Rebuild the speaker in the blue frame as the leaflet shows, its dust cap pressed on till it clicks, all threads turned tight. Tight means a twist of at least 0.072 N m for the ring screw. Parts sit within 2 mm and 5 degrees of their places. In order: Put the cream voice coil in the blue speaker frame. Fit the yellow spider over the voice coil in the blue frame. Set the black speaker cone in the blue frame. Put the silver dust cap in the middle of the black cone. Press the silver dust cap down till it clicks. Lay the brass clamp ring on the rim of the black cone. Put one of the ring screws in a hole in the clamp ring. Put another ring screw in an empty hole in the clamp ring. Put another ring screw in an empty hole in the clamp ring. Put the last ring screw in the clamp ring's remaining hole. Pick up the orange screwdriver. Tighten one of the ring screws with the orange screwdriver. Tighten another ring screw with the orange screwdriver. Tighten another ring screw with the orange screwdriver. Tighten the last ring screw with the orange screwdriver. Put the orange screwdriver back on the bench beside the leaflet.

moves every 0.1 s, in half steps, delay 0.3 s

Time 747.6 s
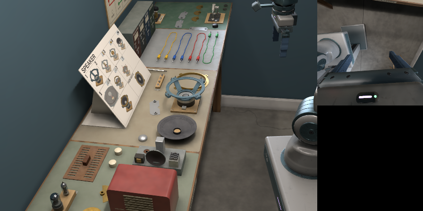C535 R591661550500600500503500600110e624589469

hold
R500504500
R500516500e500516500
R500532500e500534500
R500546500e500544500
R500554500e497542501
R500548500e499542502
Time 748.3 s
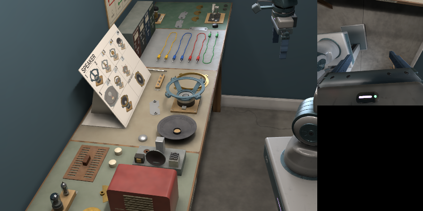C535 R591665550500600500503500600110e624592469

R500542500e500542500
R500540500e500542500
R498540499e500542500
R498542499e500542500
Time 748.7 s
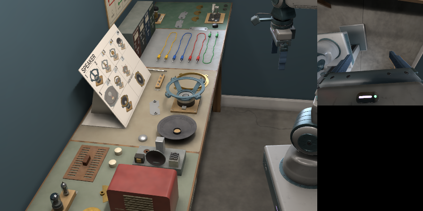C535 R591676550500600500503500600110e623602469

R500538500e500542500
R500528500e503542499
R500514500e503526499
hold
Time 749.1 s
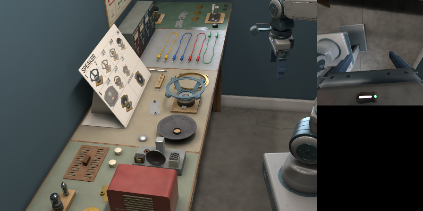C535 R591684550500600500503500600110e623611469

hold
hold
R500500500
R498500499500500500497
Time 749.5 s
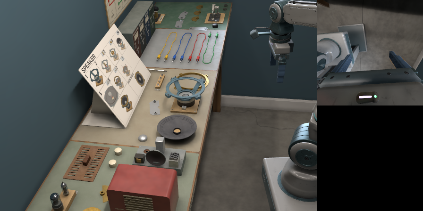C535 R591686550500600500503500600110e624614469

R482502487500496500500
R460506472498490499493
R437508455497484501500
R420510444496478503491
R413512437495474502500
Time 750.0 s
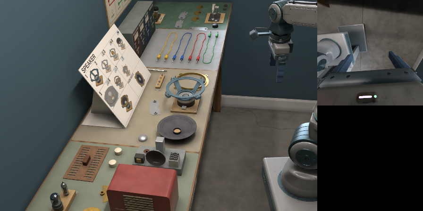C535 R589686548500600500501500600100e624614468

R411514436495470502490
R410514438494468504500
R411514436494466504489
R411516436494462504500
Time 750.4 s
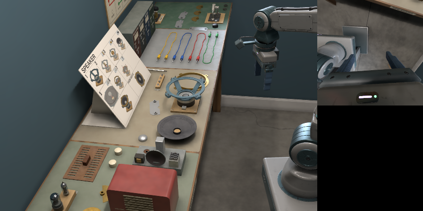C535 R572689536499600497484503599081e625614469

R411516436491460505488
R411518436491460505500
R410518438492460507489
R411520436494458508500
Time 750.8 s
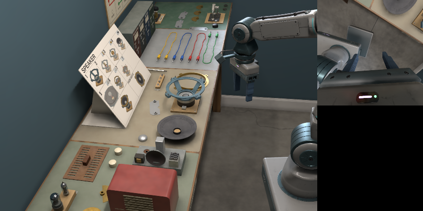C535 R553692522499600492458507591059e619613473

R413520437494458508500
R413522437492460507500
R412524438491462509500
R412526438493462510500
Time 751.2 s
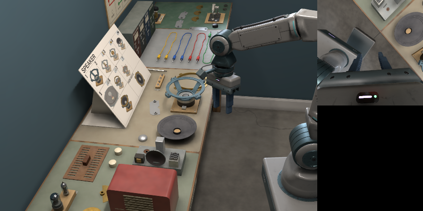C535 R534696508498599486433509573047e608611476

R413528437495462511497
R415532437496464509500
R416534440496468509500
R417542441496470509500
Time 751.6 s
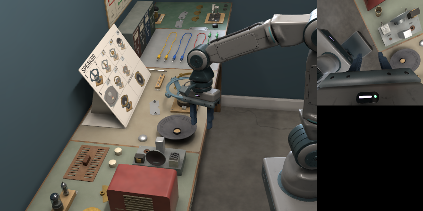C535 R515702494497598480414508550047e592612476

R423550444496472509500
R435562451496476509500
R450572461497480507500
R471566477
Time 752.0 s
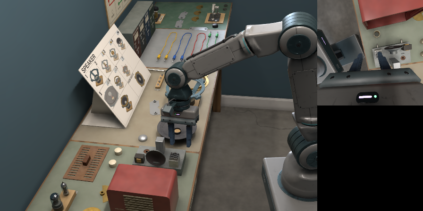C535 R497710480497597476404504528044e574615475

R489552490499496502500
R501530498
hold
hold
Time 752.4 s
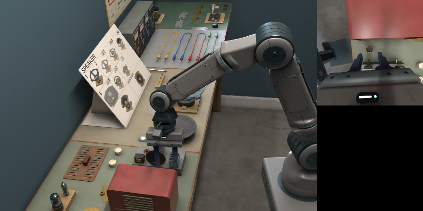C535 R488724473496596474401501517044e563619474

hold
hold
R501522494
R501542485
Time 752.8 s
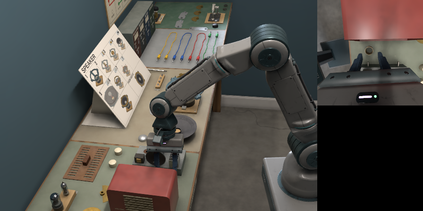C535 R489727473496596474401500516044e562619474

R500550482
R500542487
R501524494
hold
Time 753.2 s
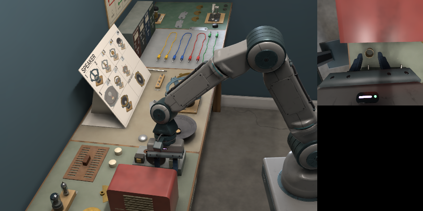C535 R489734470496596474401500516044e559621473

hold
R500500500500500500481
hold
hold
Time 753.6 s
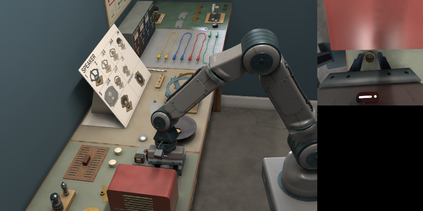C535 R489737469496596474401500516044e557622473

R500500500500500500497
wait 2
R500480500
R500458500
R502434501
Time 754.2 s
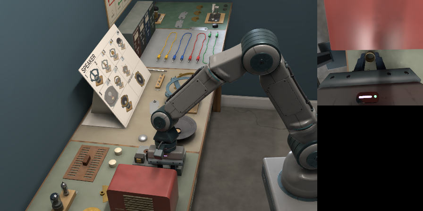C535 R489737469496596474401500516027e557622473

R500418500
R499410502
R499408502
R500412500
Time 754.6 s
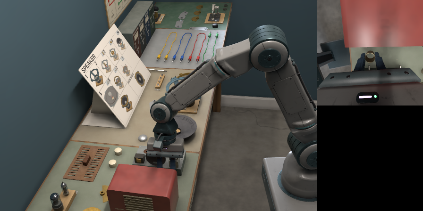C535 R489724469496596474401500516027e564619473

R500420500500502500500
R500438500
R500456500
R500478500
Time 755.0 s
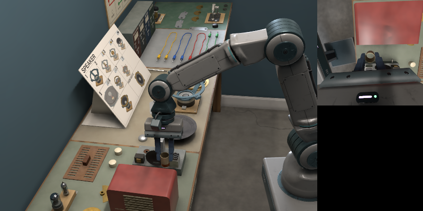C535 R489705469496596474401500517027e573615473

hold
hold
B500500499
B502500493
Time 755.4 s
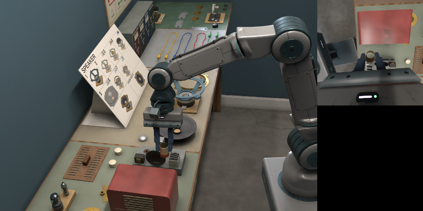C535 R489699469496596474401500517027e575615473

B505500481
R499500502 B509500466
B512499453
R500500504 B515499443
B517499435
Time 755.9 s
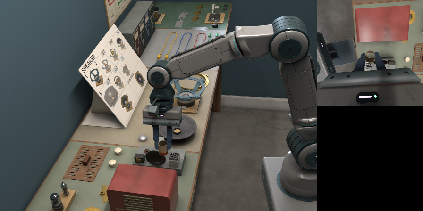C535 R487699476494596474402500522027e573615476

B519499429
B520499425
B521498423
B520498424
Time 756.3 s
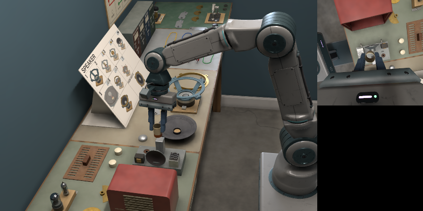C535 R483699501490596476408500539027e567615485

B519499428
B517499436
B515499444
B513499453
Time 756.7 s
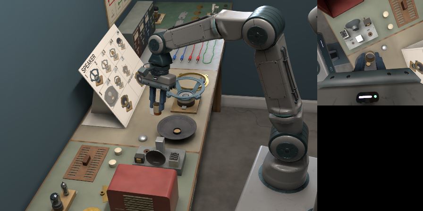C535 R484699532484596478419500559027e562615497

B510499466
R499500497 B506500480
B502500493
R499500497 B500500499
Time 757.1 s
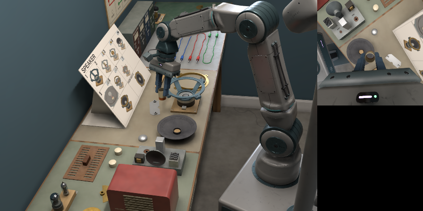C535 R488699551482596481429500570027e561615505

B500500499
B501500496
B501500494
B502500492
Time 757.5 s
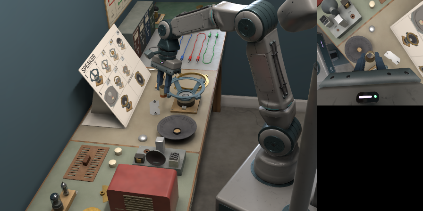C535 R488699552481596481430500571027e560615506

B502500491
B503500489
B503500488
B503500487
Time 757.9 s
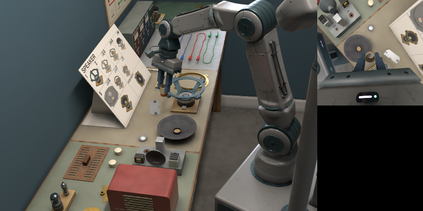C535 R489699555481596482431500572027e560615507

B504500487
B504500486
B504500485
B504500484
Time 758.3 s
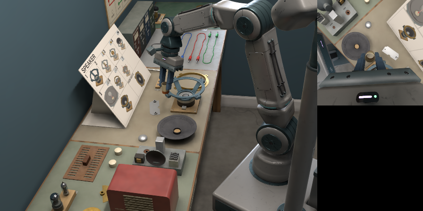C535 R491699559480596482433500575027e560615508

B505500483
B505500482
B505500482
B504500482
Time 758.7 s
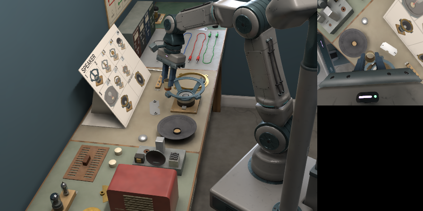C535 R493699566479596483437500578027e560615512

B504500483
B505500482
B505500482
B505500482
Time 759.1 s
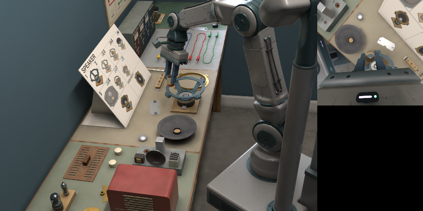C535 R497699572479596484442500581027e560615515

B505500483
B504500484
B504500485
B504500485
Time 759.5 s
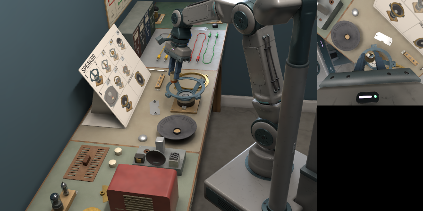C535 R500699578478596486446500584027e561615518

B504500486
B503500487
B503500488
B503500489
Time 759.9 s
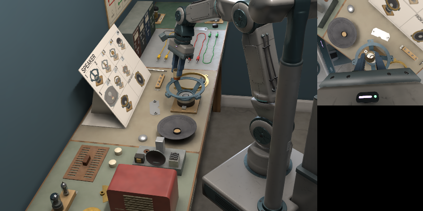C535 R503699584477596487450500586027e561615520

B503500491
B502500492
B502500494
B501500495
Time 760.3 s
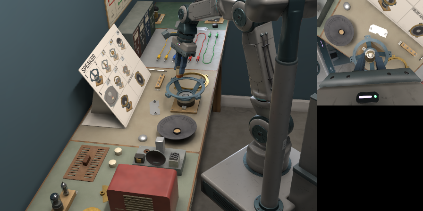C535 R505699587477596487453500588027e561615522

B501500497
hold
hold
hold
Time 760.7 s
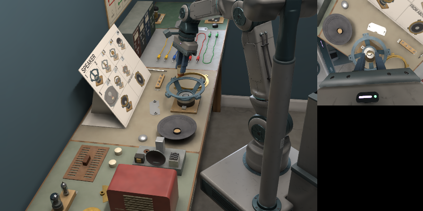C535 R507699589477596488454500589027e561615523

hold
hold
hold
hold
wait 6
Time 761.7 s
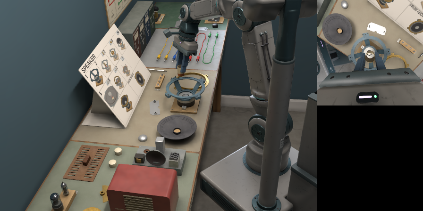C535 R507699589477596488454500589027e561615523

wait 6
R505496498502500501500
R511498496505500503500
R518526495513500506500
R521562497519500511500
R515582496515500510500
R508586497509500504500
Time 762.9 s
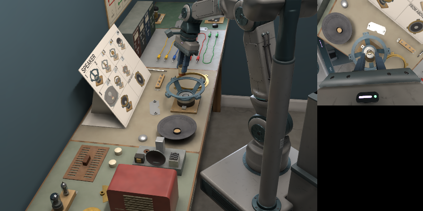C535 R508700589475596491454497589027e563614522

R500574500
R500554500
R502526501
hold
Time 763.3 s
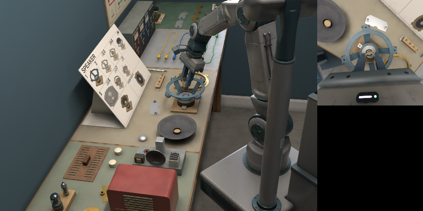C535 R511718588470595500455486588027e563614522

R500500500
hold
hold
R500504500
R500508500
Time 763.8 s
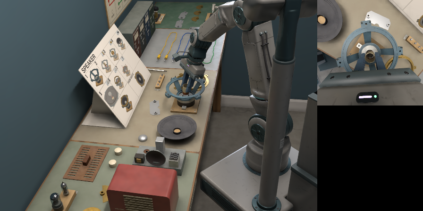C535 R511722588470595500455486588027e562615524

R500512500
R498512499
R498508499
R500506500
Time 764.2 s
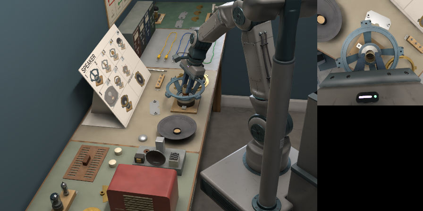C535 R511724588470595500455486588027e561615525

hold
R500504500
R500504500
R501504498
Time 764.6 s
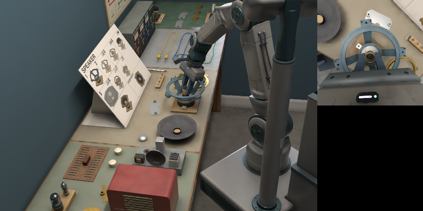C535 R511725588470595500455486588027e561616525

R500504500498500499500
R500504500495500497500
R499506502491500496500
R501508503487500494500
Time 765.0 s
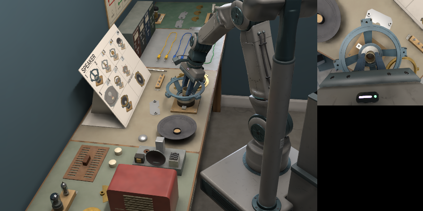C535 R511726588470596499455486588027e560616526

R498508504486500491500
R498508504486500491500
R499508502
R500506500
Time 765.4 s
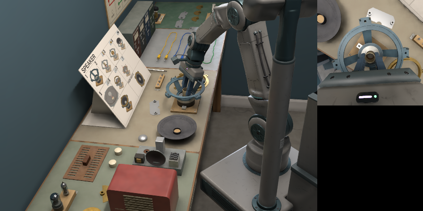C535 R511727589475596491454496589027e557618530

hold
hold
hold
R500500500500500500513
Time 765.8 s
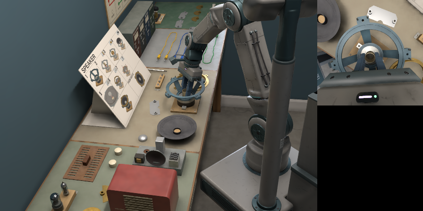C535 R510729589477597488454500589027e555619532

hold
hold
hold
R500494500
R500472500
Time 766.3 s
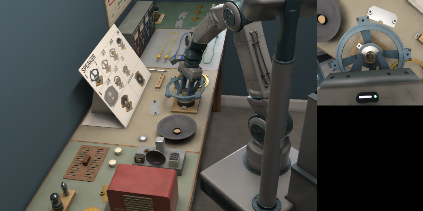C535 R510729589477597488454500589040e555619532

R500446500
R501430498
R495428491
R480440466
R464452441501500498500
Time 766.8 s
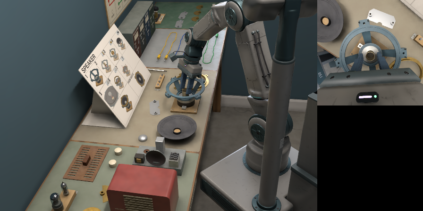C535 R510721589477597488454500589040e559617528

R452462420
R446468413501500498500
R445474410502500496500
R444480407502500496503
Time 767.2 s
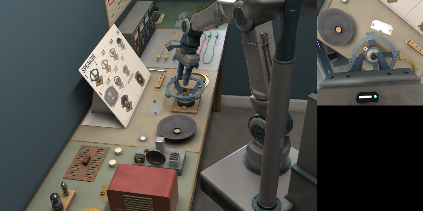C535 R505708580477597489454500589040e563614518

R443482406502500496500
R445484405502500496500
R445486405502500496500
R443488405502500496500
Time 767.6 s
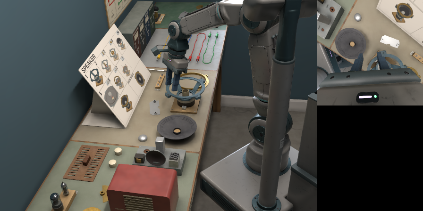C535 R493703560480597490454500589043e566612511

R443490406502500496500
R443492406502500496500
R443496406503500495500
R443498406
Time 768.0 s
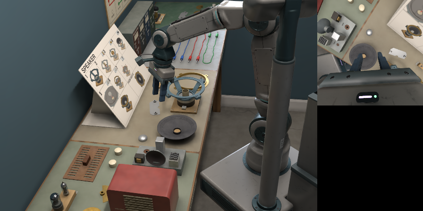C535 R481700539483598492454500589043e565612508

R443498406502500496500
R443500405503500495503
R442502404503500495500
R443506405502500496500
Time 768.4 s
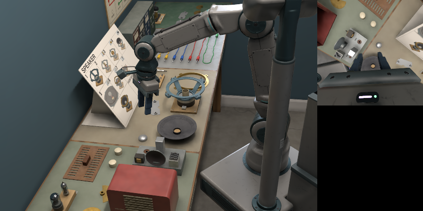C535 R469700519487599493454500589043e558613507

R445508405502500496500e438520482
R443510405502498496500e432524475
R442514404502498496500
R444516407502500496500
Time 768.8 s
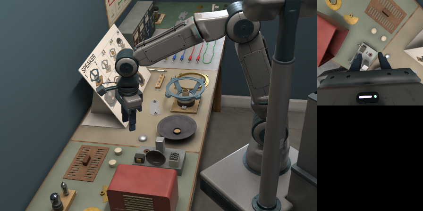C535 R457700498491599495454500589046e545617505

R446522408502500496500
R444526407502500496500
R445534410502500496500
R447540411502500496500
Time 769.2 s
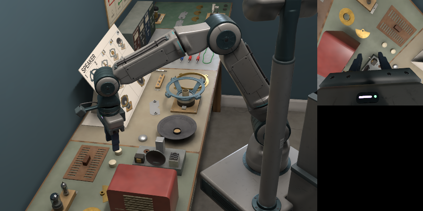C535 R445703478495600497454500589046e529624499

R451550417
R454562423503500499500
R464576436503500499500
R472582451501500498500
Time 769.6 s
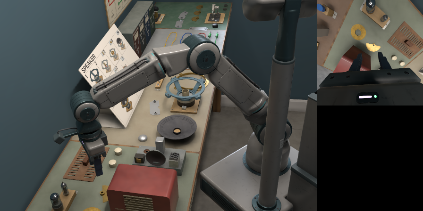C535 R434711458498600498454501589046e514636489

R483570474
R492550489
R499524497
R500508500500500500500
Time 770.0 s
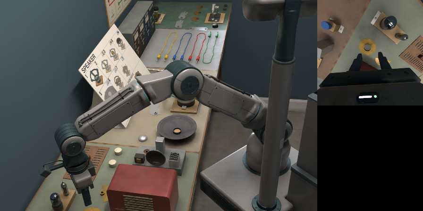C535 R426727446500600500454500589046e504649482

hold
hold
R511516501
R520534500
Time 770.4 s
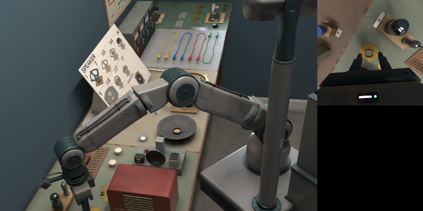C535 R426732445500600500454500589046e503650481

R515542501
R506538501
R502526501
hold
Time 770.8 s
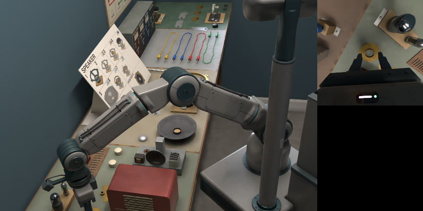C535 R428737445500600500454500589046e503650482

hold
R500498500500500500483
hold
hold
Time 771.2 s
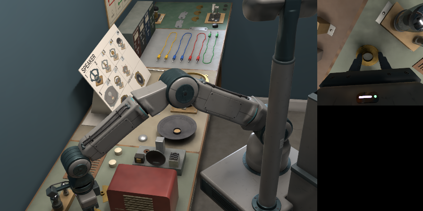C535 R429741445500600500454500589046e503651482

hold
R500500500500500500496
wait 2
R502472501
R503442504
R507414512
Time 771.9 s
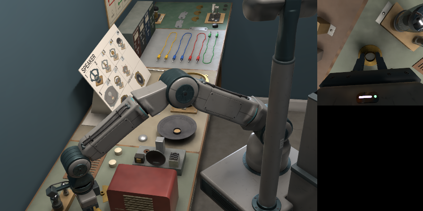C535 R428741445500600500454500589031e503651481

R515404525502500501500
R521400539
R531404552502500501500
R538416564503500499500
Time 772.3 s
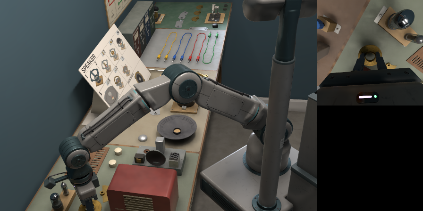C535 R429728447500600500454500589031e508644484

R543426573504500500500
R547438582
R551448588
R554458592502500501500
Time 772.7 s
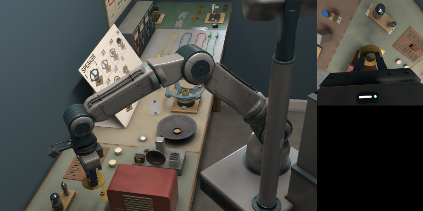C535 R436709459499600502454498589031e519632491

R554464592504500502500
R555472595504500500500
R556478597504500500500
R558484598
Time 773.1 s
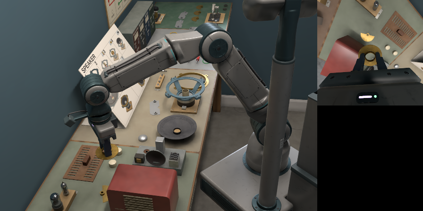C535 R447698478497600503454496589031e534621499

R558488596504500502500
R558492598
R558496598504502500500
R558500598504502500500
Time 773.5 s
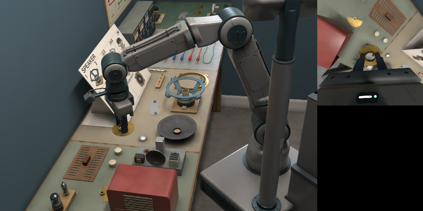C535 R459694498496600506454493588031e549615504

R558502598504500502500
R558504598504500502500
R558508598
R556510597504500500500
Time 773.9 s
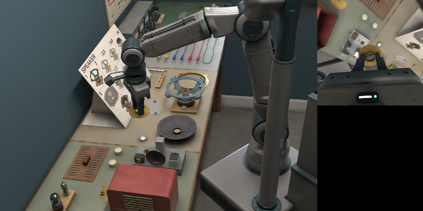C535 R471693519495600509454490588031e561613505

R557514595
R557516595504500502500
R557518595504500502500
R557520595
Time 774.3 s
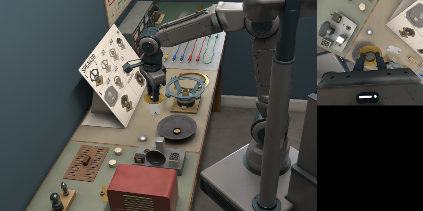C535 R483695541494599511454488588031e567612506

R557524595503500499500
R555528595504500502500
R554532592
R553538589
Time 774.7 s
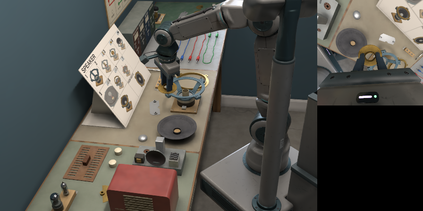C535 R495699561493599513455486588031e568612508

R548544585503500499500
R537552562
R522556537502500501500
R510554516
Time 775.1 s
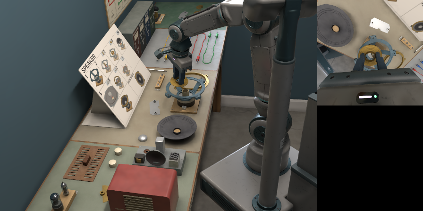C535 R507707581492599514455484588031e565613514

R504548506
R500528500
hold
hold
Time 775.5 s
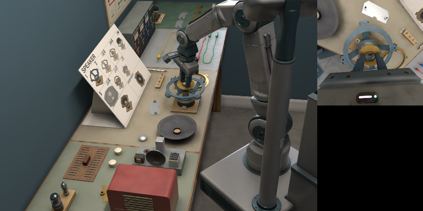C535 R511719589492599515455483587031e560614520

hold
R500500500
R498504499
R497508496
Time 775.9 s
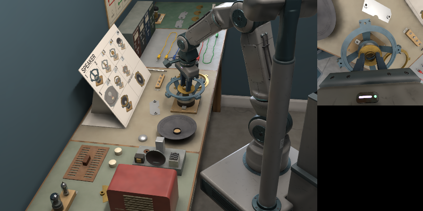C535 R511721588492599515455483587031e560614520

R497510496
R498510499
R500508500
R499504502
R498500504
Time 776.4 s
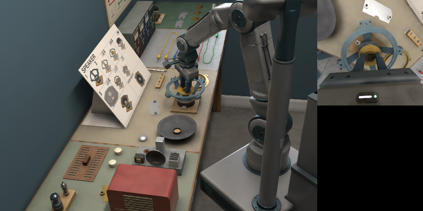C535 R511722588492599515455483588031e559615521

R498500504
R498500504
R499502502
R499504502
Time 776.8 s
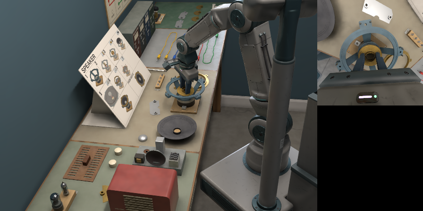C535 R510723588492599515455483587031e558615521

R500506500498500499500
R501506498495500497500e486504502
R501506498490500493500
R498508499485500490500
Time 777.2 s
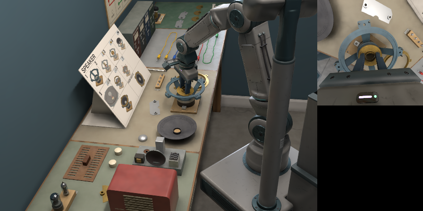C535 R510724589492599515455483588031e558615522

R499510502482500491500
R501510503484500492500
R500508500489500495500
R500508500
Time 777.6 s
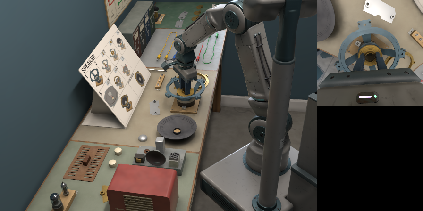C535 R510726589497600506454493589031e553617525

R500508500
R500508500
R500508500
R500508500
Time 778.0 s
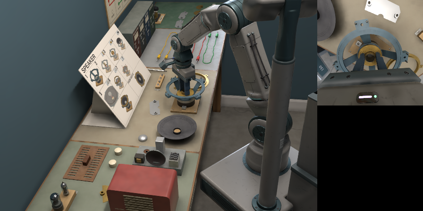C535 R510727589500600500454500589031e550619528

hold
hold
R500500500
hold
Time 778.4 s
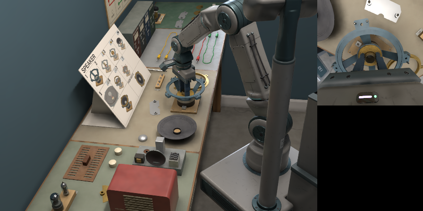C535 R510729589499600500454500589032e550619528

hold
hold
hold
hold
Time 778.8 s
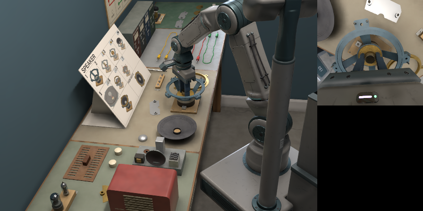C535 R510729589500600500454500589031e550619528

hold
R503498499
R503500499
R503502499
R500506500
R500506500
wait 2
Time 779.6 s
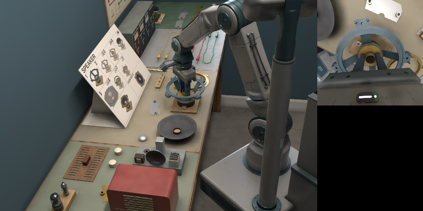C535 R510729589500600500454500589031e550619528

R500504500500500500510
R500504500500500500509
R500502500
hold
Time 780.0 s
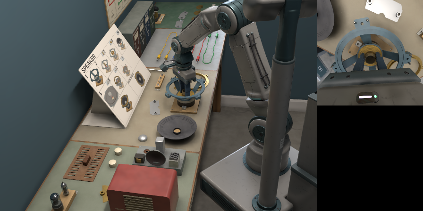C535 R510729589500600499454500589041e550619529

R500490500
R500466500
R500442500
R501428498
R497432483
R490446455
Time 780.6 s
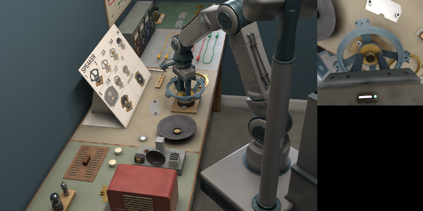C535 R510724589500600499454500589040e553618526

R481464427
R477482409
R473498399500500500497
R474510395
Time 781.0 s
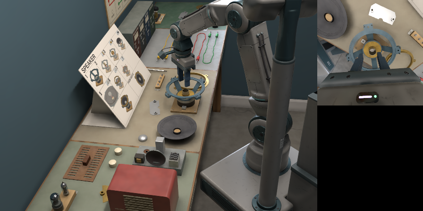C535 R509711582500600500454500589040e559614518

R474522397
R476536402
R478552412
R481568427
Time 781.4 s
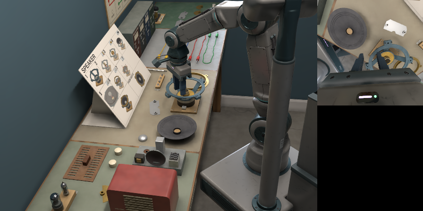C535 R504711560500600500454500589037e565612510

R485572447
R491562472
R498542490
R501518498
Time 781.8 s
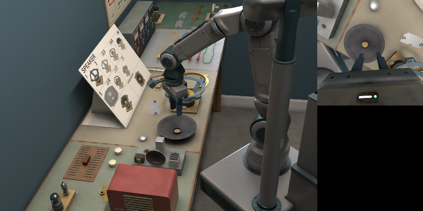C535 R499724543500600500454500589037e561613510

hold
hold
R500500500
R500502500
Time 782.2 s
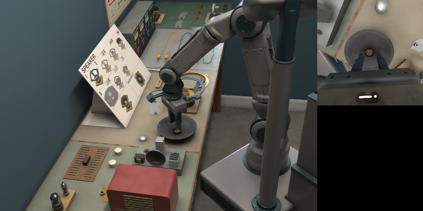C535 R499731540500600500454500589037e558614511

R503512499
R507526499
R507532499
R503528499
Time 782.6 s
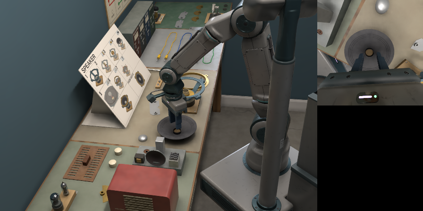C535 R499732540500600500454500589037e557614511

R500516500
R500506500500500500496
R502504501
R500506500
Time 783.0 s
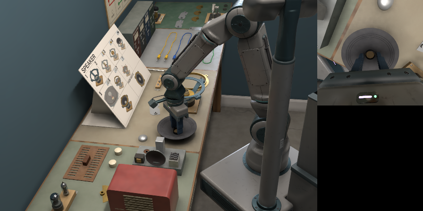C535 R500738540500600500454500589037e554615513

hold
R500506500500500500495
hold
R500504500502500501495
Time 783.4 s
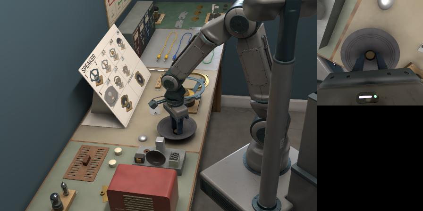C535 R500738540500600500454500589033e554615513

hold
R500504500500500500500
hold
hold
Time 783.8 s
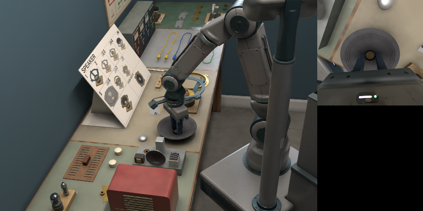C535 R500738540500600500454500589031e554615513

R500480500
R501452503
R502422505502500501500
R503404512504500502500
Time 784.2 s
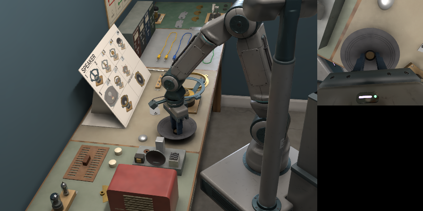C535 R500737540500600500454500589031e555614513

R505398522504500502500
R510402536504500502500
R513412553504500502500
R517426568504500502500
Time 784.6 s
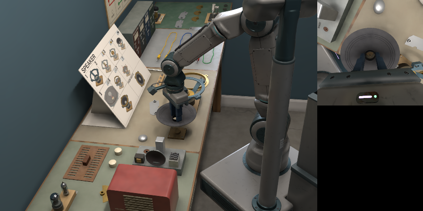C535 R500718543499600502454498589031e567612507

R522448585504502502500
R524470598505502503500
R525496601506500501500
R524516600506500501500
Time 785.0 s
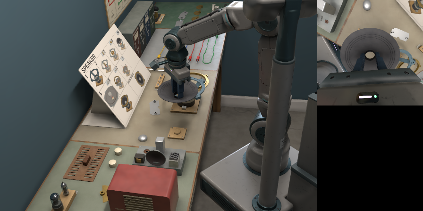C535 R504702557497600505454495589031e572611506

R523534597505500503500
R522548588
R518558566504500502500
R509562542
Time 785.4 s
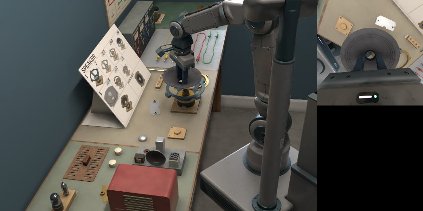C535 R509704578496600508454491589031e566612512

R503556517
R502546505
R501526498
hold
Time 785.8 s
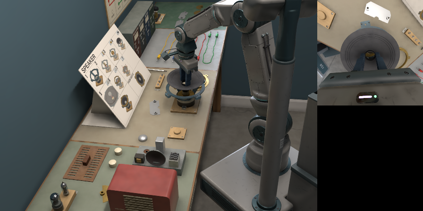C535 R511717588495599509455489588031e559615520

hold
R500500500
hold
R500506500
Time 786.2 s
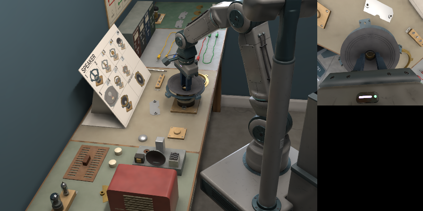C535 R511720588495599510455489588031e558615521

R498510499
R498510499
R500508500
R500506500
R499504502
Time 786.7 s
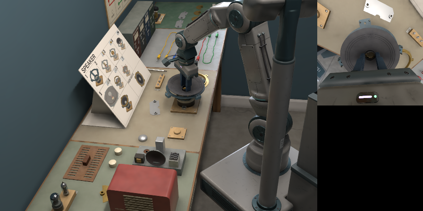C535 R511721588495599510455489588031e557615522

R498500504
R498500504
hold
R499502502498500499500e489502499
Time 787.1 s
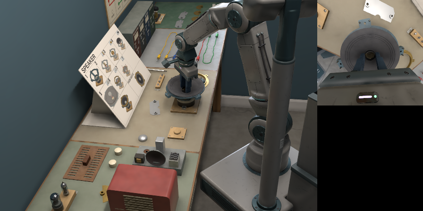C535 R511723589495599510455489588031e557616522

R499502502496500498500
R500504500493498497500
R503506499491500496500
R503508499492500494500
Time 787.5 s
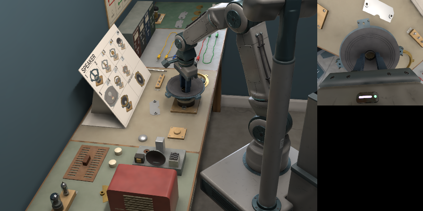C535 R511723589495600509455490589031e555616523

R500506500492500494500
R500506500493500497500
R500506500
R500506500
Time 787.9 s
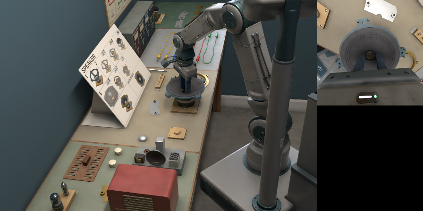C535 R511724589499600503454497589031e552618526

hold
hold
hold
hold
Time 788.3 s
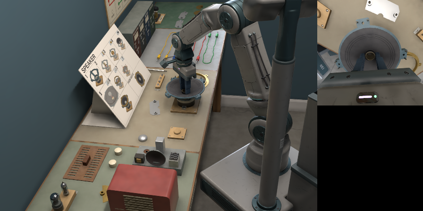C535 R511725589500600500454500589031e551618527

R502498501
hold
R500500500
R500504500
hold
R500504500
hold
R500500500
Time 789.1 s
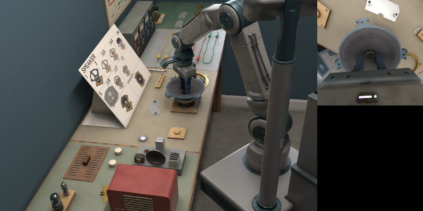C535 R511725589500600500454500589031e551618527

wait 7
R500498500
hold
R500498500500500500510
R502500501500500500503
R502498501
R499476502
R498452499
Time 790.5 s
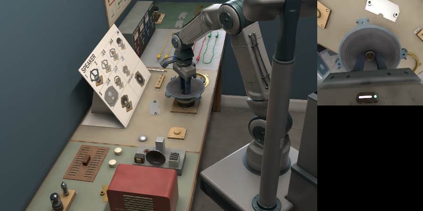C535 R511725589499600500454499589040e552618526

R494444493
R486448482498500499503
R464462459
R444478436500500500504
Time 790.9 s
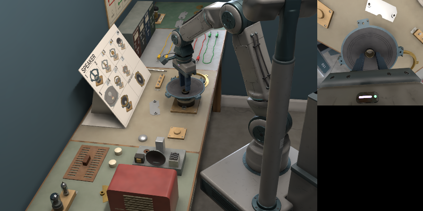C535 R511718589500600500454499589034e555616524

R432490424
R428500417500500500505
R427508417
R427512417
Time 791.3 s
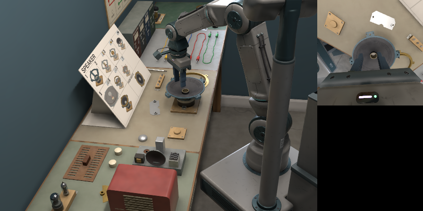C535 R502711579500600500454500589041e556615518

R428518417
R430524418
R429532420
R432538424500500500503
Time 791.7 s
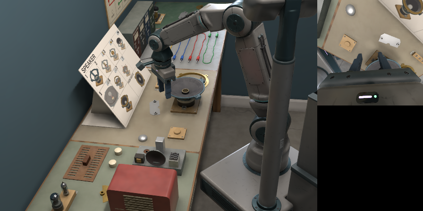C535 R486713560500600500454500589046e551616515

R436550430
R447560439e445522490
R464558459
R482546478
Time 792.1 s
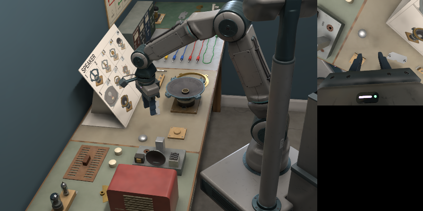C535 R472720543501600500454500589049e541619514

R496526494
hold
hold
hold
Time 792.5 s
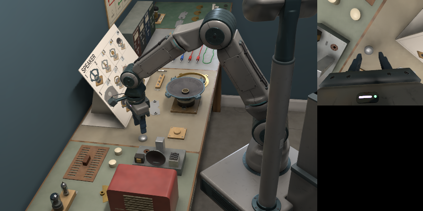C535 R465731536501600500454500589049e534622513

R504524500
R508546497
R505552498
R503542499
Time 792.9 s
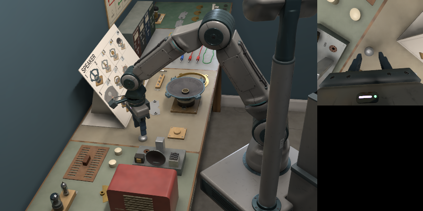C535 R465732536500600500454500589049e533623513

R502526501501498503500
hold
R500502500500500500500
hold
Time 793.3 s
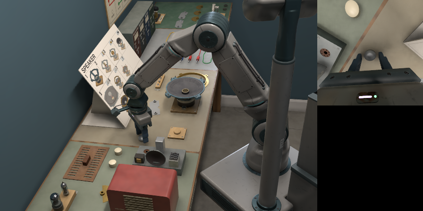C535 R466742535500600500454500589049e530625515

R502502501500500500485
hold
hold
R499502502502502501497
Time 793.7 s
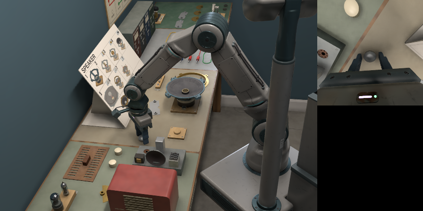C535 R466742535500600500454500589048e530625515

hold
R500502500501500498500
hold
hold
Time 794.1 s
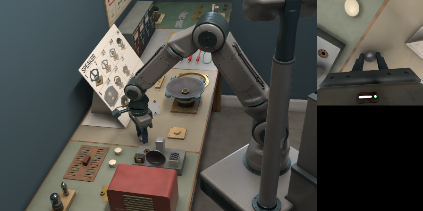C535 R466742535499600500454500589035e530625515

R501476503
R507448508
R520424523
R534416540
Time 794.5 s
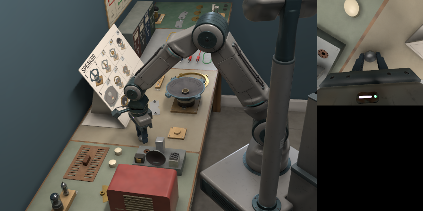C535 R466742535500600500454500589035e530625514

R546420557
R557432567
R562446574
R565456577
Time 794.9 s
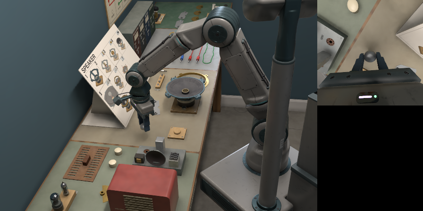C535 R471726542500600500454500589035e542619514

R568464581
R570472582
R571480584
R571486584
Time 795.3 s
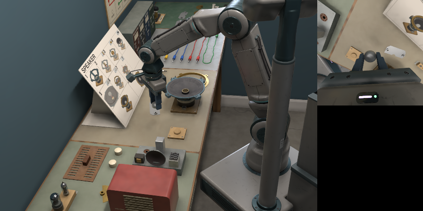C535 R485715558500600500454500589035e553615516

R573494585
R570504582
R555518566
R539530547
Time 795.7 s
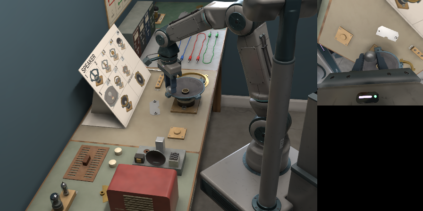C535 R500711576499600500454500589035e557615519

R521540525
R507540508e479508512
R500526500
R498508499500500500500
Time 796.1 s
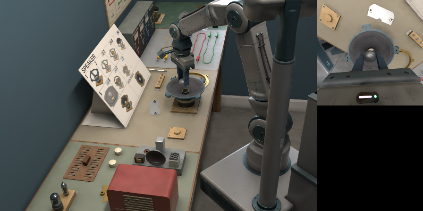C535 R511715589499600500454500589035e556616524

hold
hold
R498500499
R501504498
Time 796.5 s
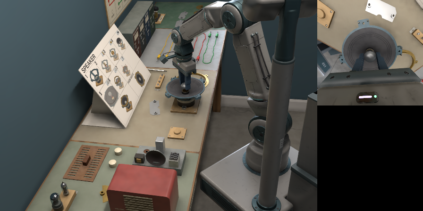C535 R511720589500600500454500589035e553617525

R501510498
R501512498
R500512500
R500512500
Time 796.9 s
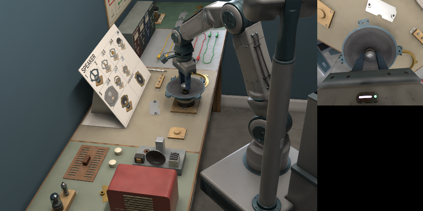C535 R511720589500600500454500589035e553617525

R500512500
R500510500
R500510500
R500508500
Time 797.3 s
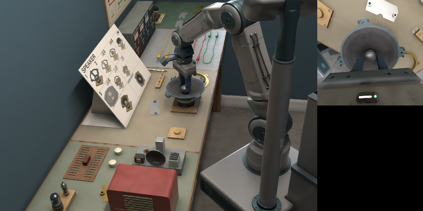C535 R511723589500600500454500589035e552618526

R500506500
hold
R500500500
hold
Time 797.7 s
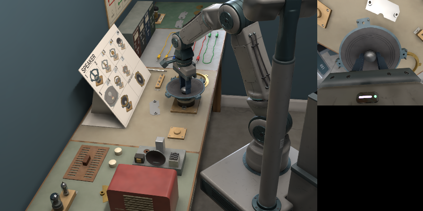C535 R511725589500600500454500589035e552618527

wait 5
R501498503
hold
R500498500
R500498500500500500504
R500500500
R500500500
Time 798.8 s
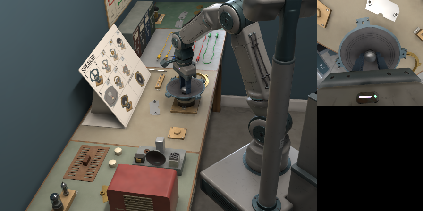C535 R511725589500600500454500589035e552618526

R500492500
R500486500
R500484500
R500486500
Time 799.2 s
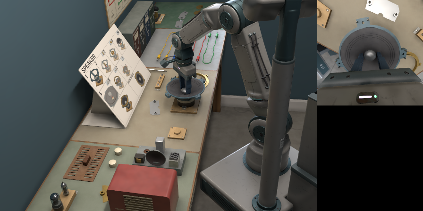C535 R511724589500600500454500589039e552618526

R500490500
hold
hold
hold
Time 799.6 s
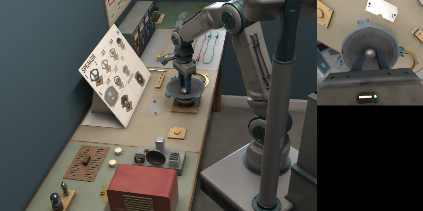C535 R511721589500600500454500589039e553617525

R503500499500500500468
R503502499
R500506500
R500510500
R500510500
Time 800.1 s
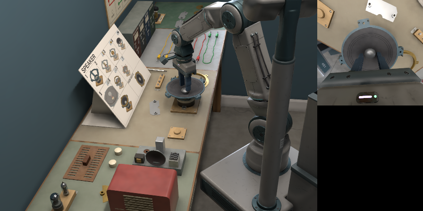C535 R511721589500600500454500589015e553617525

R500510500
R500514500
R500516500
R500520500
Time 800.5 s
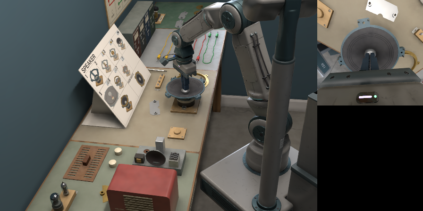C535 R511722589500600500454500589003e553617526

R500522500
R500522500
hold
hold
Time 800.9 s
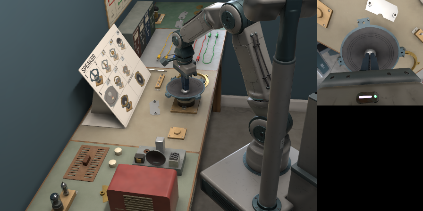C535 R511723589499600501454499589003e553617526

R500498500
R500474500
R502452505500502500500
R505446513500504500505
R506458543500510500500
R510472571500514500503
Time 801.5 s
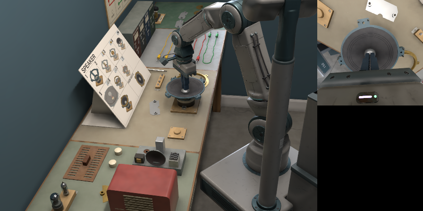C535 R511719589500600500454500589003e554617524

R514486591500520500500
R517496599500524500505
R516506603500526500500
R516512603501528498503
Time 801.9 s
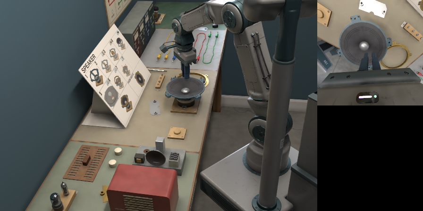C535 R513711600500600500461500592010e552619530

R516518601501528498500
R516522598502528501500
R516530596502528501500
R515540594502526501500
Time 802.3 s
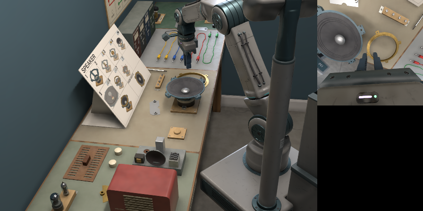C535 R516713622500600500480500598018e546628545

R512552583502524501500
R511558570502520501500e483564559
R506554543500514500500e486548540
R501544521
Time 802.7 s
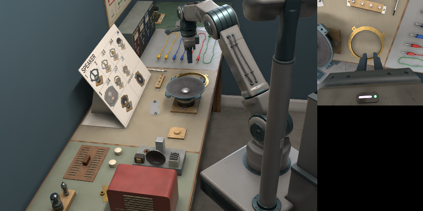C535 R520720642500600500500500600018e542641562

R501524507503502499500
hold
hold
hold
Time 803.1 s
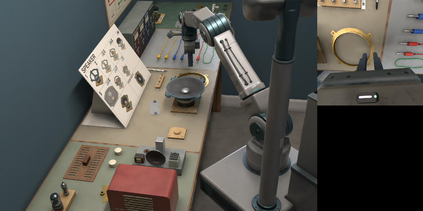C535 R521731651500600499509501600018e540649568

hold
R496500498 B500500499
B500500498
R496500500 B499500496
R494500499 B499500494
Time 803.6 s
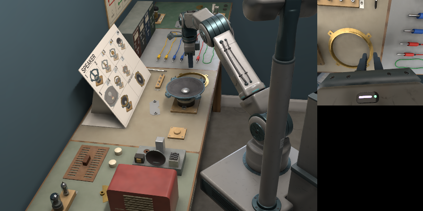C535 R521731651500600500509500600018e540648567

R492500498 B499500492
R488500497500498500500 B499500490
R484500497500496500500 B498500489
R480500495500496500500 B498500488
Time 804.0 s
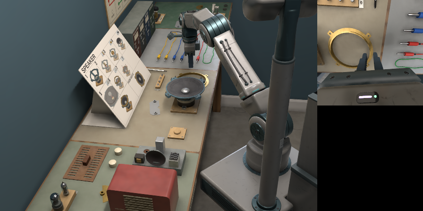C535 R521731651500600500510500599018e540648567

R476500495500496500500 B498500487
R471500495500496500500 B498500485
R468500494499494502500 B498500484
R465500490499494502500 B498500483
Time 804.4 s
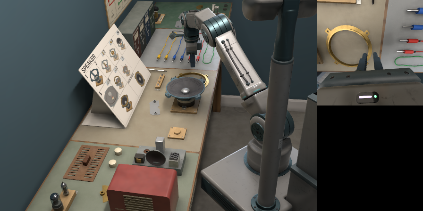C535 R524731651500600500511500599018e542649568

R462500491500494500500 B497500482
R460500490500494500500 B497500481
R459498489500492500500 B497500480
R454500489500492500500 B497500479
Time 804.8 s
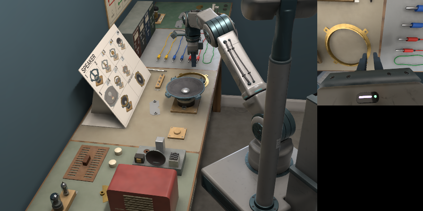C535 R525731652500600500512500599018e544650569

R451500488500492500500 B497500478
R451500488500492500500 B496500477
R448500489500492500500 B496500477
R446500488500492500500 B496500476
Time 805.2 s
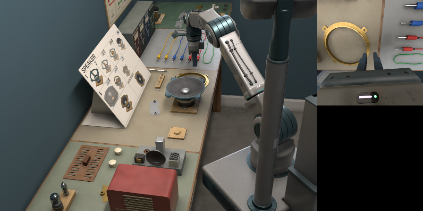C535 R526731653500600500512500599018e546651569

R444500487500490500500 B497500476
R442500486500490500500 B497500475
R442500486500490500500 B496500475
R441500485500492500500 B496500475
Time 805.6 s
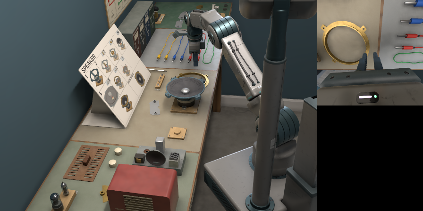C535 R527731653500600500513500599018e548652569

R441498485500492500500e469510490 B496500475
R441500485500490500500 B496500475
R439502484500490500500 B496500475
R441500485500490500500 B497500476
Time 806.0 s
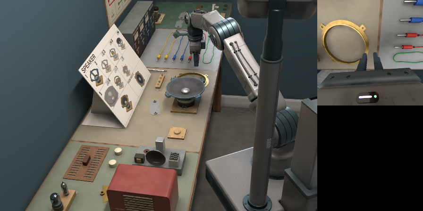C535 R528731653500600500514500599018e549654569

R441500485500490500500 B497500476
R441500485500490500500 B496500477
R443498484500490500500 B496500477
R445500485500490500500 B497500478
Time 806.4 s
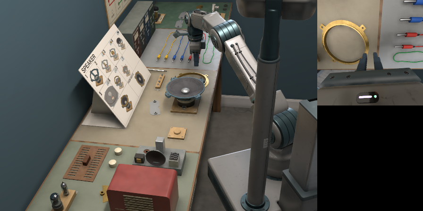C535 R528731653500600500514500599018e550656569

R444500487502490501500 B497500478
R446500488499492502500 B497500479
R449498487499492502500 B497500480
R451502488500492500500 B497500482
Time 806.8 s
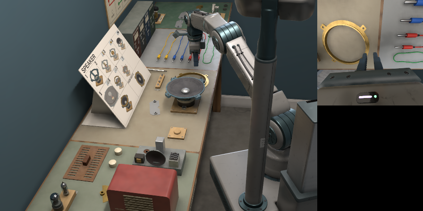C535 R527731653501600500513500599018e552658569

R451502486500492500500 B497500483
R453500487500492500500 B498500484
R459500489500494500500 B498500485
R462500491500494500500 B498500486
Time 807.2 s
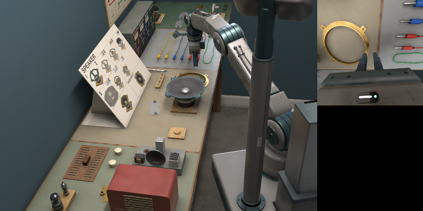C535 R527731653500600500513500599018e552660569

R465498490500494500500 B498500488
R467498491500494500500 B498500489
R469500490500494500500 B499500491
R473500492 B499500493
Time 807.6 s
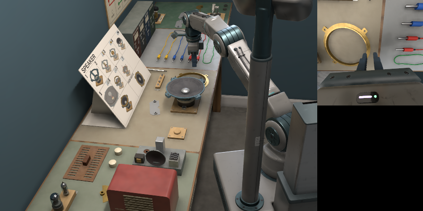C535 R525731652500600500512500599018e553661569

R477500493500496500500 B499500494
R481502493 B499500495
R485500495
R488500497500498500500
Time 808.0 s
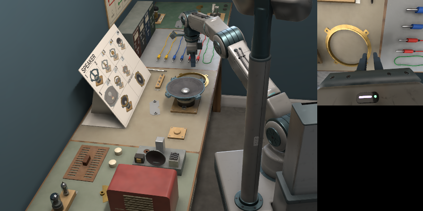C535 R524731652500600500511500599018e552662569

R489500495 B500500500
R493498492500498500500 B501500499
R495498491 B502500499
R495500491 B503500498
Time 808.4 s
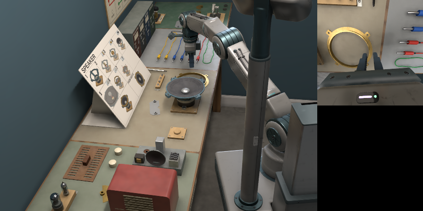C535 R522731651500600500510500599018e551663568

R496500489 B504500497
R497500488 B506500497
R495500487500498500500 B507500496
R492500483 B507500495
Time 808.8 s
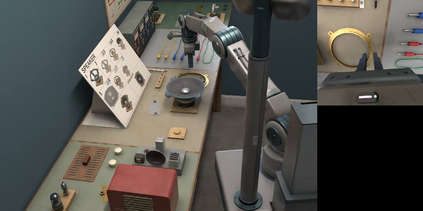C535 R521731650500600500510500599018e551660568

R492500479e491480482 B508500495
R492498479502498501500e490478480 B509500494
R489500477 B510500494
R490500473500498500500 B510500493
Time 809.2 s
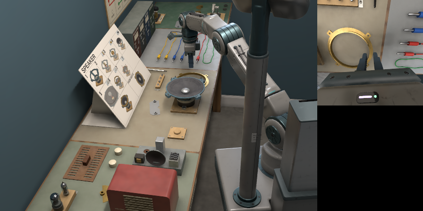C535 R522731651500600500510500599018e551657569

R487498472 B511500493
R483500470499496502500 B512500492
R484500468 B513500492
R485500466498498499500 B514500492
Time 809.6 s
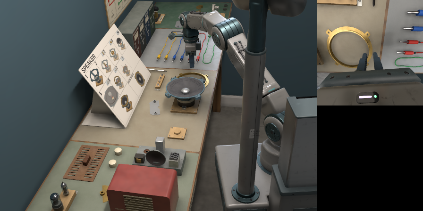C535 R523731651500600500511500599018e552652570

R482498463500496500500 B515500491
R480500462500496500500 B515500491
R481498460 B515500490
R479500461500498500500 B515500490
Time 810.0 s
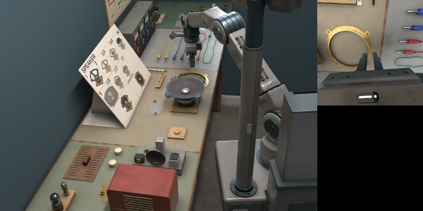C535 R523731651500600500511500599018e553647572

R479500459500496500500 B516500490
R479500459500496500500 B517500490
R478500457500496500500 B517500489
R477500456498496499500 B517500489
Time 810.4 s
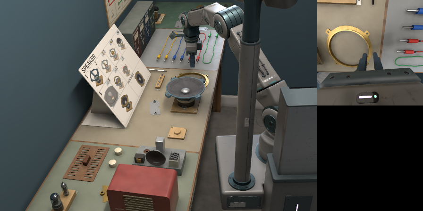C535 R523731651500600500512500599018e554642574

R477500456498496499500 B517500489
R474500457500496500500 B518500489
R475500455500496500500e490482471 B518500489
R477498456500496500500e490482469 B517500489
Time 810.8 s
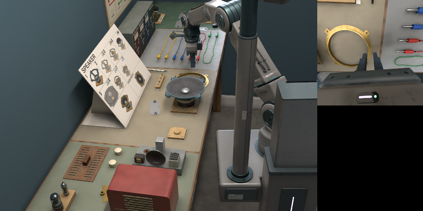C535 R524731651500600500512500599018e555638576

R475500455500494500500e493484472 B517500489
R475500455e495484473 B517500489
R477500456499496502500e495486473 B518500489
R477500456499496502500e496486476 B517500489
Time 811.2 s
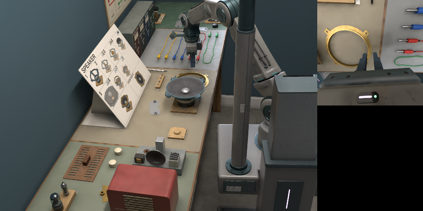C535 R523731651500600500512500599018e557634579

R476500458500496500500 B517500489
R475500459500496500500 B516500489
R476500458500496500500 B516500490
R478500458500496500500 B515500490
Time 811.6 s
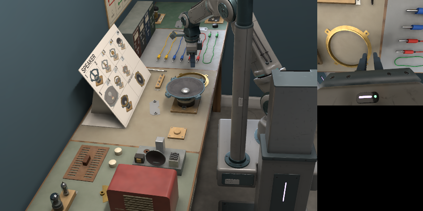C535 R523731652500600500512500599018e559631582

R477498460500496500500 B515500491
R478500463498496499500 B515500491
R480500464498496499500 B514500491
R480500466500496500500 B513500491
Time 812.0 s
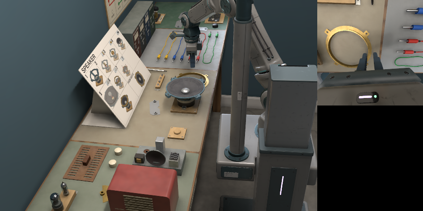C535 R523731651500600501512499599018e561628584

R480498466500496500500 B513500492
R480500468500496500500 B512500493
R481502471 B511500493
R484498473500498500500 B510500494
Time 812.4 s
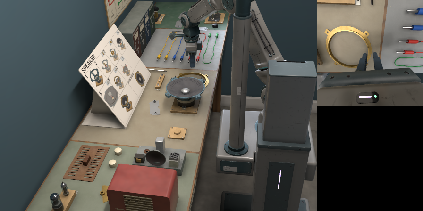C535 R523731652500600500511500599018e563627587

R486498473500496500500 B509500495
R487500476 B509500495
R488500479499498502500 B508500495
R490500484499498502500 B507500495
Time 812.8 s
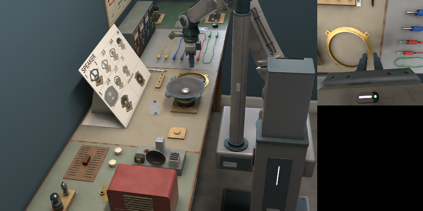C535 R522731651500600500511500599018e565625589

R490500484500498500500 B505500496
R490500484 B504500497
R491500487500498500500 B504500499
R494498493 B503500499
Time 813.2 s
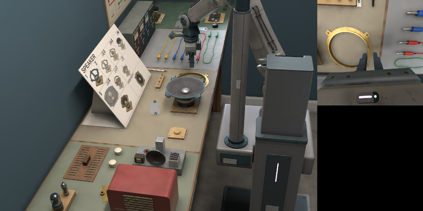C535 R522731652500600500511500599018e566625591

R495500496
B501500500
R497500496500498500500
hold
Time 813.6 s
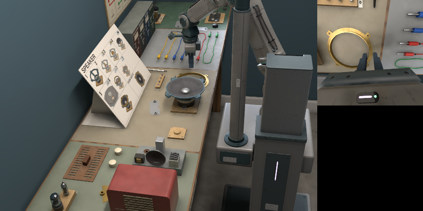C535 R522731651500600500510500599018e566624591

hold
R501522498
R501542498
R501550498
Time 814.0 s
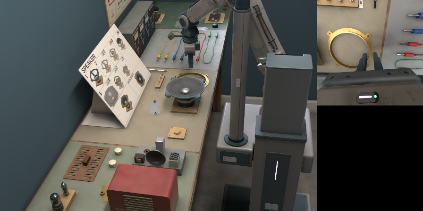C535 R521731651500600500509500600018e566624591

R501542498
R500524500
hold
hold
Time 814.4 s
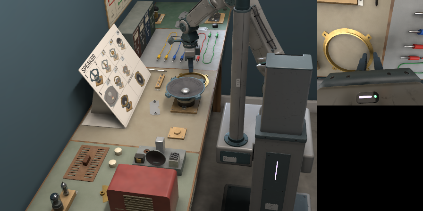C535 R521739650500600500509500600018e563627594

R500498500500500500482
hold
R502500501
hold
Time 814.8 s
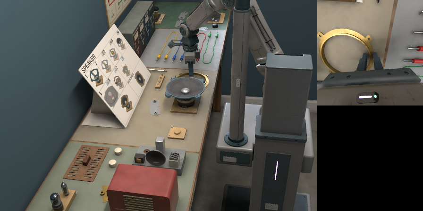C535 R521741650500600500510500600017e563628595

hold
hold
R501474498
R501446498
R501418498
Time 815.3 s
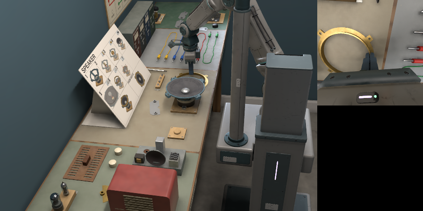C535 R521741650500600500509500600001e563628595

R500402496
R498394490
R498392486
R495394478497500501500
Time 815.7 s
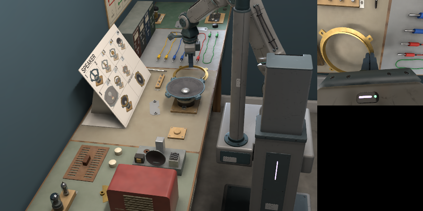C535 R521726650500600500509500600001e569623589

R494398466
R491410449
R489426435498500499500
R486462418
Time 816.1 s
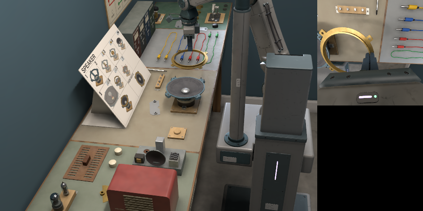C535 R520703645500600500509500600001e576618581

R482498407496498498500
R481530405
R482552412497500501500
R485564420
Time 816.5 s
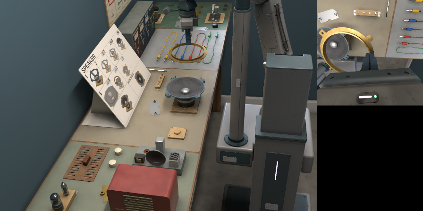C535 R517694628501600499508501600001e582614572

R487566430
R488554446497498501500
R493538463
R498520481
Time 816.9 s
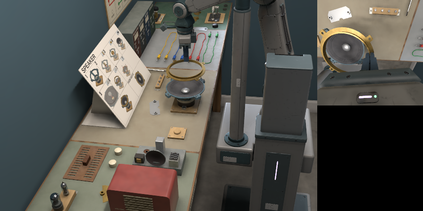C535 R514707611501600498509502600001e582613569

R500506496
R502498501498500499500
hold
R500498500
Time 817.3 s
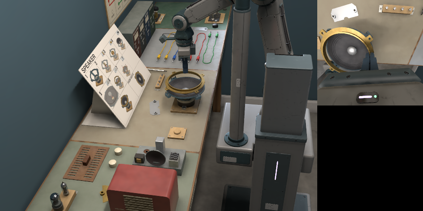C535 R513712606500600498508502600001e581614568

hold
R496502500497496501500
R493504501497490501500
R492506503496488500500
R494506504496490500500
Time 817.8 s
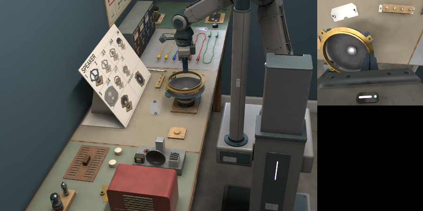C535 R513712606501600497508503600001e581614569

R496508503497492501500e487504500
R497510501
R499510497
R500510500
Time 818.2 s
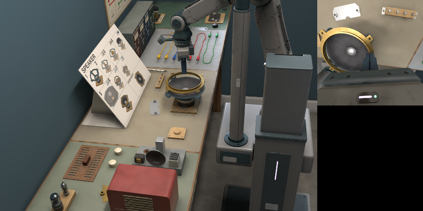C535 R511714607501600495500505600001e579615570

R500510500
R500510500
R500498500
hold
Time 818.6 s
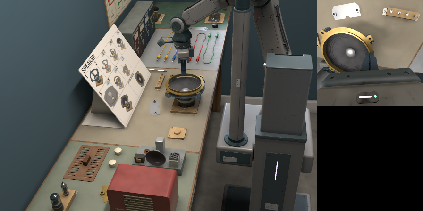C535 R511717607500600495499505600001e577615570

hold
hold
hold
hold
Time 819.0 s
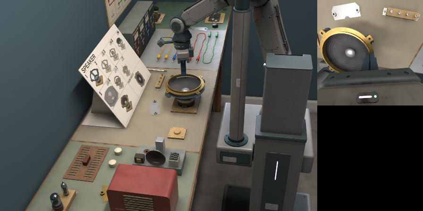C535 R511717607500600495499505600001e577615570

hold
R502498501
hold
R502500501
R501506498
R501510498
R500498500
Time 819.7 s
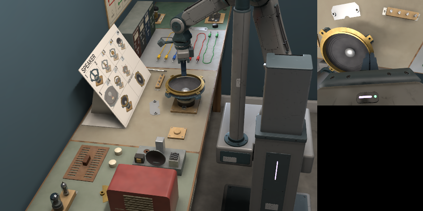C535 R511717607500600495499505600001e577615570

hold
hold
hold
hold
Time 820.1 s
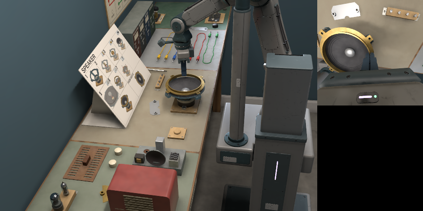C535 R511717607500600495499505600001e577615570

hold
R501498498
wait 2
R500502500
R500506500
R501510498
R500498500
hold
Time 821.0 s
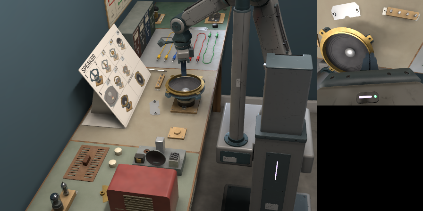C535 R511717607500600495499505600001e577615570

hold
R501500498
hold
hold
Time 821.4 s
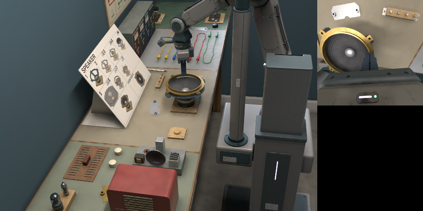C535 R511717607500600495499505600001e577615570

R501498498
R501494498
R501490498
R504490497500504500500
R507494494501506498500
R507500494501506498500
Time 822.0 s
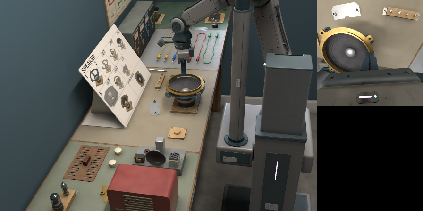C535 R511716607500600495499505600001e578615570

R504506495
R503510499498502499500
R501510498
R500510500
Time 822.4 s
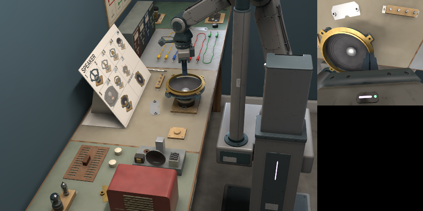C535 R512716606501600496502504600001e579614569

R501512498
R503508499
hold
R500498500
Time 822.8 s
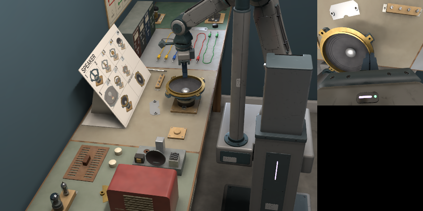C535 R512718606501600496503504600001e578615570

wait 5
R500500500500500500510
hold
hold
hold
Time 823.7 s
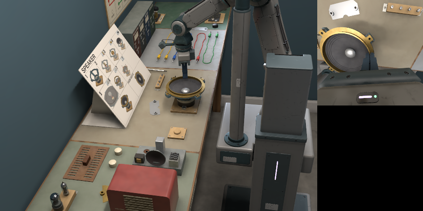C535 R512719606501600496503504600004e578615570

R500492500
R500472500500498500500
R490458506500494500500
R465462523502486501500
R439480540502478501503
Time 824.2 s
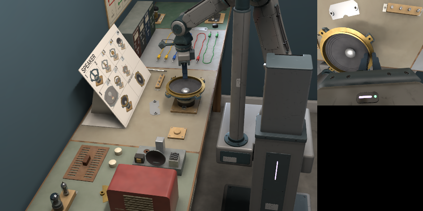C535 R512717606501600496503504600011e579614569

R421504551502468501500
R416524555502460501504
R416540555504456502500
R423556550504456502500
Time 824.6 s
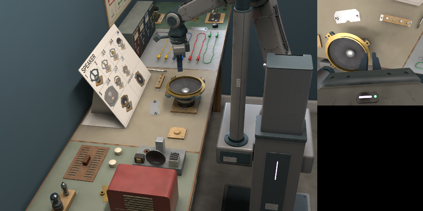C535 R503711611501600497490503599014e571618575

R436570541504460502500
R452576531502468501500
R474564518502478501500
R488544507502488501500
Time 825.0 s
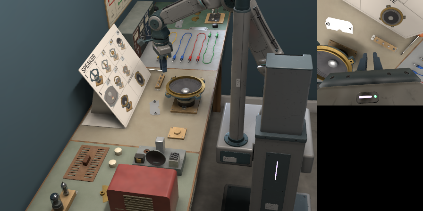C535 R486721623501600498460502592016e555628586

R497520501
hold
hold
hold
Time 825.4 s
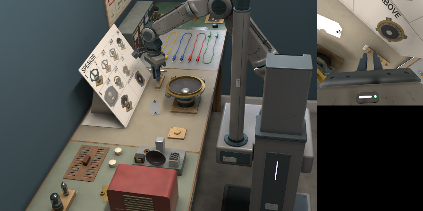C535 R481733626501600500447501585016e550633590

hold
R504512497e494500493
R506524496
R504528497
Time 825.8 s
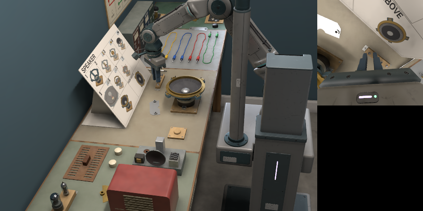C535 R481733626501600500447501585016e550633590

R502524501
R502514501
hold
hold
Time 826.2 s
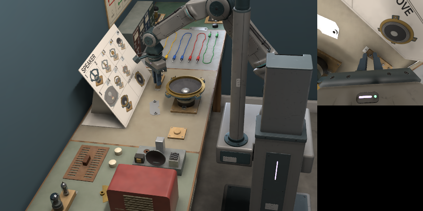C535 R481738626501600500448501585016e548634590

R500500500500500500484
hold
hold
hold
hold
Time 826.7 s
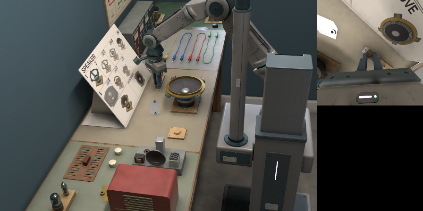C535 R481739626501600500448501585008e548634590

hold
R501474498
R503448495
R507428477
R511420454
R516424433
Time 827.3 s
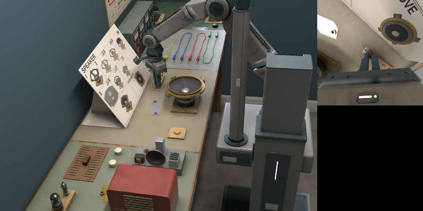C535 R481735625501600500448501585008e550632589

R521434419500500500500
R520444410
R520450406
R523458405500500500500
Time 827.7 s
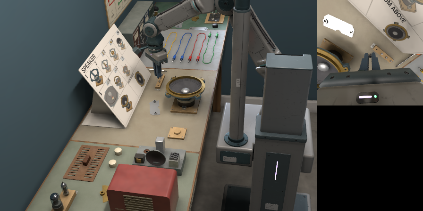C535 R484719614500600500447500585008e559624580

R524468403
R522484402
R520500410
R514518438
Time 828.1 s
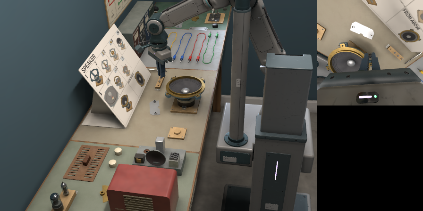C535 R489709594500600501447500585008e569617570

R509528467
R504522486
R502508496499500502500
R500500500
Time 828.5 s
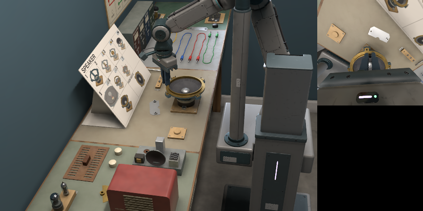C535 R493710579500600501447500585008e572616566

hold
hold
R500504500
R500508500
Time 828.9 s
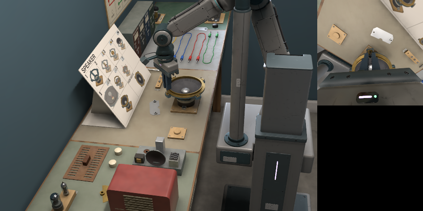C535 R493712577500600500447500585008e572616566

R501512498
R501512498
R500512500
R500512500
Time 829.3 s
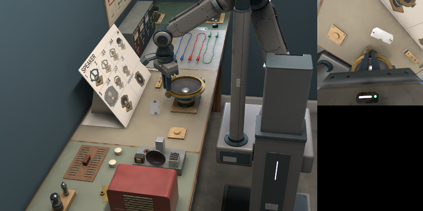C535 R493714577500600500447500585008e572616566

R500512500
R500512500
R500508500
hold
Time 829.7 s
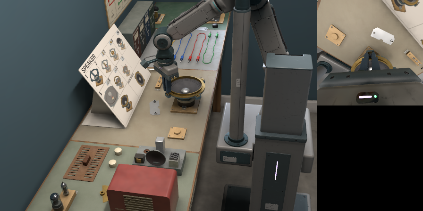C535 R493717577500600500447500585008e571616566

hold
R500500500500500500510
R500500500500500500506
hold
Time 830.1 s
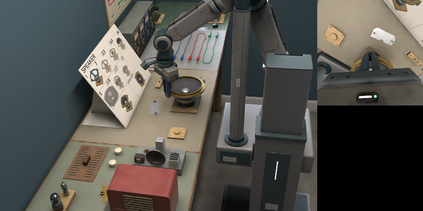C535 R493718577500600500447500585008e570616566

hold
R502498501
R500482504
R498466513
R494464537
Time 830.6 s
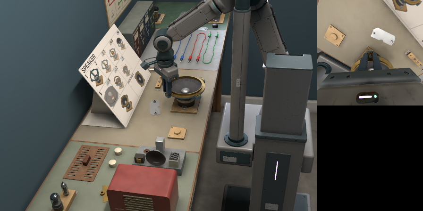C535 R493718577500600500447500585014e570616566

R490472564
R486484586e480510519
R483494596
R483504596
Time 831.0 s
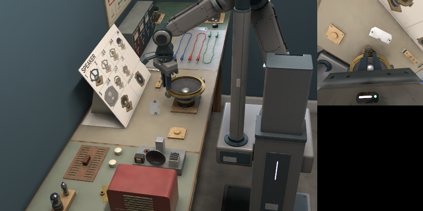C535 R492711582500600500447500585014e571616568

R484514599
R485522597501500498500
R484528594
R484538590
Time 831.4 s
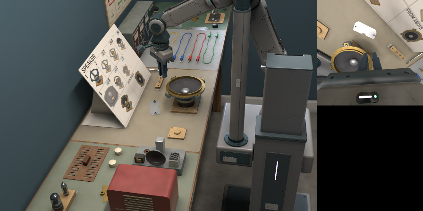C535 R488711602500600500447500585014e565620575

R485550584
R487562569
R490568553
R496560531
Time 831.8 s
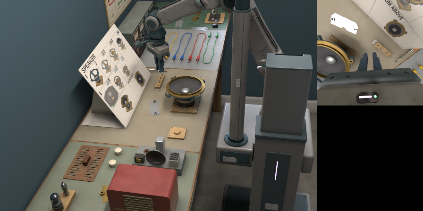C535 R485717620501600500447501585014e558625583

R498544513
R499524502
hold
hold
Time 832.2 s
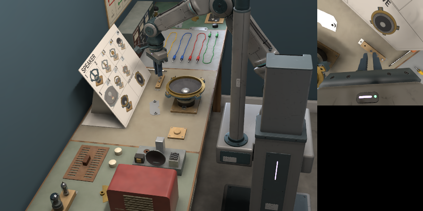C535 R483731632500600500448501585014e551633592

hold
hold
R500512500
R500522500
R500526500
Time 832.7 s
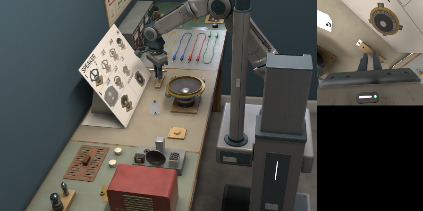C535 R483733632500600500448500585014e551634592

R500522500e489508499
R500512500
R500504500
hold
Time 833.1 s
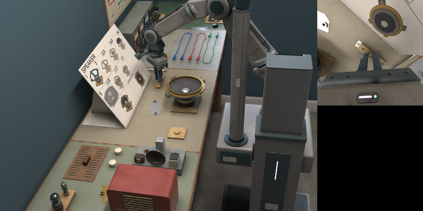C535 R483738632500600500448500585014e549635593

R502500501500500500486
hold
hold
hold
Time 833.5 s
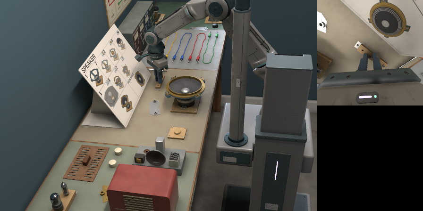C535 R483739633500600500448500585013e548635593

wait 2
R500476500
R504452497
R518434486
R536428475
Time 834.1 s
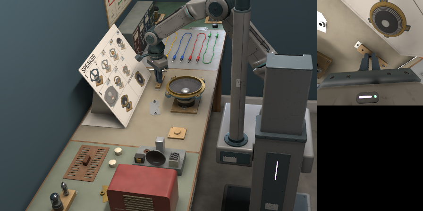C535 R483737633500600500448500585008e549635593

R553430463
R563438455
R570448449
R576454447498500499500
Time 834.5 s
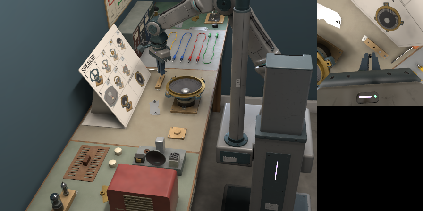C535 R490722628500600500447500585008e559626586

R578460446
R579464445
R580472443
R580480443
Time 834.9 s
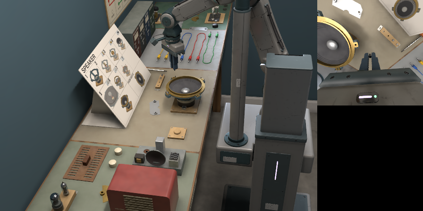C535 R505712617500600500447500585008e575617575

R578492444
R570506449
R549522466
R526528482
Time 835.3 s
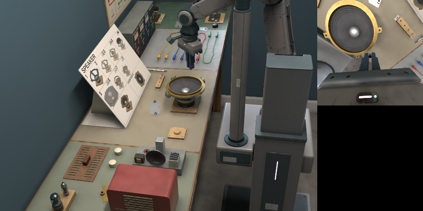C535 R522708605500600500447500585008e591612563

R510520494
hold
hold
hold
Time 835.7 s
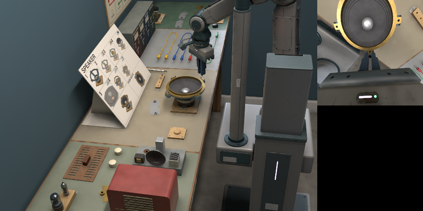C535 R530712599500600500447500585008e596611559

R500502500
R500508500
R499512502
R499512502
R500510500
R500510500
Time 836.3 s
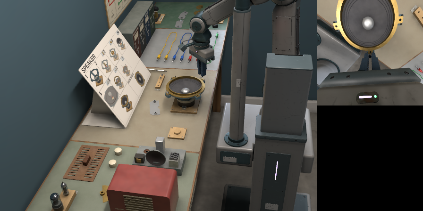C535 R530714600501600500447500585008e595611560

R500512500
R500512500
R500510500
R500500500
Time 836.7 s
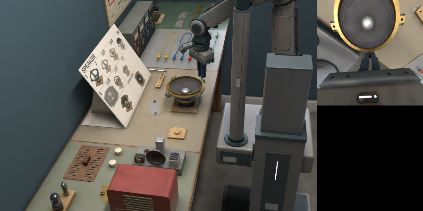C535 R530716600501600500447500585008e594611560

hold
hold
hold
hold
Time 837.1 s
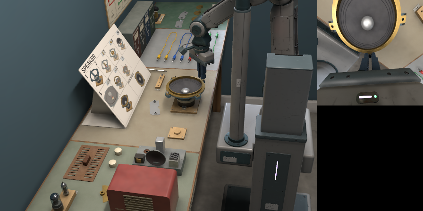C535 R529717600500600500447500585008e594611561

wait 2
R501498498
hold
R503502499
R502508501
hold
R500500500
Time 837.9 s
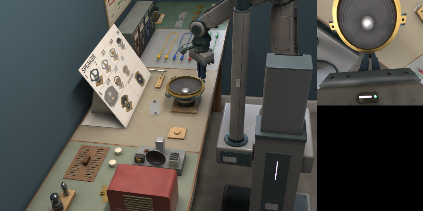C535 R530716600500600500447500585008e594611560

hold
hold
hold
hold
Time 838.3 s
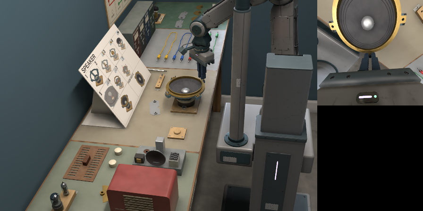C535 R530717600500600500447500585008e594611560

hold
hold
R502498501
R502500501
R500504500
R501508498
R500500500
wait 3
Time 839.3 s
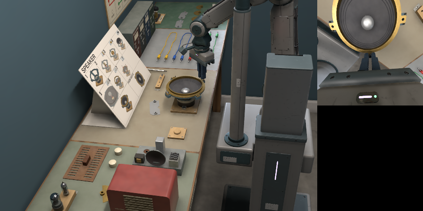C535 R530717600500600501447500585008e594611560

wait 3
R501498498
hold
R501504498
R501508498
R500500500500500500500
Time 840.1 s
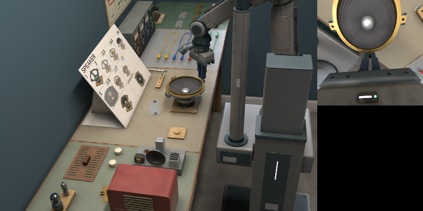C535 R530716600500600500447500585008e594611560

hold
hold
hold
hold
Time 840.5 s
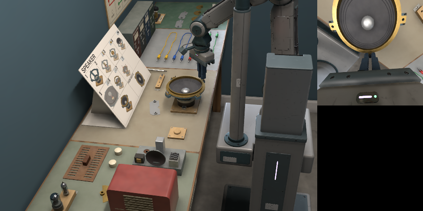C535 R530717600500600501447500585008e594611560

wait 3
R499498502
R499500502
R499506502
R500508500
R500500500
hold
hold
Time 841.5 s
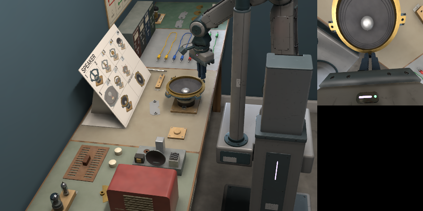C535 R529717600500600501447500585008e594611561

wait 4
R500502500
hold
R500504500
hold
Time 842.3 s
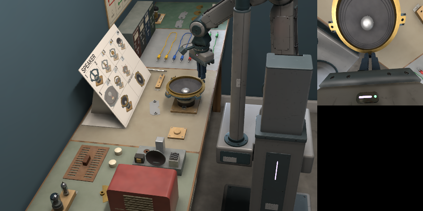C535 R529717600500600501447500585008e594611561

R500504500
R500504500
R502504501
hold
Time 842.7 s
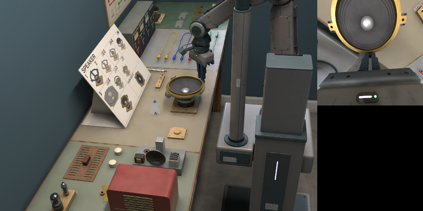C535 R529717600500600500447500585008e593611561

hold
R500504500
R501504503
R502504501
R503502499
R501502498500500500500
hold
R498504499
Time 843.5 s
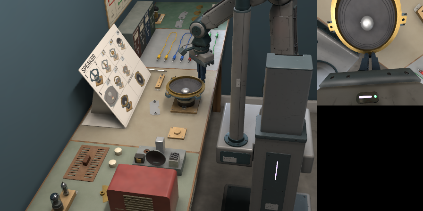C535 R529718600500600500447500585008e593611561

R497504501
hold
hold
R500502504
hold
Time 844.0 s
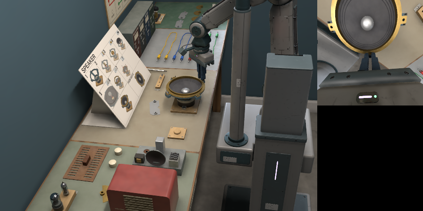C535 R529718600501600500447500585008e593611561

R503504504
R504504502
R504502502
R506502501
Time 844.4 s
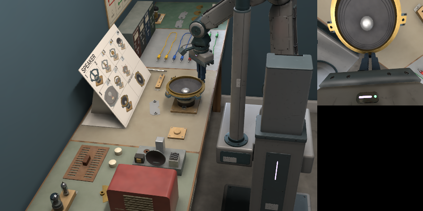C535 R529718600500600500447500585008e593611561

R507504499
R506504496
hold
R504504497
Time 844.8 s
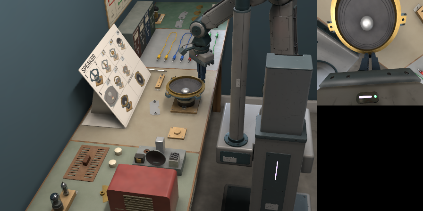C535 R529718600500600500447500585008e593611561

R503504495
R501504494
R499504493
R497504492
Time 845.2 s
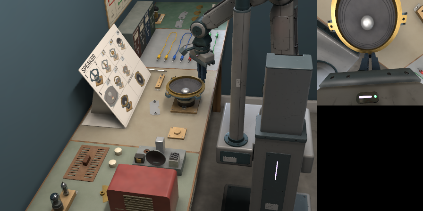C535 R530718600500600501447499585008e594611561

R494504493
hold
R497504496
R496504500
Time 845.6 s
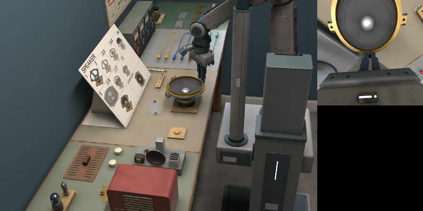C535 R529718599500600501447499585008e593611561

hold
R495502502
R496502505
R497502507
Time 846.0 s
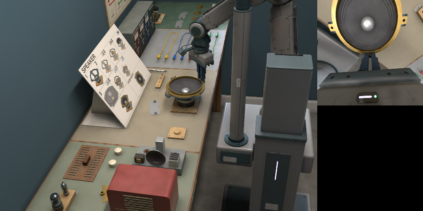C535 R529718599501600500447500585008e593611561

R499504506
R500504509
R502502510
R503502508
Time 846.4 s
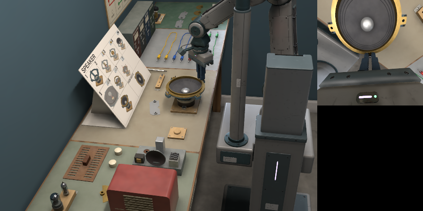C535 R529718600501600500447501585008e592612562

R503504504
R502504501
R501502498
hold
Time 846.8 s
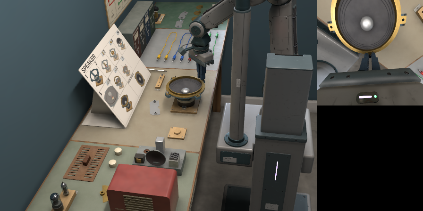C535 R529718600500600500447500585008e593612561

R502504496
hold
R501504498
R500502500
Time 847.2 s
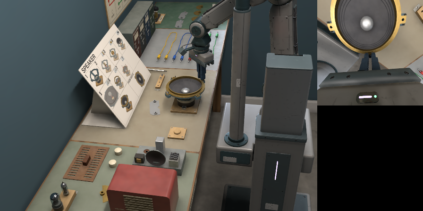C535 R529718600500600500447500585008e593611561

R503502499
R504504500
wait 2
R508504497
R510504498
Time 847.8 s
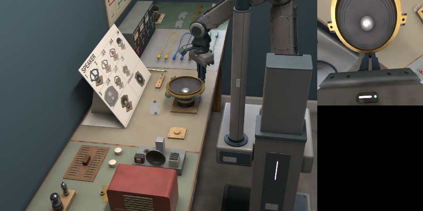C535 R529718600500600500447499585008e593611561

R511504496
R509504495
R500500500500500500500
R500500500
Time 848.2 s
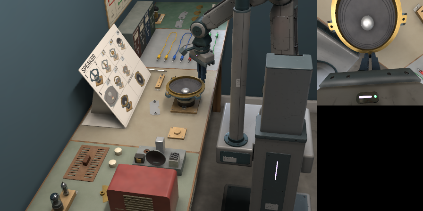C535 R530718600499600501447499585008e594611560

hold
hold
hold
R500500500500500500510
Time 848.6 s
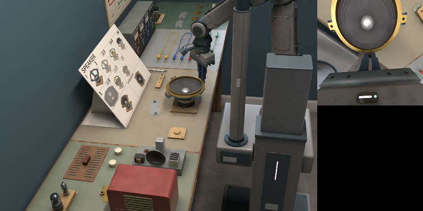C535 R530718600499600501447499585008e594611560

R500500500500500500506
hold
hold
R500498500
R499486502500502500500
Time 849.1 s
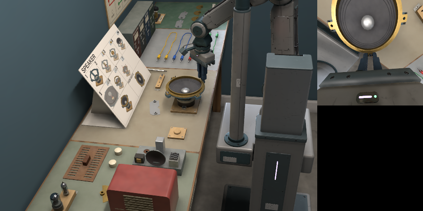C535 R530718600499600501447499585014e594611560

R495470506500506500500
R476466522500520500500
R452474541500534500500
R435488558500548500500
R427498565500562500500
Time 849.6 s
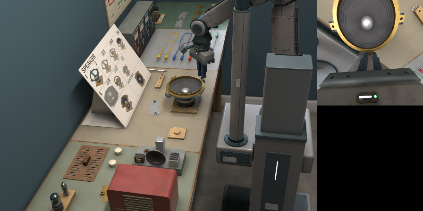C535 R529713601499600501450499587014e594611560

R424508568499572502500
R424516568501576503500
R424522566502580501500
R425526564502582501500
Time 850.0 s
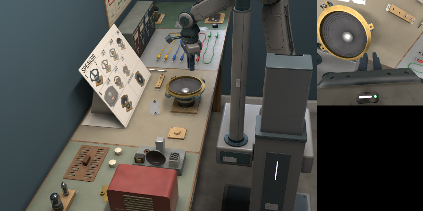C535 R515711613500600500488500599014e580615572

R426534562501578503500e420544542
R432542561501574503500e420548538
R439552553501566503500
R447560546502558501500
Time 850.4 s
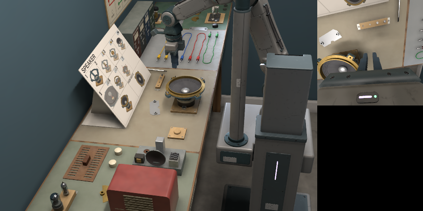C535 R498716627500600500545500589014e563623583

R463556531502542501500
R482546516501524503500
R496528505501512503500
hold
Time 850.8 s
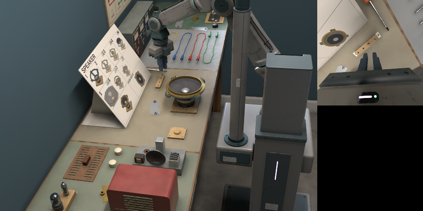C535 R486728638501600500581499559014e549633590

hold
hold
hold
hold
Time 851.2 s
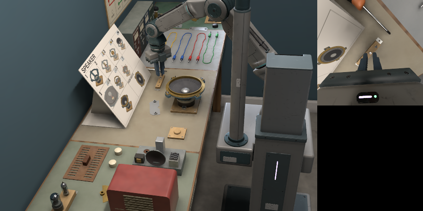C535 R485733639500600500585500552014e548635591

R500512500
R502524501
R502526501
R500520500
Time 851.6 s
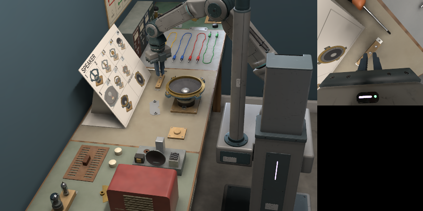C535 R485734639500600500585500552014e548635591

R500512500
hold
hold
R500498500500500500486
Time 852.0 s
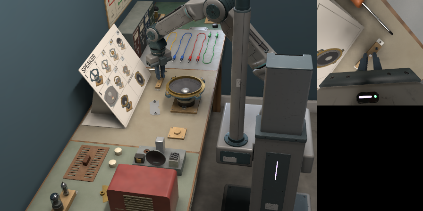C535 R485738639500600500585500552014e546637592

hold
hold
hold
hold
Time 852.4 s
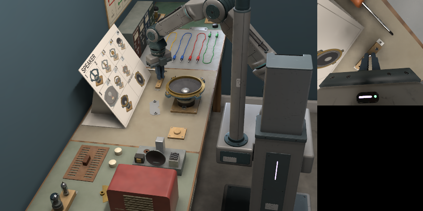C535 R485738639500600500585500552008e546637592

hold
R503474499
R504446495
R514426476
R525422452
R537428431
R547440418498500499500
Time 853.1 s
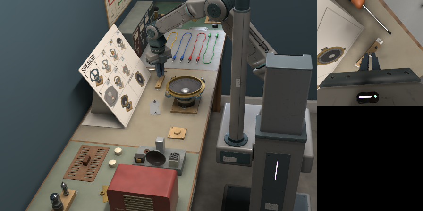C535 R485731639500600500585500552008e550632589

R550452413
R550458409
R552464405
R552470405
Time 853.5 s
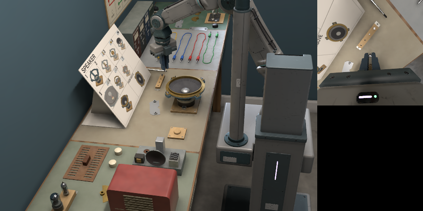C535 R494717623500600500585500553008e564621578

R552476405
R552480403
R553486401
R552492403
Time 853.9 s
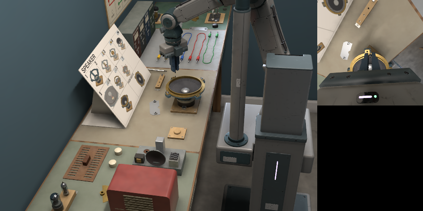C535 R505709603500600500585500553008e579614566

R552502405497500501500
R549514410
R535526435
R519530465
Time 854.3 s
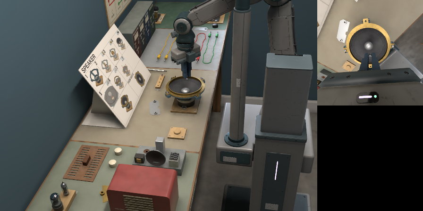C535 R516707582500600501585500553008e595611558

R507522486
hold
hold
hold
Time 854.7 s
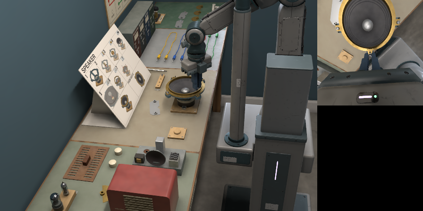C535 R523712570500600500585500553008e599611556

R500502500
R500506500
R500510500
R500512500
R500512500
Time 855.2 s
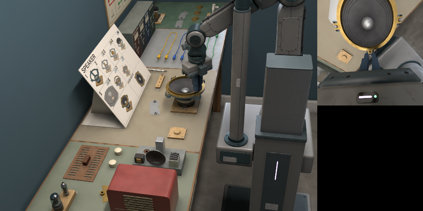C535 R523713570500600500585500553008e599611556

R500512500
R500510500
R500510500
R500510500
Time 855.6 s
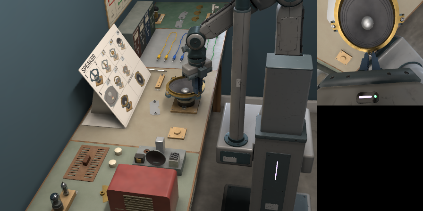C535 R523716570500600500585500553008e597611556

hold
hold
R501500498500500500510
R501500498500500500506
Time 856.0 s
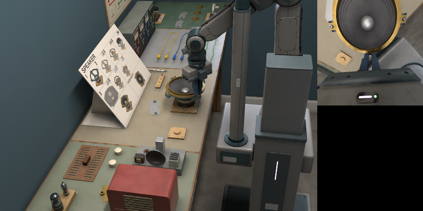C535 R523717570500600500585500553008e596611557

hold
hold
hold
R498490504
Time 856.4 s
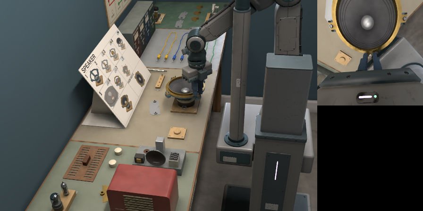C535 R523717570500600500585500553014e596611557

R497474507
R489466528
R476468555
R463478578
R458488589
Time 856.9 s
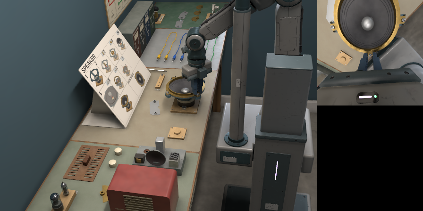C535 R522714571500600500585500553014e597611557

R456494592
R457500595
R455504596503500499500
R456508594e432520536
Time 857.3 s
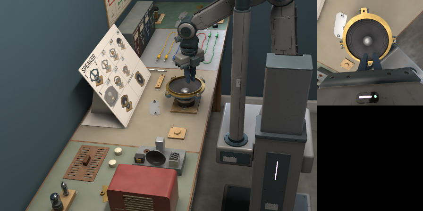C535 R514710588500600499585501553014e587612562

R456512592
R456514592
R457520595
R456526592
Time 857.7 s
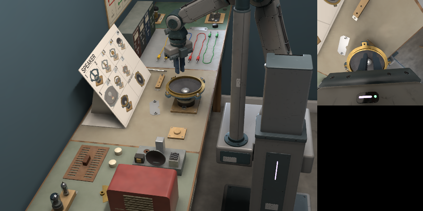C535 R504711608501600500585500553014e573616571

R458532589
R459538587
R463548578
R467560566
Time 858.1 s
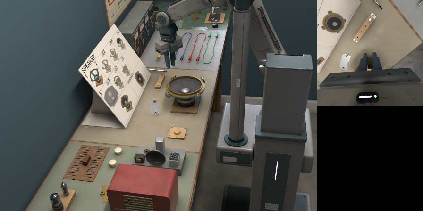C535 R495716628500600500585500553014e560624582

R476560546
R487552527
R496532509
hold
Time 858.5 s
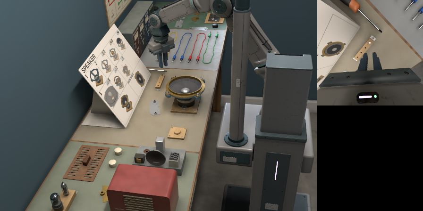C535 R487727644500600499585500553014e549635593

R501502498
hold
hold
R500506500
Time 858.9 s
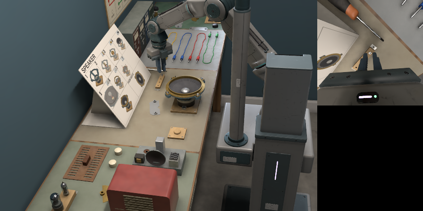C535 R486733646500600500585500553014e548637595

R500518500
R500524500501500498500
R502524501
R501516498
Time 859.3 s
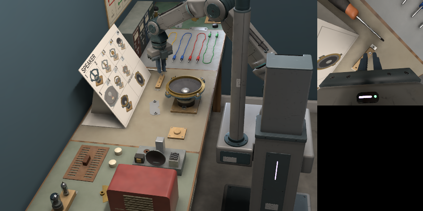C535 R486735646500600500585500553014e547637595

hold
R500500500
R500500500500500500486
hold
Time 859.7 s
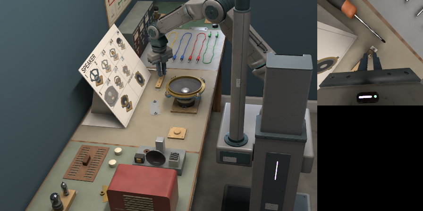C535 R486738646500600500585500553014e546639596

hold
hold
hold
hold
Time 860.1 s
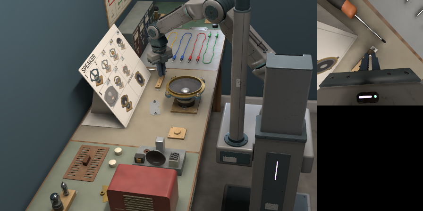C535 R486738646500600500585499553008e546639596

R502478501
R504456497
R507438481
R512434466
R519432447
R524436431
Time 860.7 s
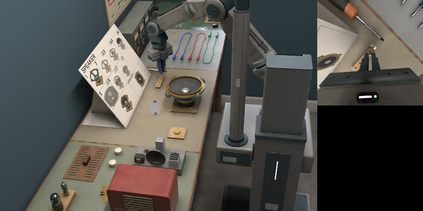C535 R487730645500600500585500553008e549635593

R527440424
R529446421
R530454419497502501500
R529462414
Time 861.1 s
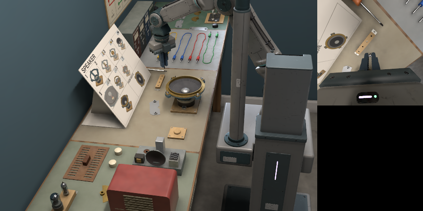C535 R491717631500600501585499553008e558625583

R530478419
R525496428
R516516452
R508526475
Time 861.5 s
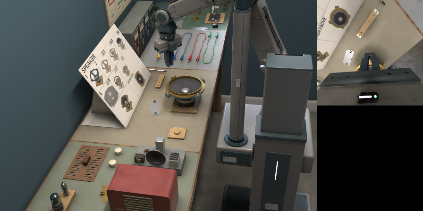C535 R498709614500600500585500552008e570618573

R502520492
R501506498
hold
hold
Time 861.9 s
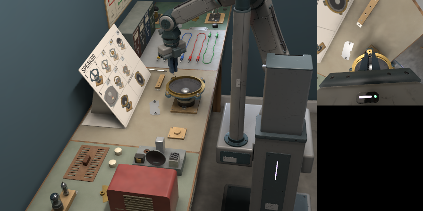C535 R500712607500600500585500552008e572617571

R500500500
R500506500
R499510502
R497512501
R498510499
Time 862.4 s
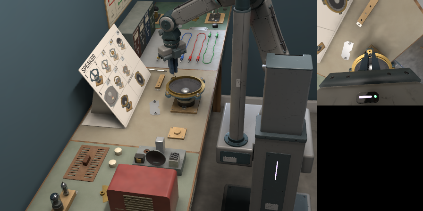C535 R500713607500600500585500552008e572617571

R500510500
R500512500
R500512500e492502494
R500510500
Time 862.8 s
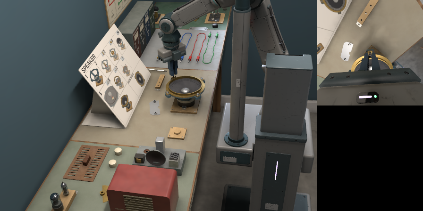C535 R500715607500600500585500552008e571617571

R500506500
hold
hold
hold
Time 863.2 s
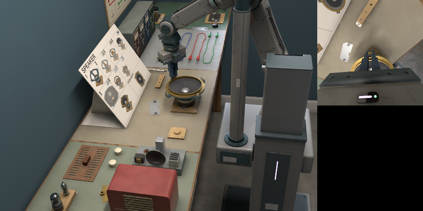C535 R500717607500600500585500552008e569618571

R500500500500500500510
R500500500500500500506
hold
hold
R502490501502498501500
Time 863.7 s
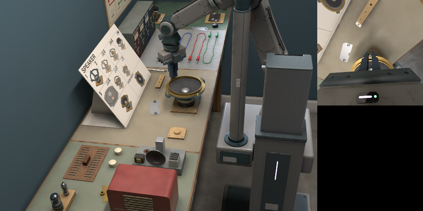C535 R500718607500600500585500552018e569618571

R500476504
R492468521500492500500
R484474548498486499500
R476488570498478499504
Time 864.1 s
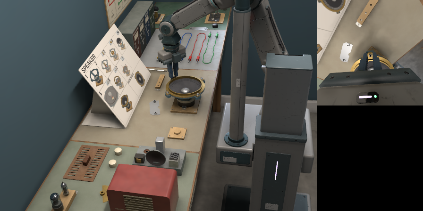C535 R500716607500600500585500553014e570617570

R471500586500470500500
R468508591501464498504
R469516594501460498500
R467520593500458500500
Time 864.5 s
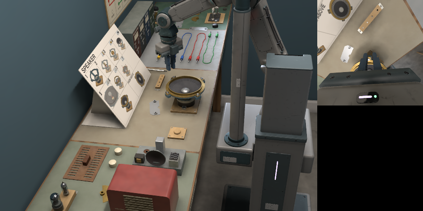C535 R496712618500600499577500563018e564621577

R468524591500458500500
R469528589502460501500
R470532587502462501500
R471536584500466500500
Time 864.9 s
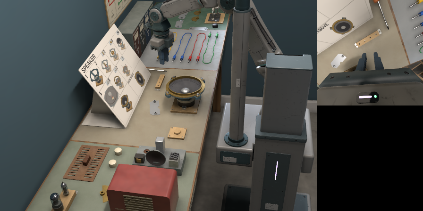C535 R489715638501600499555500583021e555630590

R474544574500470500500
R481546555502480501500
R489542528502490501500
R498528510502496501500
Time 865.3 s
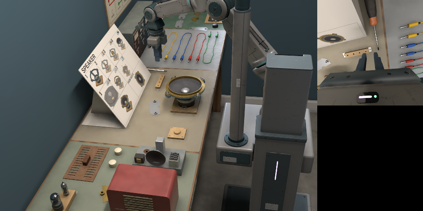C535 R482723657500600499531501595021e547643604

R499514502500498500500
hold
hold
hold
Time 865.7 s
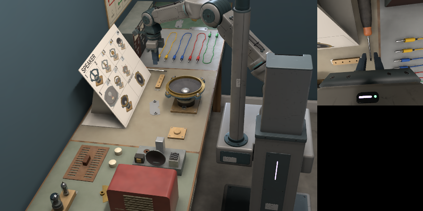C535 R480730663500600500524500597021e545648607

hold
R505522498
R508546497
R508554497
R503544499
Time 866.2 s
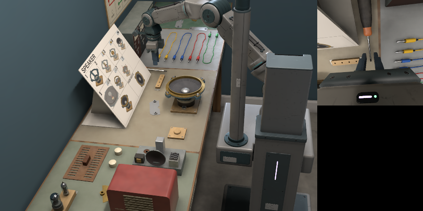C535 R480731662500600500524500597021e545648608

R501526498
hold
hold
R500498500502500501479
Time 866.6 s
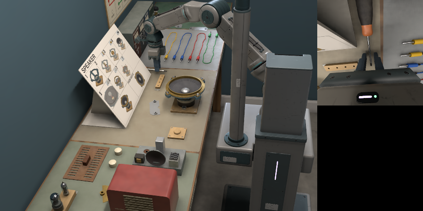C535 R481741662500600500524500597021e544650609

hold
R500500500500500500500
hold
hold
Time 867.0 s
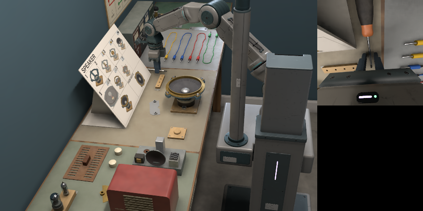C535 R481742662500600500524500597006e544650609

hold
R521498499
R544496496
R565496493
R576496489e541454484
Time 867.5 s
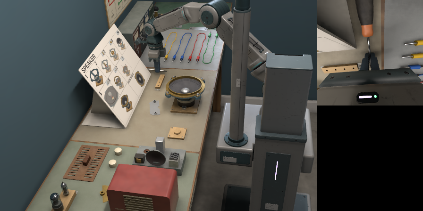C535 R482742662500600500524500597005e545649609

R583498488e543454483
R585498489e544456486
R584498491e546460486
R583500488e546466486
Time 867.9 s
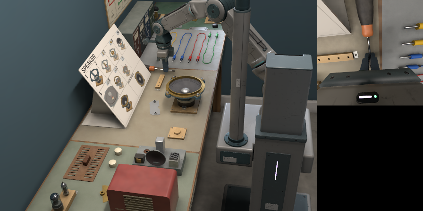C535 R496741660500600500524500597005e554640606

R582500490e544470487
R577500492e539472488
R559500492e528480491
R540502495498500499515e520488494
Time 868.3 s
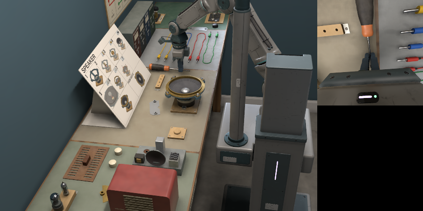C535 R514741658500600501524499597005e563632603

R521502497e510494498
Re503498499
hold
R498496499
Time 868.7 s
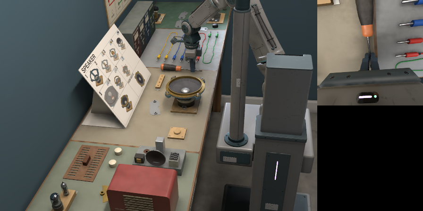C535 R525742657500600500524500597020e568629601

R497478501
R490458502499500497511
R467444509499500493500
R442442515497500488519
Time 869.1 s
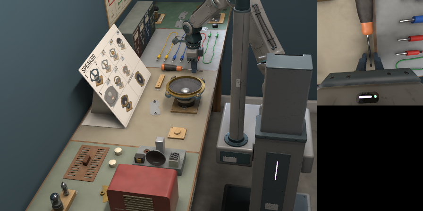C535 R525741657500600500524500597020e569628601

R425448518497500483500
R417456521496500480500
R410466522496500480500
R410478522496502480500
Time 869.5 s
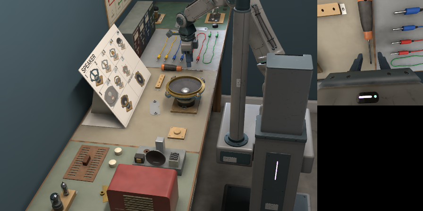C535 R516729659507600498523500597044e563631601

R421494518496502485500
R438510515498500490500
R467524509499500493500
R490530502
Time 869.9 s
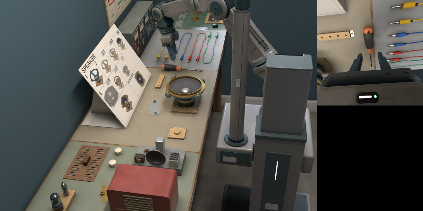C535 R498723663521598495524500597044e547647608

R502520501
hold
hold
hold
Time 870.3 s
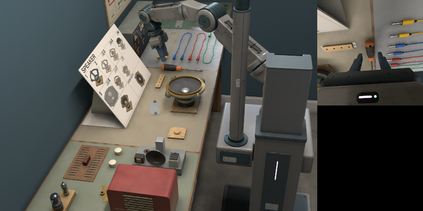C535 R492728665525597494524500597044e542654610

R503516499
R505532498
R508548497
R510552498500502500500
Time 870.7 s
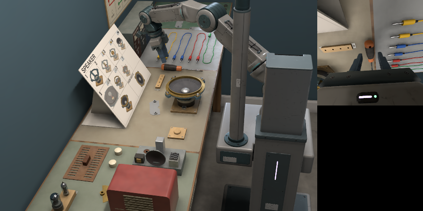C535 R492729665525597494524500597044e542654610

R510546498
R509532500
R505514498
hold
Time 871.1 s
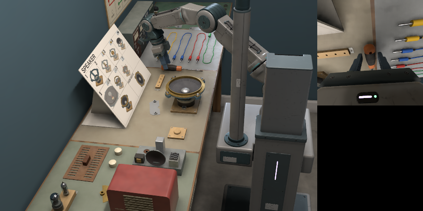C535 R494739664525597494525500597044e541656611

hold
R500500500500500500495
hold
hold
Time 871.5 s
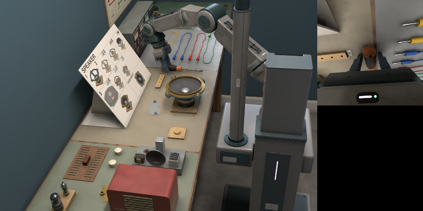C535 R495741664525597494525500597044e542655611

R500498500500500500495
hold
R500500500500500500495
hold
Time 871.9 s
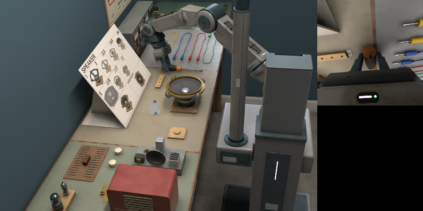C535 R495741664525597494525500597034e542656612

hold
hold
R500500500500500500495
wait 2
R496476500502500505500
R489448499503498512500
R477420493506498529500e537436473
R463408489510500545500e556418462
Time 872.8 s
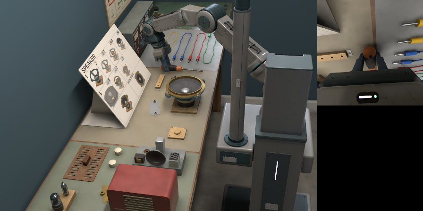C535 R494740664524597494525500597033e542655611

R452406484514500555500
R448414480514498560500
R443420475515498562500
R439422474515498562500
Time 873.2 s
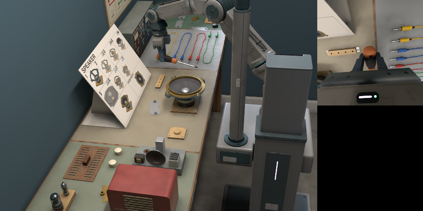C535 R486721662494600501524500597033e553639604

R434424467514498560500
R429432462513498557500
R437458466512500545500
R449490472507500532500
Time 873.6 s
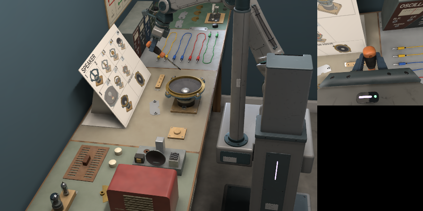C535 R473704656451587512524500597033e567626597

R468522483504498520500
R490540493504498511500
R504530497502500505500
R511512496498500499500
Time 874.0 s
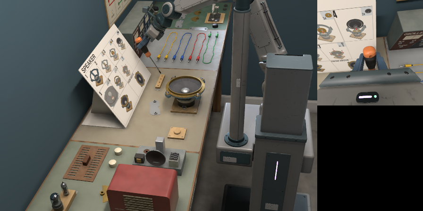C535 R463701650431571517524500597033e572625597

R519498493496500485500
R525494494493500472500
R530492492490500464500
R533492496490502464500
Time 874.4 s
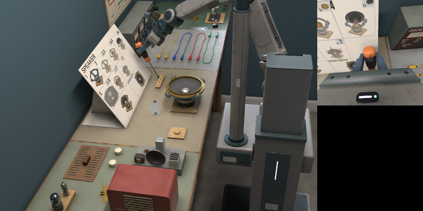C535 R464704650432572516524500597033e572625597

R533492496492502465500
R530494492493500463500
R530494492493500463505
R531496495491502463500
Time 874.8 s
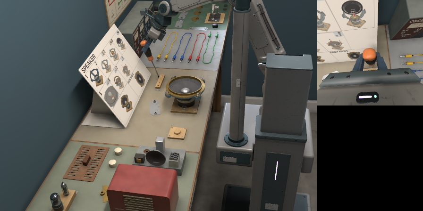C535 R471703648453587511524500597032e567625592

R532496493490502464500
R530498492492500465500
R530500492493500463500
R530502492492500465500
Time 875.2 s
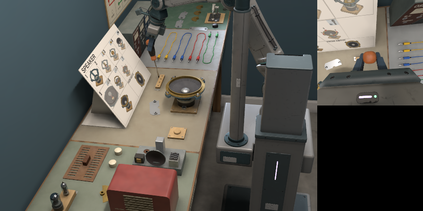C535 R477702647477597505524500597032e561628592

R520504496495500478500
R510504498498500490500
hold
R500504500
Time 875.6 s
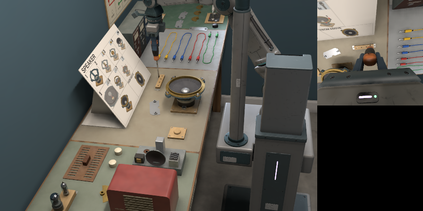C535 R483702645499600501524500597032e555631594

R500500500498500499490
R498482499498496499500
R498460495500486500500e498496490
R505438476500456500500
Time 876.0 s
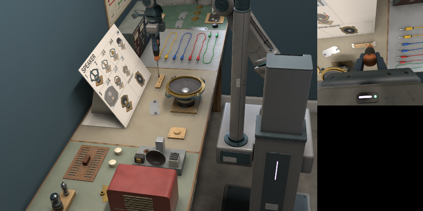C535 R483702645500600500524500597031e554632594

R513430458500426500500
R524434449500406500500
R526446446498396499500
R524454445499394497500
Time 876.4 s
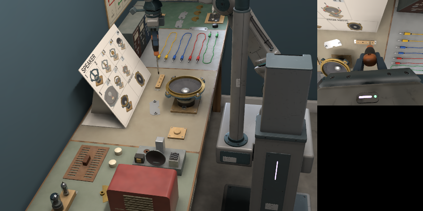C535 R484691641500600500493500600031e557629591

R523458447499394497500
R526462446499394497500
R527464444498394499500
R528466440498394499500
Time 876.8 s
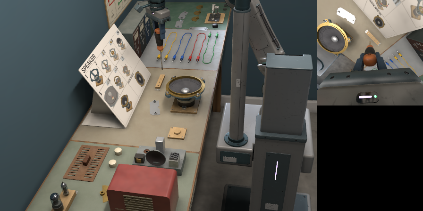C535 R489680629500600500425500566031e566622586

R530470437498394499500
R530480432499400497500
R532492433501412498500
R523510451500434500500
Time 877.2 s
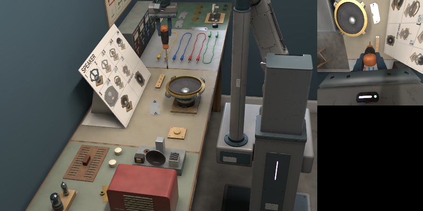C535 R495673616500600500400500493031e576617579

R513524473498458499500
R503520493498480499500
hold
R503498499
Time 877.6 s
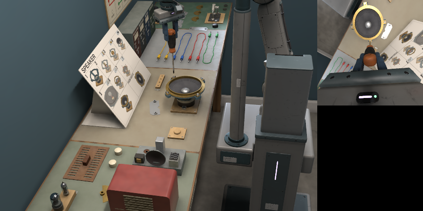C535 R500674606500600500416500446031e582614573

hold
R500500500
R498504504
R497508505
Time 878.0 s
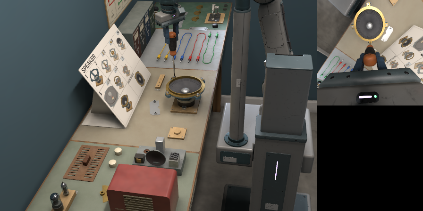C535 R500675605500600500417500443031e582614572

R497512505
R499512502500508500500
R500512500500548500500
R500512500499590502500
R500512500499612502500
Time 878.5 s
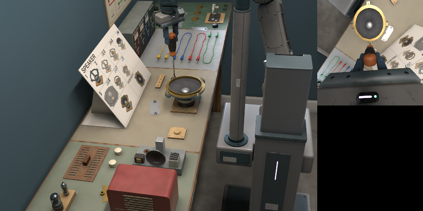C535 R500676606500600500417500444031e582614573

R500512500502616501500
R498512499500616500500
R499512502499618502500
R499512502499618502500
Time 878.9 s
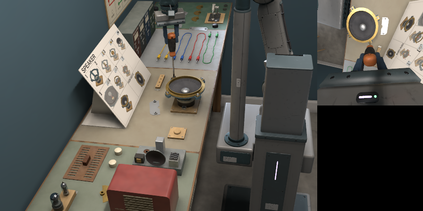C535 R500677606499600500400499505031e582614572

R500512500500618500500
R500512500500616500500
R500512500499616502500
R500512500499618502500
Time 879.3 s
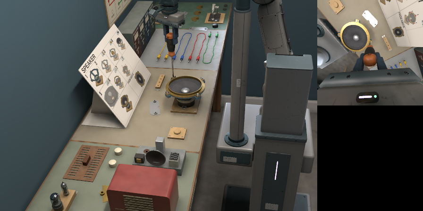C535 R500677606499600500439500579031e581614571

R500512500500618500500
R499512502499618502500e493500492
R499512502497618501500
R500512500499616502500
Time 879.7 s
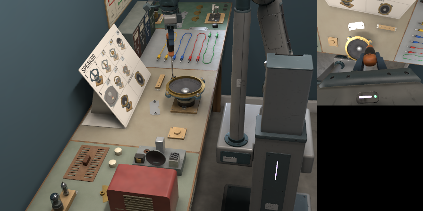C535 R500677606499600501520499598031e581614570

R500512500499616502500
R500512500499618502500
R497512501497618501500
R497512501497616501500
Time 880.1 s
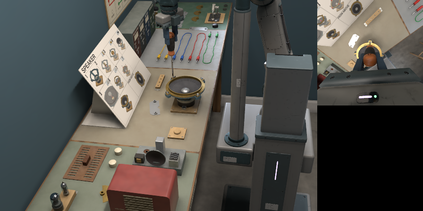C535 R500677606499600501587500550031e580614569

R500512500499616502500
R500512500499618502500
R500510500499610502500
R500502500499570502500
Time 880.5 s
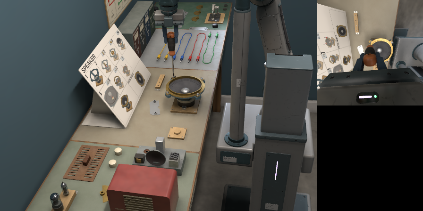C535 R500677606500600500594500467031e580614569

R500496500499518502500
R500494500498458499500
R500494500501412498500
R498498499501390498500
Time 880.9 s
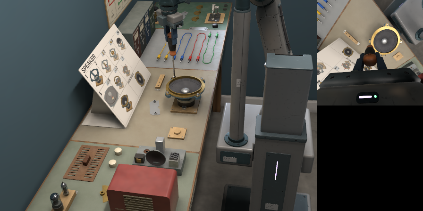C535 R500677606500600500558500418031e580614568

R501500498498384499500
R500500500498384499500
R500500500501386498500
R501498498501384498500
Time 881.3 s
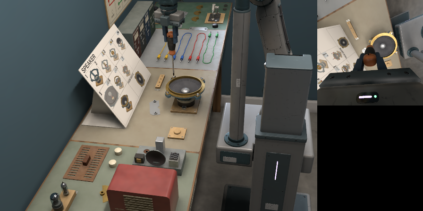C535 R500676606500600500595500469031e580614569

R503498499499384497500
R502500501499384497500
R500500500501384498500
R500500500501386498500
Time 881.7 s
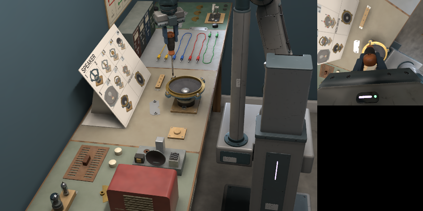C535 R500676606500600500586500552031e581614570

R501500498499386497500
R500500500499384497500e499500497
R500500500498384499500
R501498498500384500500
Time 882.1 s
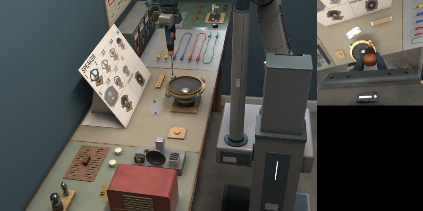C535 R500676606500600500517500598031e581614571

R502500501501384498500
R502500501501384498500
R500500500499384497500
R502500501499384497500
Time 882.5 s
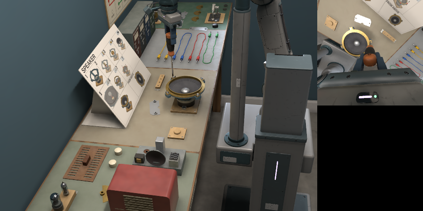C535 R500676606500600500437500577031e581614571

R501500503498386499500
R500500500498386499500
R500500500500392500500
R500508500500432500500
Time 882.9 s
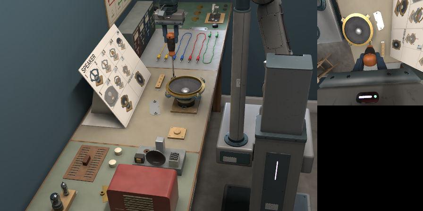C535 R500676606500600500400500503031e581614572

R500514500500474500500
R500512500
hold
hold
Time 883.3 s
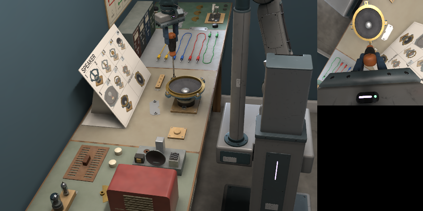C535 R500677606499600500417500444031e582614573

R499504502
R499498502
R500502500
R500510500500508500500
R501510498500548500500
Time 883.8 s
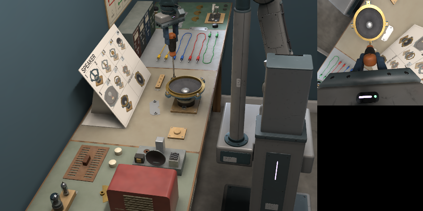C535 R500677606500600500418500443031e582614573

R501506498498592499500
R501504498497612501500
R501504498499616502500
R499504497499618502500
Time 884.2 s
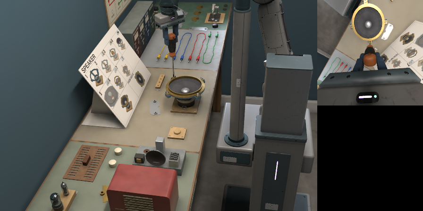C535 R500677607500600501407500464031e582614573

R499504497498618504500
R498504499498616504500
R498504499498616504500
R498504499498618504500
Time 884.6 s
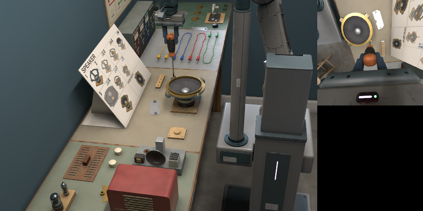C535 R500677606501600501412500547031e581614572

R498504499500618504500
R497504501500618504500
R497504501500618504500
R497504501500616504500
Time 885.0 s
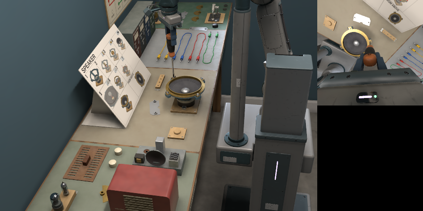C535 R500678606501600500477500597031e581614571

R497504501503616504500
R496504503503618504500e497500488
R498504504503618504500
R498504504503618504500
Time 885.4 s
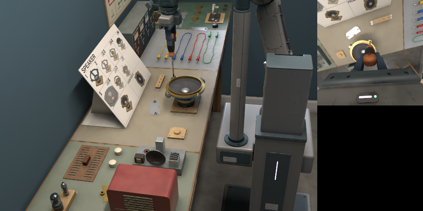C535 R500678606501600499558500581031e580614571

R500504504503618504500
R500504504504618502500
R499504502504618502500
R501504503502618501500
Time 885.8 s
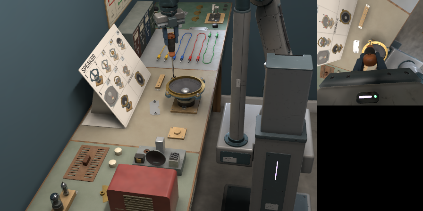C535 R500678606500600499598500519031e580614569

R501502503502608501500
R501496503502570501500
R502488501503520499500
R502488501503458499500
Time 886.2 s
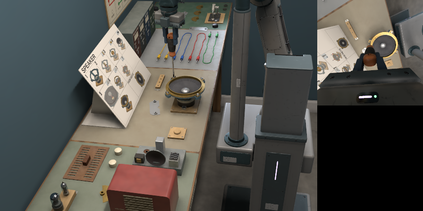C535 R500678606499600499572500431031e579614568

R500494500501410498500
R500498500499388497500
R500500500499386497500
R500500500498386499500
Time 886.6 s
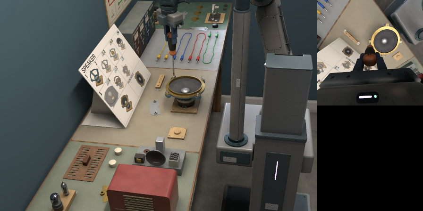C535 R500676606500600500574501433031e580614568

R500500500498384499500
R500498500501384498500
R501498498501384498500
R500500500499384497500
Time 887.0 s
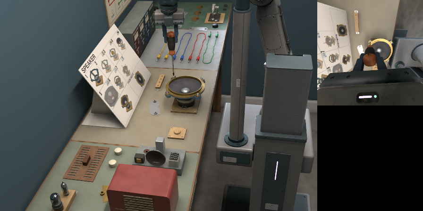C535 R500676606500600500599500511031e580614570

R502500501499384497500
R500500500498384499500
R501500498500386500500
R500500500501386498500
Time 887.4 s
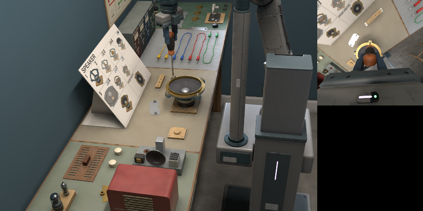C535 R500676607500600500556500583031e580614571

R500498500501384498500
R500498500499384497500e499500497
R502500501499384497500
R501500498501384498500
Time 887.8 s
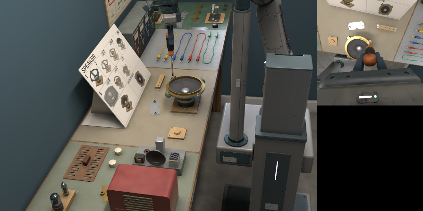C535 R500676606500600500475500597031e581614571

R502500501500384500500
R500500500498384499500
R500500500499384497500
R500500500501386498500
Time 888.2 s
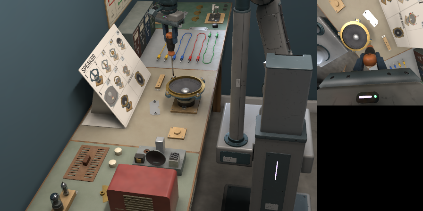C535 R500676606500600500410500544031e581614571

R503500499500394500500
R501506498500432500500
R500514500500474500500
hold
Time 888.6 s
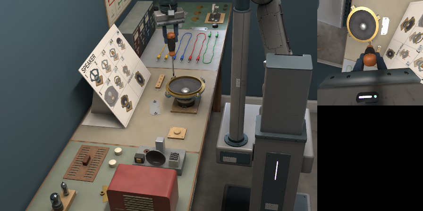C535 R500676606500600500407500462031e582614572

R500504500498500499500
R500504500
hold
R501504498500508500500
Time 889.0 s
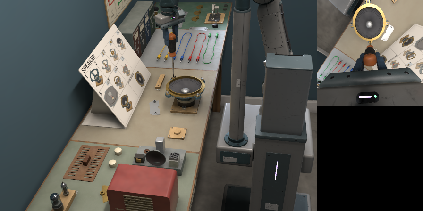C535 R500678606499600501417500444031e582614573

R503504499500548500500
R502504501499592502500
R502504501499612502500
R503504499499616502500
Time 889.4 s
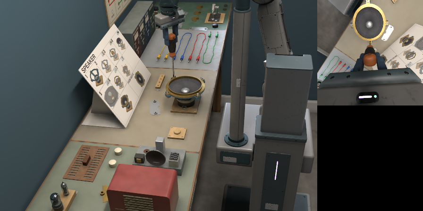C535 R500678606500600501414500449031e582614572

R501504498499618502500
R501504498499618502500
R500504500499618502500
R500504500499618502500
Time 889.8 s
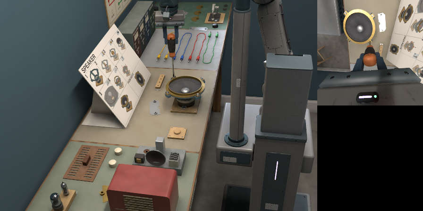C535 R500678606500600501403499526031e582614572

R501504498499618502500
R501504498499618502500
R500504500499618502500
R498504499499618502500
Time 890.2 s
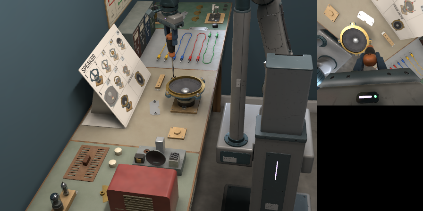C535 R500678606500600500457500590031e581614571

R498504499501618503500
R498504499501618503500
R500504500501618503500
R499504502501618503500
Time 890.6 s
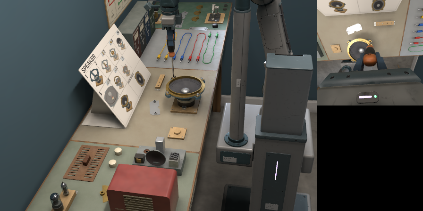C535 R500678606500600500540500592031e581614570

R499504502501618503500
R499502502501618503500
R499502502502618501500e494500488
R500502500502618501500
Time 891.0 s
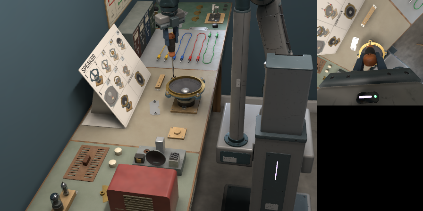C535 R500678606500600500595500530031e580614570

R500502500502618501500
R501502503501610503500
R501494503500570500500
R502488501500520500500
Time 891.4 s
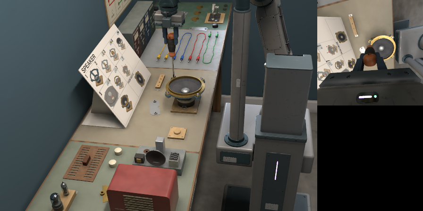C535 R500678606500600500585500448031e579614568

R503488499501458498500
R501494498501410498500
R500498500500388500500
R500500500498386499500
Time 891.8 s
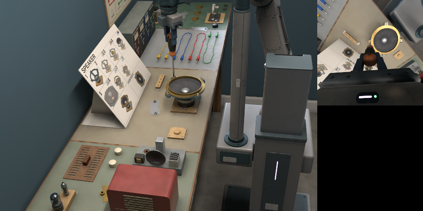C535 R500677606500600500561500421031e580614568

R503498499499386497500
R501500498501384498500
R500500500501384498500
R502498501499384497500
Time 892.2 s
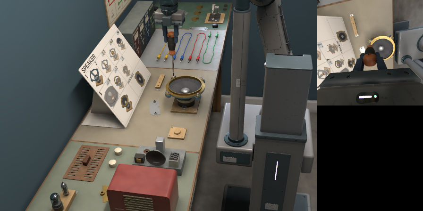C535 R500676606500600500599500490031e580614569

R502500501499384497500
R502500501498386499500
R502498501500386500500
R500498500501384498500
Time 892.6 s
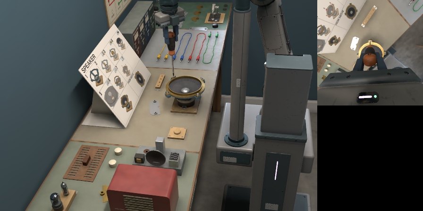C535 R500676606500600500573500569031e581614570

R500500500501384498500
R500500500499384497500
R501500503499384497500
R499500502501384498500
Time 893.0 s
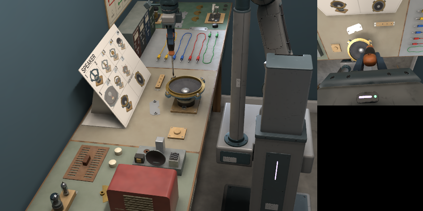C535 R500676606500600500496500600031e581614570

R500500500500384500500
R500500500498384499500
R500498500499384497500
R499500502501386498500e498500499
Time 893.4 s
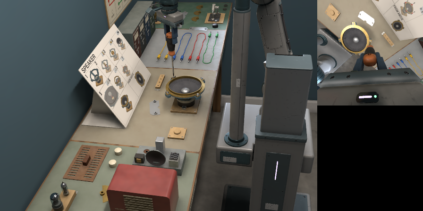C535 R500676606500600500422500562031e581614572

R500500500500386500500
R501500498498392499500
R500506500501432498500
R499514502500474500500
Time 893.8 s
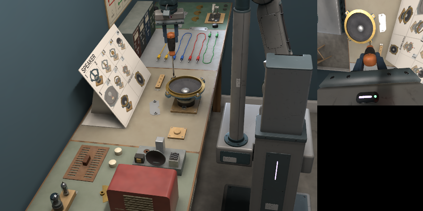C535 R500676607500600500402500482031e581614572

R500512500
hold
hold
hold
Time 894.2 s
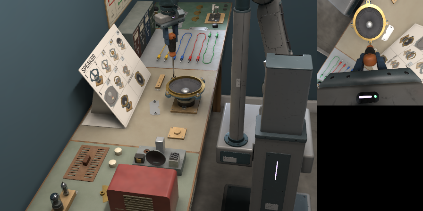C535 R500678607500600500417500444031e582614573

R501504498500548500500
R501504498500596500500
R501504498500616500500
R503504499499618502500
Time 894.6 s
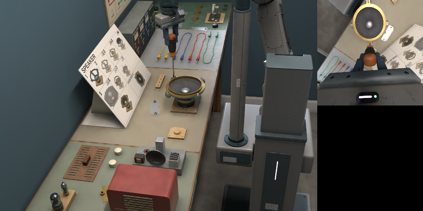C535 R500678607499600500411499454031e582614572

R503504499499618502500
R501504498499618502500
R501504498499618502500
R501504498499618502500
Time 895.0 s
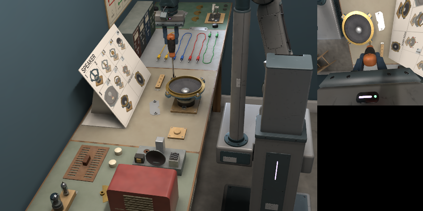C535 R500678607499600500407499537031e582614571

R501504498499618502500
R499504497499618502500
R498504499499618502500
R498504499499618502500
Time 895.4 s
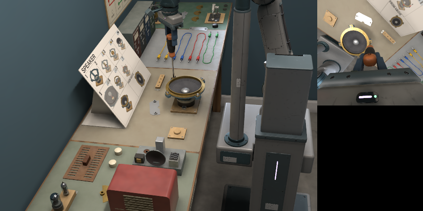C535 R500678606500600500467500594031e581614571

R500502500499618502500
R500502500501618503500
R501502498501618503500
R500502500501616503500
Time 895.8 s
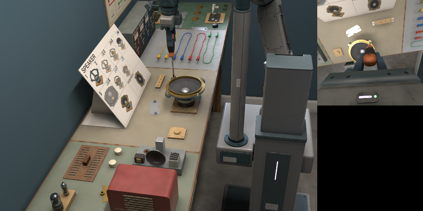C535 R500678606500600500550500587031e581614570

R498502499501616503500
R499502502499618502500
R499502502499618502500
R499502502501616503500e494500490
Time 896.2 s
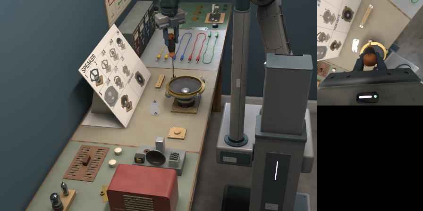C535 R500678606500600500598500519031e580614569

R500502500502616501500
R500502500502610501500
R502494501499570502500
R502488501500518500500
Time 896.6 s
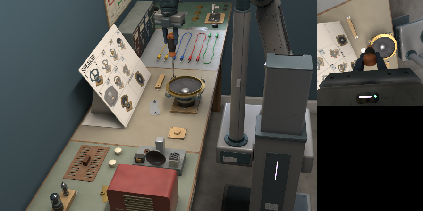C535 R499678606500600500579500439031e579614568

R501488498501458498500
R501494498501410498500
R500498500498388499500
R500498500498386499500
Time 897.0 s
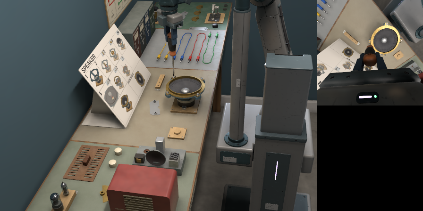C535 R500676606500600500567500426031e579614568

R500500500501386498500
R503500499501384498500
R503498499499384497500
R502498501499384497500
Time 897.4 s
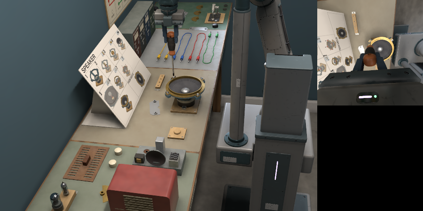C535 R500676606500600500600500500031e580614569

R502500501499384497500
R502500501500384500500
R502500501500384500500
R502500501501386498500
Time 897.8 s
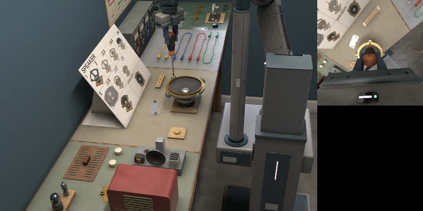C535 R500676606500600500565500576031e580614570

R500500500499386497500
R500500500499384497500
R499498502501384498500
R500498500501384498500
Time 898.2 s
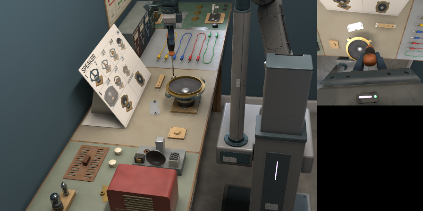C535 R500676606500600500485500599031e581614570

R499500502499384497500
R499500502498384499500
R500500500498384499500e501498498
R500500500500386500500
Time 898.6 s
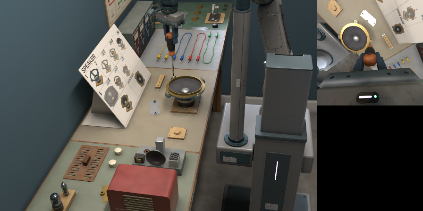C535 R500676606500600500415500553031e581614572

R498500499501384498500
R499500502501392498500
R500506500498432499500
R501514498
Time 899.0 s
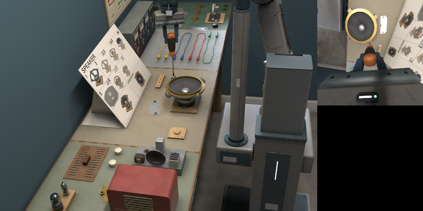C535 R500676606500600500404500471031e581614572

R500512500500496500500
hold
hold
R502504501500548500500
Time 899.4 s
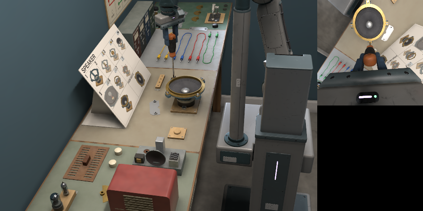C535 R500678607500600500417500444031e581614573

R503504499499596502500
R503504499499616502500
R501504498500618500500
R501504498500618500500
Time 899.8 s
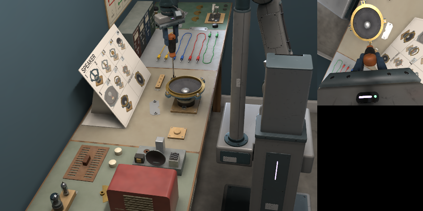C535 R500678607499600500403500474031e582614572

R500504500499618502500
R503502499499618502500
R500502500499618502500
R501502498499616502500
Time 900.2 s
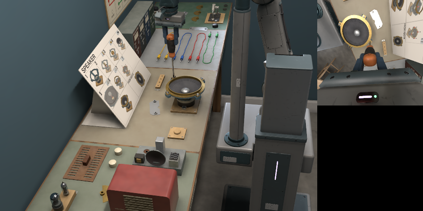C535 R500678606500600500417500556031e581614571

R501502498499616502500
R499502497501618503500
R498502499499618502500
R500502500499618502500
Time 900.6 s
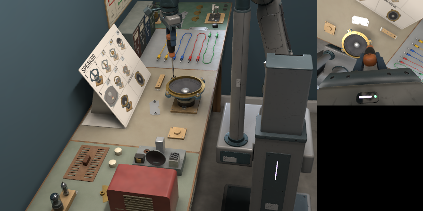C535 R500678606500600500487500599031e581614570

R500502500499618502500
R498502499501618503500
R498502499501616503500
R500502500501616503500
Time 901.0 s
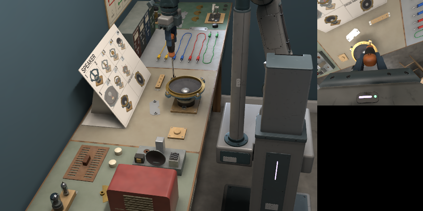C535 R500678606500600500567500574031e581614570

R499502502501618503500
R499502502501618503500e494502490
R499502502499616502500
R500502500502616501500
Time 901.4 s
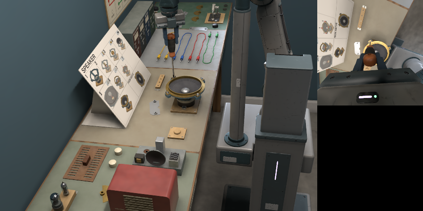C535 R500678606500600500600500498031e580614569

R502500501501610503500
R502494501499570502500
R500486500500518500500
R500486500501456498500
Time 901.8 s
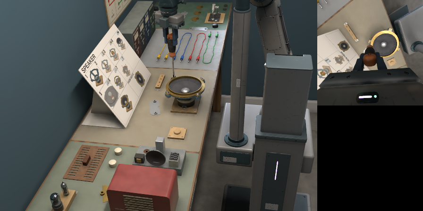C535 R500678606500600500565500424031e579614568

R501494498501410498500
R500500500499388497500
R500500500498384499500
R503498499498384499500
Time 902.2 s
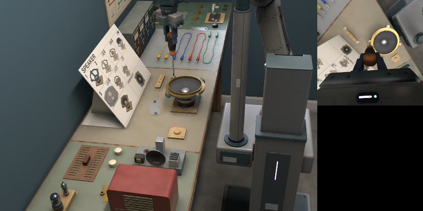C535 R500676606500600500581500441031e580614568

R503498499501386498500
R503500499501386498500
R500500500499384497500
R502498501499384497500
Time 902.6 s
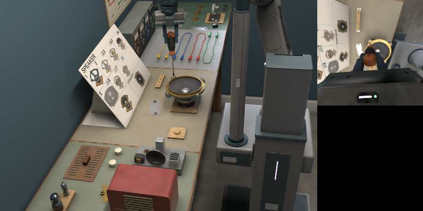C535 R500676606500600500598500522031e580614569

R502500501500384500500
R502500501500384500500
R502498501499384497500
R499500502499384497500
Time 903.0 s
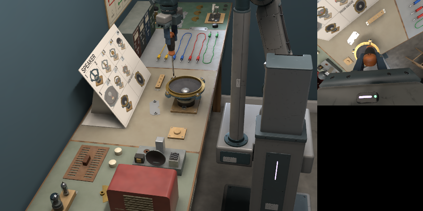C535 R500676606500600500547500588031e581614570

R500500500501384498500
R500500500500386500500
R500498500500386500500
R499500502499384497500
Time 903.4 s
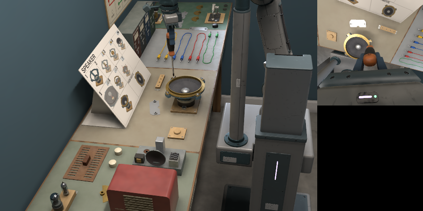C535 R500677606500600500464500593031e581614571

R499500502501384498500e497500501
R500500500501384498500
R501498498501384498500
R499498502499384497500
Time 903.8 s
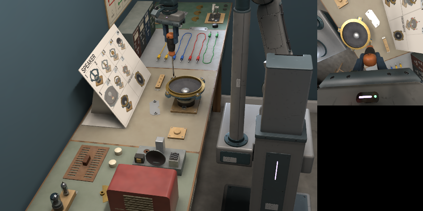C535 R500677607500600500406500535031e581614572

R499502502498392499500
R500508500498432499500
R501512498500476500500
R501510498500496500500
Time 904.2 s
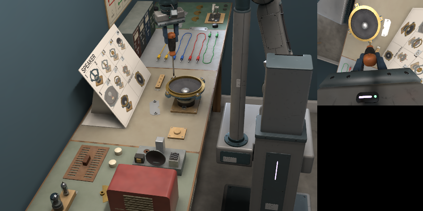C535 R500677607500600500412500453031e581614573

hold
hold
R500504500
R500504500498508499500
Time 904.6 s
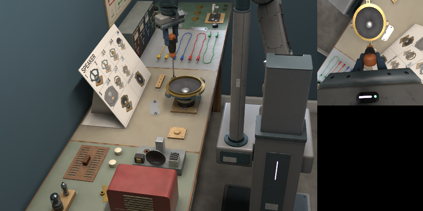C535 R500678607499600500417500444031e582614573

R500504500500548500500
R500504500500592500500
R500504500500612500500
R500504500499616502500
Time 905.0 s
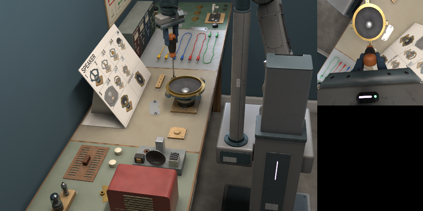C535 R500678607499600500410500456031e582614573

R500504500501618503500
R500504500501620503500
R498502499499620502500
R500502500499614502500
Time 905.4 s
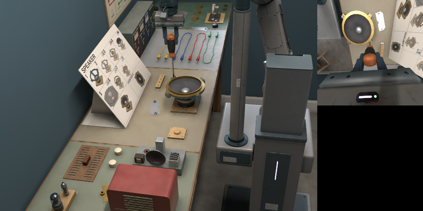C535 R500678607500600500403500526031e581614572

R498502499501586503500
R500502500501558503500
R500500500500494500500
hold
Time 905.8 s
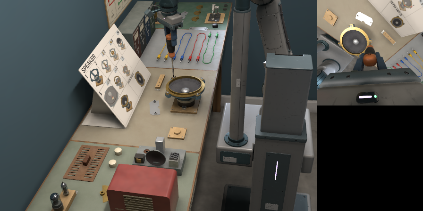C535 R500678606501600500457500590031e581614571

hold
hold
hold
R500502500500502500500
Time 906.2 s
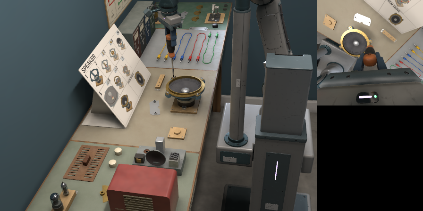C535 R500678606501600500455500589031e581614571

R500502500500506500500
R500502500500512500500
R500502500500520500500
R500502500500524500500
R500502500500526500500
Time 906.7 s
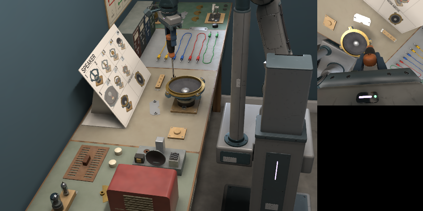C535 R500678606501600500457500591031e581614571

R500502500500530500500
R500500500500492500500
hold
hold
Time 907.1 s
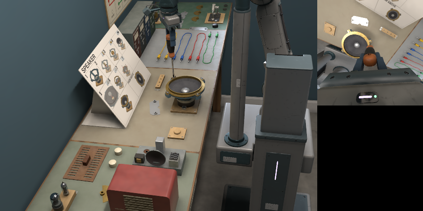C535 R500678606501600500473500596031e580614571

hold
hold
R502478496500490500500
R507456490500476500500
R518452471500448500500
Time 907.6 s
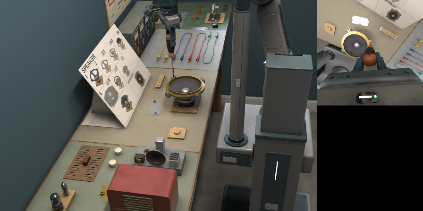C535 R500678606501600500467500594031e580614571

R532464451498422499500
R537480440498406499500
R538494438498398499500
R536504442498394499500
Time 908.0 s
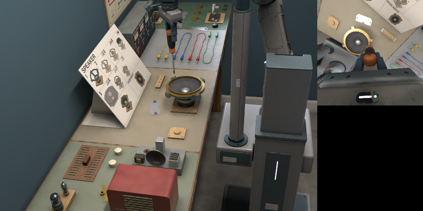C535 R502671602501600500442500582031e585613567

R535508444498392499500
R536510442500392500500
R537512440500392500500
R540514439500396500500
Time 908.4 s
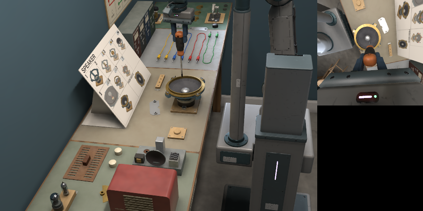C535 R510670589500600500402500520031e594611557

R540518439499402497500
R535516446499424497500
R524514458500450500500
R512508479500476500500
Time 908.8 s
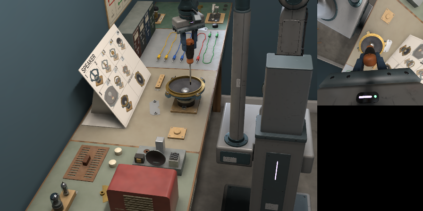C535 R519673576500600500417500445031e604612548

R505502494
hold
hold
R496500503
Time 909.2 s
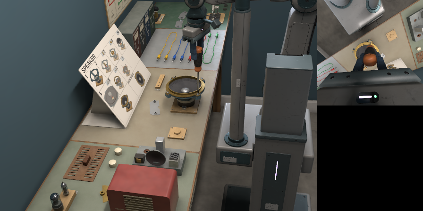C535 R523675569500600500438500421031e608612545

R493506506
R495512506
R499514502500508500500
R500508500499548502500
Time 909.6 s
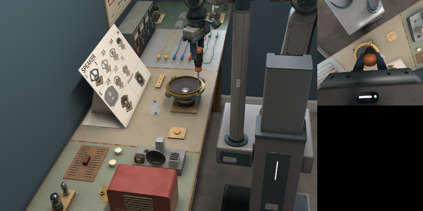C535 R522676569500600500438500421031e607612546

R500506500499592502500
R500506500499616502500
R501506498499622502500
R501506498499622502500
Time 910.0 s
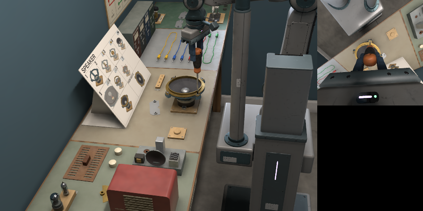C535 R522677570500600500421500438031e607612545

R501506498499620502500
R501504498499620502500e498502490
R501504498499622502500
R499504497499622502500
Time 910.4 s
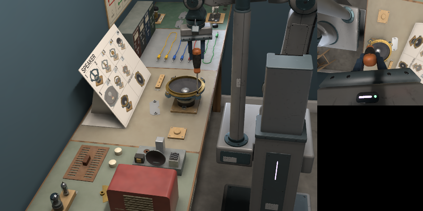C535 R522677570500600500402500522031e606612542

R499504497501622503500
R499504497501620503500
R498504499499620502500
R498504499499622502500
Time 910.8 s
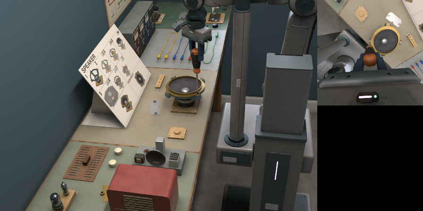C535 R523677570501600500455500589031e605613538

R499504497501622503500
R499504497501622503500e489508468
R498504499501620503500e493504486
R498504499499620502500e497502492
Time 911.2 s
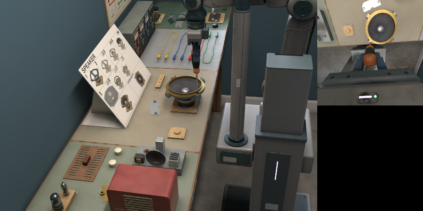C535 R522677570501600500541500591031e603614533

R500504500501622503500e500500496
R498504499501622503500e500500500
R499504502499620502500e499500502
R499504502499620502500e499500502
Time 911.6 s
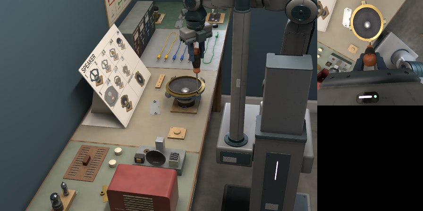C535 R522677569500600500597500526031e602615530

R500502500501614503500e499500497
R500496500502572501500
R500488500500520500500
R500486500500458500500
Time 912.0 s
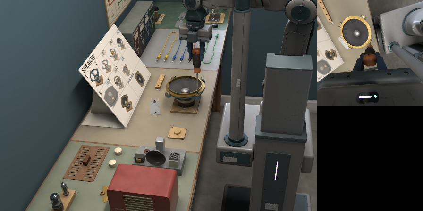C535 R522678569500600500581500442031e601615530

R500492500500410500500
R500500500499388497500
R500500500499386497500
R503500499498386499500
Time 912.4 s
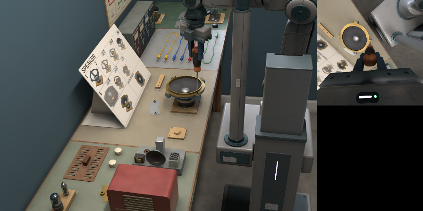C535 R522676569500600500582500443031e603614533

R503500499500386500500
R502500501501384498500
R500500500501384498500
R502498501499384497500
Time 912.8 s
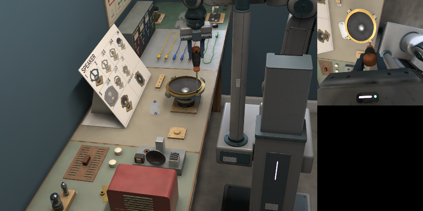C535 R522676569500600500597500524031e605613538

R502498501499386497500
R499500502500386500500
R499500502500384500500
R502500501501384498500
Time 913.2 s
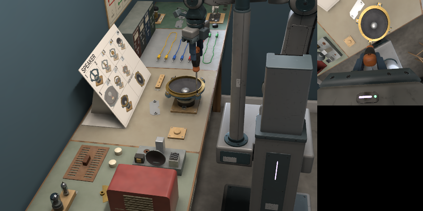C535 R523676569500600500545500589031e606612542

R502500501501384498500
R500500500500384500500
R500498500500384500500
R499498502501386498500
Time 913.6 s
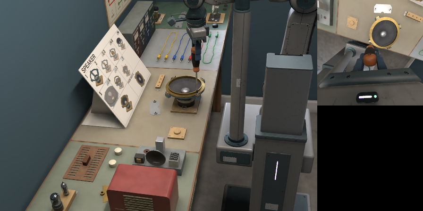C535 R522676570500600500462500593031e607612545

R499500502501386498500
R500500500501384498500
R500500500500384500500
R498498499498384499500
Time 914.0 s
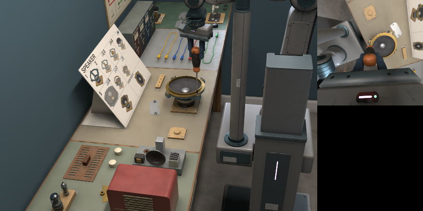C535 R522676570500600500405500532031e608612548

R498500499499392497500
R500508500501432498500
R502514501
R500510500499496502500
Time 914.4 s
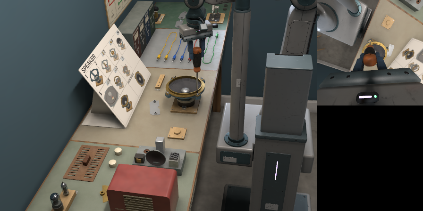C535 R522676570500600500409500459031e608612549

R500504500
hold
hold
R500504500499548502500
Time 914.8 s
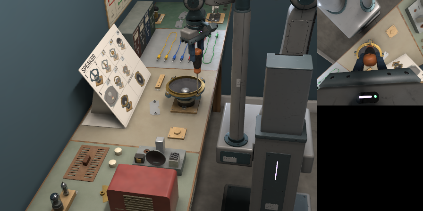C535 R522677570500600500426500433031e608612550

R503504499499596502500
R503504499499616502500
R501504498499618502500
R501502498499618502500
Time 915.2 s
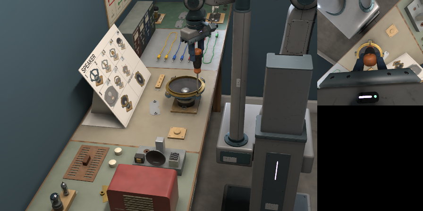C535 R522677570500600500412500452031e608612549

R501502498499618502500
R501502498499618502500e498502495
R501502498499618502500
R498502499499618502500
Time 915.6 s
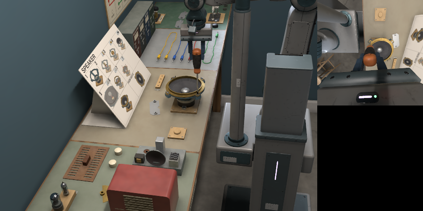C535 R523678570500600500406500534031e608612546

R498502499499618502500
R498502499499618502500
R500502500501618503500
R499502497501618503500
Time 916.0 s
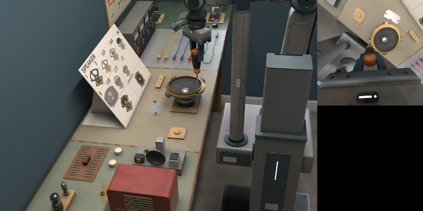C535 R523678570500600500465500594031e607612545

R498502499501616503500
R498502499499616502500
R499502502501616503500
R500502500501616503500e497502483
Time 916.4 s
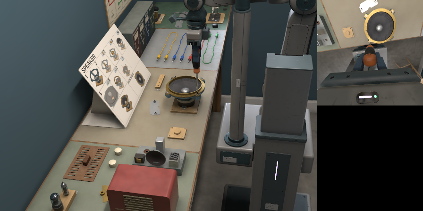C535 R523678569500600500548500588031e606613541

R500502500501616503500
R499502502502616501500
R499502502502616501500
R500502500502616501500
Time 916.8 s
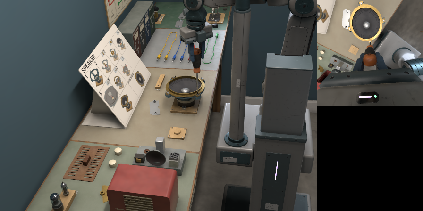C535 R523678569500600500598500521031e605613537

R500502500502608501500
R500494500502568501500
R502488501500518500500
R502486501500458500500
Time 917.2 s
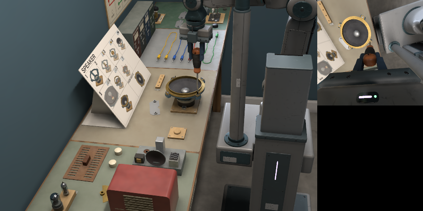C535 R522678570500600500580500441031e602614531

R502490501500410500500
R500498500501388498500
R500500500499384497500
R501500498499384497500
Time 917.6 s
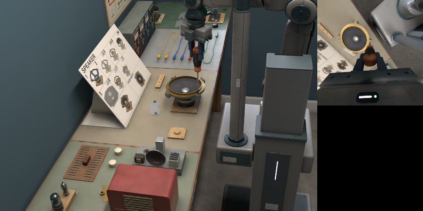C535 R522676570500600500582500443031e603614533

R500500500501386498500
R503500499500386500500
R502500501498384499500
R502500501499384497500
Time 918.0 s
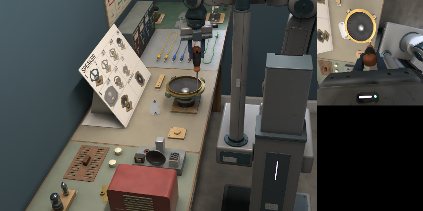C535 R522676570500600500597500525031e605613539

R500498500501384498500
R500498500501384498500
R502500501501386498500
R501500503500386500500
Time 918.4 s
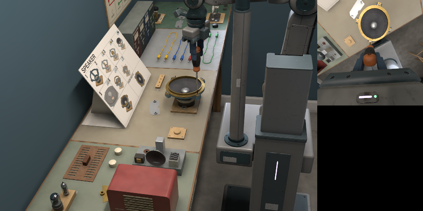C535 R523676570500600500545500589031e607612542

R502500501500384500500
R500500500501384498500
R499500502501384498500
R499498502501384498500
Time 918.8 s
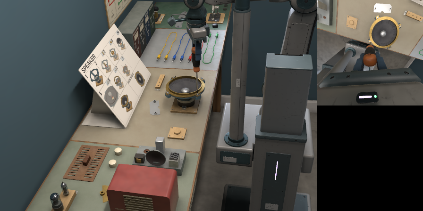C535 R523676570500600500462500593031e608612545

R500498500500384500500
R500500500498386499500
R500500500499386497500
R497500501501384498500
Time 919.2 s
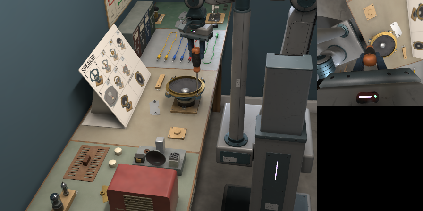C535 R523676570500600500405500532031e608612547

R498500499500392500500
R500508500500432500500
R502514501500474500500
R500510500
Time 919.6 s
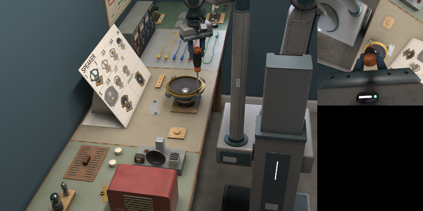C535 R522676570500600500413500450031e608612550

hold
hold
R503502499500548500500
R503502499499596502500
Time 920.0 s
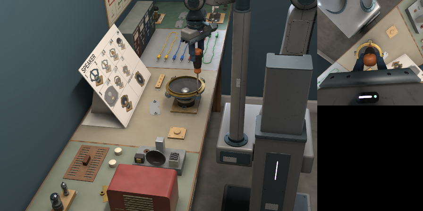C535 R522678570500600500426500433031e608612550

R503502499499616502500
R503502499500616500500
R501502498500616500500
R501502498499618502500
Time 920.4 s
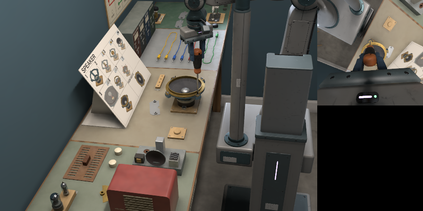C535 R523678570500600500402500482031e609612548

R501502498499618502500e500500496
R501502498499616502500
R500502500499616502500
R500502500499616502500
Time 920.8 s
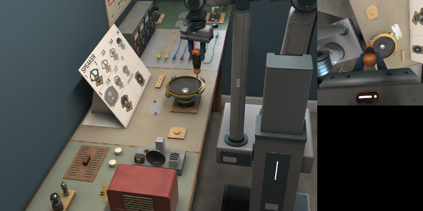C535 R523678570500600501422500563031e608612546

R498502499499616502500
R498502499499616502500
R498502499501616503500
R498502499501616503500
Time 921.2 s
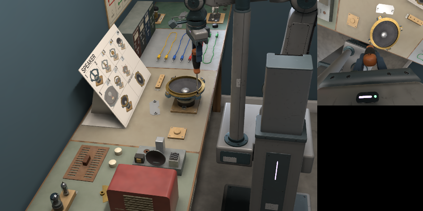C535 R523678570500600500496500600031e607612544

R500502500501616503500
R500502500501616503500
R500502500502618501500
R499502502500618500500e492504485
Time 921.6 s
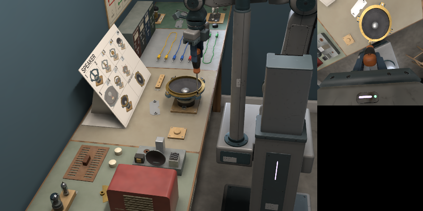C535 R523678569500600500573500568031e606613540

R499502502500616500500
R499502502502616501500
R500502500502616501500
R502500501502608501500
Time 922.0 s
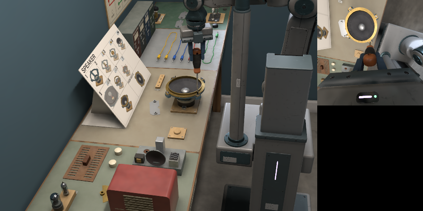C535 R522678570500600499599500489031e604613536

R502494501500568500500
R502488501501518498500
R502486501501456498500
R500494500500408500500
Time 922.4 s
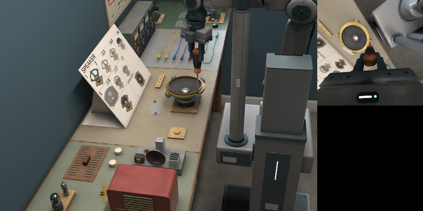C535 R522678570499600500568500427031e602615530

R501498498500388500500
R501500498501386498500
R500500500499386497500
R499500502499384497500
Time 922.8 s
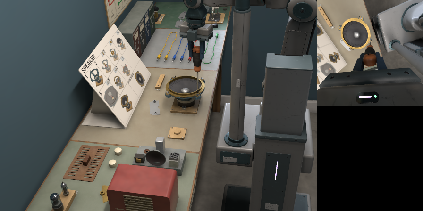C535 R523676570500600500596500472031e604614534

R502500501500384500500
R503498499500386500500
R503498499501386498500
R500500500501384498500
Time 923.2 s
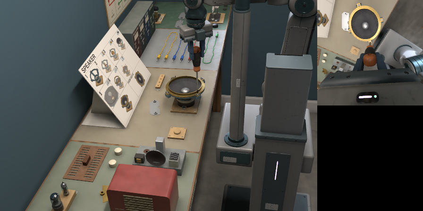C535 R523676570500600500584500554031e606613540

R500500500499384497500
R502500501499384497500
R501500503501384498500
R501500503500384500500
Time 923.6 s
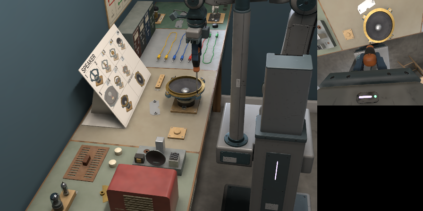C535 R523676569500600500515500599031e607612543

R502498501500386500500
R500498500500386500500
R500500500501384498500
R499500502501384498500
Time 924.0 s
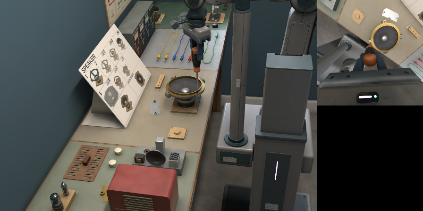C535 R523676570500600500435500576031e608612546

R499500502500384500500
R500498500500384500500
R500498500501384498500
R497500501501392498500
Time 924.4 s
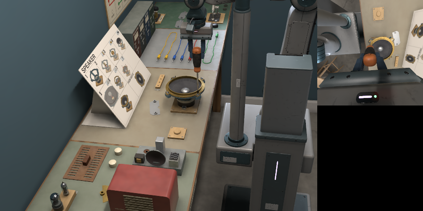C535 R523676570500600500400500500031e609612548

R497508501500432500500
R500514500
R503512499500496500500
hold
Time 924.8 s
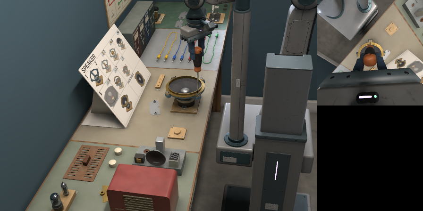C535 R522677570500600500424500435031e609612550

hold
R500502500
R500502500499508497500
R500502500498548499500
R501502498500592500500
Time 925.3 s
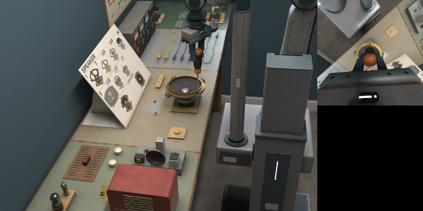C535 R523678570499600500426500433031e609612550

R502502496500614500500
R501502498499616502500
R503502499499616502500
R501502498499616502500e500500496
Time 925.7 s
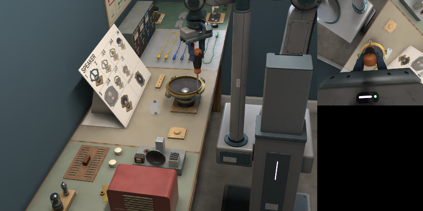C535 R523678570500600501404500472031e608612548

R501502498499616502500
R501502498499616502500
R499502497499616502500
R499502497499616502500
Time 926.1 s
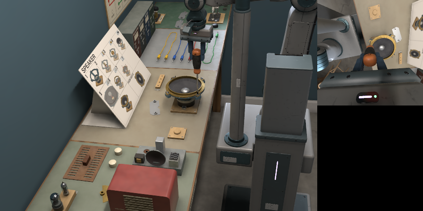C535 R523678570500600501416500554031e608612547

R498502499498616504500
R498502499498616504500
R498502499499616502500
R498502499499616502500
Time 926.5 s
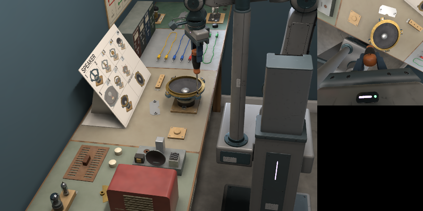C535 R523678569500600500486500599031e607612544

R498502499501616503500
R498502499501616503500e497502488
R498502499501616503500
R499502502501616503500
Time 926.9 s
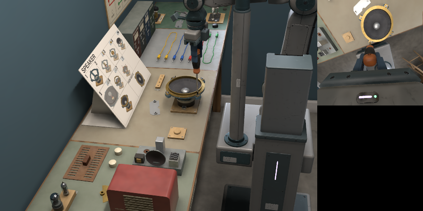C535 R523678569500600500565500576031e606613541

R499502502501616503500
R499502502501616503500
R499502502502616501500
R500500500502610501500
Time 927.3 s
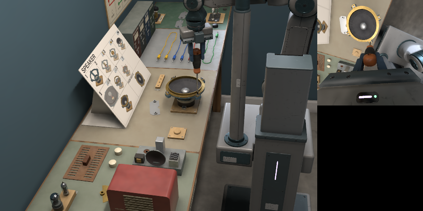C535 R522678569500600500600500500031e605613537

R500494500500570500500
R502486501500518500500
R502486501500456500500
R500494500500410500500
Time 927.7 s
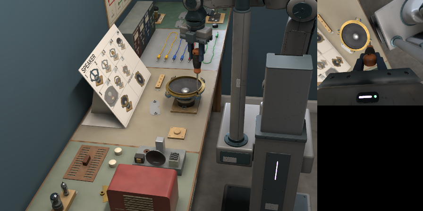C535 R522678569500600500570500428031e602615531

R500500500501388498500
R500500500501384498500
R501498498499384497500
R503498499499386497500
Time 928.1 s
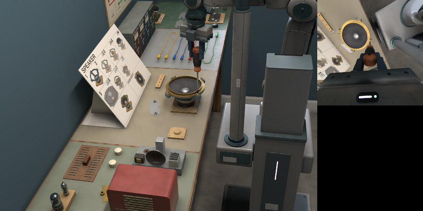C535 R522676570500600500592500461031e604614535

R502500501500386500500
R502500501500384500500
R502500501501384498500
R500500500501384498500
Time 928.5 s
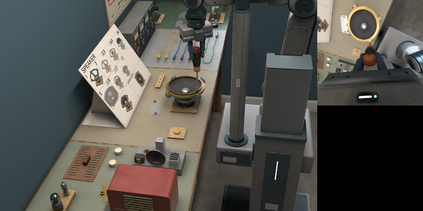C535 R522676569500600500594500534031e606613539

R500500500501386498500
R502498501501386498500
R502498501499384497500
R502500501499384497500
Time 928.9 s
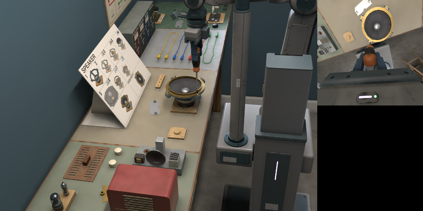C535 R523676569500600500525500597031e607612543

R499500502500384500500
R499500502500384500500
R501500503501384498500
R499500502501386498500
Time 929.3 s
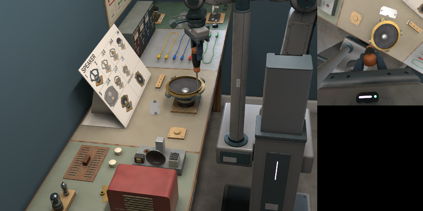C535 R523676570500600500443500582031e608612546

R500498500500386500500
R500498500500384500500
R500500500500384500500
R497502501501392498500
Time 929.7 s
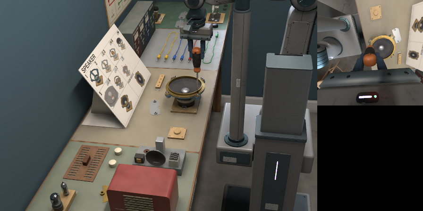C535 R523676570500600500401500512031e608612548

R499508502501432498500
R500512500500474500500
R501510498
hold
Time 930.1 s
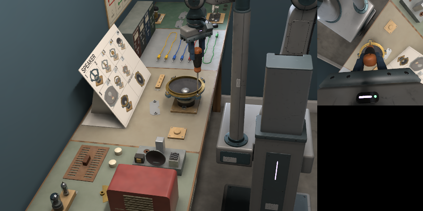C535 R522677570500600501422500437031e609612550

hold
hold
R500502500498548499500
R502502501499596502500
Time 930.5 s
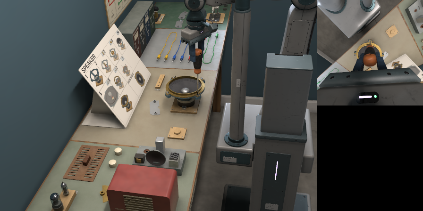C535 R522678570500600501426500433031e609612550

R502502501499616502500
R501502498499618502500
R501502498500616500500e499500497
R501502498499616502500
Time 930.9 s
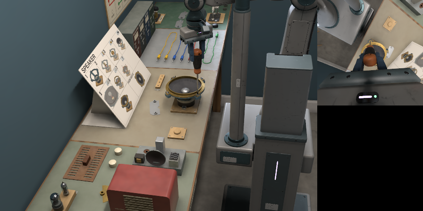C535 R523678570500600500402500482031e608612548

R501502498499616502500
R499502497499618502500
R499502497499618502500
R498502499499616502500
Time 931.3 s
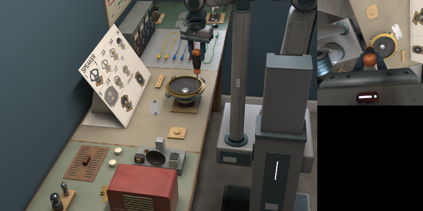C535 R523678570500600500422500562031e608612547

R498502499499616502500
R498502499501616503500
R498502499501616503500
R498502499501618503500
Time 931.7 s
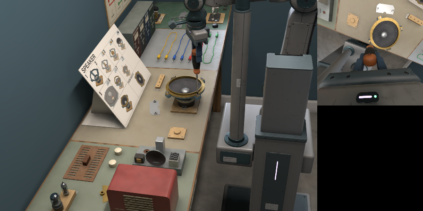C535 R523678570501600500496500600031e607612545

R498502499501618503500
R500502500501616503500e498502486
R499502502501616503500
R499502502501616503500
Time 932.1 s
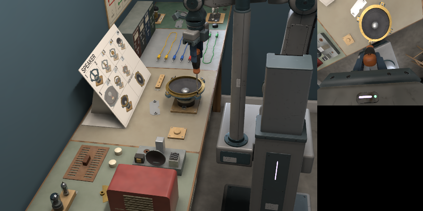C535 R523678569501600500573500568031e606613541

R499502502501616503500
R499502502502616501500
R499502502502616501500
R499500502502610501500
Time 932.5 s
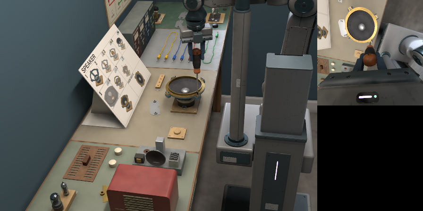C535 R522678569500600499599500490031e605613538

R500494500502570501500
R502488501502524501500
R502486501502488501500
R502486501502470501500
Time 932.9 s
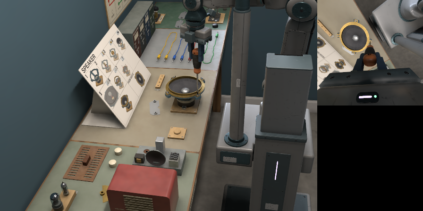C535 R522678570500600500568500427031e602614533

R500496500501462498500
R498500499499462497500
R500500500498462499500
R501500498500456500500
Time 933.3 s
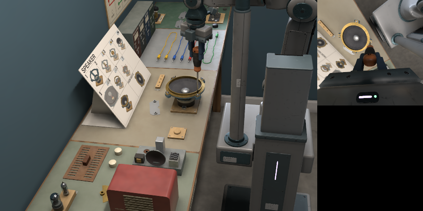C535 R522676570500600500579500439031e603614533

R501500498500430500500
R501500498500402500500
R502500501499388497500
R502498501501386498500
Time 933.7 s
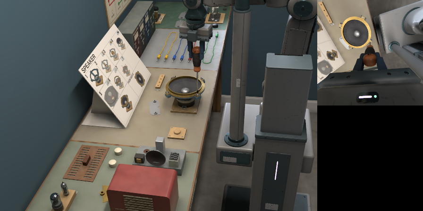C535 R522676569500600500596500473031e604613536

R500498500501384498500
R503500499501384498500
R502500501499384497500
R502500501499386497500
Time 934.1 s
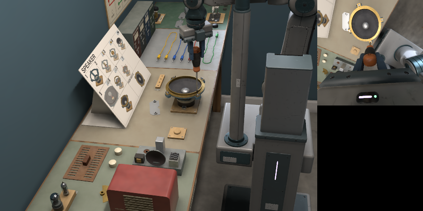C535 R522676569500600500584500554031e606613540

R502500501500386500500
R502500501500384500500
R502498501501384498500
R499498502501384498500
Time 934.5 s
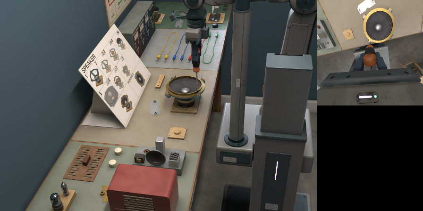C535 R523676570500600500515500599031e607612544

R499500502501384498500
R500500500501384498500
R500500500498386499500
R499498502498386499500
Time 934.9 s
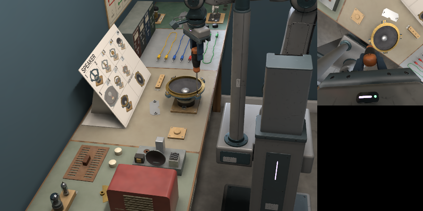C535 R523676570500600500435500576031e608612546

R499498502500384500500
R500500500501384498500
R500500500501384498500
R499500502500392500500
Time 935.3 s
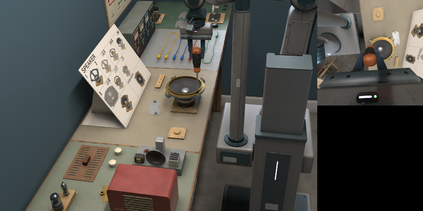C535 R523676570500600500400500501031e608612548

R499508502500432500500
R500514500
R500510500500496500500
R500504500
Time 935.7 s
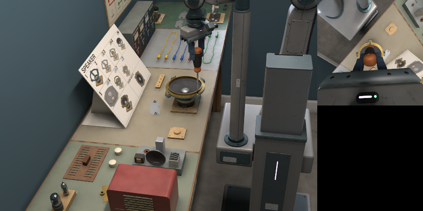C535 R523677570500600500424500435031e609612550

hold
hold
R503502499500550500500
R503502499499600502500
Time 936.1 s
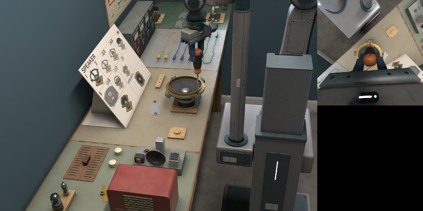C535 R522678570500600500426500433031e608612550

R503502499499622502500e502500496
R501502498500618500500
R501502498500590500500
R501502498499560502500
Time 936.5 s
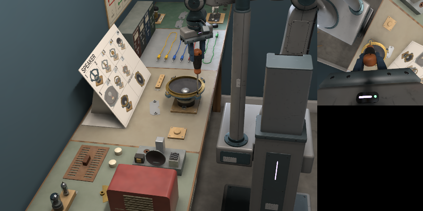C535 R523678570500600500401500484031e609612549

R501502498499546502500
R500500500500492500500
hold
hold
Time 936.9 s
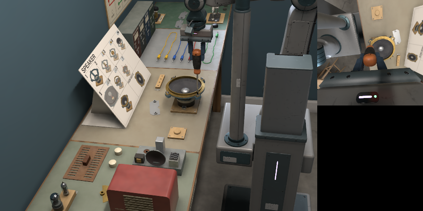C535 R523678570500600501405500531031e609612548

hold
hold
R501482503500498500500
R503466508500492500500
R507464528500482500500
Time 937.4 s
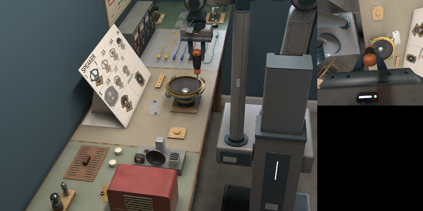C535 R523678570500600501403500524031e609612548

R512474550500472500500
R517490572499458497500
R522502584499448497500
R522512584498448499500
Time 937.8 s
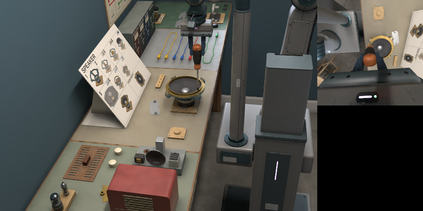C535 R524672574500600501401500514031e609612549

R521516576500454500500
R516514559500466500500
R510510540500480500500
R504506520
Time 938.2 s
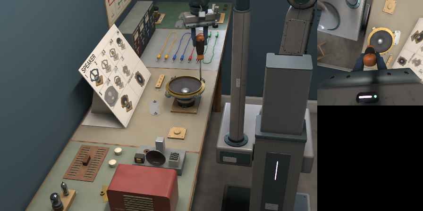C535 R528673591500600499402500479031e606611552

hold
hold
hold
R501498498500498500500
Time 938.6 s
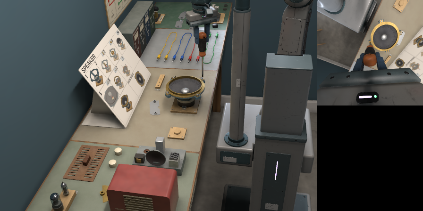C535 R530675599500600500406500466031e605611553

R500500500
R497502505
R496506509
R497510507
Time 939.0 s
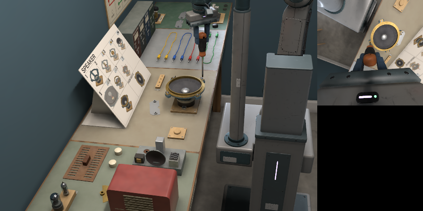C535 R530675598500600500406500466031e605611553

R499514502500508500500
R500508500502548501500
R501504498500590500500
R501504498499612502500
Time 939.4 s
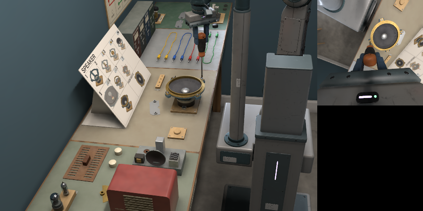C535 R529677600500600500406500466031e604611554

R501504498499616502500
R500502496499616502500
R499502497499616502500
R499502497499616502500
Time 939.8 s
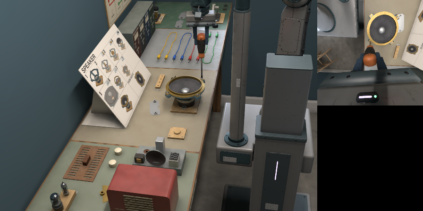C535 R529677600500600500405500530031e604611552

R499502497499616502500
R499502497499618502500
R497502496499618502500
R496502498499616502500
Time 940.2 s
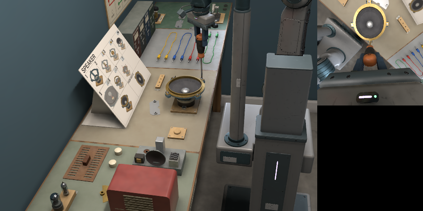C535 R529677599501600500460500592031e603611551

R498502499501616503500e501500503
R498502499501616503500
R498502499501616503500
R497502501501616503500
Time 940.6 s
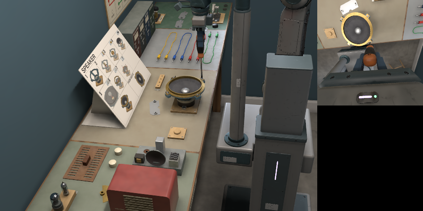C535 R529677599501600500544499590031e603611551

R497502501501616503500
R499502502501616503500
R499502502501616503500
R499502502501616503500
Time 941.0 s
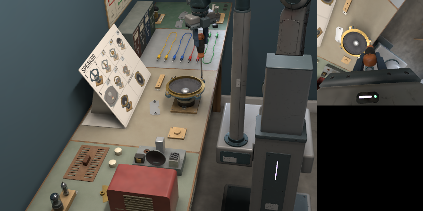C535 R529678599501600500596499526031e602611550

R499502502501618503500
R499502502501618503500
R499500502502608501500
R499492502502568501500
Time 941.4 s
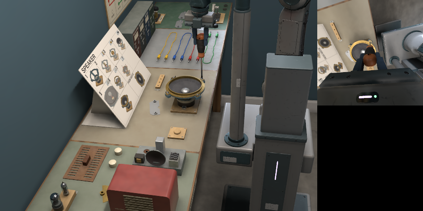C535 R529678599501600500583500444031e601611549

R499486502500518500500
R500488500500456500500
R501496498500410500500
R501498498500390500500
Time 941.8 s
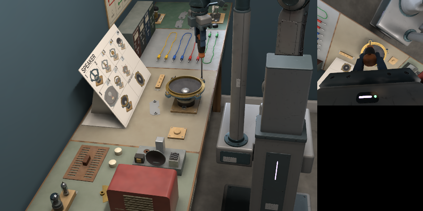C535 R528677600501600500535500406031e600611549

R501498498498386499500
R501500498499384497500
R501500498499384497500
R503500499498384499500
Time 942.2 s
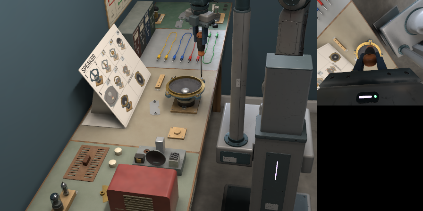C535 R528676599500600500584500446031e601611549

R502500501498384499500
R503500499500384500500
R501498498501386498500
R503498499501386498500
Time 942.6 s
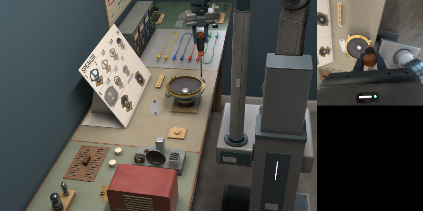C535 R529676599500600499596500529031e602611550

R502500501498384499500
R502500501498384499500
R502500501498384499500e506500510
R502500501501384498500
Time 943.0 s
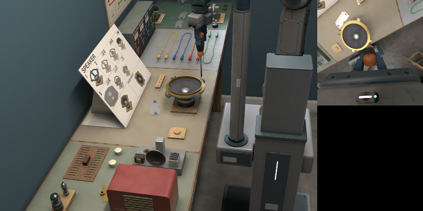C535 R529676599500600500541500591031e603611550

R501500503501384498500
R501498503500384500500
R499498502498384499500
R500500500498386499500
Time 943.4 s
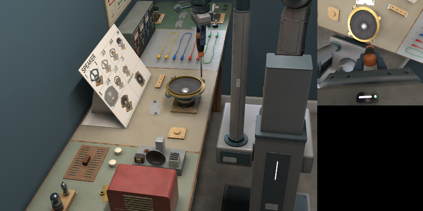C535 R529676599500600500458500591031e604611552

R500500500500386500500
R499500502500384500500
R499500502500392500500
R499508502500432500500
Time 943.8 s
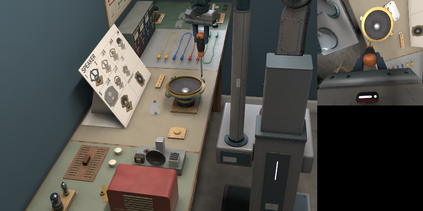C535 R529676600500600500404500528031e604611553

R500514500500474500500
R500510500
R500504500
hold
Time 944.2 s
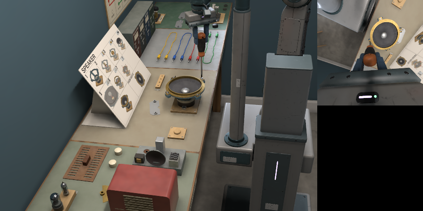C535 R529677600500600500406500466031e604611553

hold
R501502498500548500500
R501502498500596500500
R501502498499616502500
R501502498499616502500
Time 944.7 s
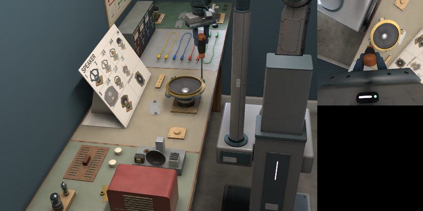C535 R529678600500600500405500469031e604611553

R502502496499616502500
R500502496499618502500
R499502497499618502500
R499502497499618502500e499500502
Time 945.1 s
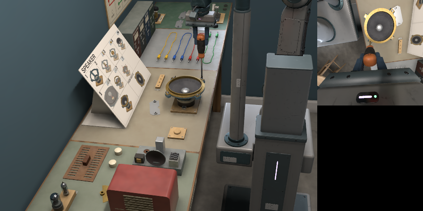C535 R529678600500600500413500549031e604611552

R499502497499618502500
R499502497499616502500
R498502499499618502500
R496502498499618502500
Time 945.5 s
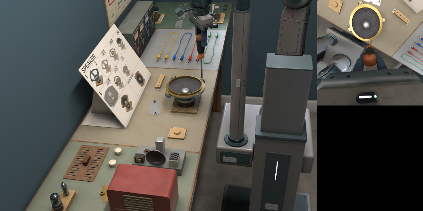C535 R529678599501600500470500596031e603611552

R498502499501618503500
R498502499501616503500
R497502501501616503500
R497502501501618503500
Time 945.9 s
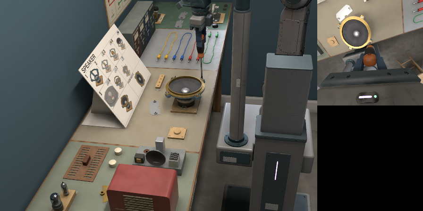C535 R529678599501600500562499579031e602611551

R497502501501618503500
R499502502501618503500
R499502502501618503500
R499502502501616503500e500500500
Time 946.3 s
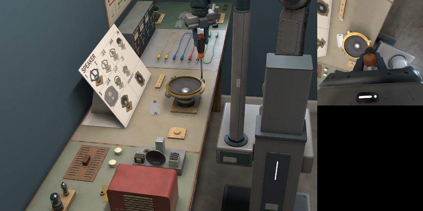C535 R529678599501600500600499505031e601611550

R499502502502616501500
R499500502502610501500
R499494502502570501500
R500486500502518501500
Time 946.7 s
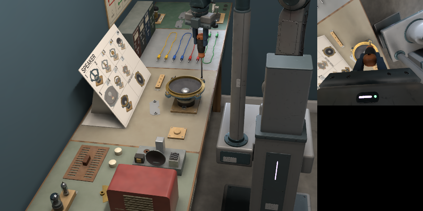C535 R529678599500600500569500428031e601611550

R500488500500458500500
R501496498500410500500
R501500498498388499500
R501498498498386499500
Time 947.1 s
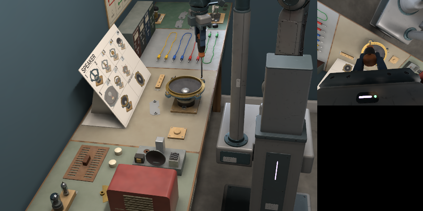C535 R528676600500600500540500408031e601611549

R501498498499386497500
R503500499501384498500
R503500499498384499500
R503500499498384499500
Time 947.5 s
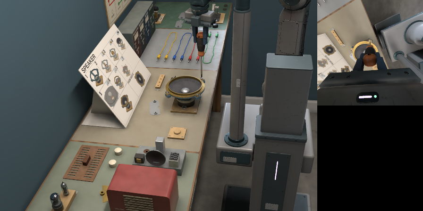C535 R528676599500600500594500465031e602611550

R500500500498384499500
R503500499501384498500
R503498499501384498500
R502498501498386499500
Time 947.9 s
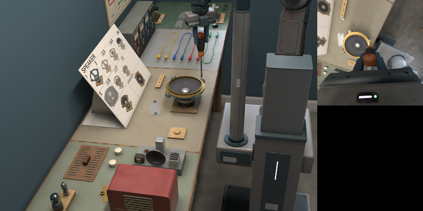C535 R529676599500600500587500549031e602611550

R502500501498386499500
R501500503500384500500
R502500501500384500500
R502498501501384498500
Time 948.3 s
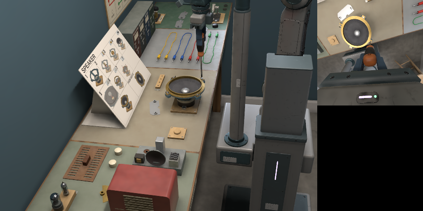C535 R529676599500600500521500598031e603611551

R499500502501384498500
R499500502498384499500
R501500503498384499500
R501498503500384500500
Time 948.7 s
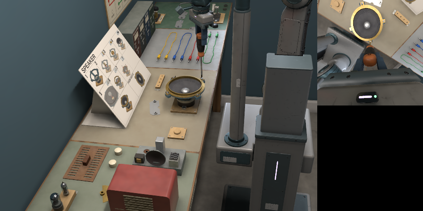C535 R529676599500600500439500580031e604611552

R500498500500386500500
R497500501501394498500
R499508502500432500500
R500514500500474500500
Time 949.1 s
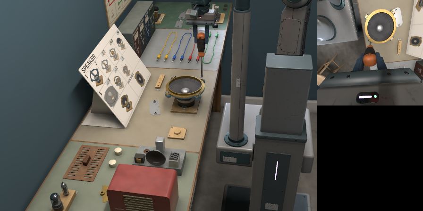C535 R529676600500600500400500506031e604611553

R501512498
R500504500
hold
hold
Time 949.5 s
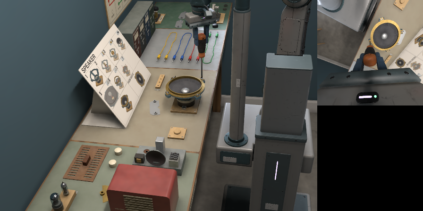C535 R529678600500600500406500466031e604611553

R501502498500548500500e502500505
R501502498500596500500
R502504496499614502500
R502504496499616502500
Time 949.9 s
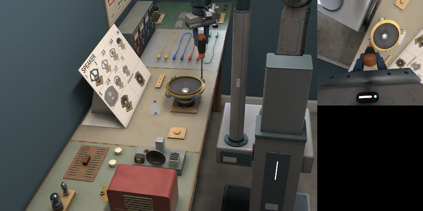C535 R529678600500600500405500469031e604611553

R502504496499616502500
R499502497499618502500
R499504497499618502500
R499504497499618502500
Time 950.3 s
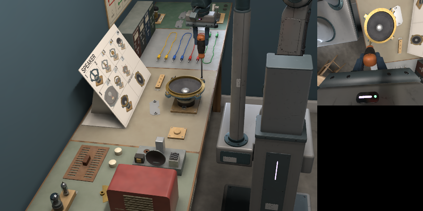C535 R530678599500600501413500550031e604611552

R499502497499616502500
R499502497499616502500
R496502498499618502500
R498502499499618502500
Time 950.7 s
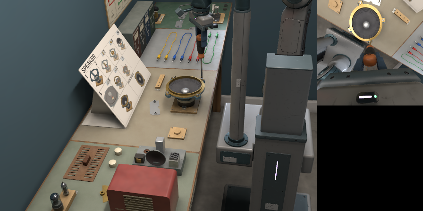C535 R530678599500600501481499598031e603611551

R498502499501616503500
R498502499501616503500
R498502499501616503500e501500503
R497502501501616503500
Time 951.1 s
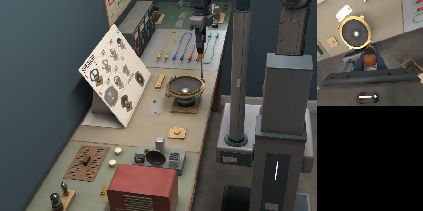C535 R529678599501600500562499578031e602611550

R499502502501616503500
R499502502501616503500
R499502502501616503500
R499502502501616503500
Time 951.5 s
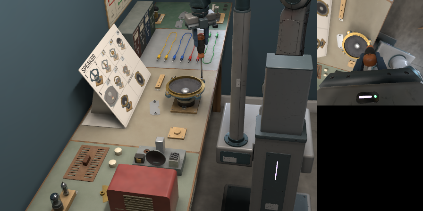C535 R529678599501600500600499505031e602611550

R499502502501616503500
R499502502502608501500
R500494500502570501500
R500488500500518500500
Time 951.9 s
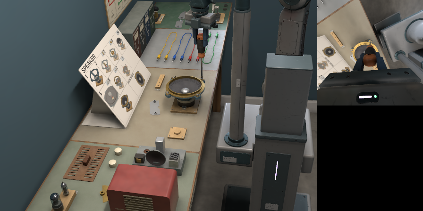C535 R529678599500600500569500428031e601611549

R500488500500456500500
R500494500500410500500
R501498498498390499500
R501500498498386499500
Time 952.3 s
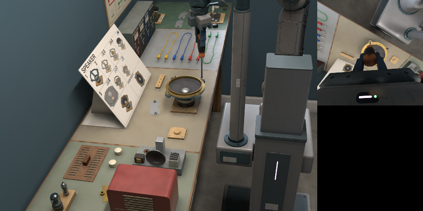C535 R529676599500600500540500408031e601611549

R501500498499384497500
R501500498499384497500
R503500499498384499500
R502500501498384499500
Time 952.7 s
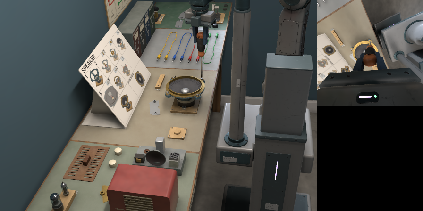C535 R529676599500600500594500466031e602611550

R503498499500384500500
R503498499500386500500
R503500499500386500500
R502500501499384497500
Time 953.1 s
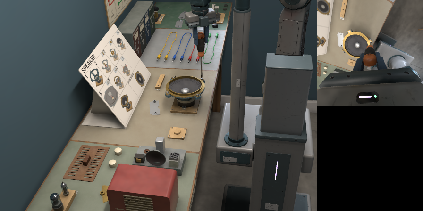C535 R529676599500600500587500549031e602611550

R500500500499384497500
R501500503500384500500
R502498501500384500500
R502498501500384500500
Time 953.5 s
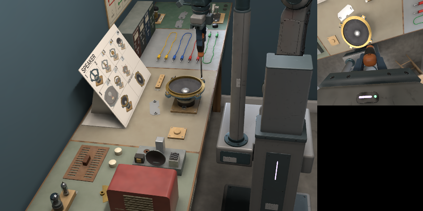C535 R529676599501600500521500598031e603611551

R501500503501384498500
R501500503499384497500
R499498502498386499500e505500513
R499500502500386500500
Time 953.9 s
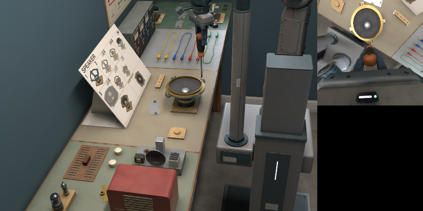C535 R529676599500600500439500580031e604611551

R499500502500384500500
R500500500500392500500
R498508499500432500500
R500514500500474500500
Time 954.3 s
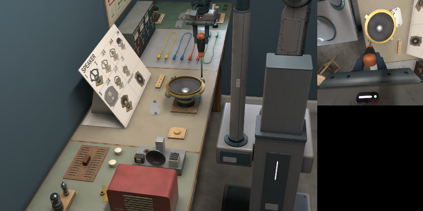C535 R529676600500600500400500507031e605611553

R500510500
R500504500498500499500
hold
hold
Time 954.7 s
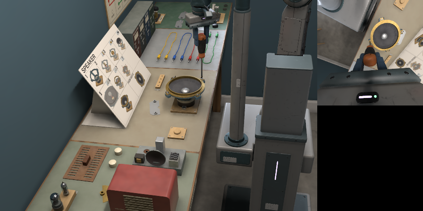C535 R529678600500600501406500466031e605611554

R501502498500548500500
R501504498500596500500
R501504498499616502500
R501504498499618502500
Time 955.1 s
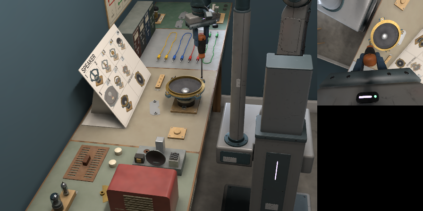C535 R529678600500600500405500469031e604611554

R501504498499618502500
R499504497499618502500
R499504497499618502500
R499504497499618502500
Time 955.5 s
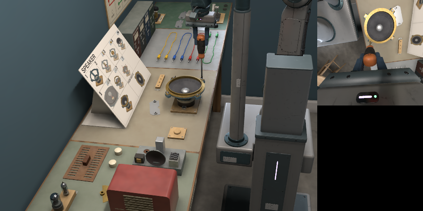C535 R529678600500600500413500550031e604611552

R499504497499618502500
R497504496499616502500
R496504498499616502500
R496504498499618502500
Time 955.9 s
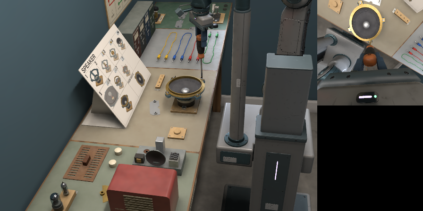C535 R529678599501600500481500598031e603611551

R498502499501618503500
R498502499501618503500e502500501
R497502501501618503500
R497502501501616503500
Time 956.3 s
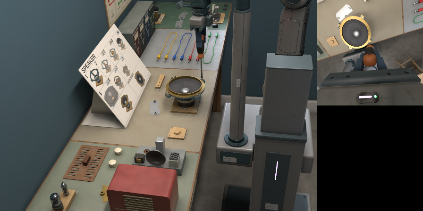C535 R529678599501600500561499579031e602611551

R497502501501616503500
R499502502501618503500
R499502502501618503500
R499502502501616503500
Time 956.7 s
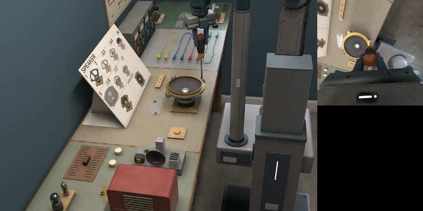C535 R529678599501600500600499505031e602611551

R499502502501616503500
R499502502502610501500
R500494500502570501500
R500488500502518501500
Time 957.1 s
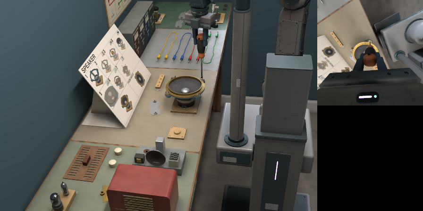C535 R529678599500600500569499428031e601611550

R500488500500458500500
R501494498500410500500
R501500498498388499500
R501500498498386499500
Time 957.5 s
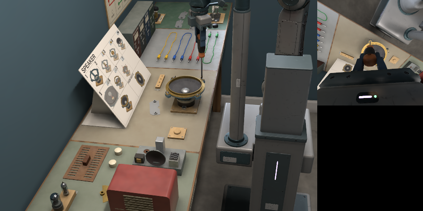C535 R529677600500600500540500408031e601611549

R500500500499386497500
R500498500501384498500
R501498498500384500500
R503500499498384499500
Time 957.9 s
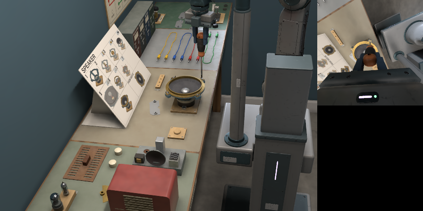C535 R529676599500600500594500465031e601611550

R503500499499384497500
R503500499499384497500
R503500499498384499500
R502500501498386499500
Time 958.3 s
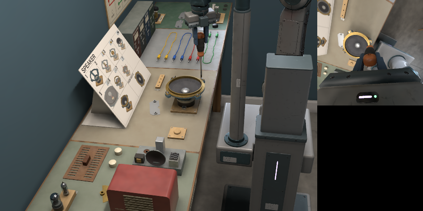C535 R529676599500600500587500549031e602611550

R502498501500386500500
R502498501500384500500
R502500501500384500500e506500510
R501500503501384498500
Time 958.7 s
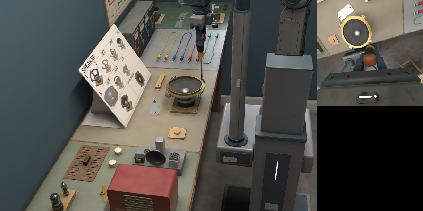C535 R529676599500600500521500598031e603611551

R499500502501384498500
R499498502498384499500
R499500502498384499500
R499500502500384500500
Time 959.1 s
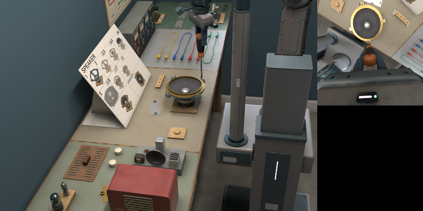C535 R529676599500600500439500580031e604611552

R500500500500386500500
R500500500500394500500
R499508502500432500500
R500514500500474500500
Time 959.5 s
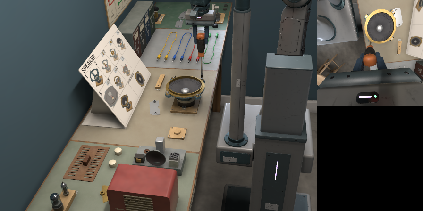C535 R529676600500600500400500506031e604611553

hold
R500504500500500500500
hold
hold
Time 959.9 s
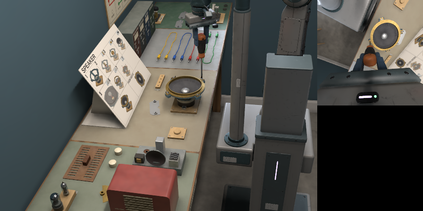C535 R529678600500600500406500466031e604611554

R501502498500548500500
R501504498500596500500
R501504498499616502500
R501504498499616502500
R502504496499616502500
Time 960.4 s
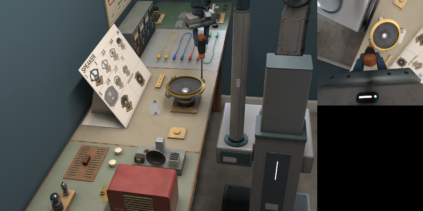C535 R529678600500600500401500488031e604611553

R500504496499618502500
R499504497499618502500
R499504497499618502500
R499504497499618502500e499500502
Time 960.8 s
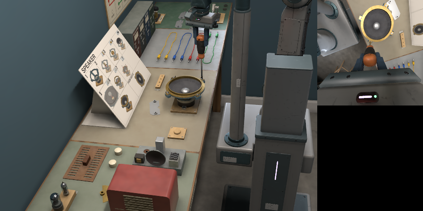C535 R530678599500600501426500567031e604611552

R499504497499618502500
R498504499498616504500
R496504498498618504500
R496504498499618502500
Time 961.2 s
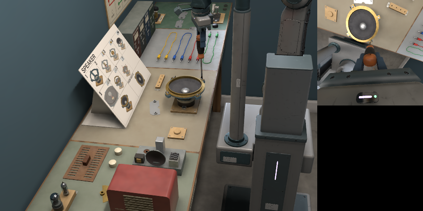C535 R529678599501600501502499600031e603611551

R496504498501618503500
R498504499500618504500
R497502501500616504500
R497502501500616504500
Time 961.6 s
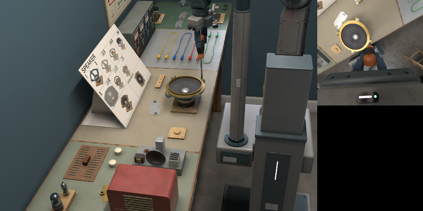C535 R529678599501600500577499564031e602611551

R497504501501618503500
R497502501501618503500
R499502502501618503500e499500502
R499502502501618503500
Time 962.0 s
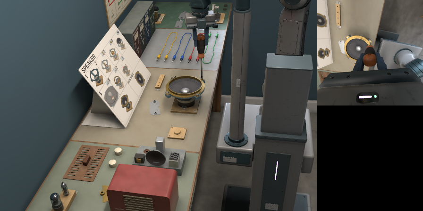C535 R529678599501600500599499484031e601611550

R499502502501610503500
R499494502501570503500
R500488500499518502500
R500486500499458502500
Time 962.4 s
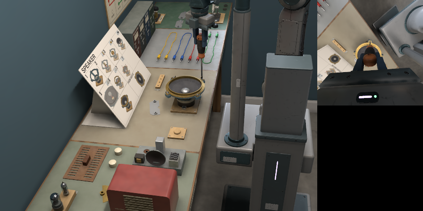C535 R529678599501600500561500421031e601611550

R501494498500412500500
R501500498501390498500
R501500498499384497500
R501500498499384497500
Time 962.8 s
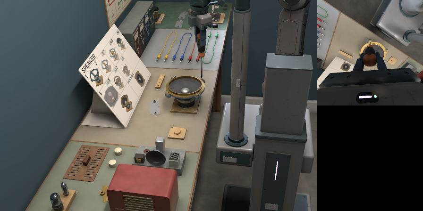C535 R528676599500600500555500417031e601611549

R501500498498384499500
R503500499498386499500
R503498499500386500500
R502500501500384500500
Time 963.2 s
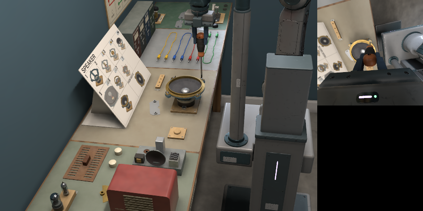C535 R529677599501600500599499487031e602611550

R502500501499384497500
R502500501499384497500
R502498501500384500500
R502498501500384500500
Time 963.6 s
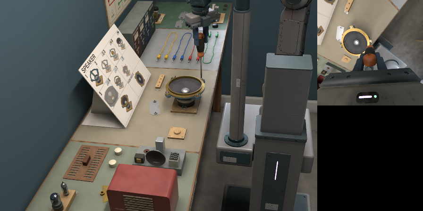C535 R529677599500600500575500566031e603611551

R502500501500384500500
R501500503499384497500
R502498501499386497500
R499498502500386500500
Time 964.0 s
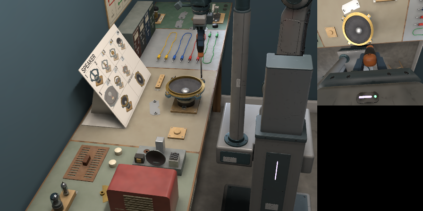C535 R529676599500600500499500600031e603611551

R499500502500384500500
R501500503500384500500
R499500502498384499500
R499500502498384499500
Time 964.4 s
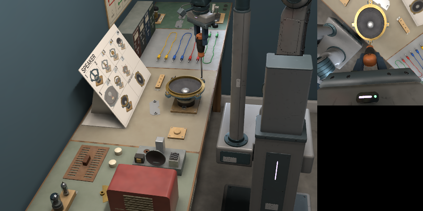C535 R529676599500600500424500565031e604611552

R499502502500392500500
R500508500500432500500
R501512498
R500510500500496500500
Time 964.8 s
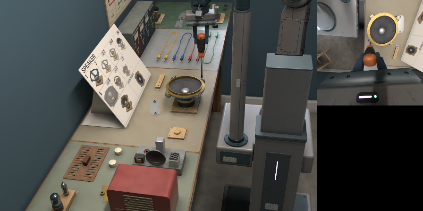C535 R529677600500600500401500486031e604611553

hold
hold
R501504498500550500500e502500505
R501504498500600500500
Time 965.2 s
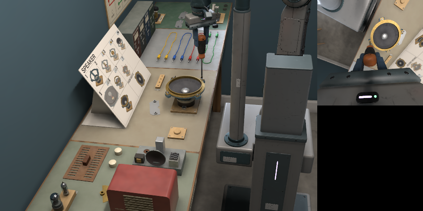C535 R529678600500600500406500466031e604611553

R501504498500620500500
R501504498499618502500
R501504498499592502500
R500500500500464500500
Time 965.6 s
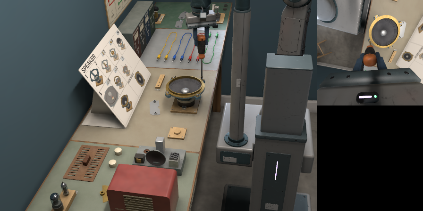C535 R529678600500600500401500510031e604611553

hold
hold
R500500500500496500500
hold
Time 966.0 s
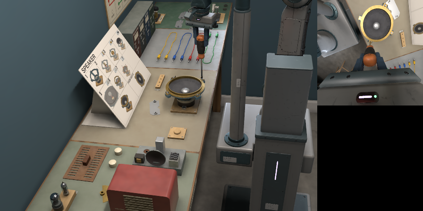C535 R529678600500600501404500529031e604611553

R498490499500496500500
R496470498500494500500
R485452489500484500500
R465446475500468500500
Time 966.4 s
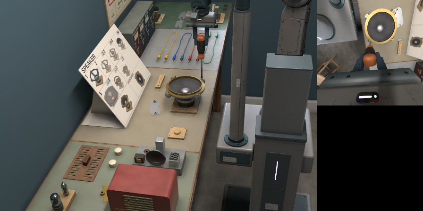C535 R529678600500600500403500526031e604611553

R442470464500454500500
R425490453500440500500
R420502444500430500500
R417512445498426499500
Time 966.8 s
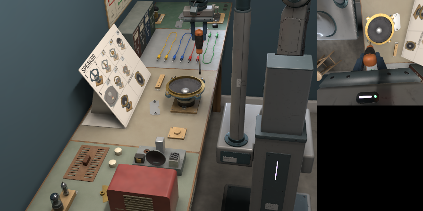C535 R526671597500600501401500513031e603611554

R420518449498430499500
R424522451500438500500
R435520456499452502500
R449516467499468502500
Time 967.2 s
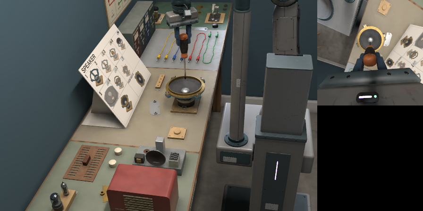C535 R507671585501600500409501458031e590612560

R470510479500484500500
R489504490500494500500
hold
hold
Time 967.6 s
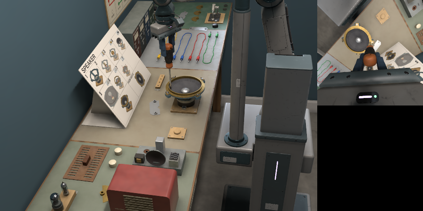C535 R494675576500600500427500432031e581613563

hold
R497504505
R498510510
R498514508
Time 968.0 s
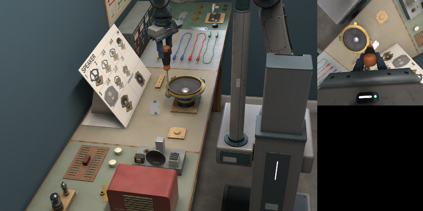C535 R493675576500600500428500431031e581613563

R499514502500508500500
R502510501502546501500
R502508501502590501500
R502508501500612500500
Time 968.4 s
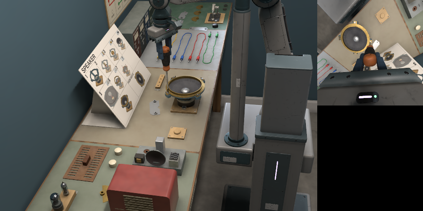C535 R493677577500600500427500432031e580614563

R502508501500616500500
R503508499502618501500
R503508499502618501500
R500508500499616502500
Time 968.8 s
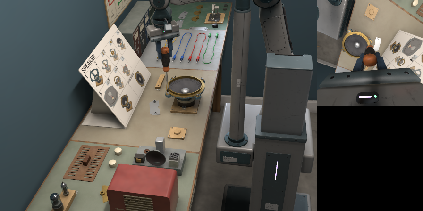C535 R493677577500600500401500489031e580614563

R500508500499616502500
R499508497499618502500
R499508497501618503500
R498508499499616502500e498500490
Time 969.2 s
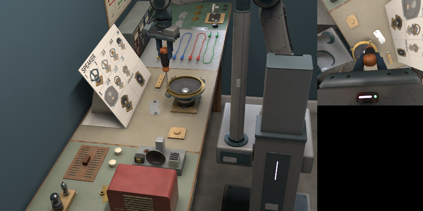C535 R493677577500600500426500568031e580613563

R498508499499616502500
R498506499501618503500
R498506499501618503500
R497506501499616502500
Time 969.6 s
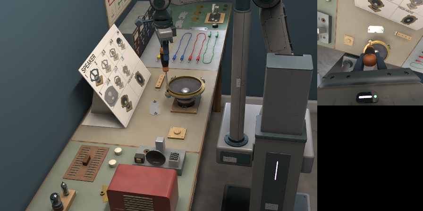C535 R493678576500600500503500600031e580614561

R497506501499616502500
R497506501501618503500
R497506501501618503500
R497506501501616503500
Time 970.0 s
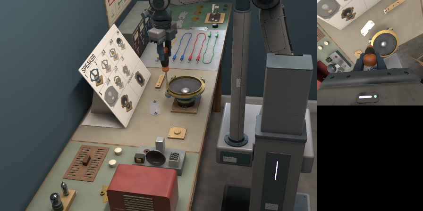C535 R493678576501600500571499571031e580614561

R498506504501616503500
R498506504501616503500
R498504504501610503500
R499498502502570501500
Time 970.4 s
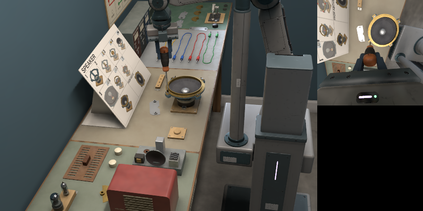C535 R493678576501600500598499482031e579614561

R499490502502518501500
R500490500502458501500
R501494498500410500500
R501498498501388498500
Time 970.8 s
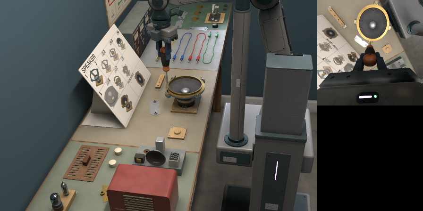C535 R492677577501600500570499429031e579614561

R501500498499386497500
R504500497499386497500
R503498499498384499500e503500495
R502498501498384499500
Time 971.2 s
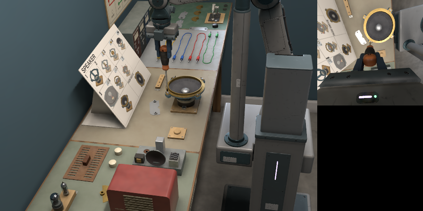C535 R492676577500600501597500475031e579614561

R501500498501384498500
R502500501501384498500
R504500502501384498500
R504498502501386498500
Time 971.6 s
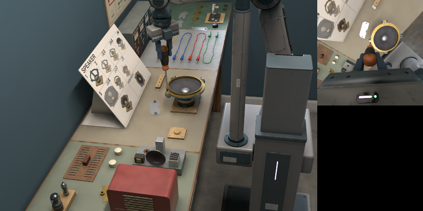C535 R493676576500600500576500565031e580614561

R502500501499386497500
R502500501499384497500
R500500500498384499500
R502498501500384500500
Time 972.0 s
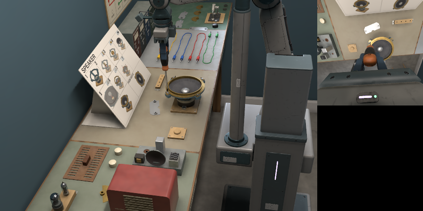C535 R493676576500600500501500600031e580614561

R501498503501384498500
R499500502501384498500
R499500502499384497500
R499500502499384497500
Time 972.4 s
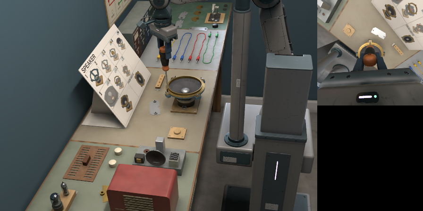C535 R493676577500600500425500566031e581614562

R499500502500386500500
R497500501500386500500
R500500500500392500500
R500508500500432500500
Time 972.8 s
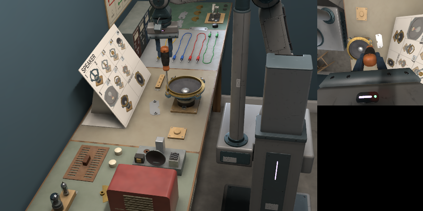C535 R493676577501600500401501486031e580614563

R500514500500474500500
hold
hold
R500506500500548500500e497500492
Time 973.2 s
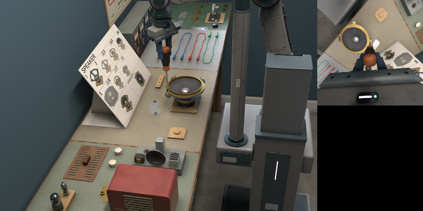C535 R493677577500600500427500432031e580614564

R503506499500596500500
R502506496502616501500
R502506496499618502500
R501506498499618502500
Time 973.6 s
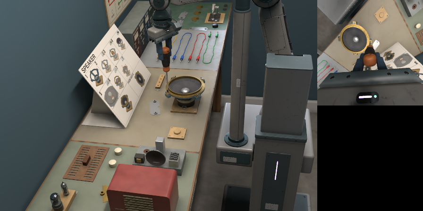C535 R493678577500600500414500449031e580614563

R501506498499618502500
R499506497499618502500
R499506497499618502500
R499506497499618502500
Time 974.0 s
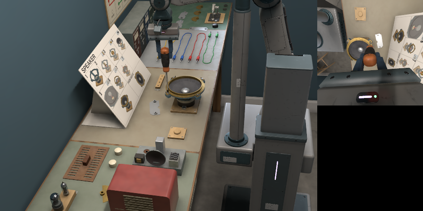C535 R493678577500600501405500531031e580613562

R499506497498618504500
R498506499498618504500
R498506499499618502500
R496506498499618502500
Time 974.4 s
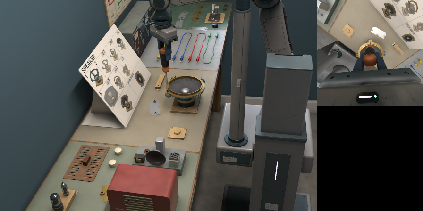C535 R493678576501600501462499592031e580613562

R498506499501618503500
R498506499501618503500
R497506501501618503500e498500490
R497506501501618503500
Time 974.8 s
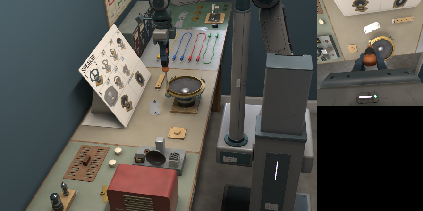C535 R493678576501600500545499589031e580614562

R497506501501618503500
R499506502501618503500
R498506504501618503500
R499506502501618503500
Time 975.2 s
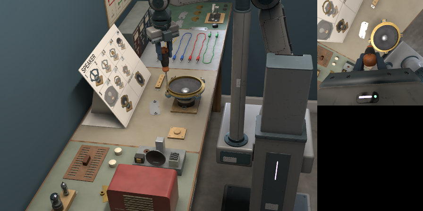C535 R493678576501600500594499535031e579614560

R499504502501610503500
R499498502502570501500
R500490500500520500500
R500490500500458500500
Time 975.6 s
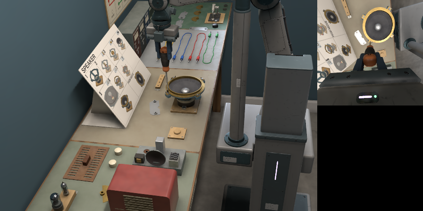C535 R493678576500600500583500444031e579614560

R503494499500410500500
R501498498501390498500
R501498498501386498500
R501500498499384497500
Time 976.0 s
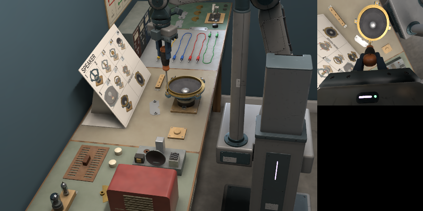C535 R493677576500600500584500446031e579614560

R502500501499384497500
R502500501498384499500
R503498499498384499500
R503498499501386498500
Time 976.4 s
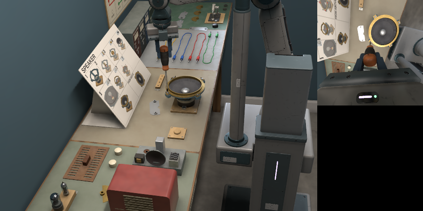C535 R493677576501600500596499527031e580614561

R503500499501386498500
R502500501501384498500e500500496
R502500501501384498500
R500500500499384497500
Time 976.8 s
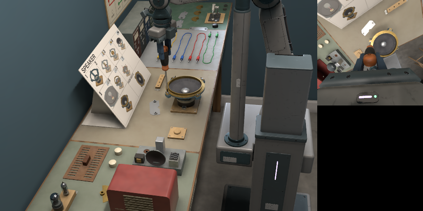C535 R493676576500600500552500585031e580614562

R501500503499384497500
R501500503498384499500
R502498501500384500500
R502498501501384498500
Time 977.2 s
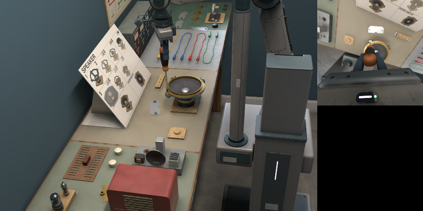C535 R493677576501600500459500591031e580614562

R499500502501384498500
R499500502499386497500
R499500502498386499500
R499500502500384500500
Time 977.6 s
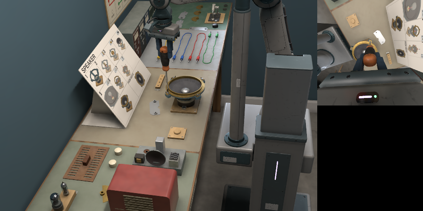C535 R493676576500600500404500529031e580614562

R498500499500392500500
R500506500501432498500
R500514500500474500500
hold
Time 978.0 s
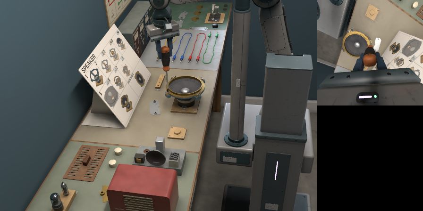C535 R493677577500600500415500447031e580614563

hold
R500506500
hold
R500506500500508500500
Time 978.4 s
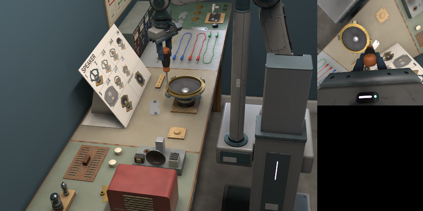C535 R493678577499600500428500431031e581614563

R501506498500548500500
R501506498500592500500
R501506498500614500500
R501506498499618502500e497500492
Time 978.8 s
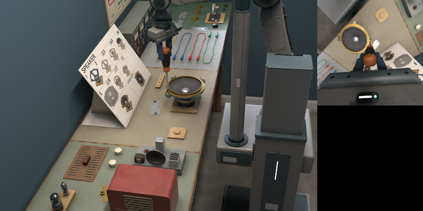C535 R493678577500600500419500441031e581614563

R501506498499618502500
R501506498499618502500
R501506498497618501500
R499506497499618502500
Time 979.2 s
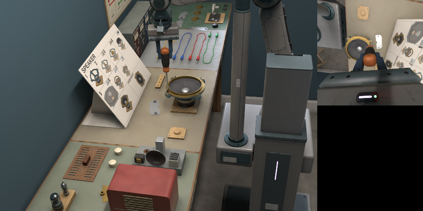C535 R493678577500600501402500521031e580614562

R499506497499618502500
R499506497499618502500
R498506499498618504500
R498506499499618502500
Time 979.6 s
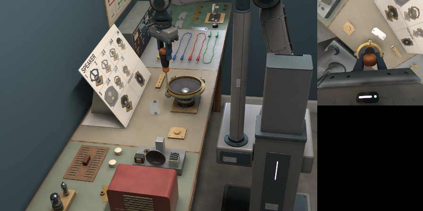C535 R493678576500600501452499588031e580614562

R496506498499618502500
R496506498499618502500
R498506499500618504500
R498506499500618504500
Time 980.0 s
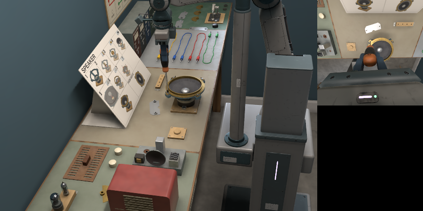C535 R493678576501600500535499594031e580614562

R497506501501618503500e498500490
R497506501499618502500
R497506501501618503500
R499506502501618503500
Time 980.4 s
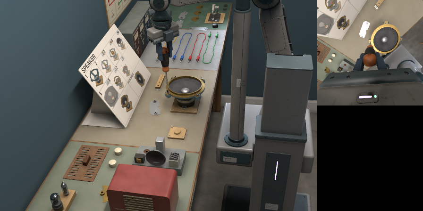C535 R493678576501600500594499535031e579614561

R499506502501618503500
R499504502501610503500
R499498502499570502500
R499490502500520500500
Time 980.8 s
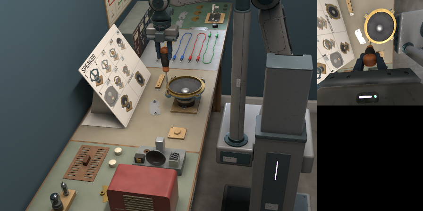C535 R493678576500600500588500452031e579614560

R500490500500460500500
R501494498500412500500
R501498498501390498500
R501498498501384498500
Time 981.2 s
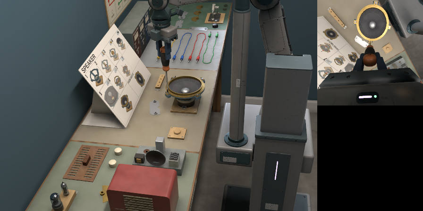C535 R492677576500600500579500438031e579614560

R503500499499384497500
R503500499499384497500
R501500498499384497500
R503498499500386500500
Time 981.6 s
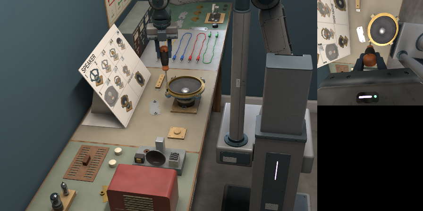C535 R493677576500600500599500517031e580614561

R502498501500386500500
R502500501501384498500
R502502501499384497500
R502500501499384497500e500500496
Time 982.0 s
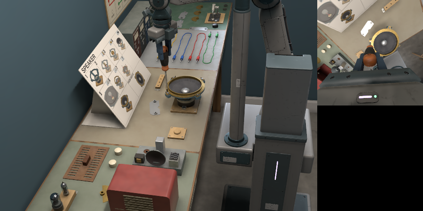C535 R493676576500600500552500585031e580613561

R502498501501384498500
R501498498501384498500
R501500503501386498500
R501500503499384497500
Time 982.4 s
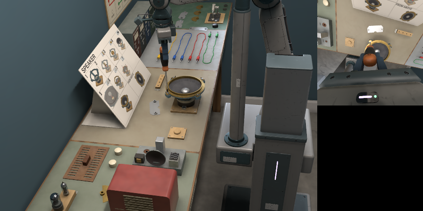C535 R493677576500600500469500595031e580614561

R501500503499384497500
R499500502500384500500
R499498502500384500500
R500498500501384498500
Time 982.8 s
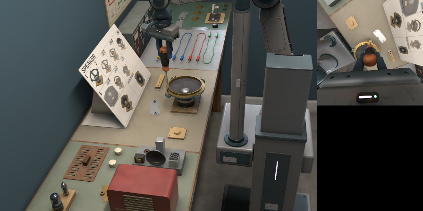C535 R493677577501600500408501539031e580614562

R499500502499384497500
R499502502498392499500
R500508500500432500500
R501512498
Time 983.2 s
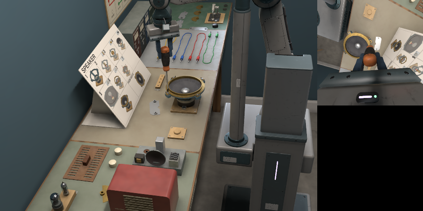C535 R493677577500600500410501456031e580614563

R501510498500496500500
R500506500
hold
hold
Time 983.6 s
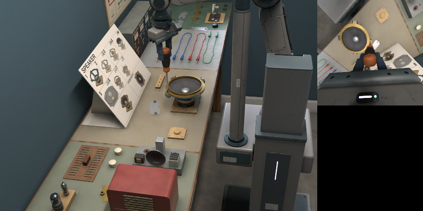C535 R493678577500600501428500431031e580614563

R500506500500548500500
R501506498499596502500
R501506498499616502500
R501506498499618502500
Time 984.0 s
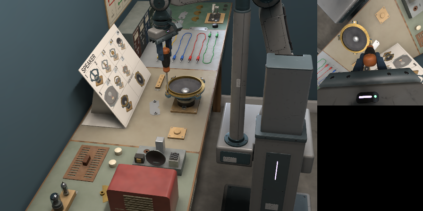C535 R493678577500600500420500441031e580614563

R501506498499618502500
R501506498499618502500
R499506497499618502500e497500492
R499506497499618502500
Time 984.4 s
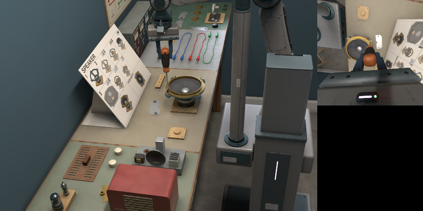C535 R493678577500600501402500521031e581614563

R499506497499618502500
R499506497498618504500
R498506499498618504500
R496506498499618502500
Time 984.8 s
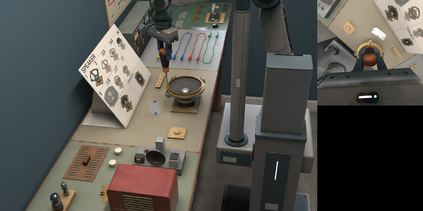C535 R493678576500600501452499588031e580613561

R496506498499618502500
R496506498498618504500
R498506499498618504500
R497506501498618504500
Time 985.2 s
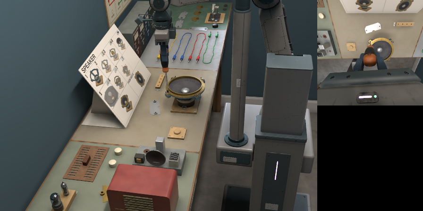C535 R493678576501600501535499594031e580614561

R497506501499618502500
R497506501501618503500
R497506501501618503500e498500490
R497506501501618503500
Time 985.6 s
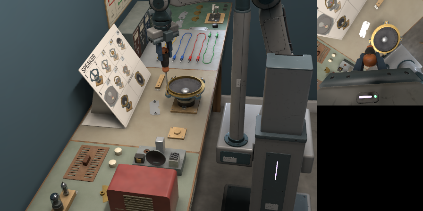C535 R493678576500600500594500535031e579614561

R497506501501618503500
R499504502499610502500
R499498502499570502500
R500490500500520500500
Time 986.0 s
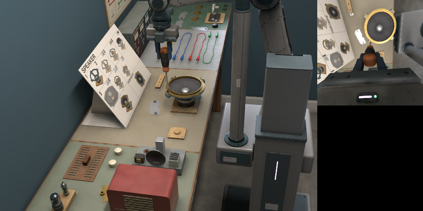C535 R492678576501600500588500452031e579614560

R501488498500458500500
R501494498500410500500
R501498498500390500500
R501500498501386498500
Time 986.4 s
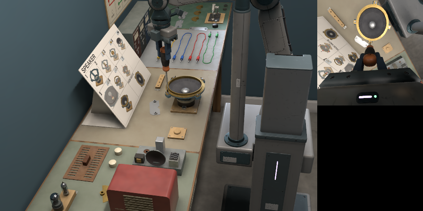C535 R492677576500600500579500438031e579614560

R503500499499384497500
R503500499499384497500
R503500499499384497500
R503498499501384498500
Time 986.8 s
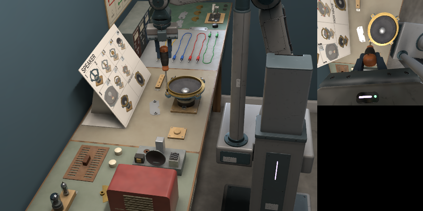C535 R493677576500600500599500517031e580614561

R502500501501386498500
R502500501498386499500
R502500501498384499500
R502498501501384498500
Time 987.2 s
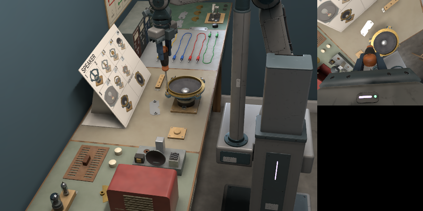C535 R493677576500600500552499586031e580614561

R502498501501384498500
R502500501501384498500
R501500503501384498500e500500496
R501500503499384497500
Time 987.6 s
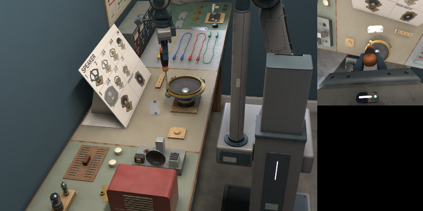C535 R493677576500600500469500595031e580613562

R500500500499384497500
R498500504500386500500
R499498502500386500500
R500498500499384497500
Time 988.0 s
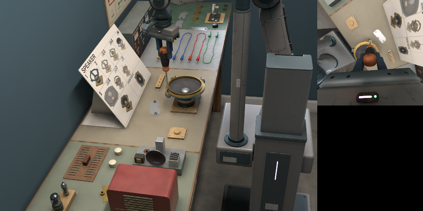C535 R493677576501600500413501548031e580614562

R499500502499384497500
R497502501500392500500
R500508500500432500500
R500512500500474500500
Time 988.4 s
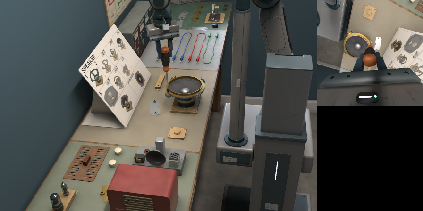C535 R493677577501600500410501456031e580614563

R500510500
hold
hold
hold
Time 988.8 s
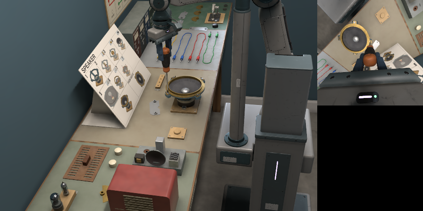C535 R493678577500600500428500431031e580614563

R500506500500548500500
R501506498499596502500
R501506498499616502500
R501506498499618502500
R499506497499618502500
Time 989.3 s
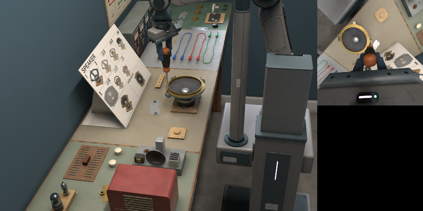C535 R493678577500600500414500449031e580614563

R499506497499618502500
R499506497499618502500
R498506499498618504500e498500490
R498506499498618504500
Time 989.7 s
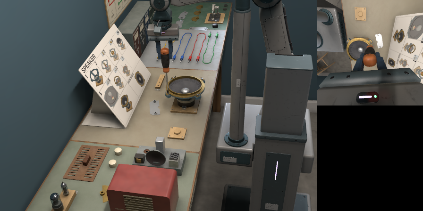C535 R493678576500600501405500531031e580614563

R497506496499618502500
R496506498499618502500
R498506499498618504500
R498506499500618504500
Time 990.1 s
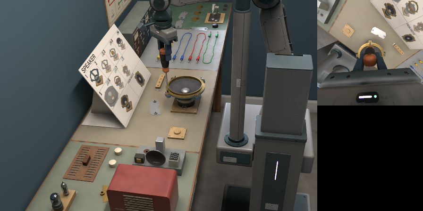C535 R493678576500600501461500592031e580614561

R496506498501618503500
R496506500499618502500
R497506501498618504500
R497506501500618504500
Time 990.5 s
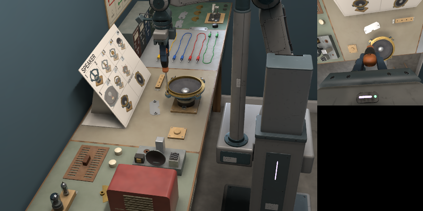C535 R493678576501600501544499590031e579614561

R497506501501618503500
R497506501501618503500
R499506502501618503500
R499506502501618503500
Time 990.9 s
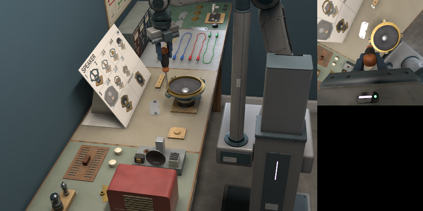C535 R493678576501600500597499525031e579614561

R499504502501610503500
R499498502501570503500
R499490502500520500500
R500488500500460500500e499498493
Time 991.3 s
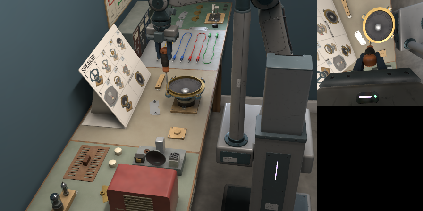C535 R492678576500600500583500444031e579614560

R501494498500412500500
R500498496500388500500
R500500500501384498500
R502500501499384497500
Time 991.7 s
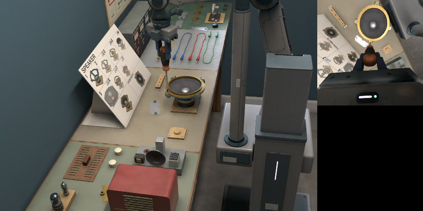C535 R492677576500600500584500446031e579614560

R503500499499386497500
R503500499499386497500
R503500499501384498500
R503498499501384498500
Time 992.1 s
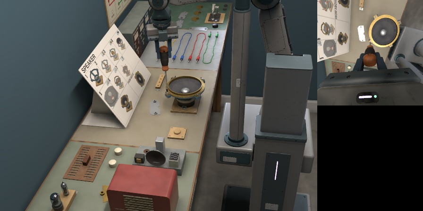C535 R492677576500600500596500527031e579613560

R503498499501384498500
R502500501499384497500
R502500501499384497500
R502500501498384499500
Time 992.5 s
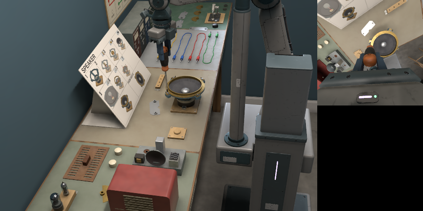C535 R493677576500600500543499591031e580613561

R502498501500384500500
R502498501501386498500
R499500502501386498500
R499500502499384497500
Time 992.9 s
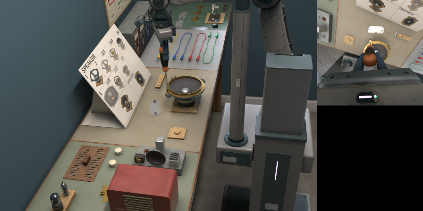C535 R493677576500600500459500591031e580613562

R501500503499384497500
R499500502500384500500e500500496
R499500502500384500500
R498498499501384498500
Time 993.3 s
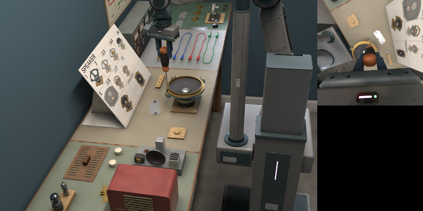C535 R493677577501600500404501529031e580613563

R499500502501392498500
R500508500498432499500
R501514498
R500510500500496500500
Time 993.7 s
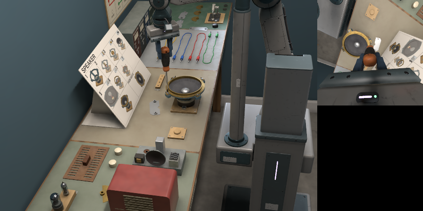C535 R493677577500600501415500447031e580614563

R500506500
hold
hold
R500506500500550500500
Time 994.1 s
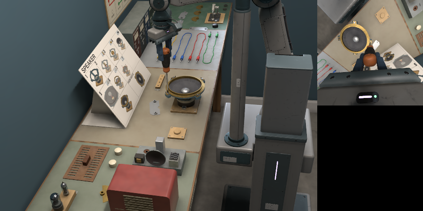C535 R493678577500600500428500431031e580614563

R500506500499600502500
R501506498499622502500
R501506498499618502500
R500500500500496500500
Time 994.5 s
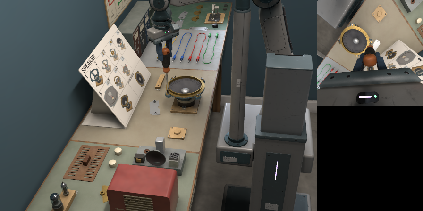C535 R493678577500600500409500459031e580613563

hold
hold
hold
hold
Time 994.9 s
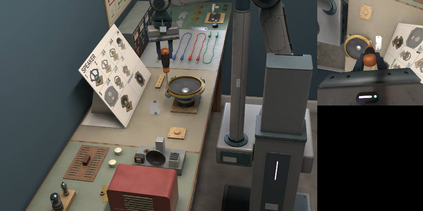C535 R493678577500600500402500479031e580614563

R502482505500502500505
R506464516501508498500
R516460545500522496500
R524472576499536493500
R532482597498550490500
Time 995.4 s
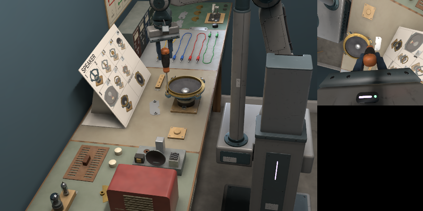C535 R493677577500600500402500479031e580613563

R537490604501558489500
R537500604503566488500
R537504604504572486500
R536510606506576483500
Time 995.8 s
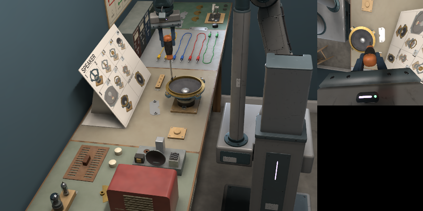C535 R499670594506600498401506510031e579614567

R536514606509578482500e461518537
R535520603512578484500e459520536
R535526599515578483500
R535534599516576481500
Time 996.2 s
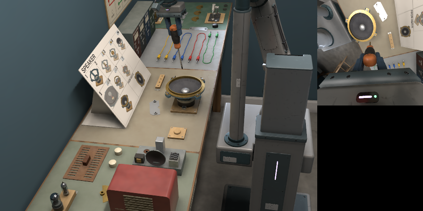C535 R507672617516599496421515560031e572617575

R534540596516572481500
R532552591517568484500
R530562583518562484500
R524578567518554486500
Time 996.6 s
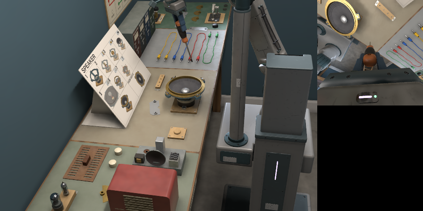C535 R514678639527596493469515594031e563623585

R517586548515544487500
R511578527511528492500
R504562511506514496500
R502536501503506499500
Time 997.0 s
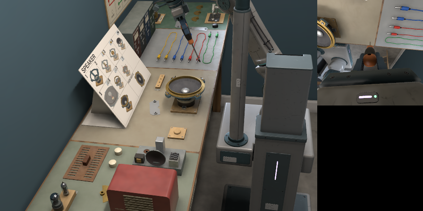C535 R520693655534594491514504599031e556631594

R498518499
R490510502501500503500
R480510504500500504500e487510500
R468516507502500510500
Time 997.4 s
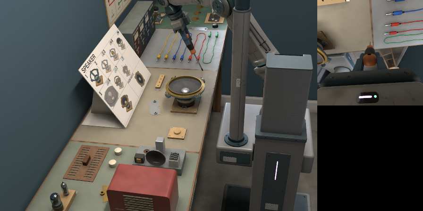C535 R521705658536593491524500597031e554633595

R463522509503498512505
R461526508503498512500
R457530511503500512500
R455538512502500514500
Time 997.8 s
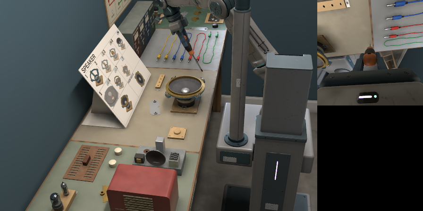C535 R516708659533594492524499597032e551635596

R455542510503500517500
R458548509503500517500
R460550510504500515500
R466554511504500515500
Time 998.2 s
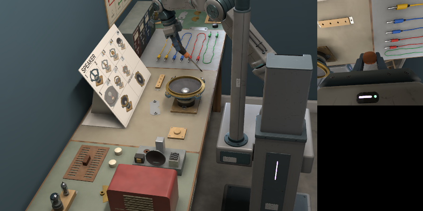C535 R507715661524597494524500597032e548639599

R472554509504498515500
R475552506504498515500
R480552504504500515500
R485548504505500513500
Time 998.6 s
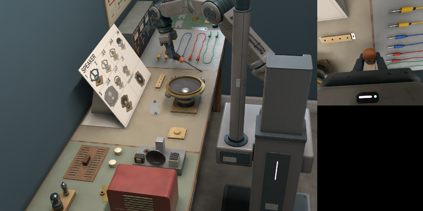C535 R499726663514599496524500597032e546642602

R490540502503500512500
R493534501502500510500
R496528503501500507500
R497516501
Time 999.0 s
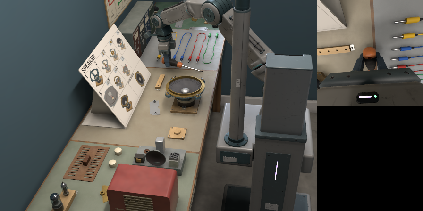C535 R494736664504600499524500597032e546644603

hold
hold
hold
R500500500501500503510
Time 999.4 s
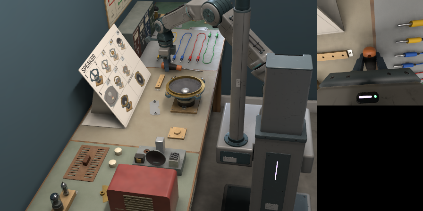C535 R494741664501600500524500597032e546645604

R500500500501500503506
hold
R500498500500500500500
R500498500500500500504
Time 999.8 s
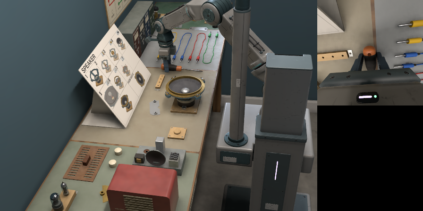C535 R494741664500600500524500597038e546644604

hold
R500496500
R500478500
R503456499500500500497e504486486
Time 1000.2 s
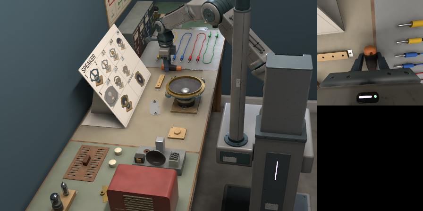C535 R494741664500600500524500597041e546644604

R510440498
R520436494500500500490
R547444489
R575456482500500500494
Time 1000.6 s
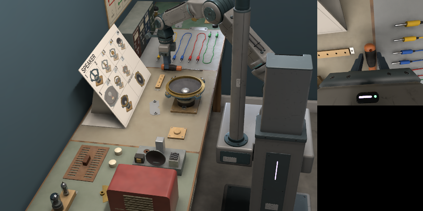C535 R494733664500600500524500597038e548641602

R591472477
R595488476
R587508479498500499500
R573524481
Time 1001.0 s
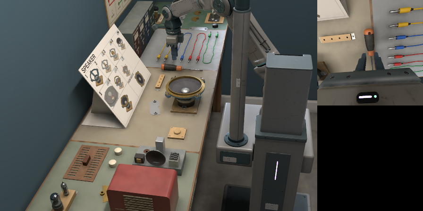C535 R508724661500600501524499597022e558631596

R545534488
R518534495
R503524499
hold
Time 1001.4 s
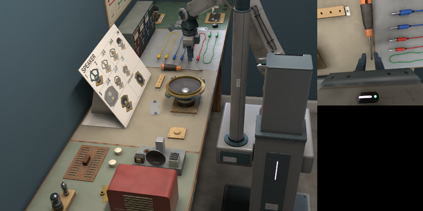C535 R523727657500600500524500597022e566625593

hold
hold
R503524504
R504548506
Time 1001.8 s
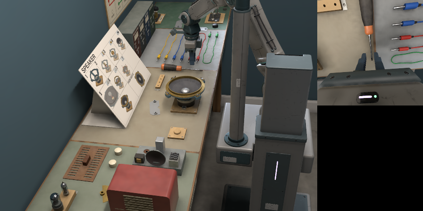C535 R524730657500600500524500597022e565626594

R505554504e478518518
R502544501
R500526500
hold
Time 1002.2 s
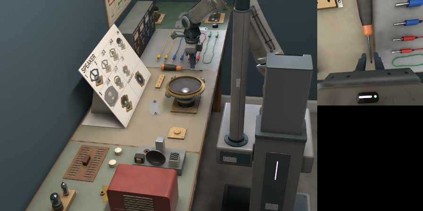C535 R524738658500600500524500597022e563628596

R500500500
R501498498500500500478
hold
hold
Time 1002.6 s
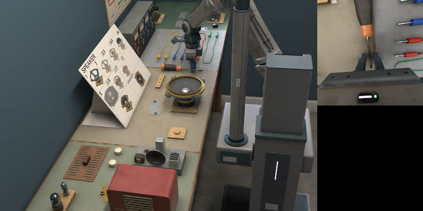C535 R524742658500600500524500597022e561630598

hold
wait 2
R481498502
R458496504
R438498506
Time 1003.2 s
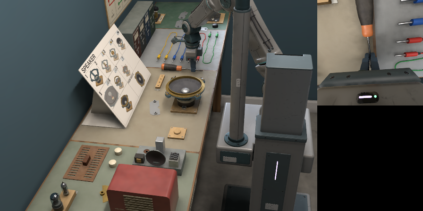C535 R524742658500600500524500597005e562630598

R426498507
R419498508
R416498509
R419498508
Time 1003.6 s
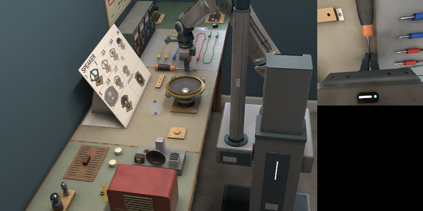C535 R512741659500600500524500597005e556634599

R419500508
R421500509502500501500
R428500508e458544504
R442500506
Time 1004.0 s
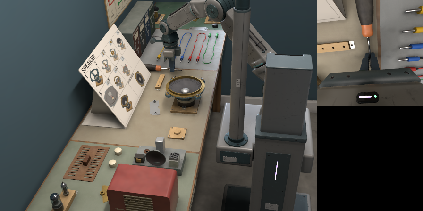C535 R495741660500600499524501597005e547642602

R461502504502500501515
R479502501
hold
hold
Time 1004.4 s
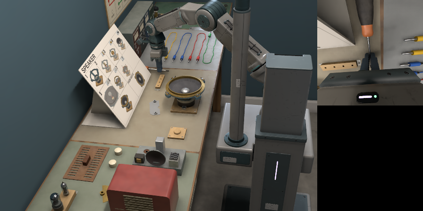C535 R482742662501600500524500597014e539650603

R502496501
R502480501
R500458500
R500438500
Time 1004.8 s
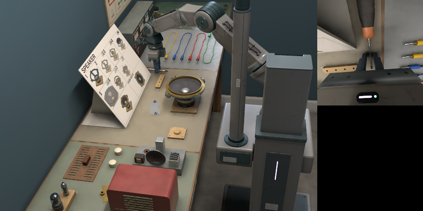C535 R481742662500600500524500597020e539651603

R501430498
R500440500
R500458500
R500478500
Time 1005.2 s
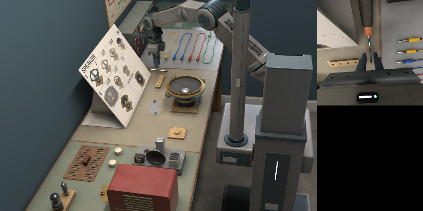C535 R481730662500600501524499597020e541647601

hold
hold
hold
hold
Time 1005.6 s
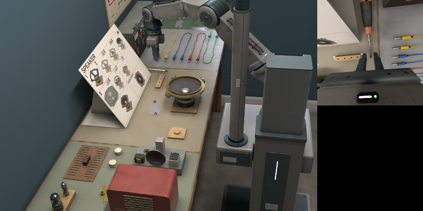C535 R481724662500600500524499597020e542645601

hold
hold
hold
hold
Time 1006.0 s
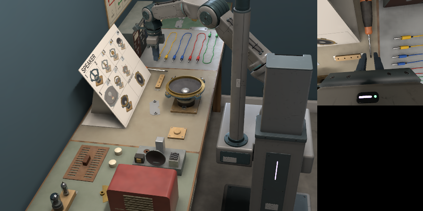C535 R481724662500600500524500597020e542645601

hold
hold
hold
hold
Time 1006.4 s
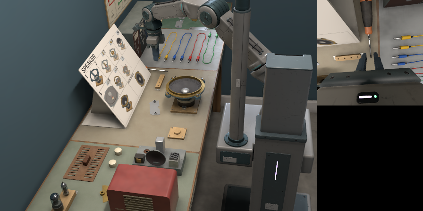C535 R481724662500600500524500597020e542645601

done
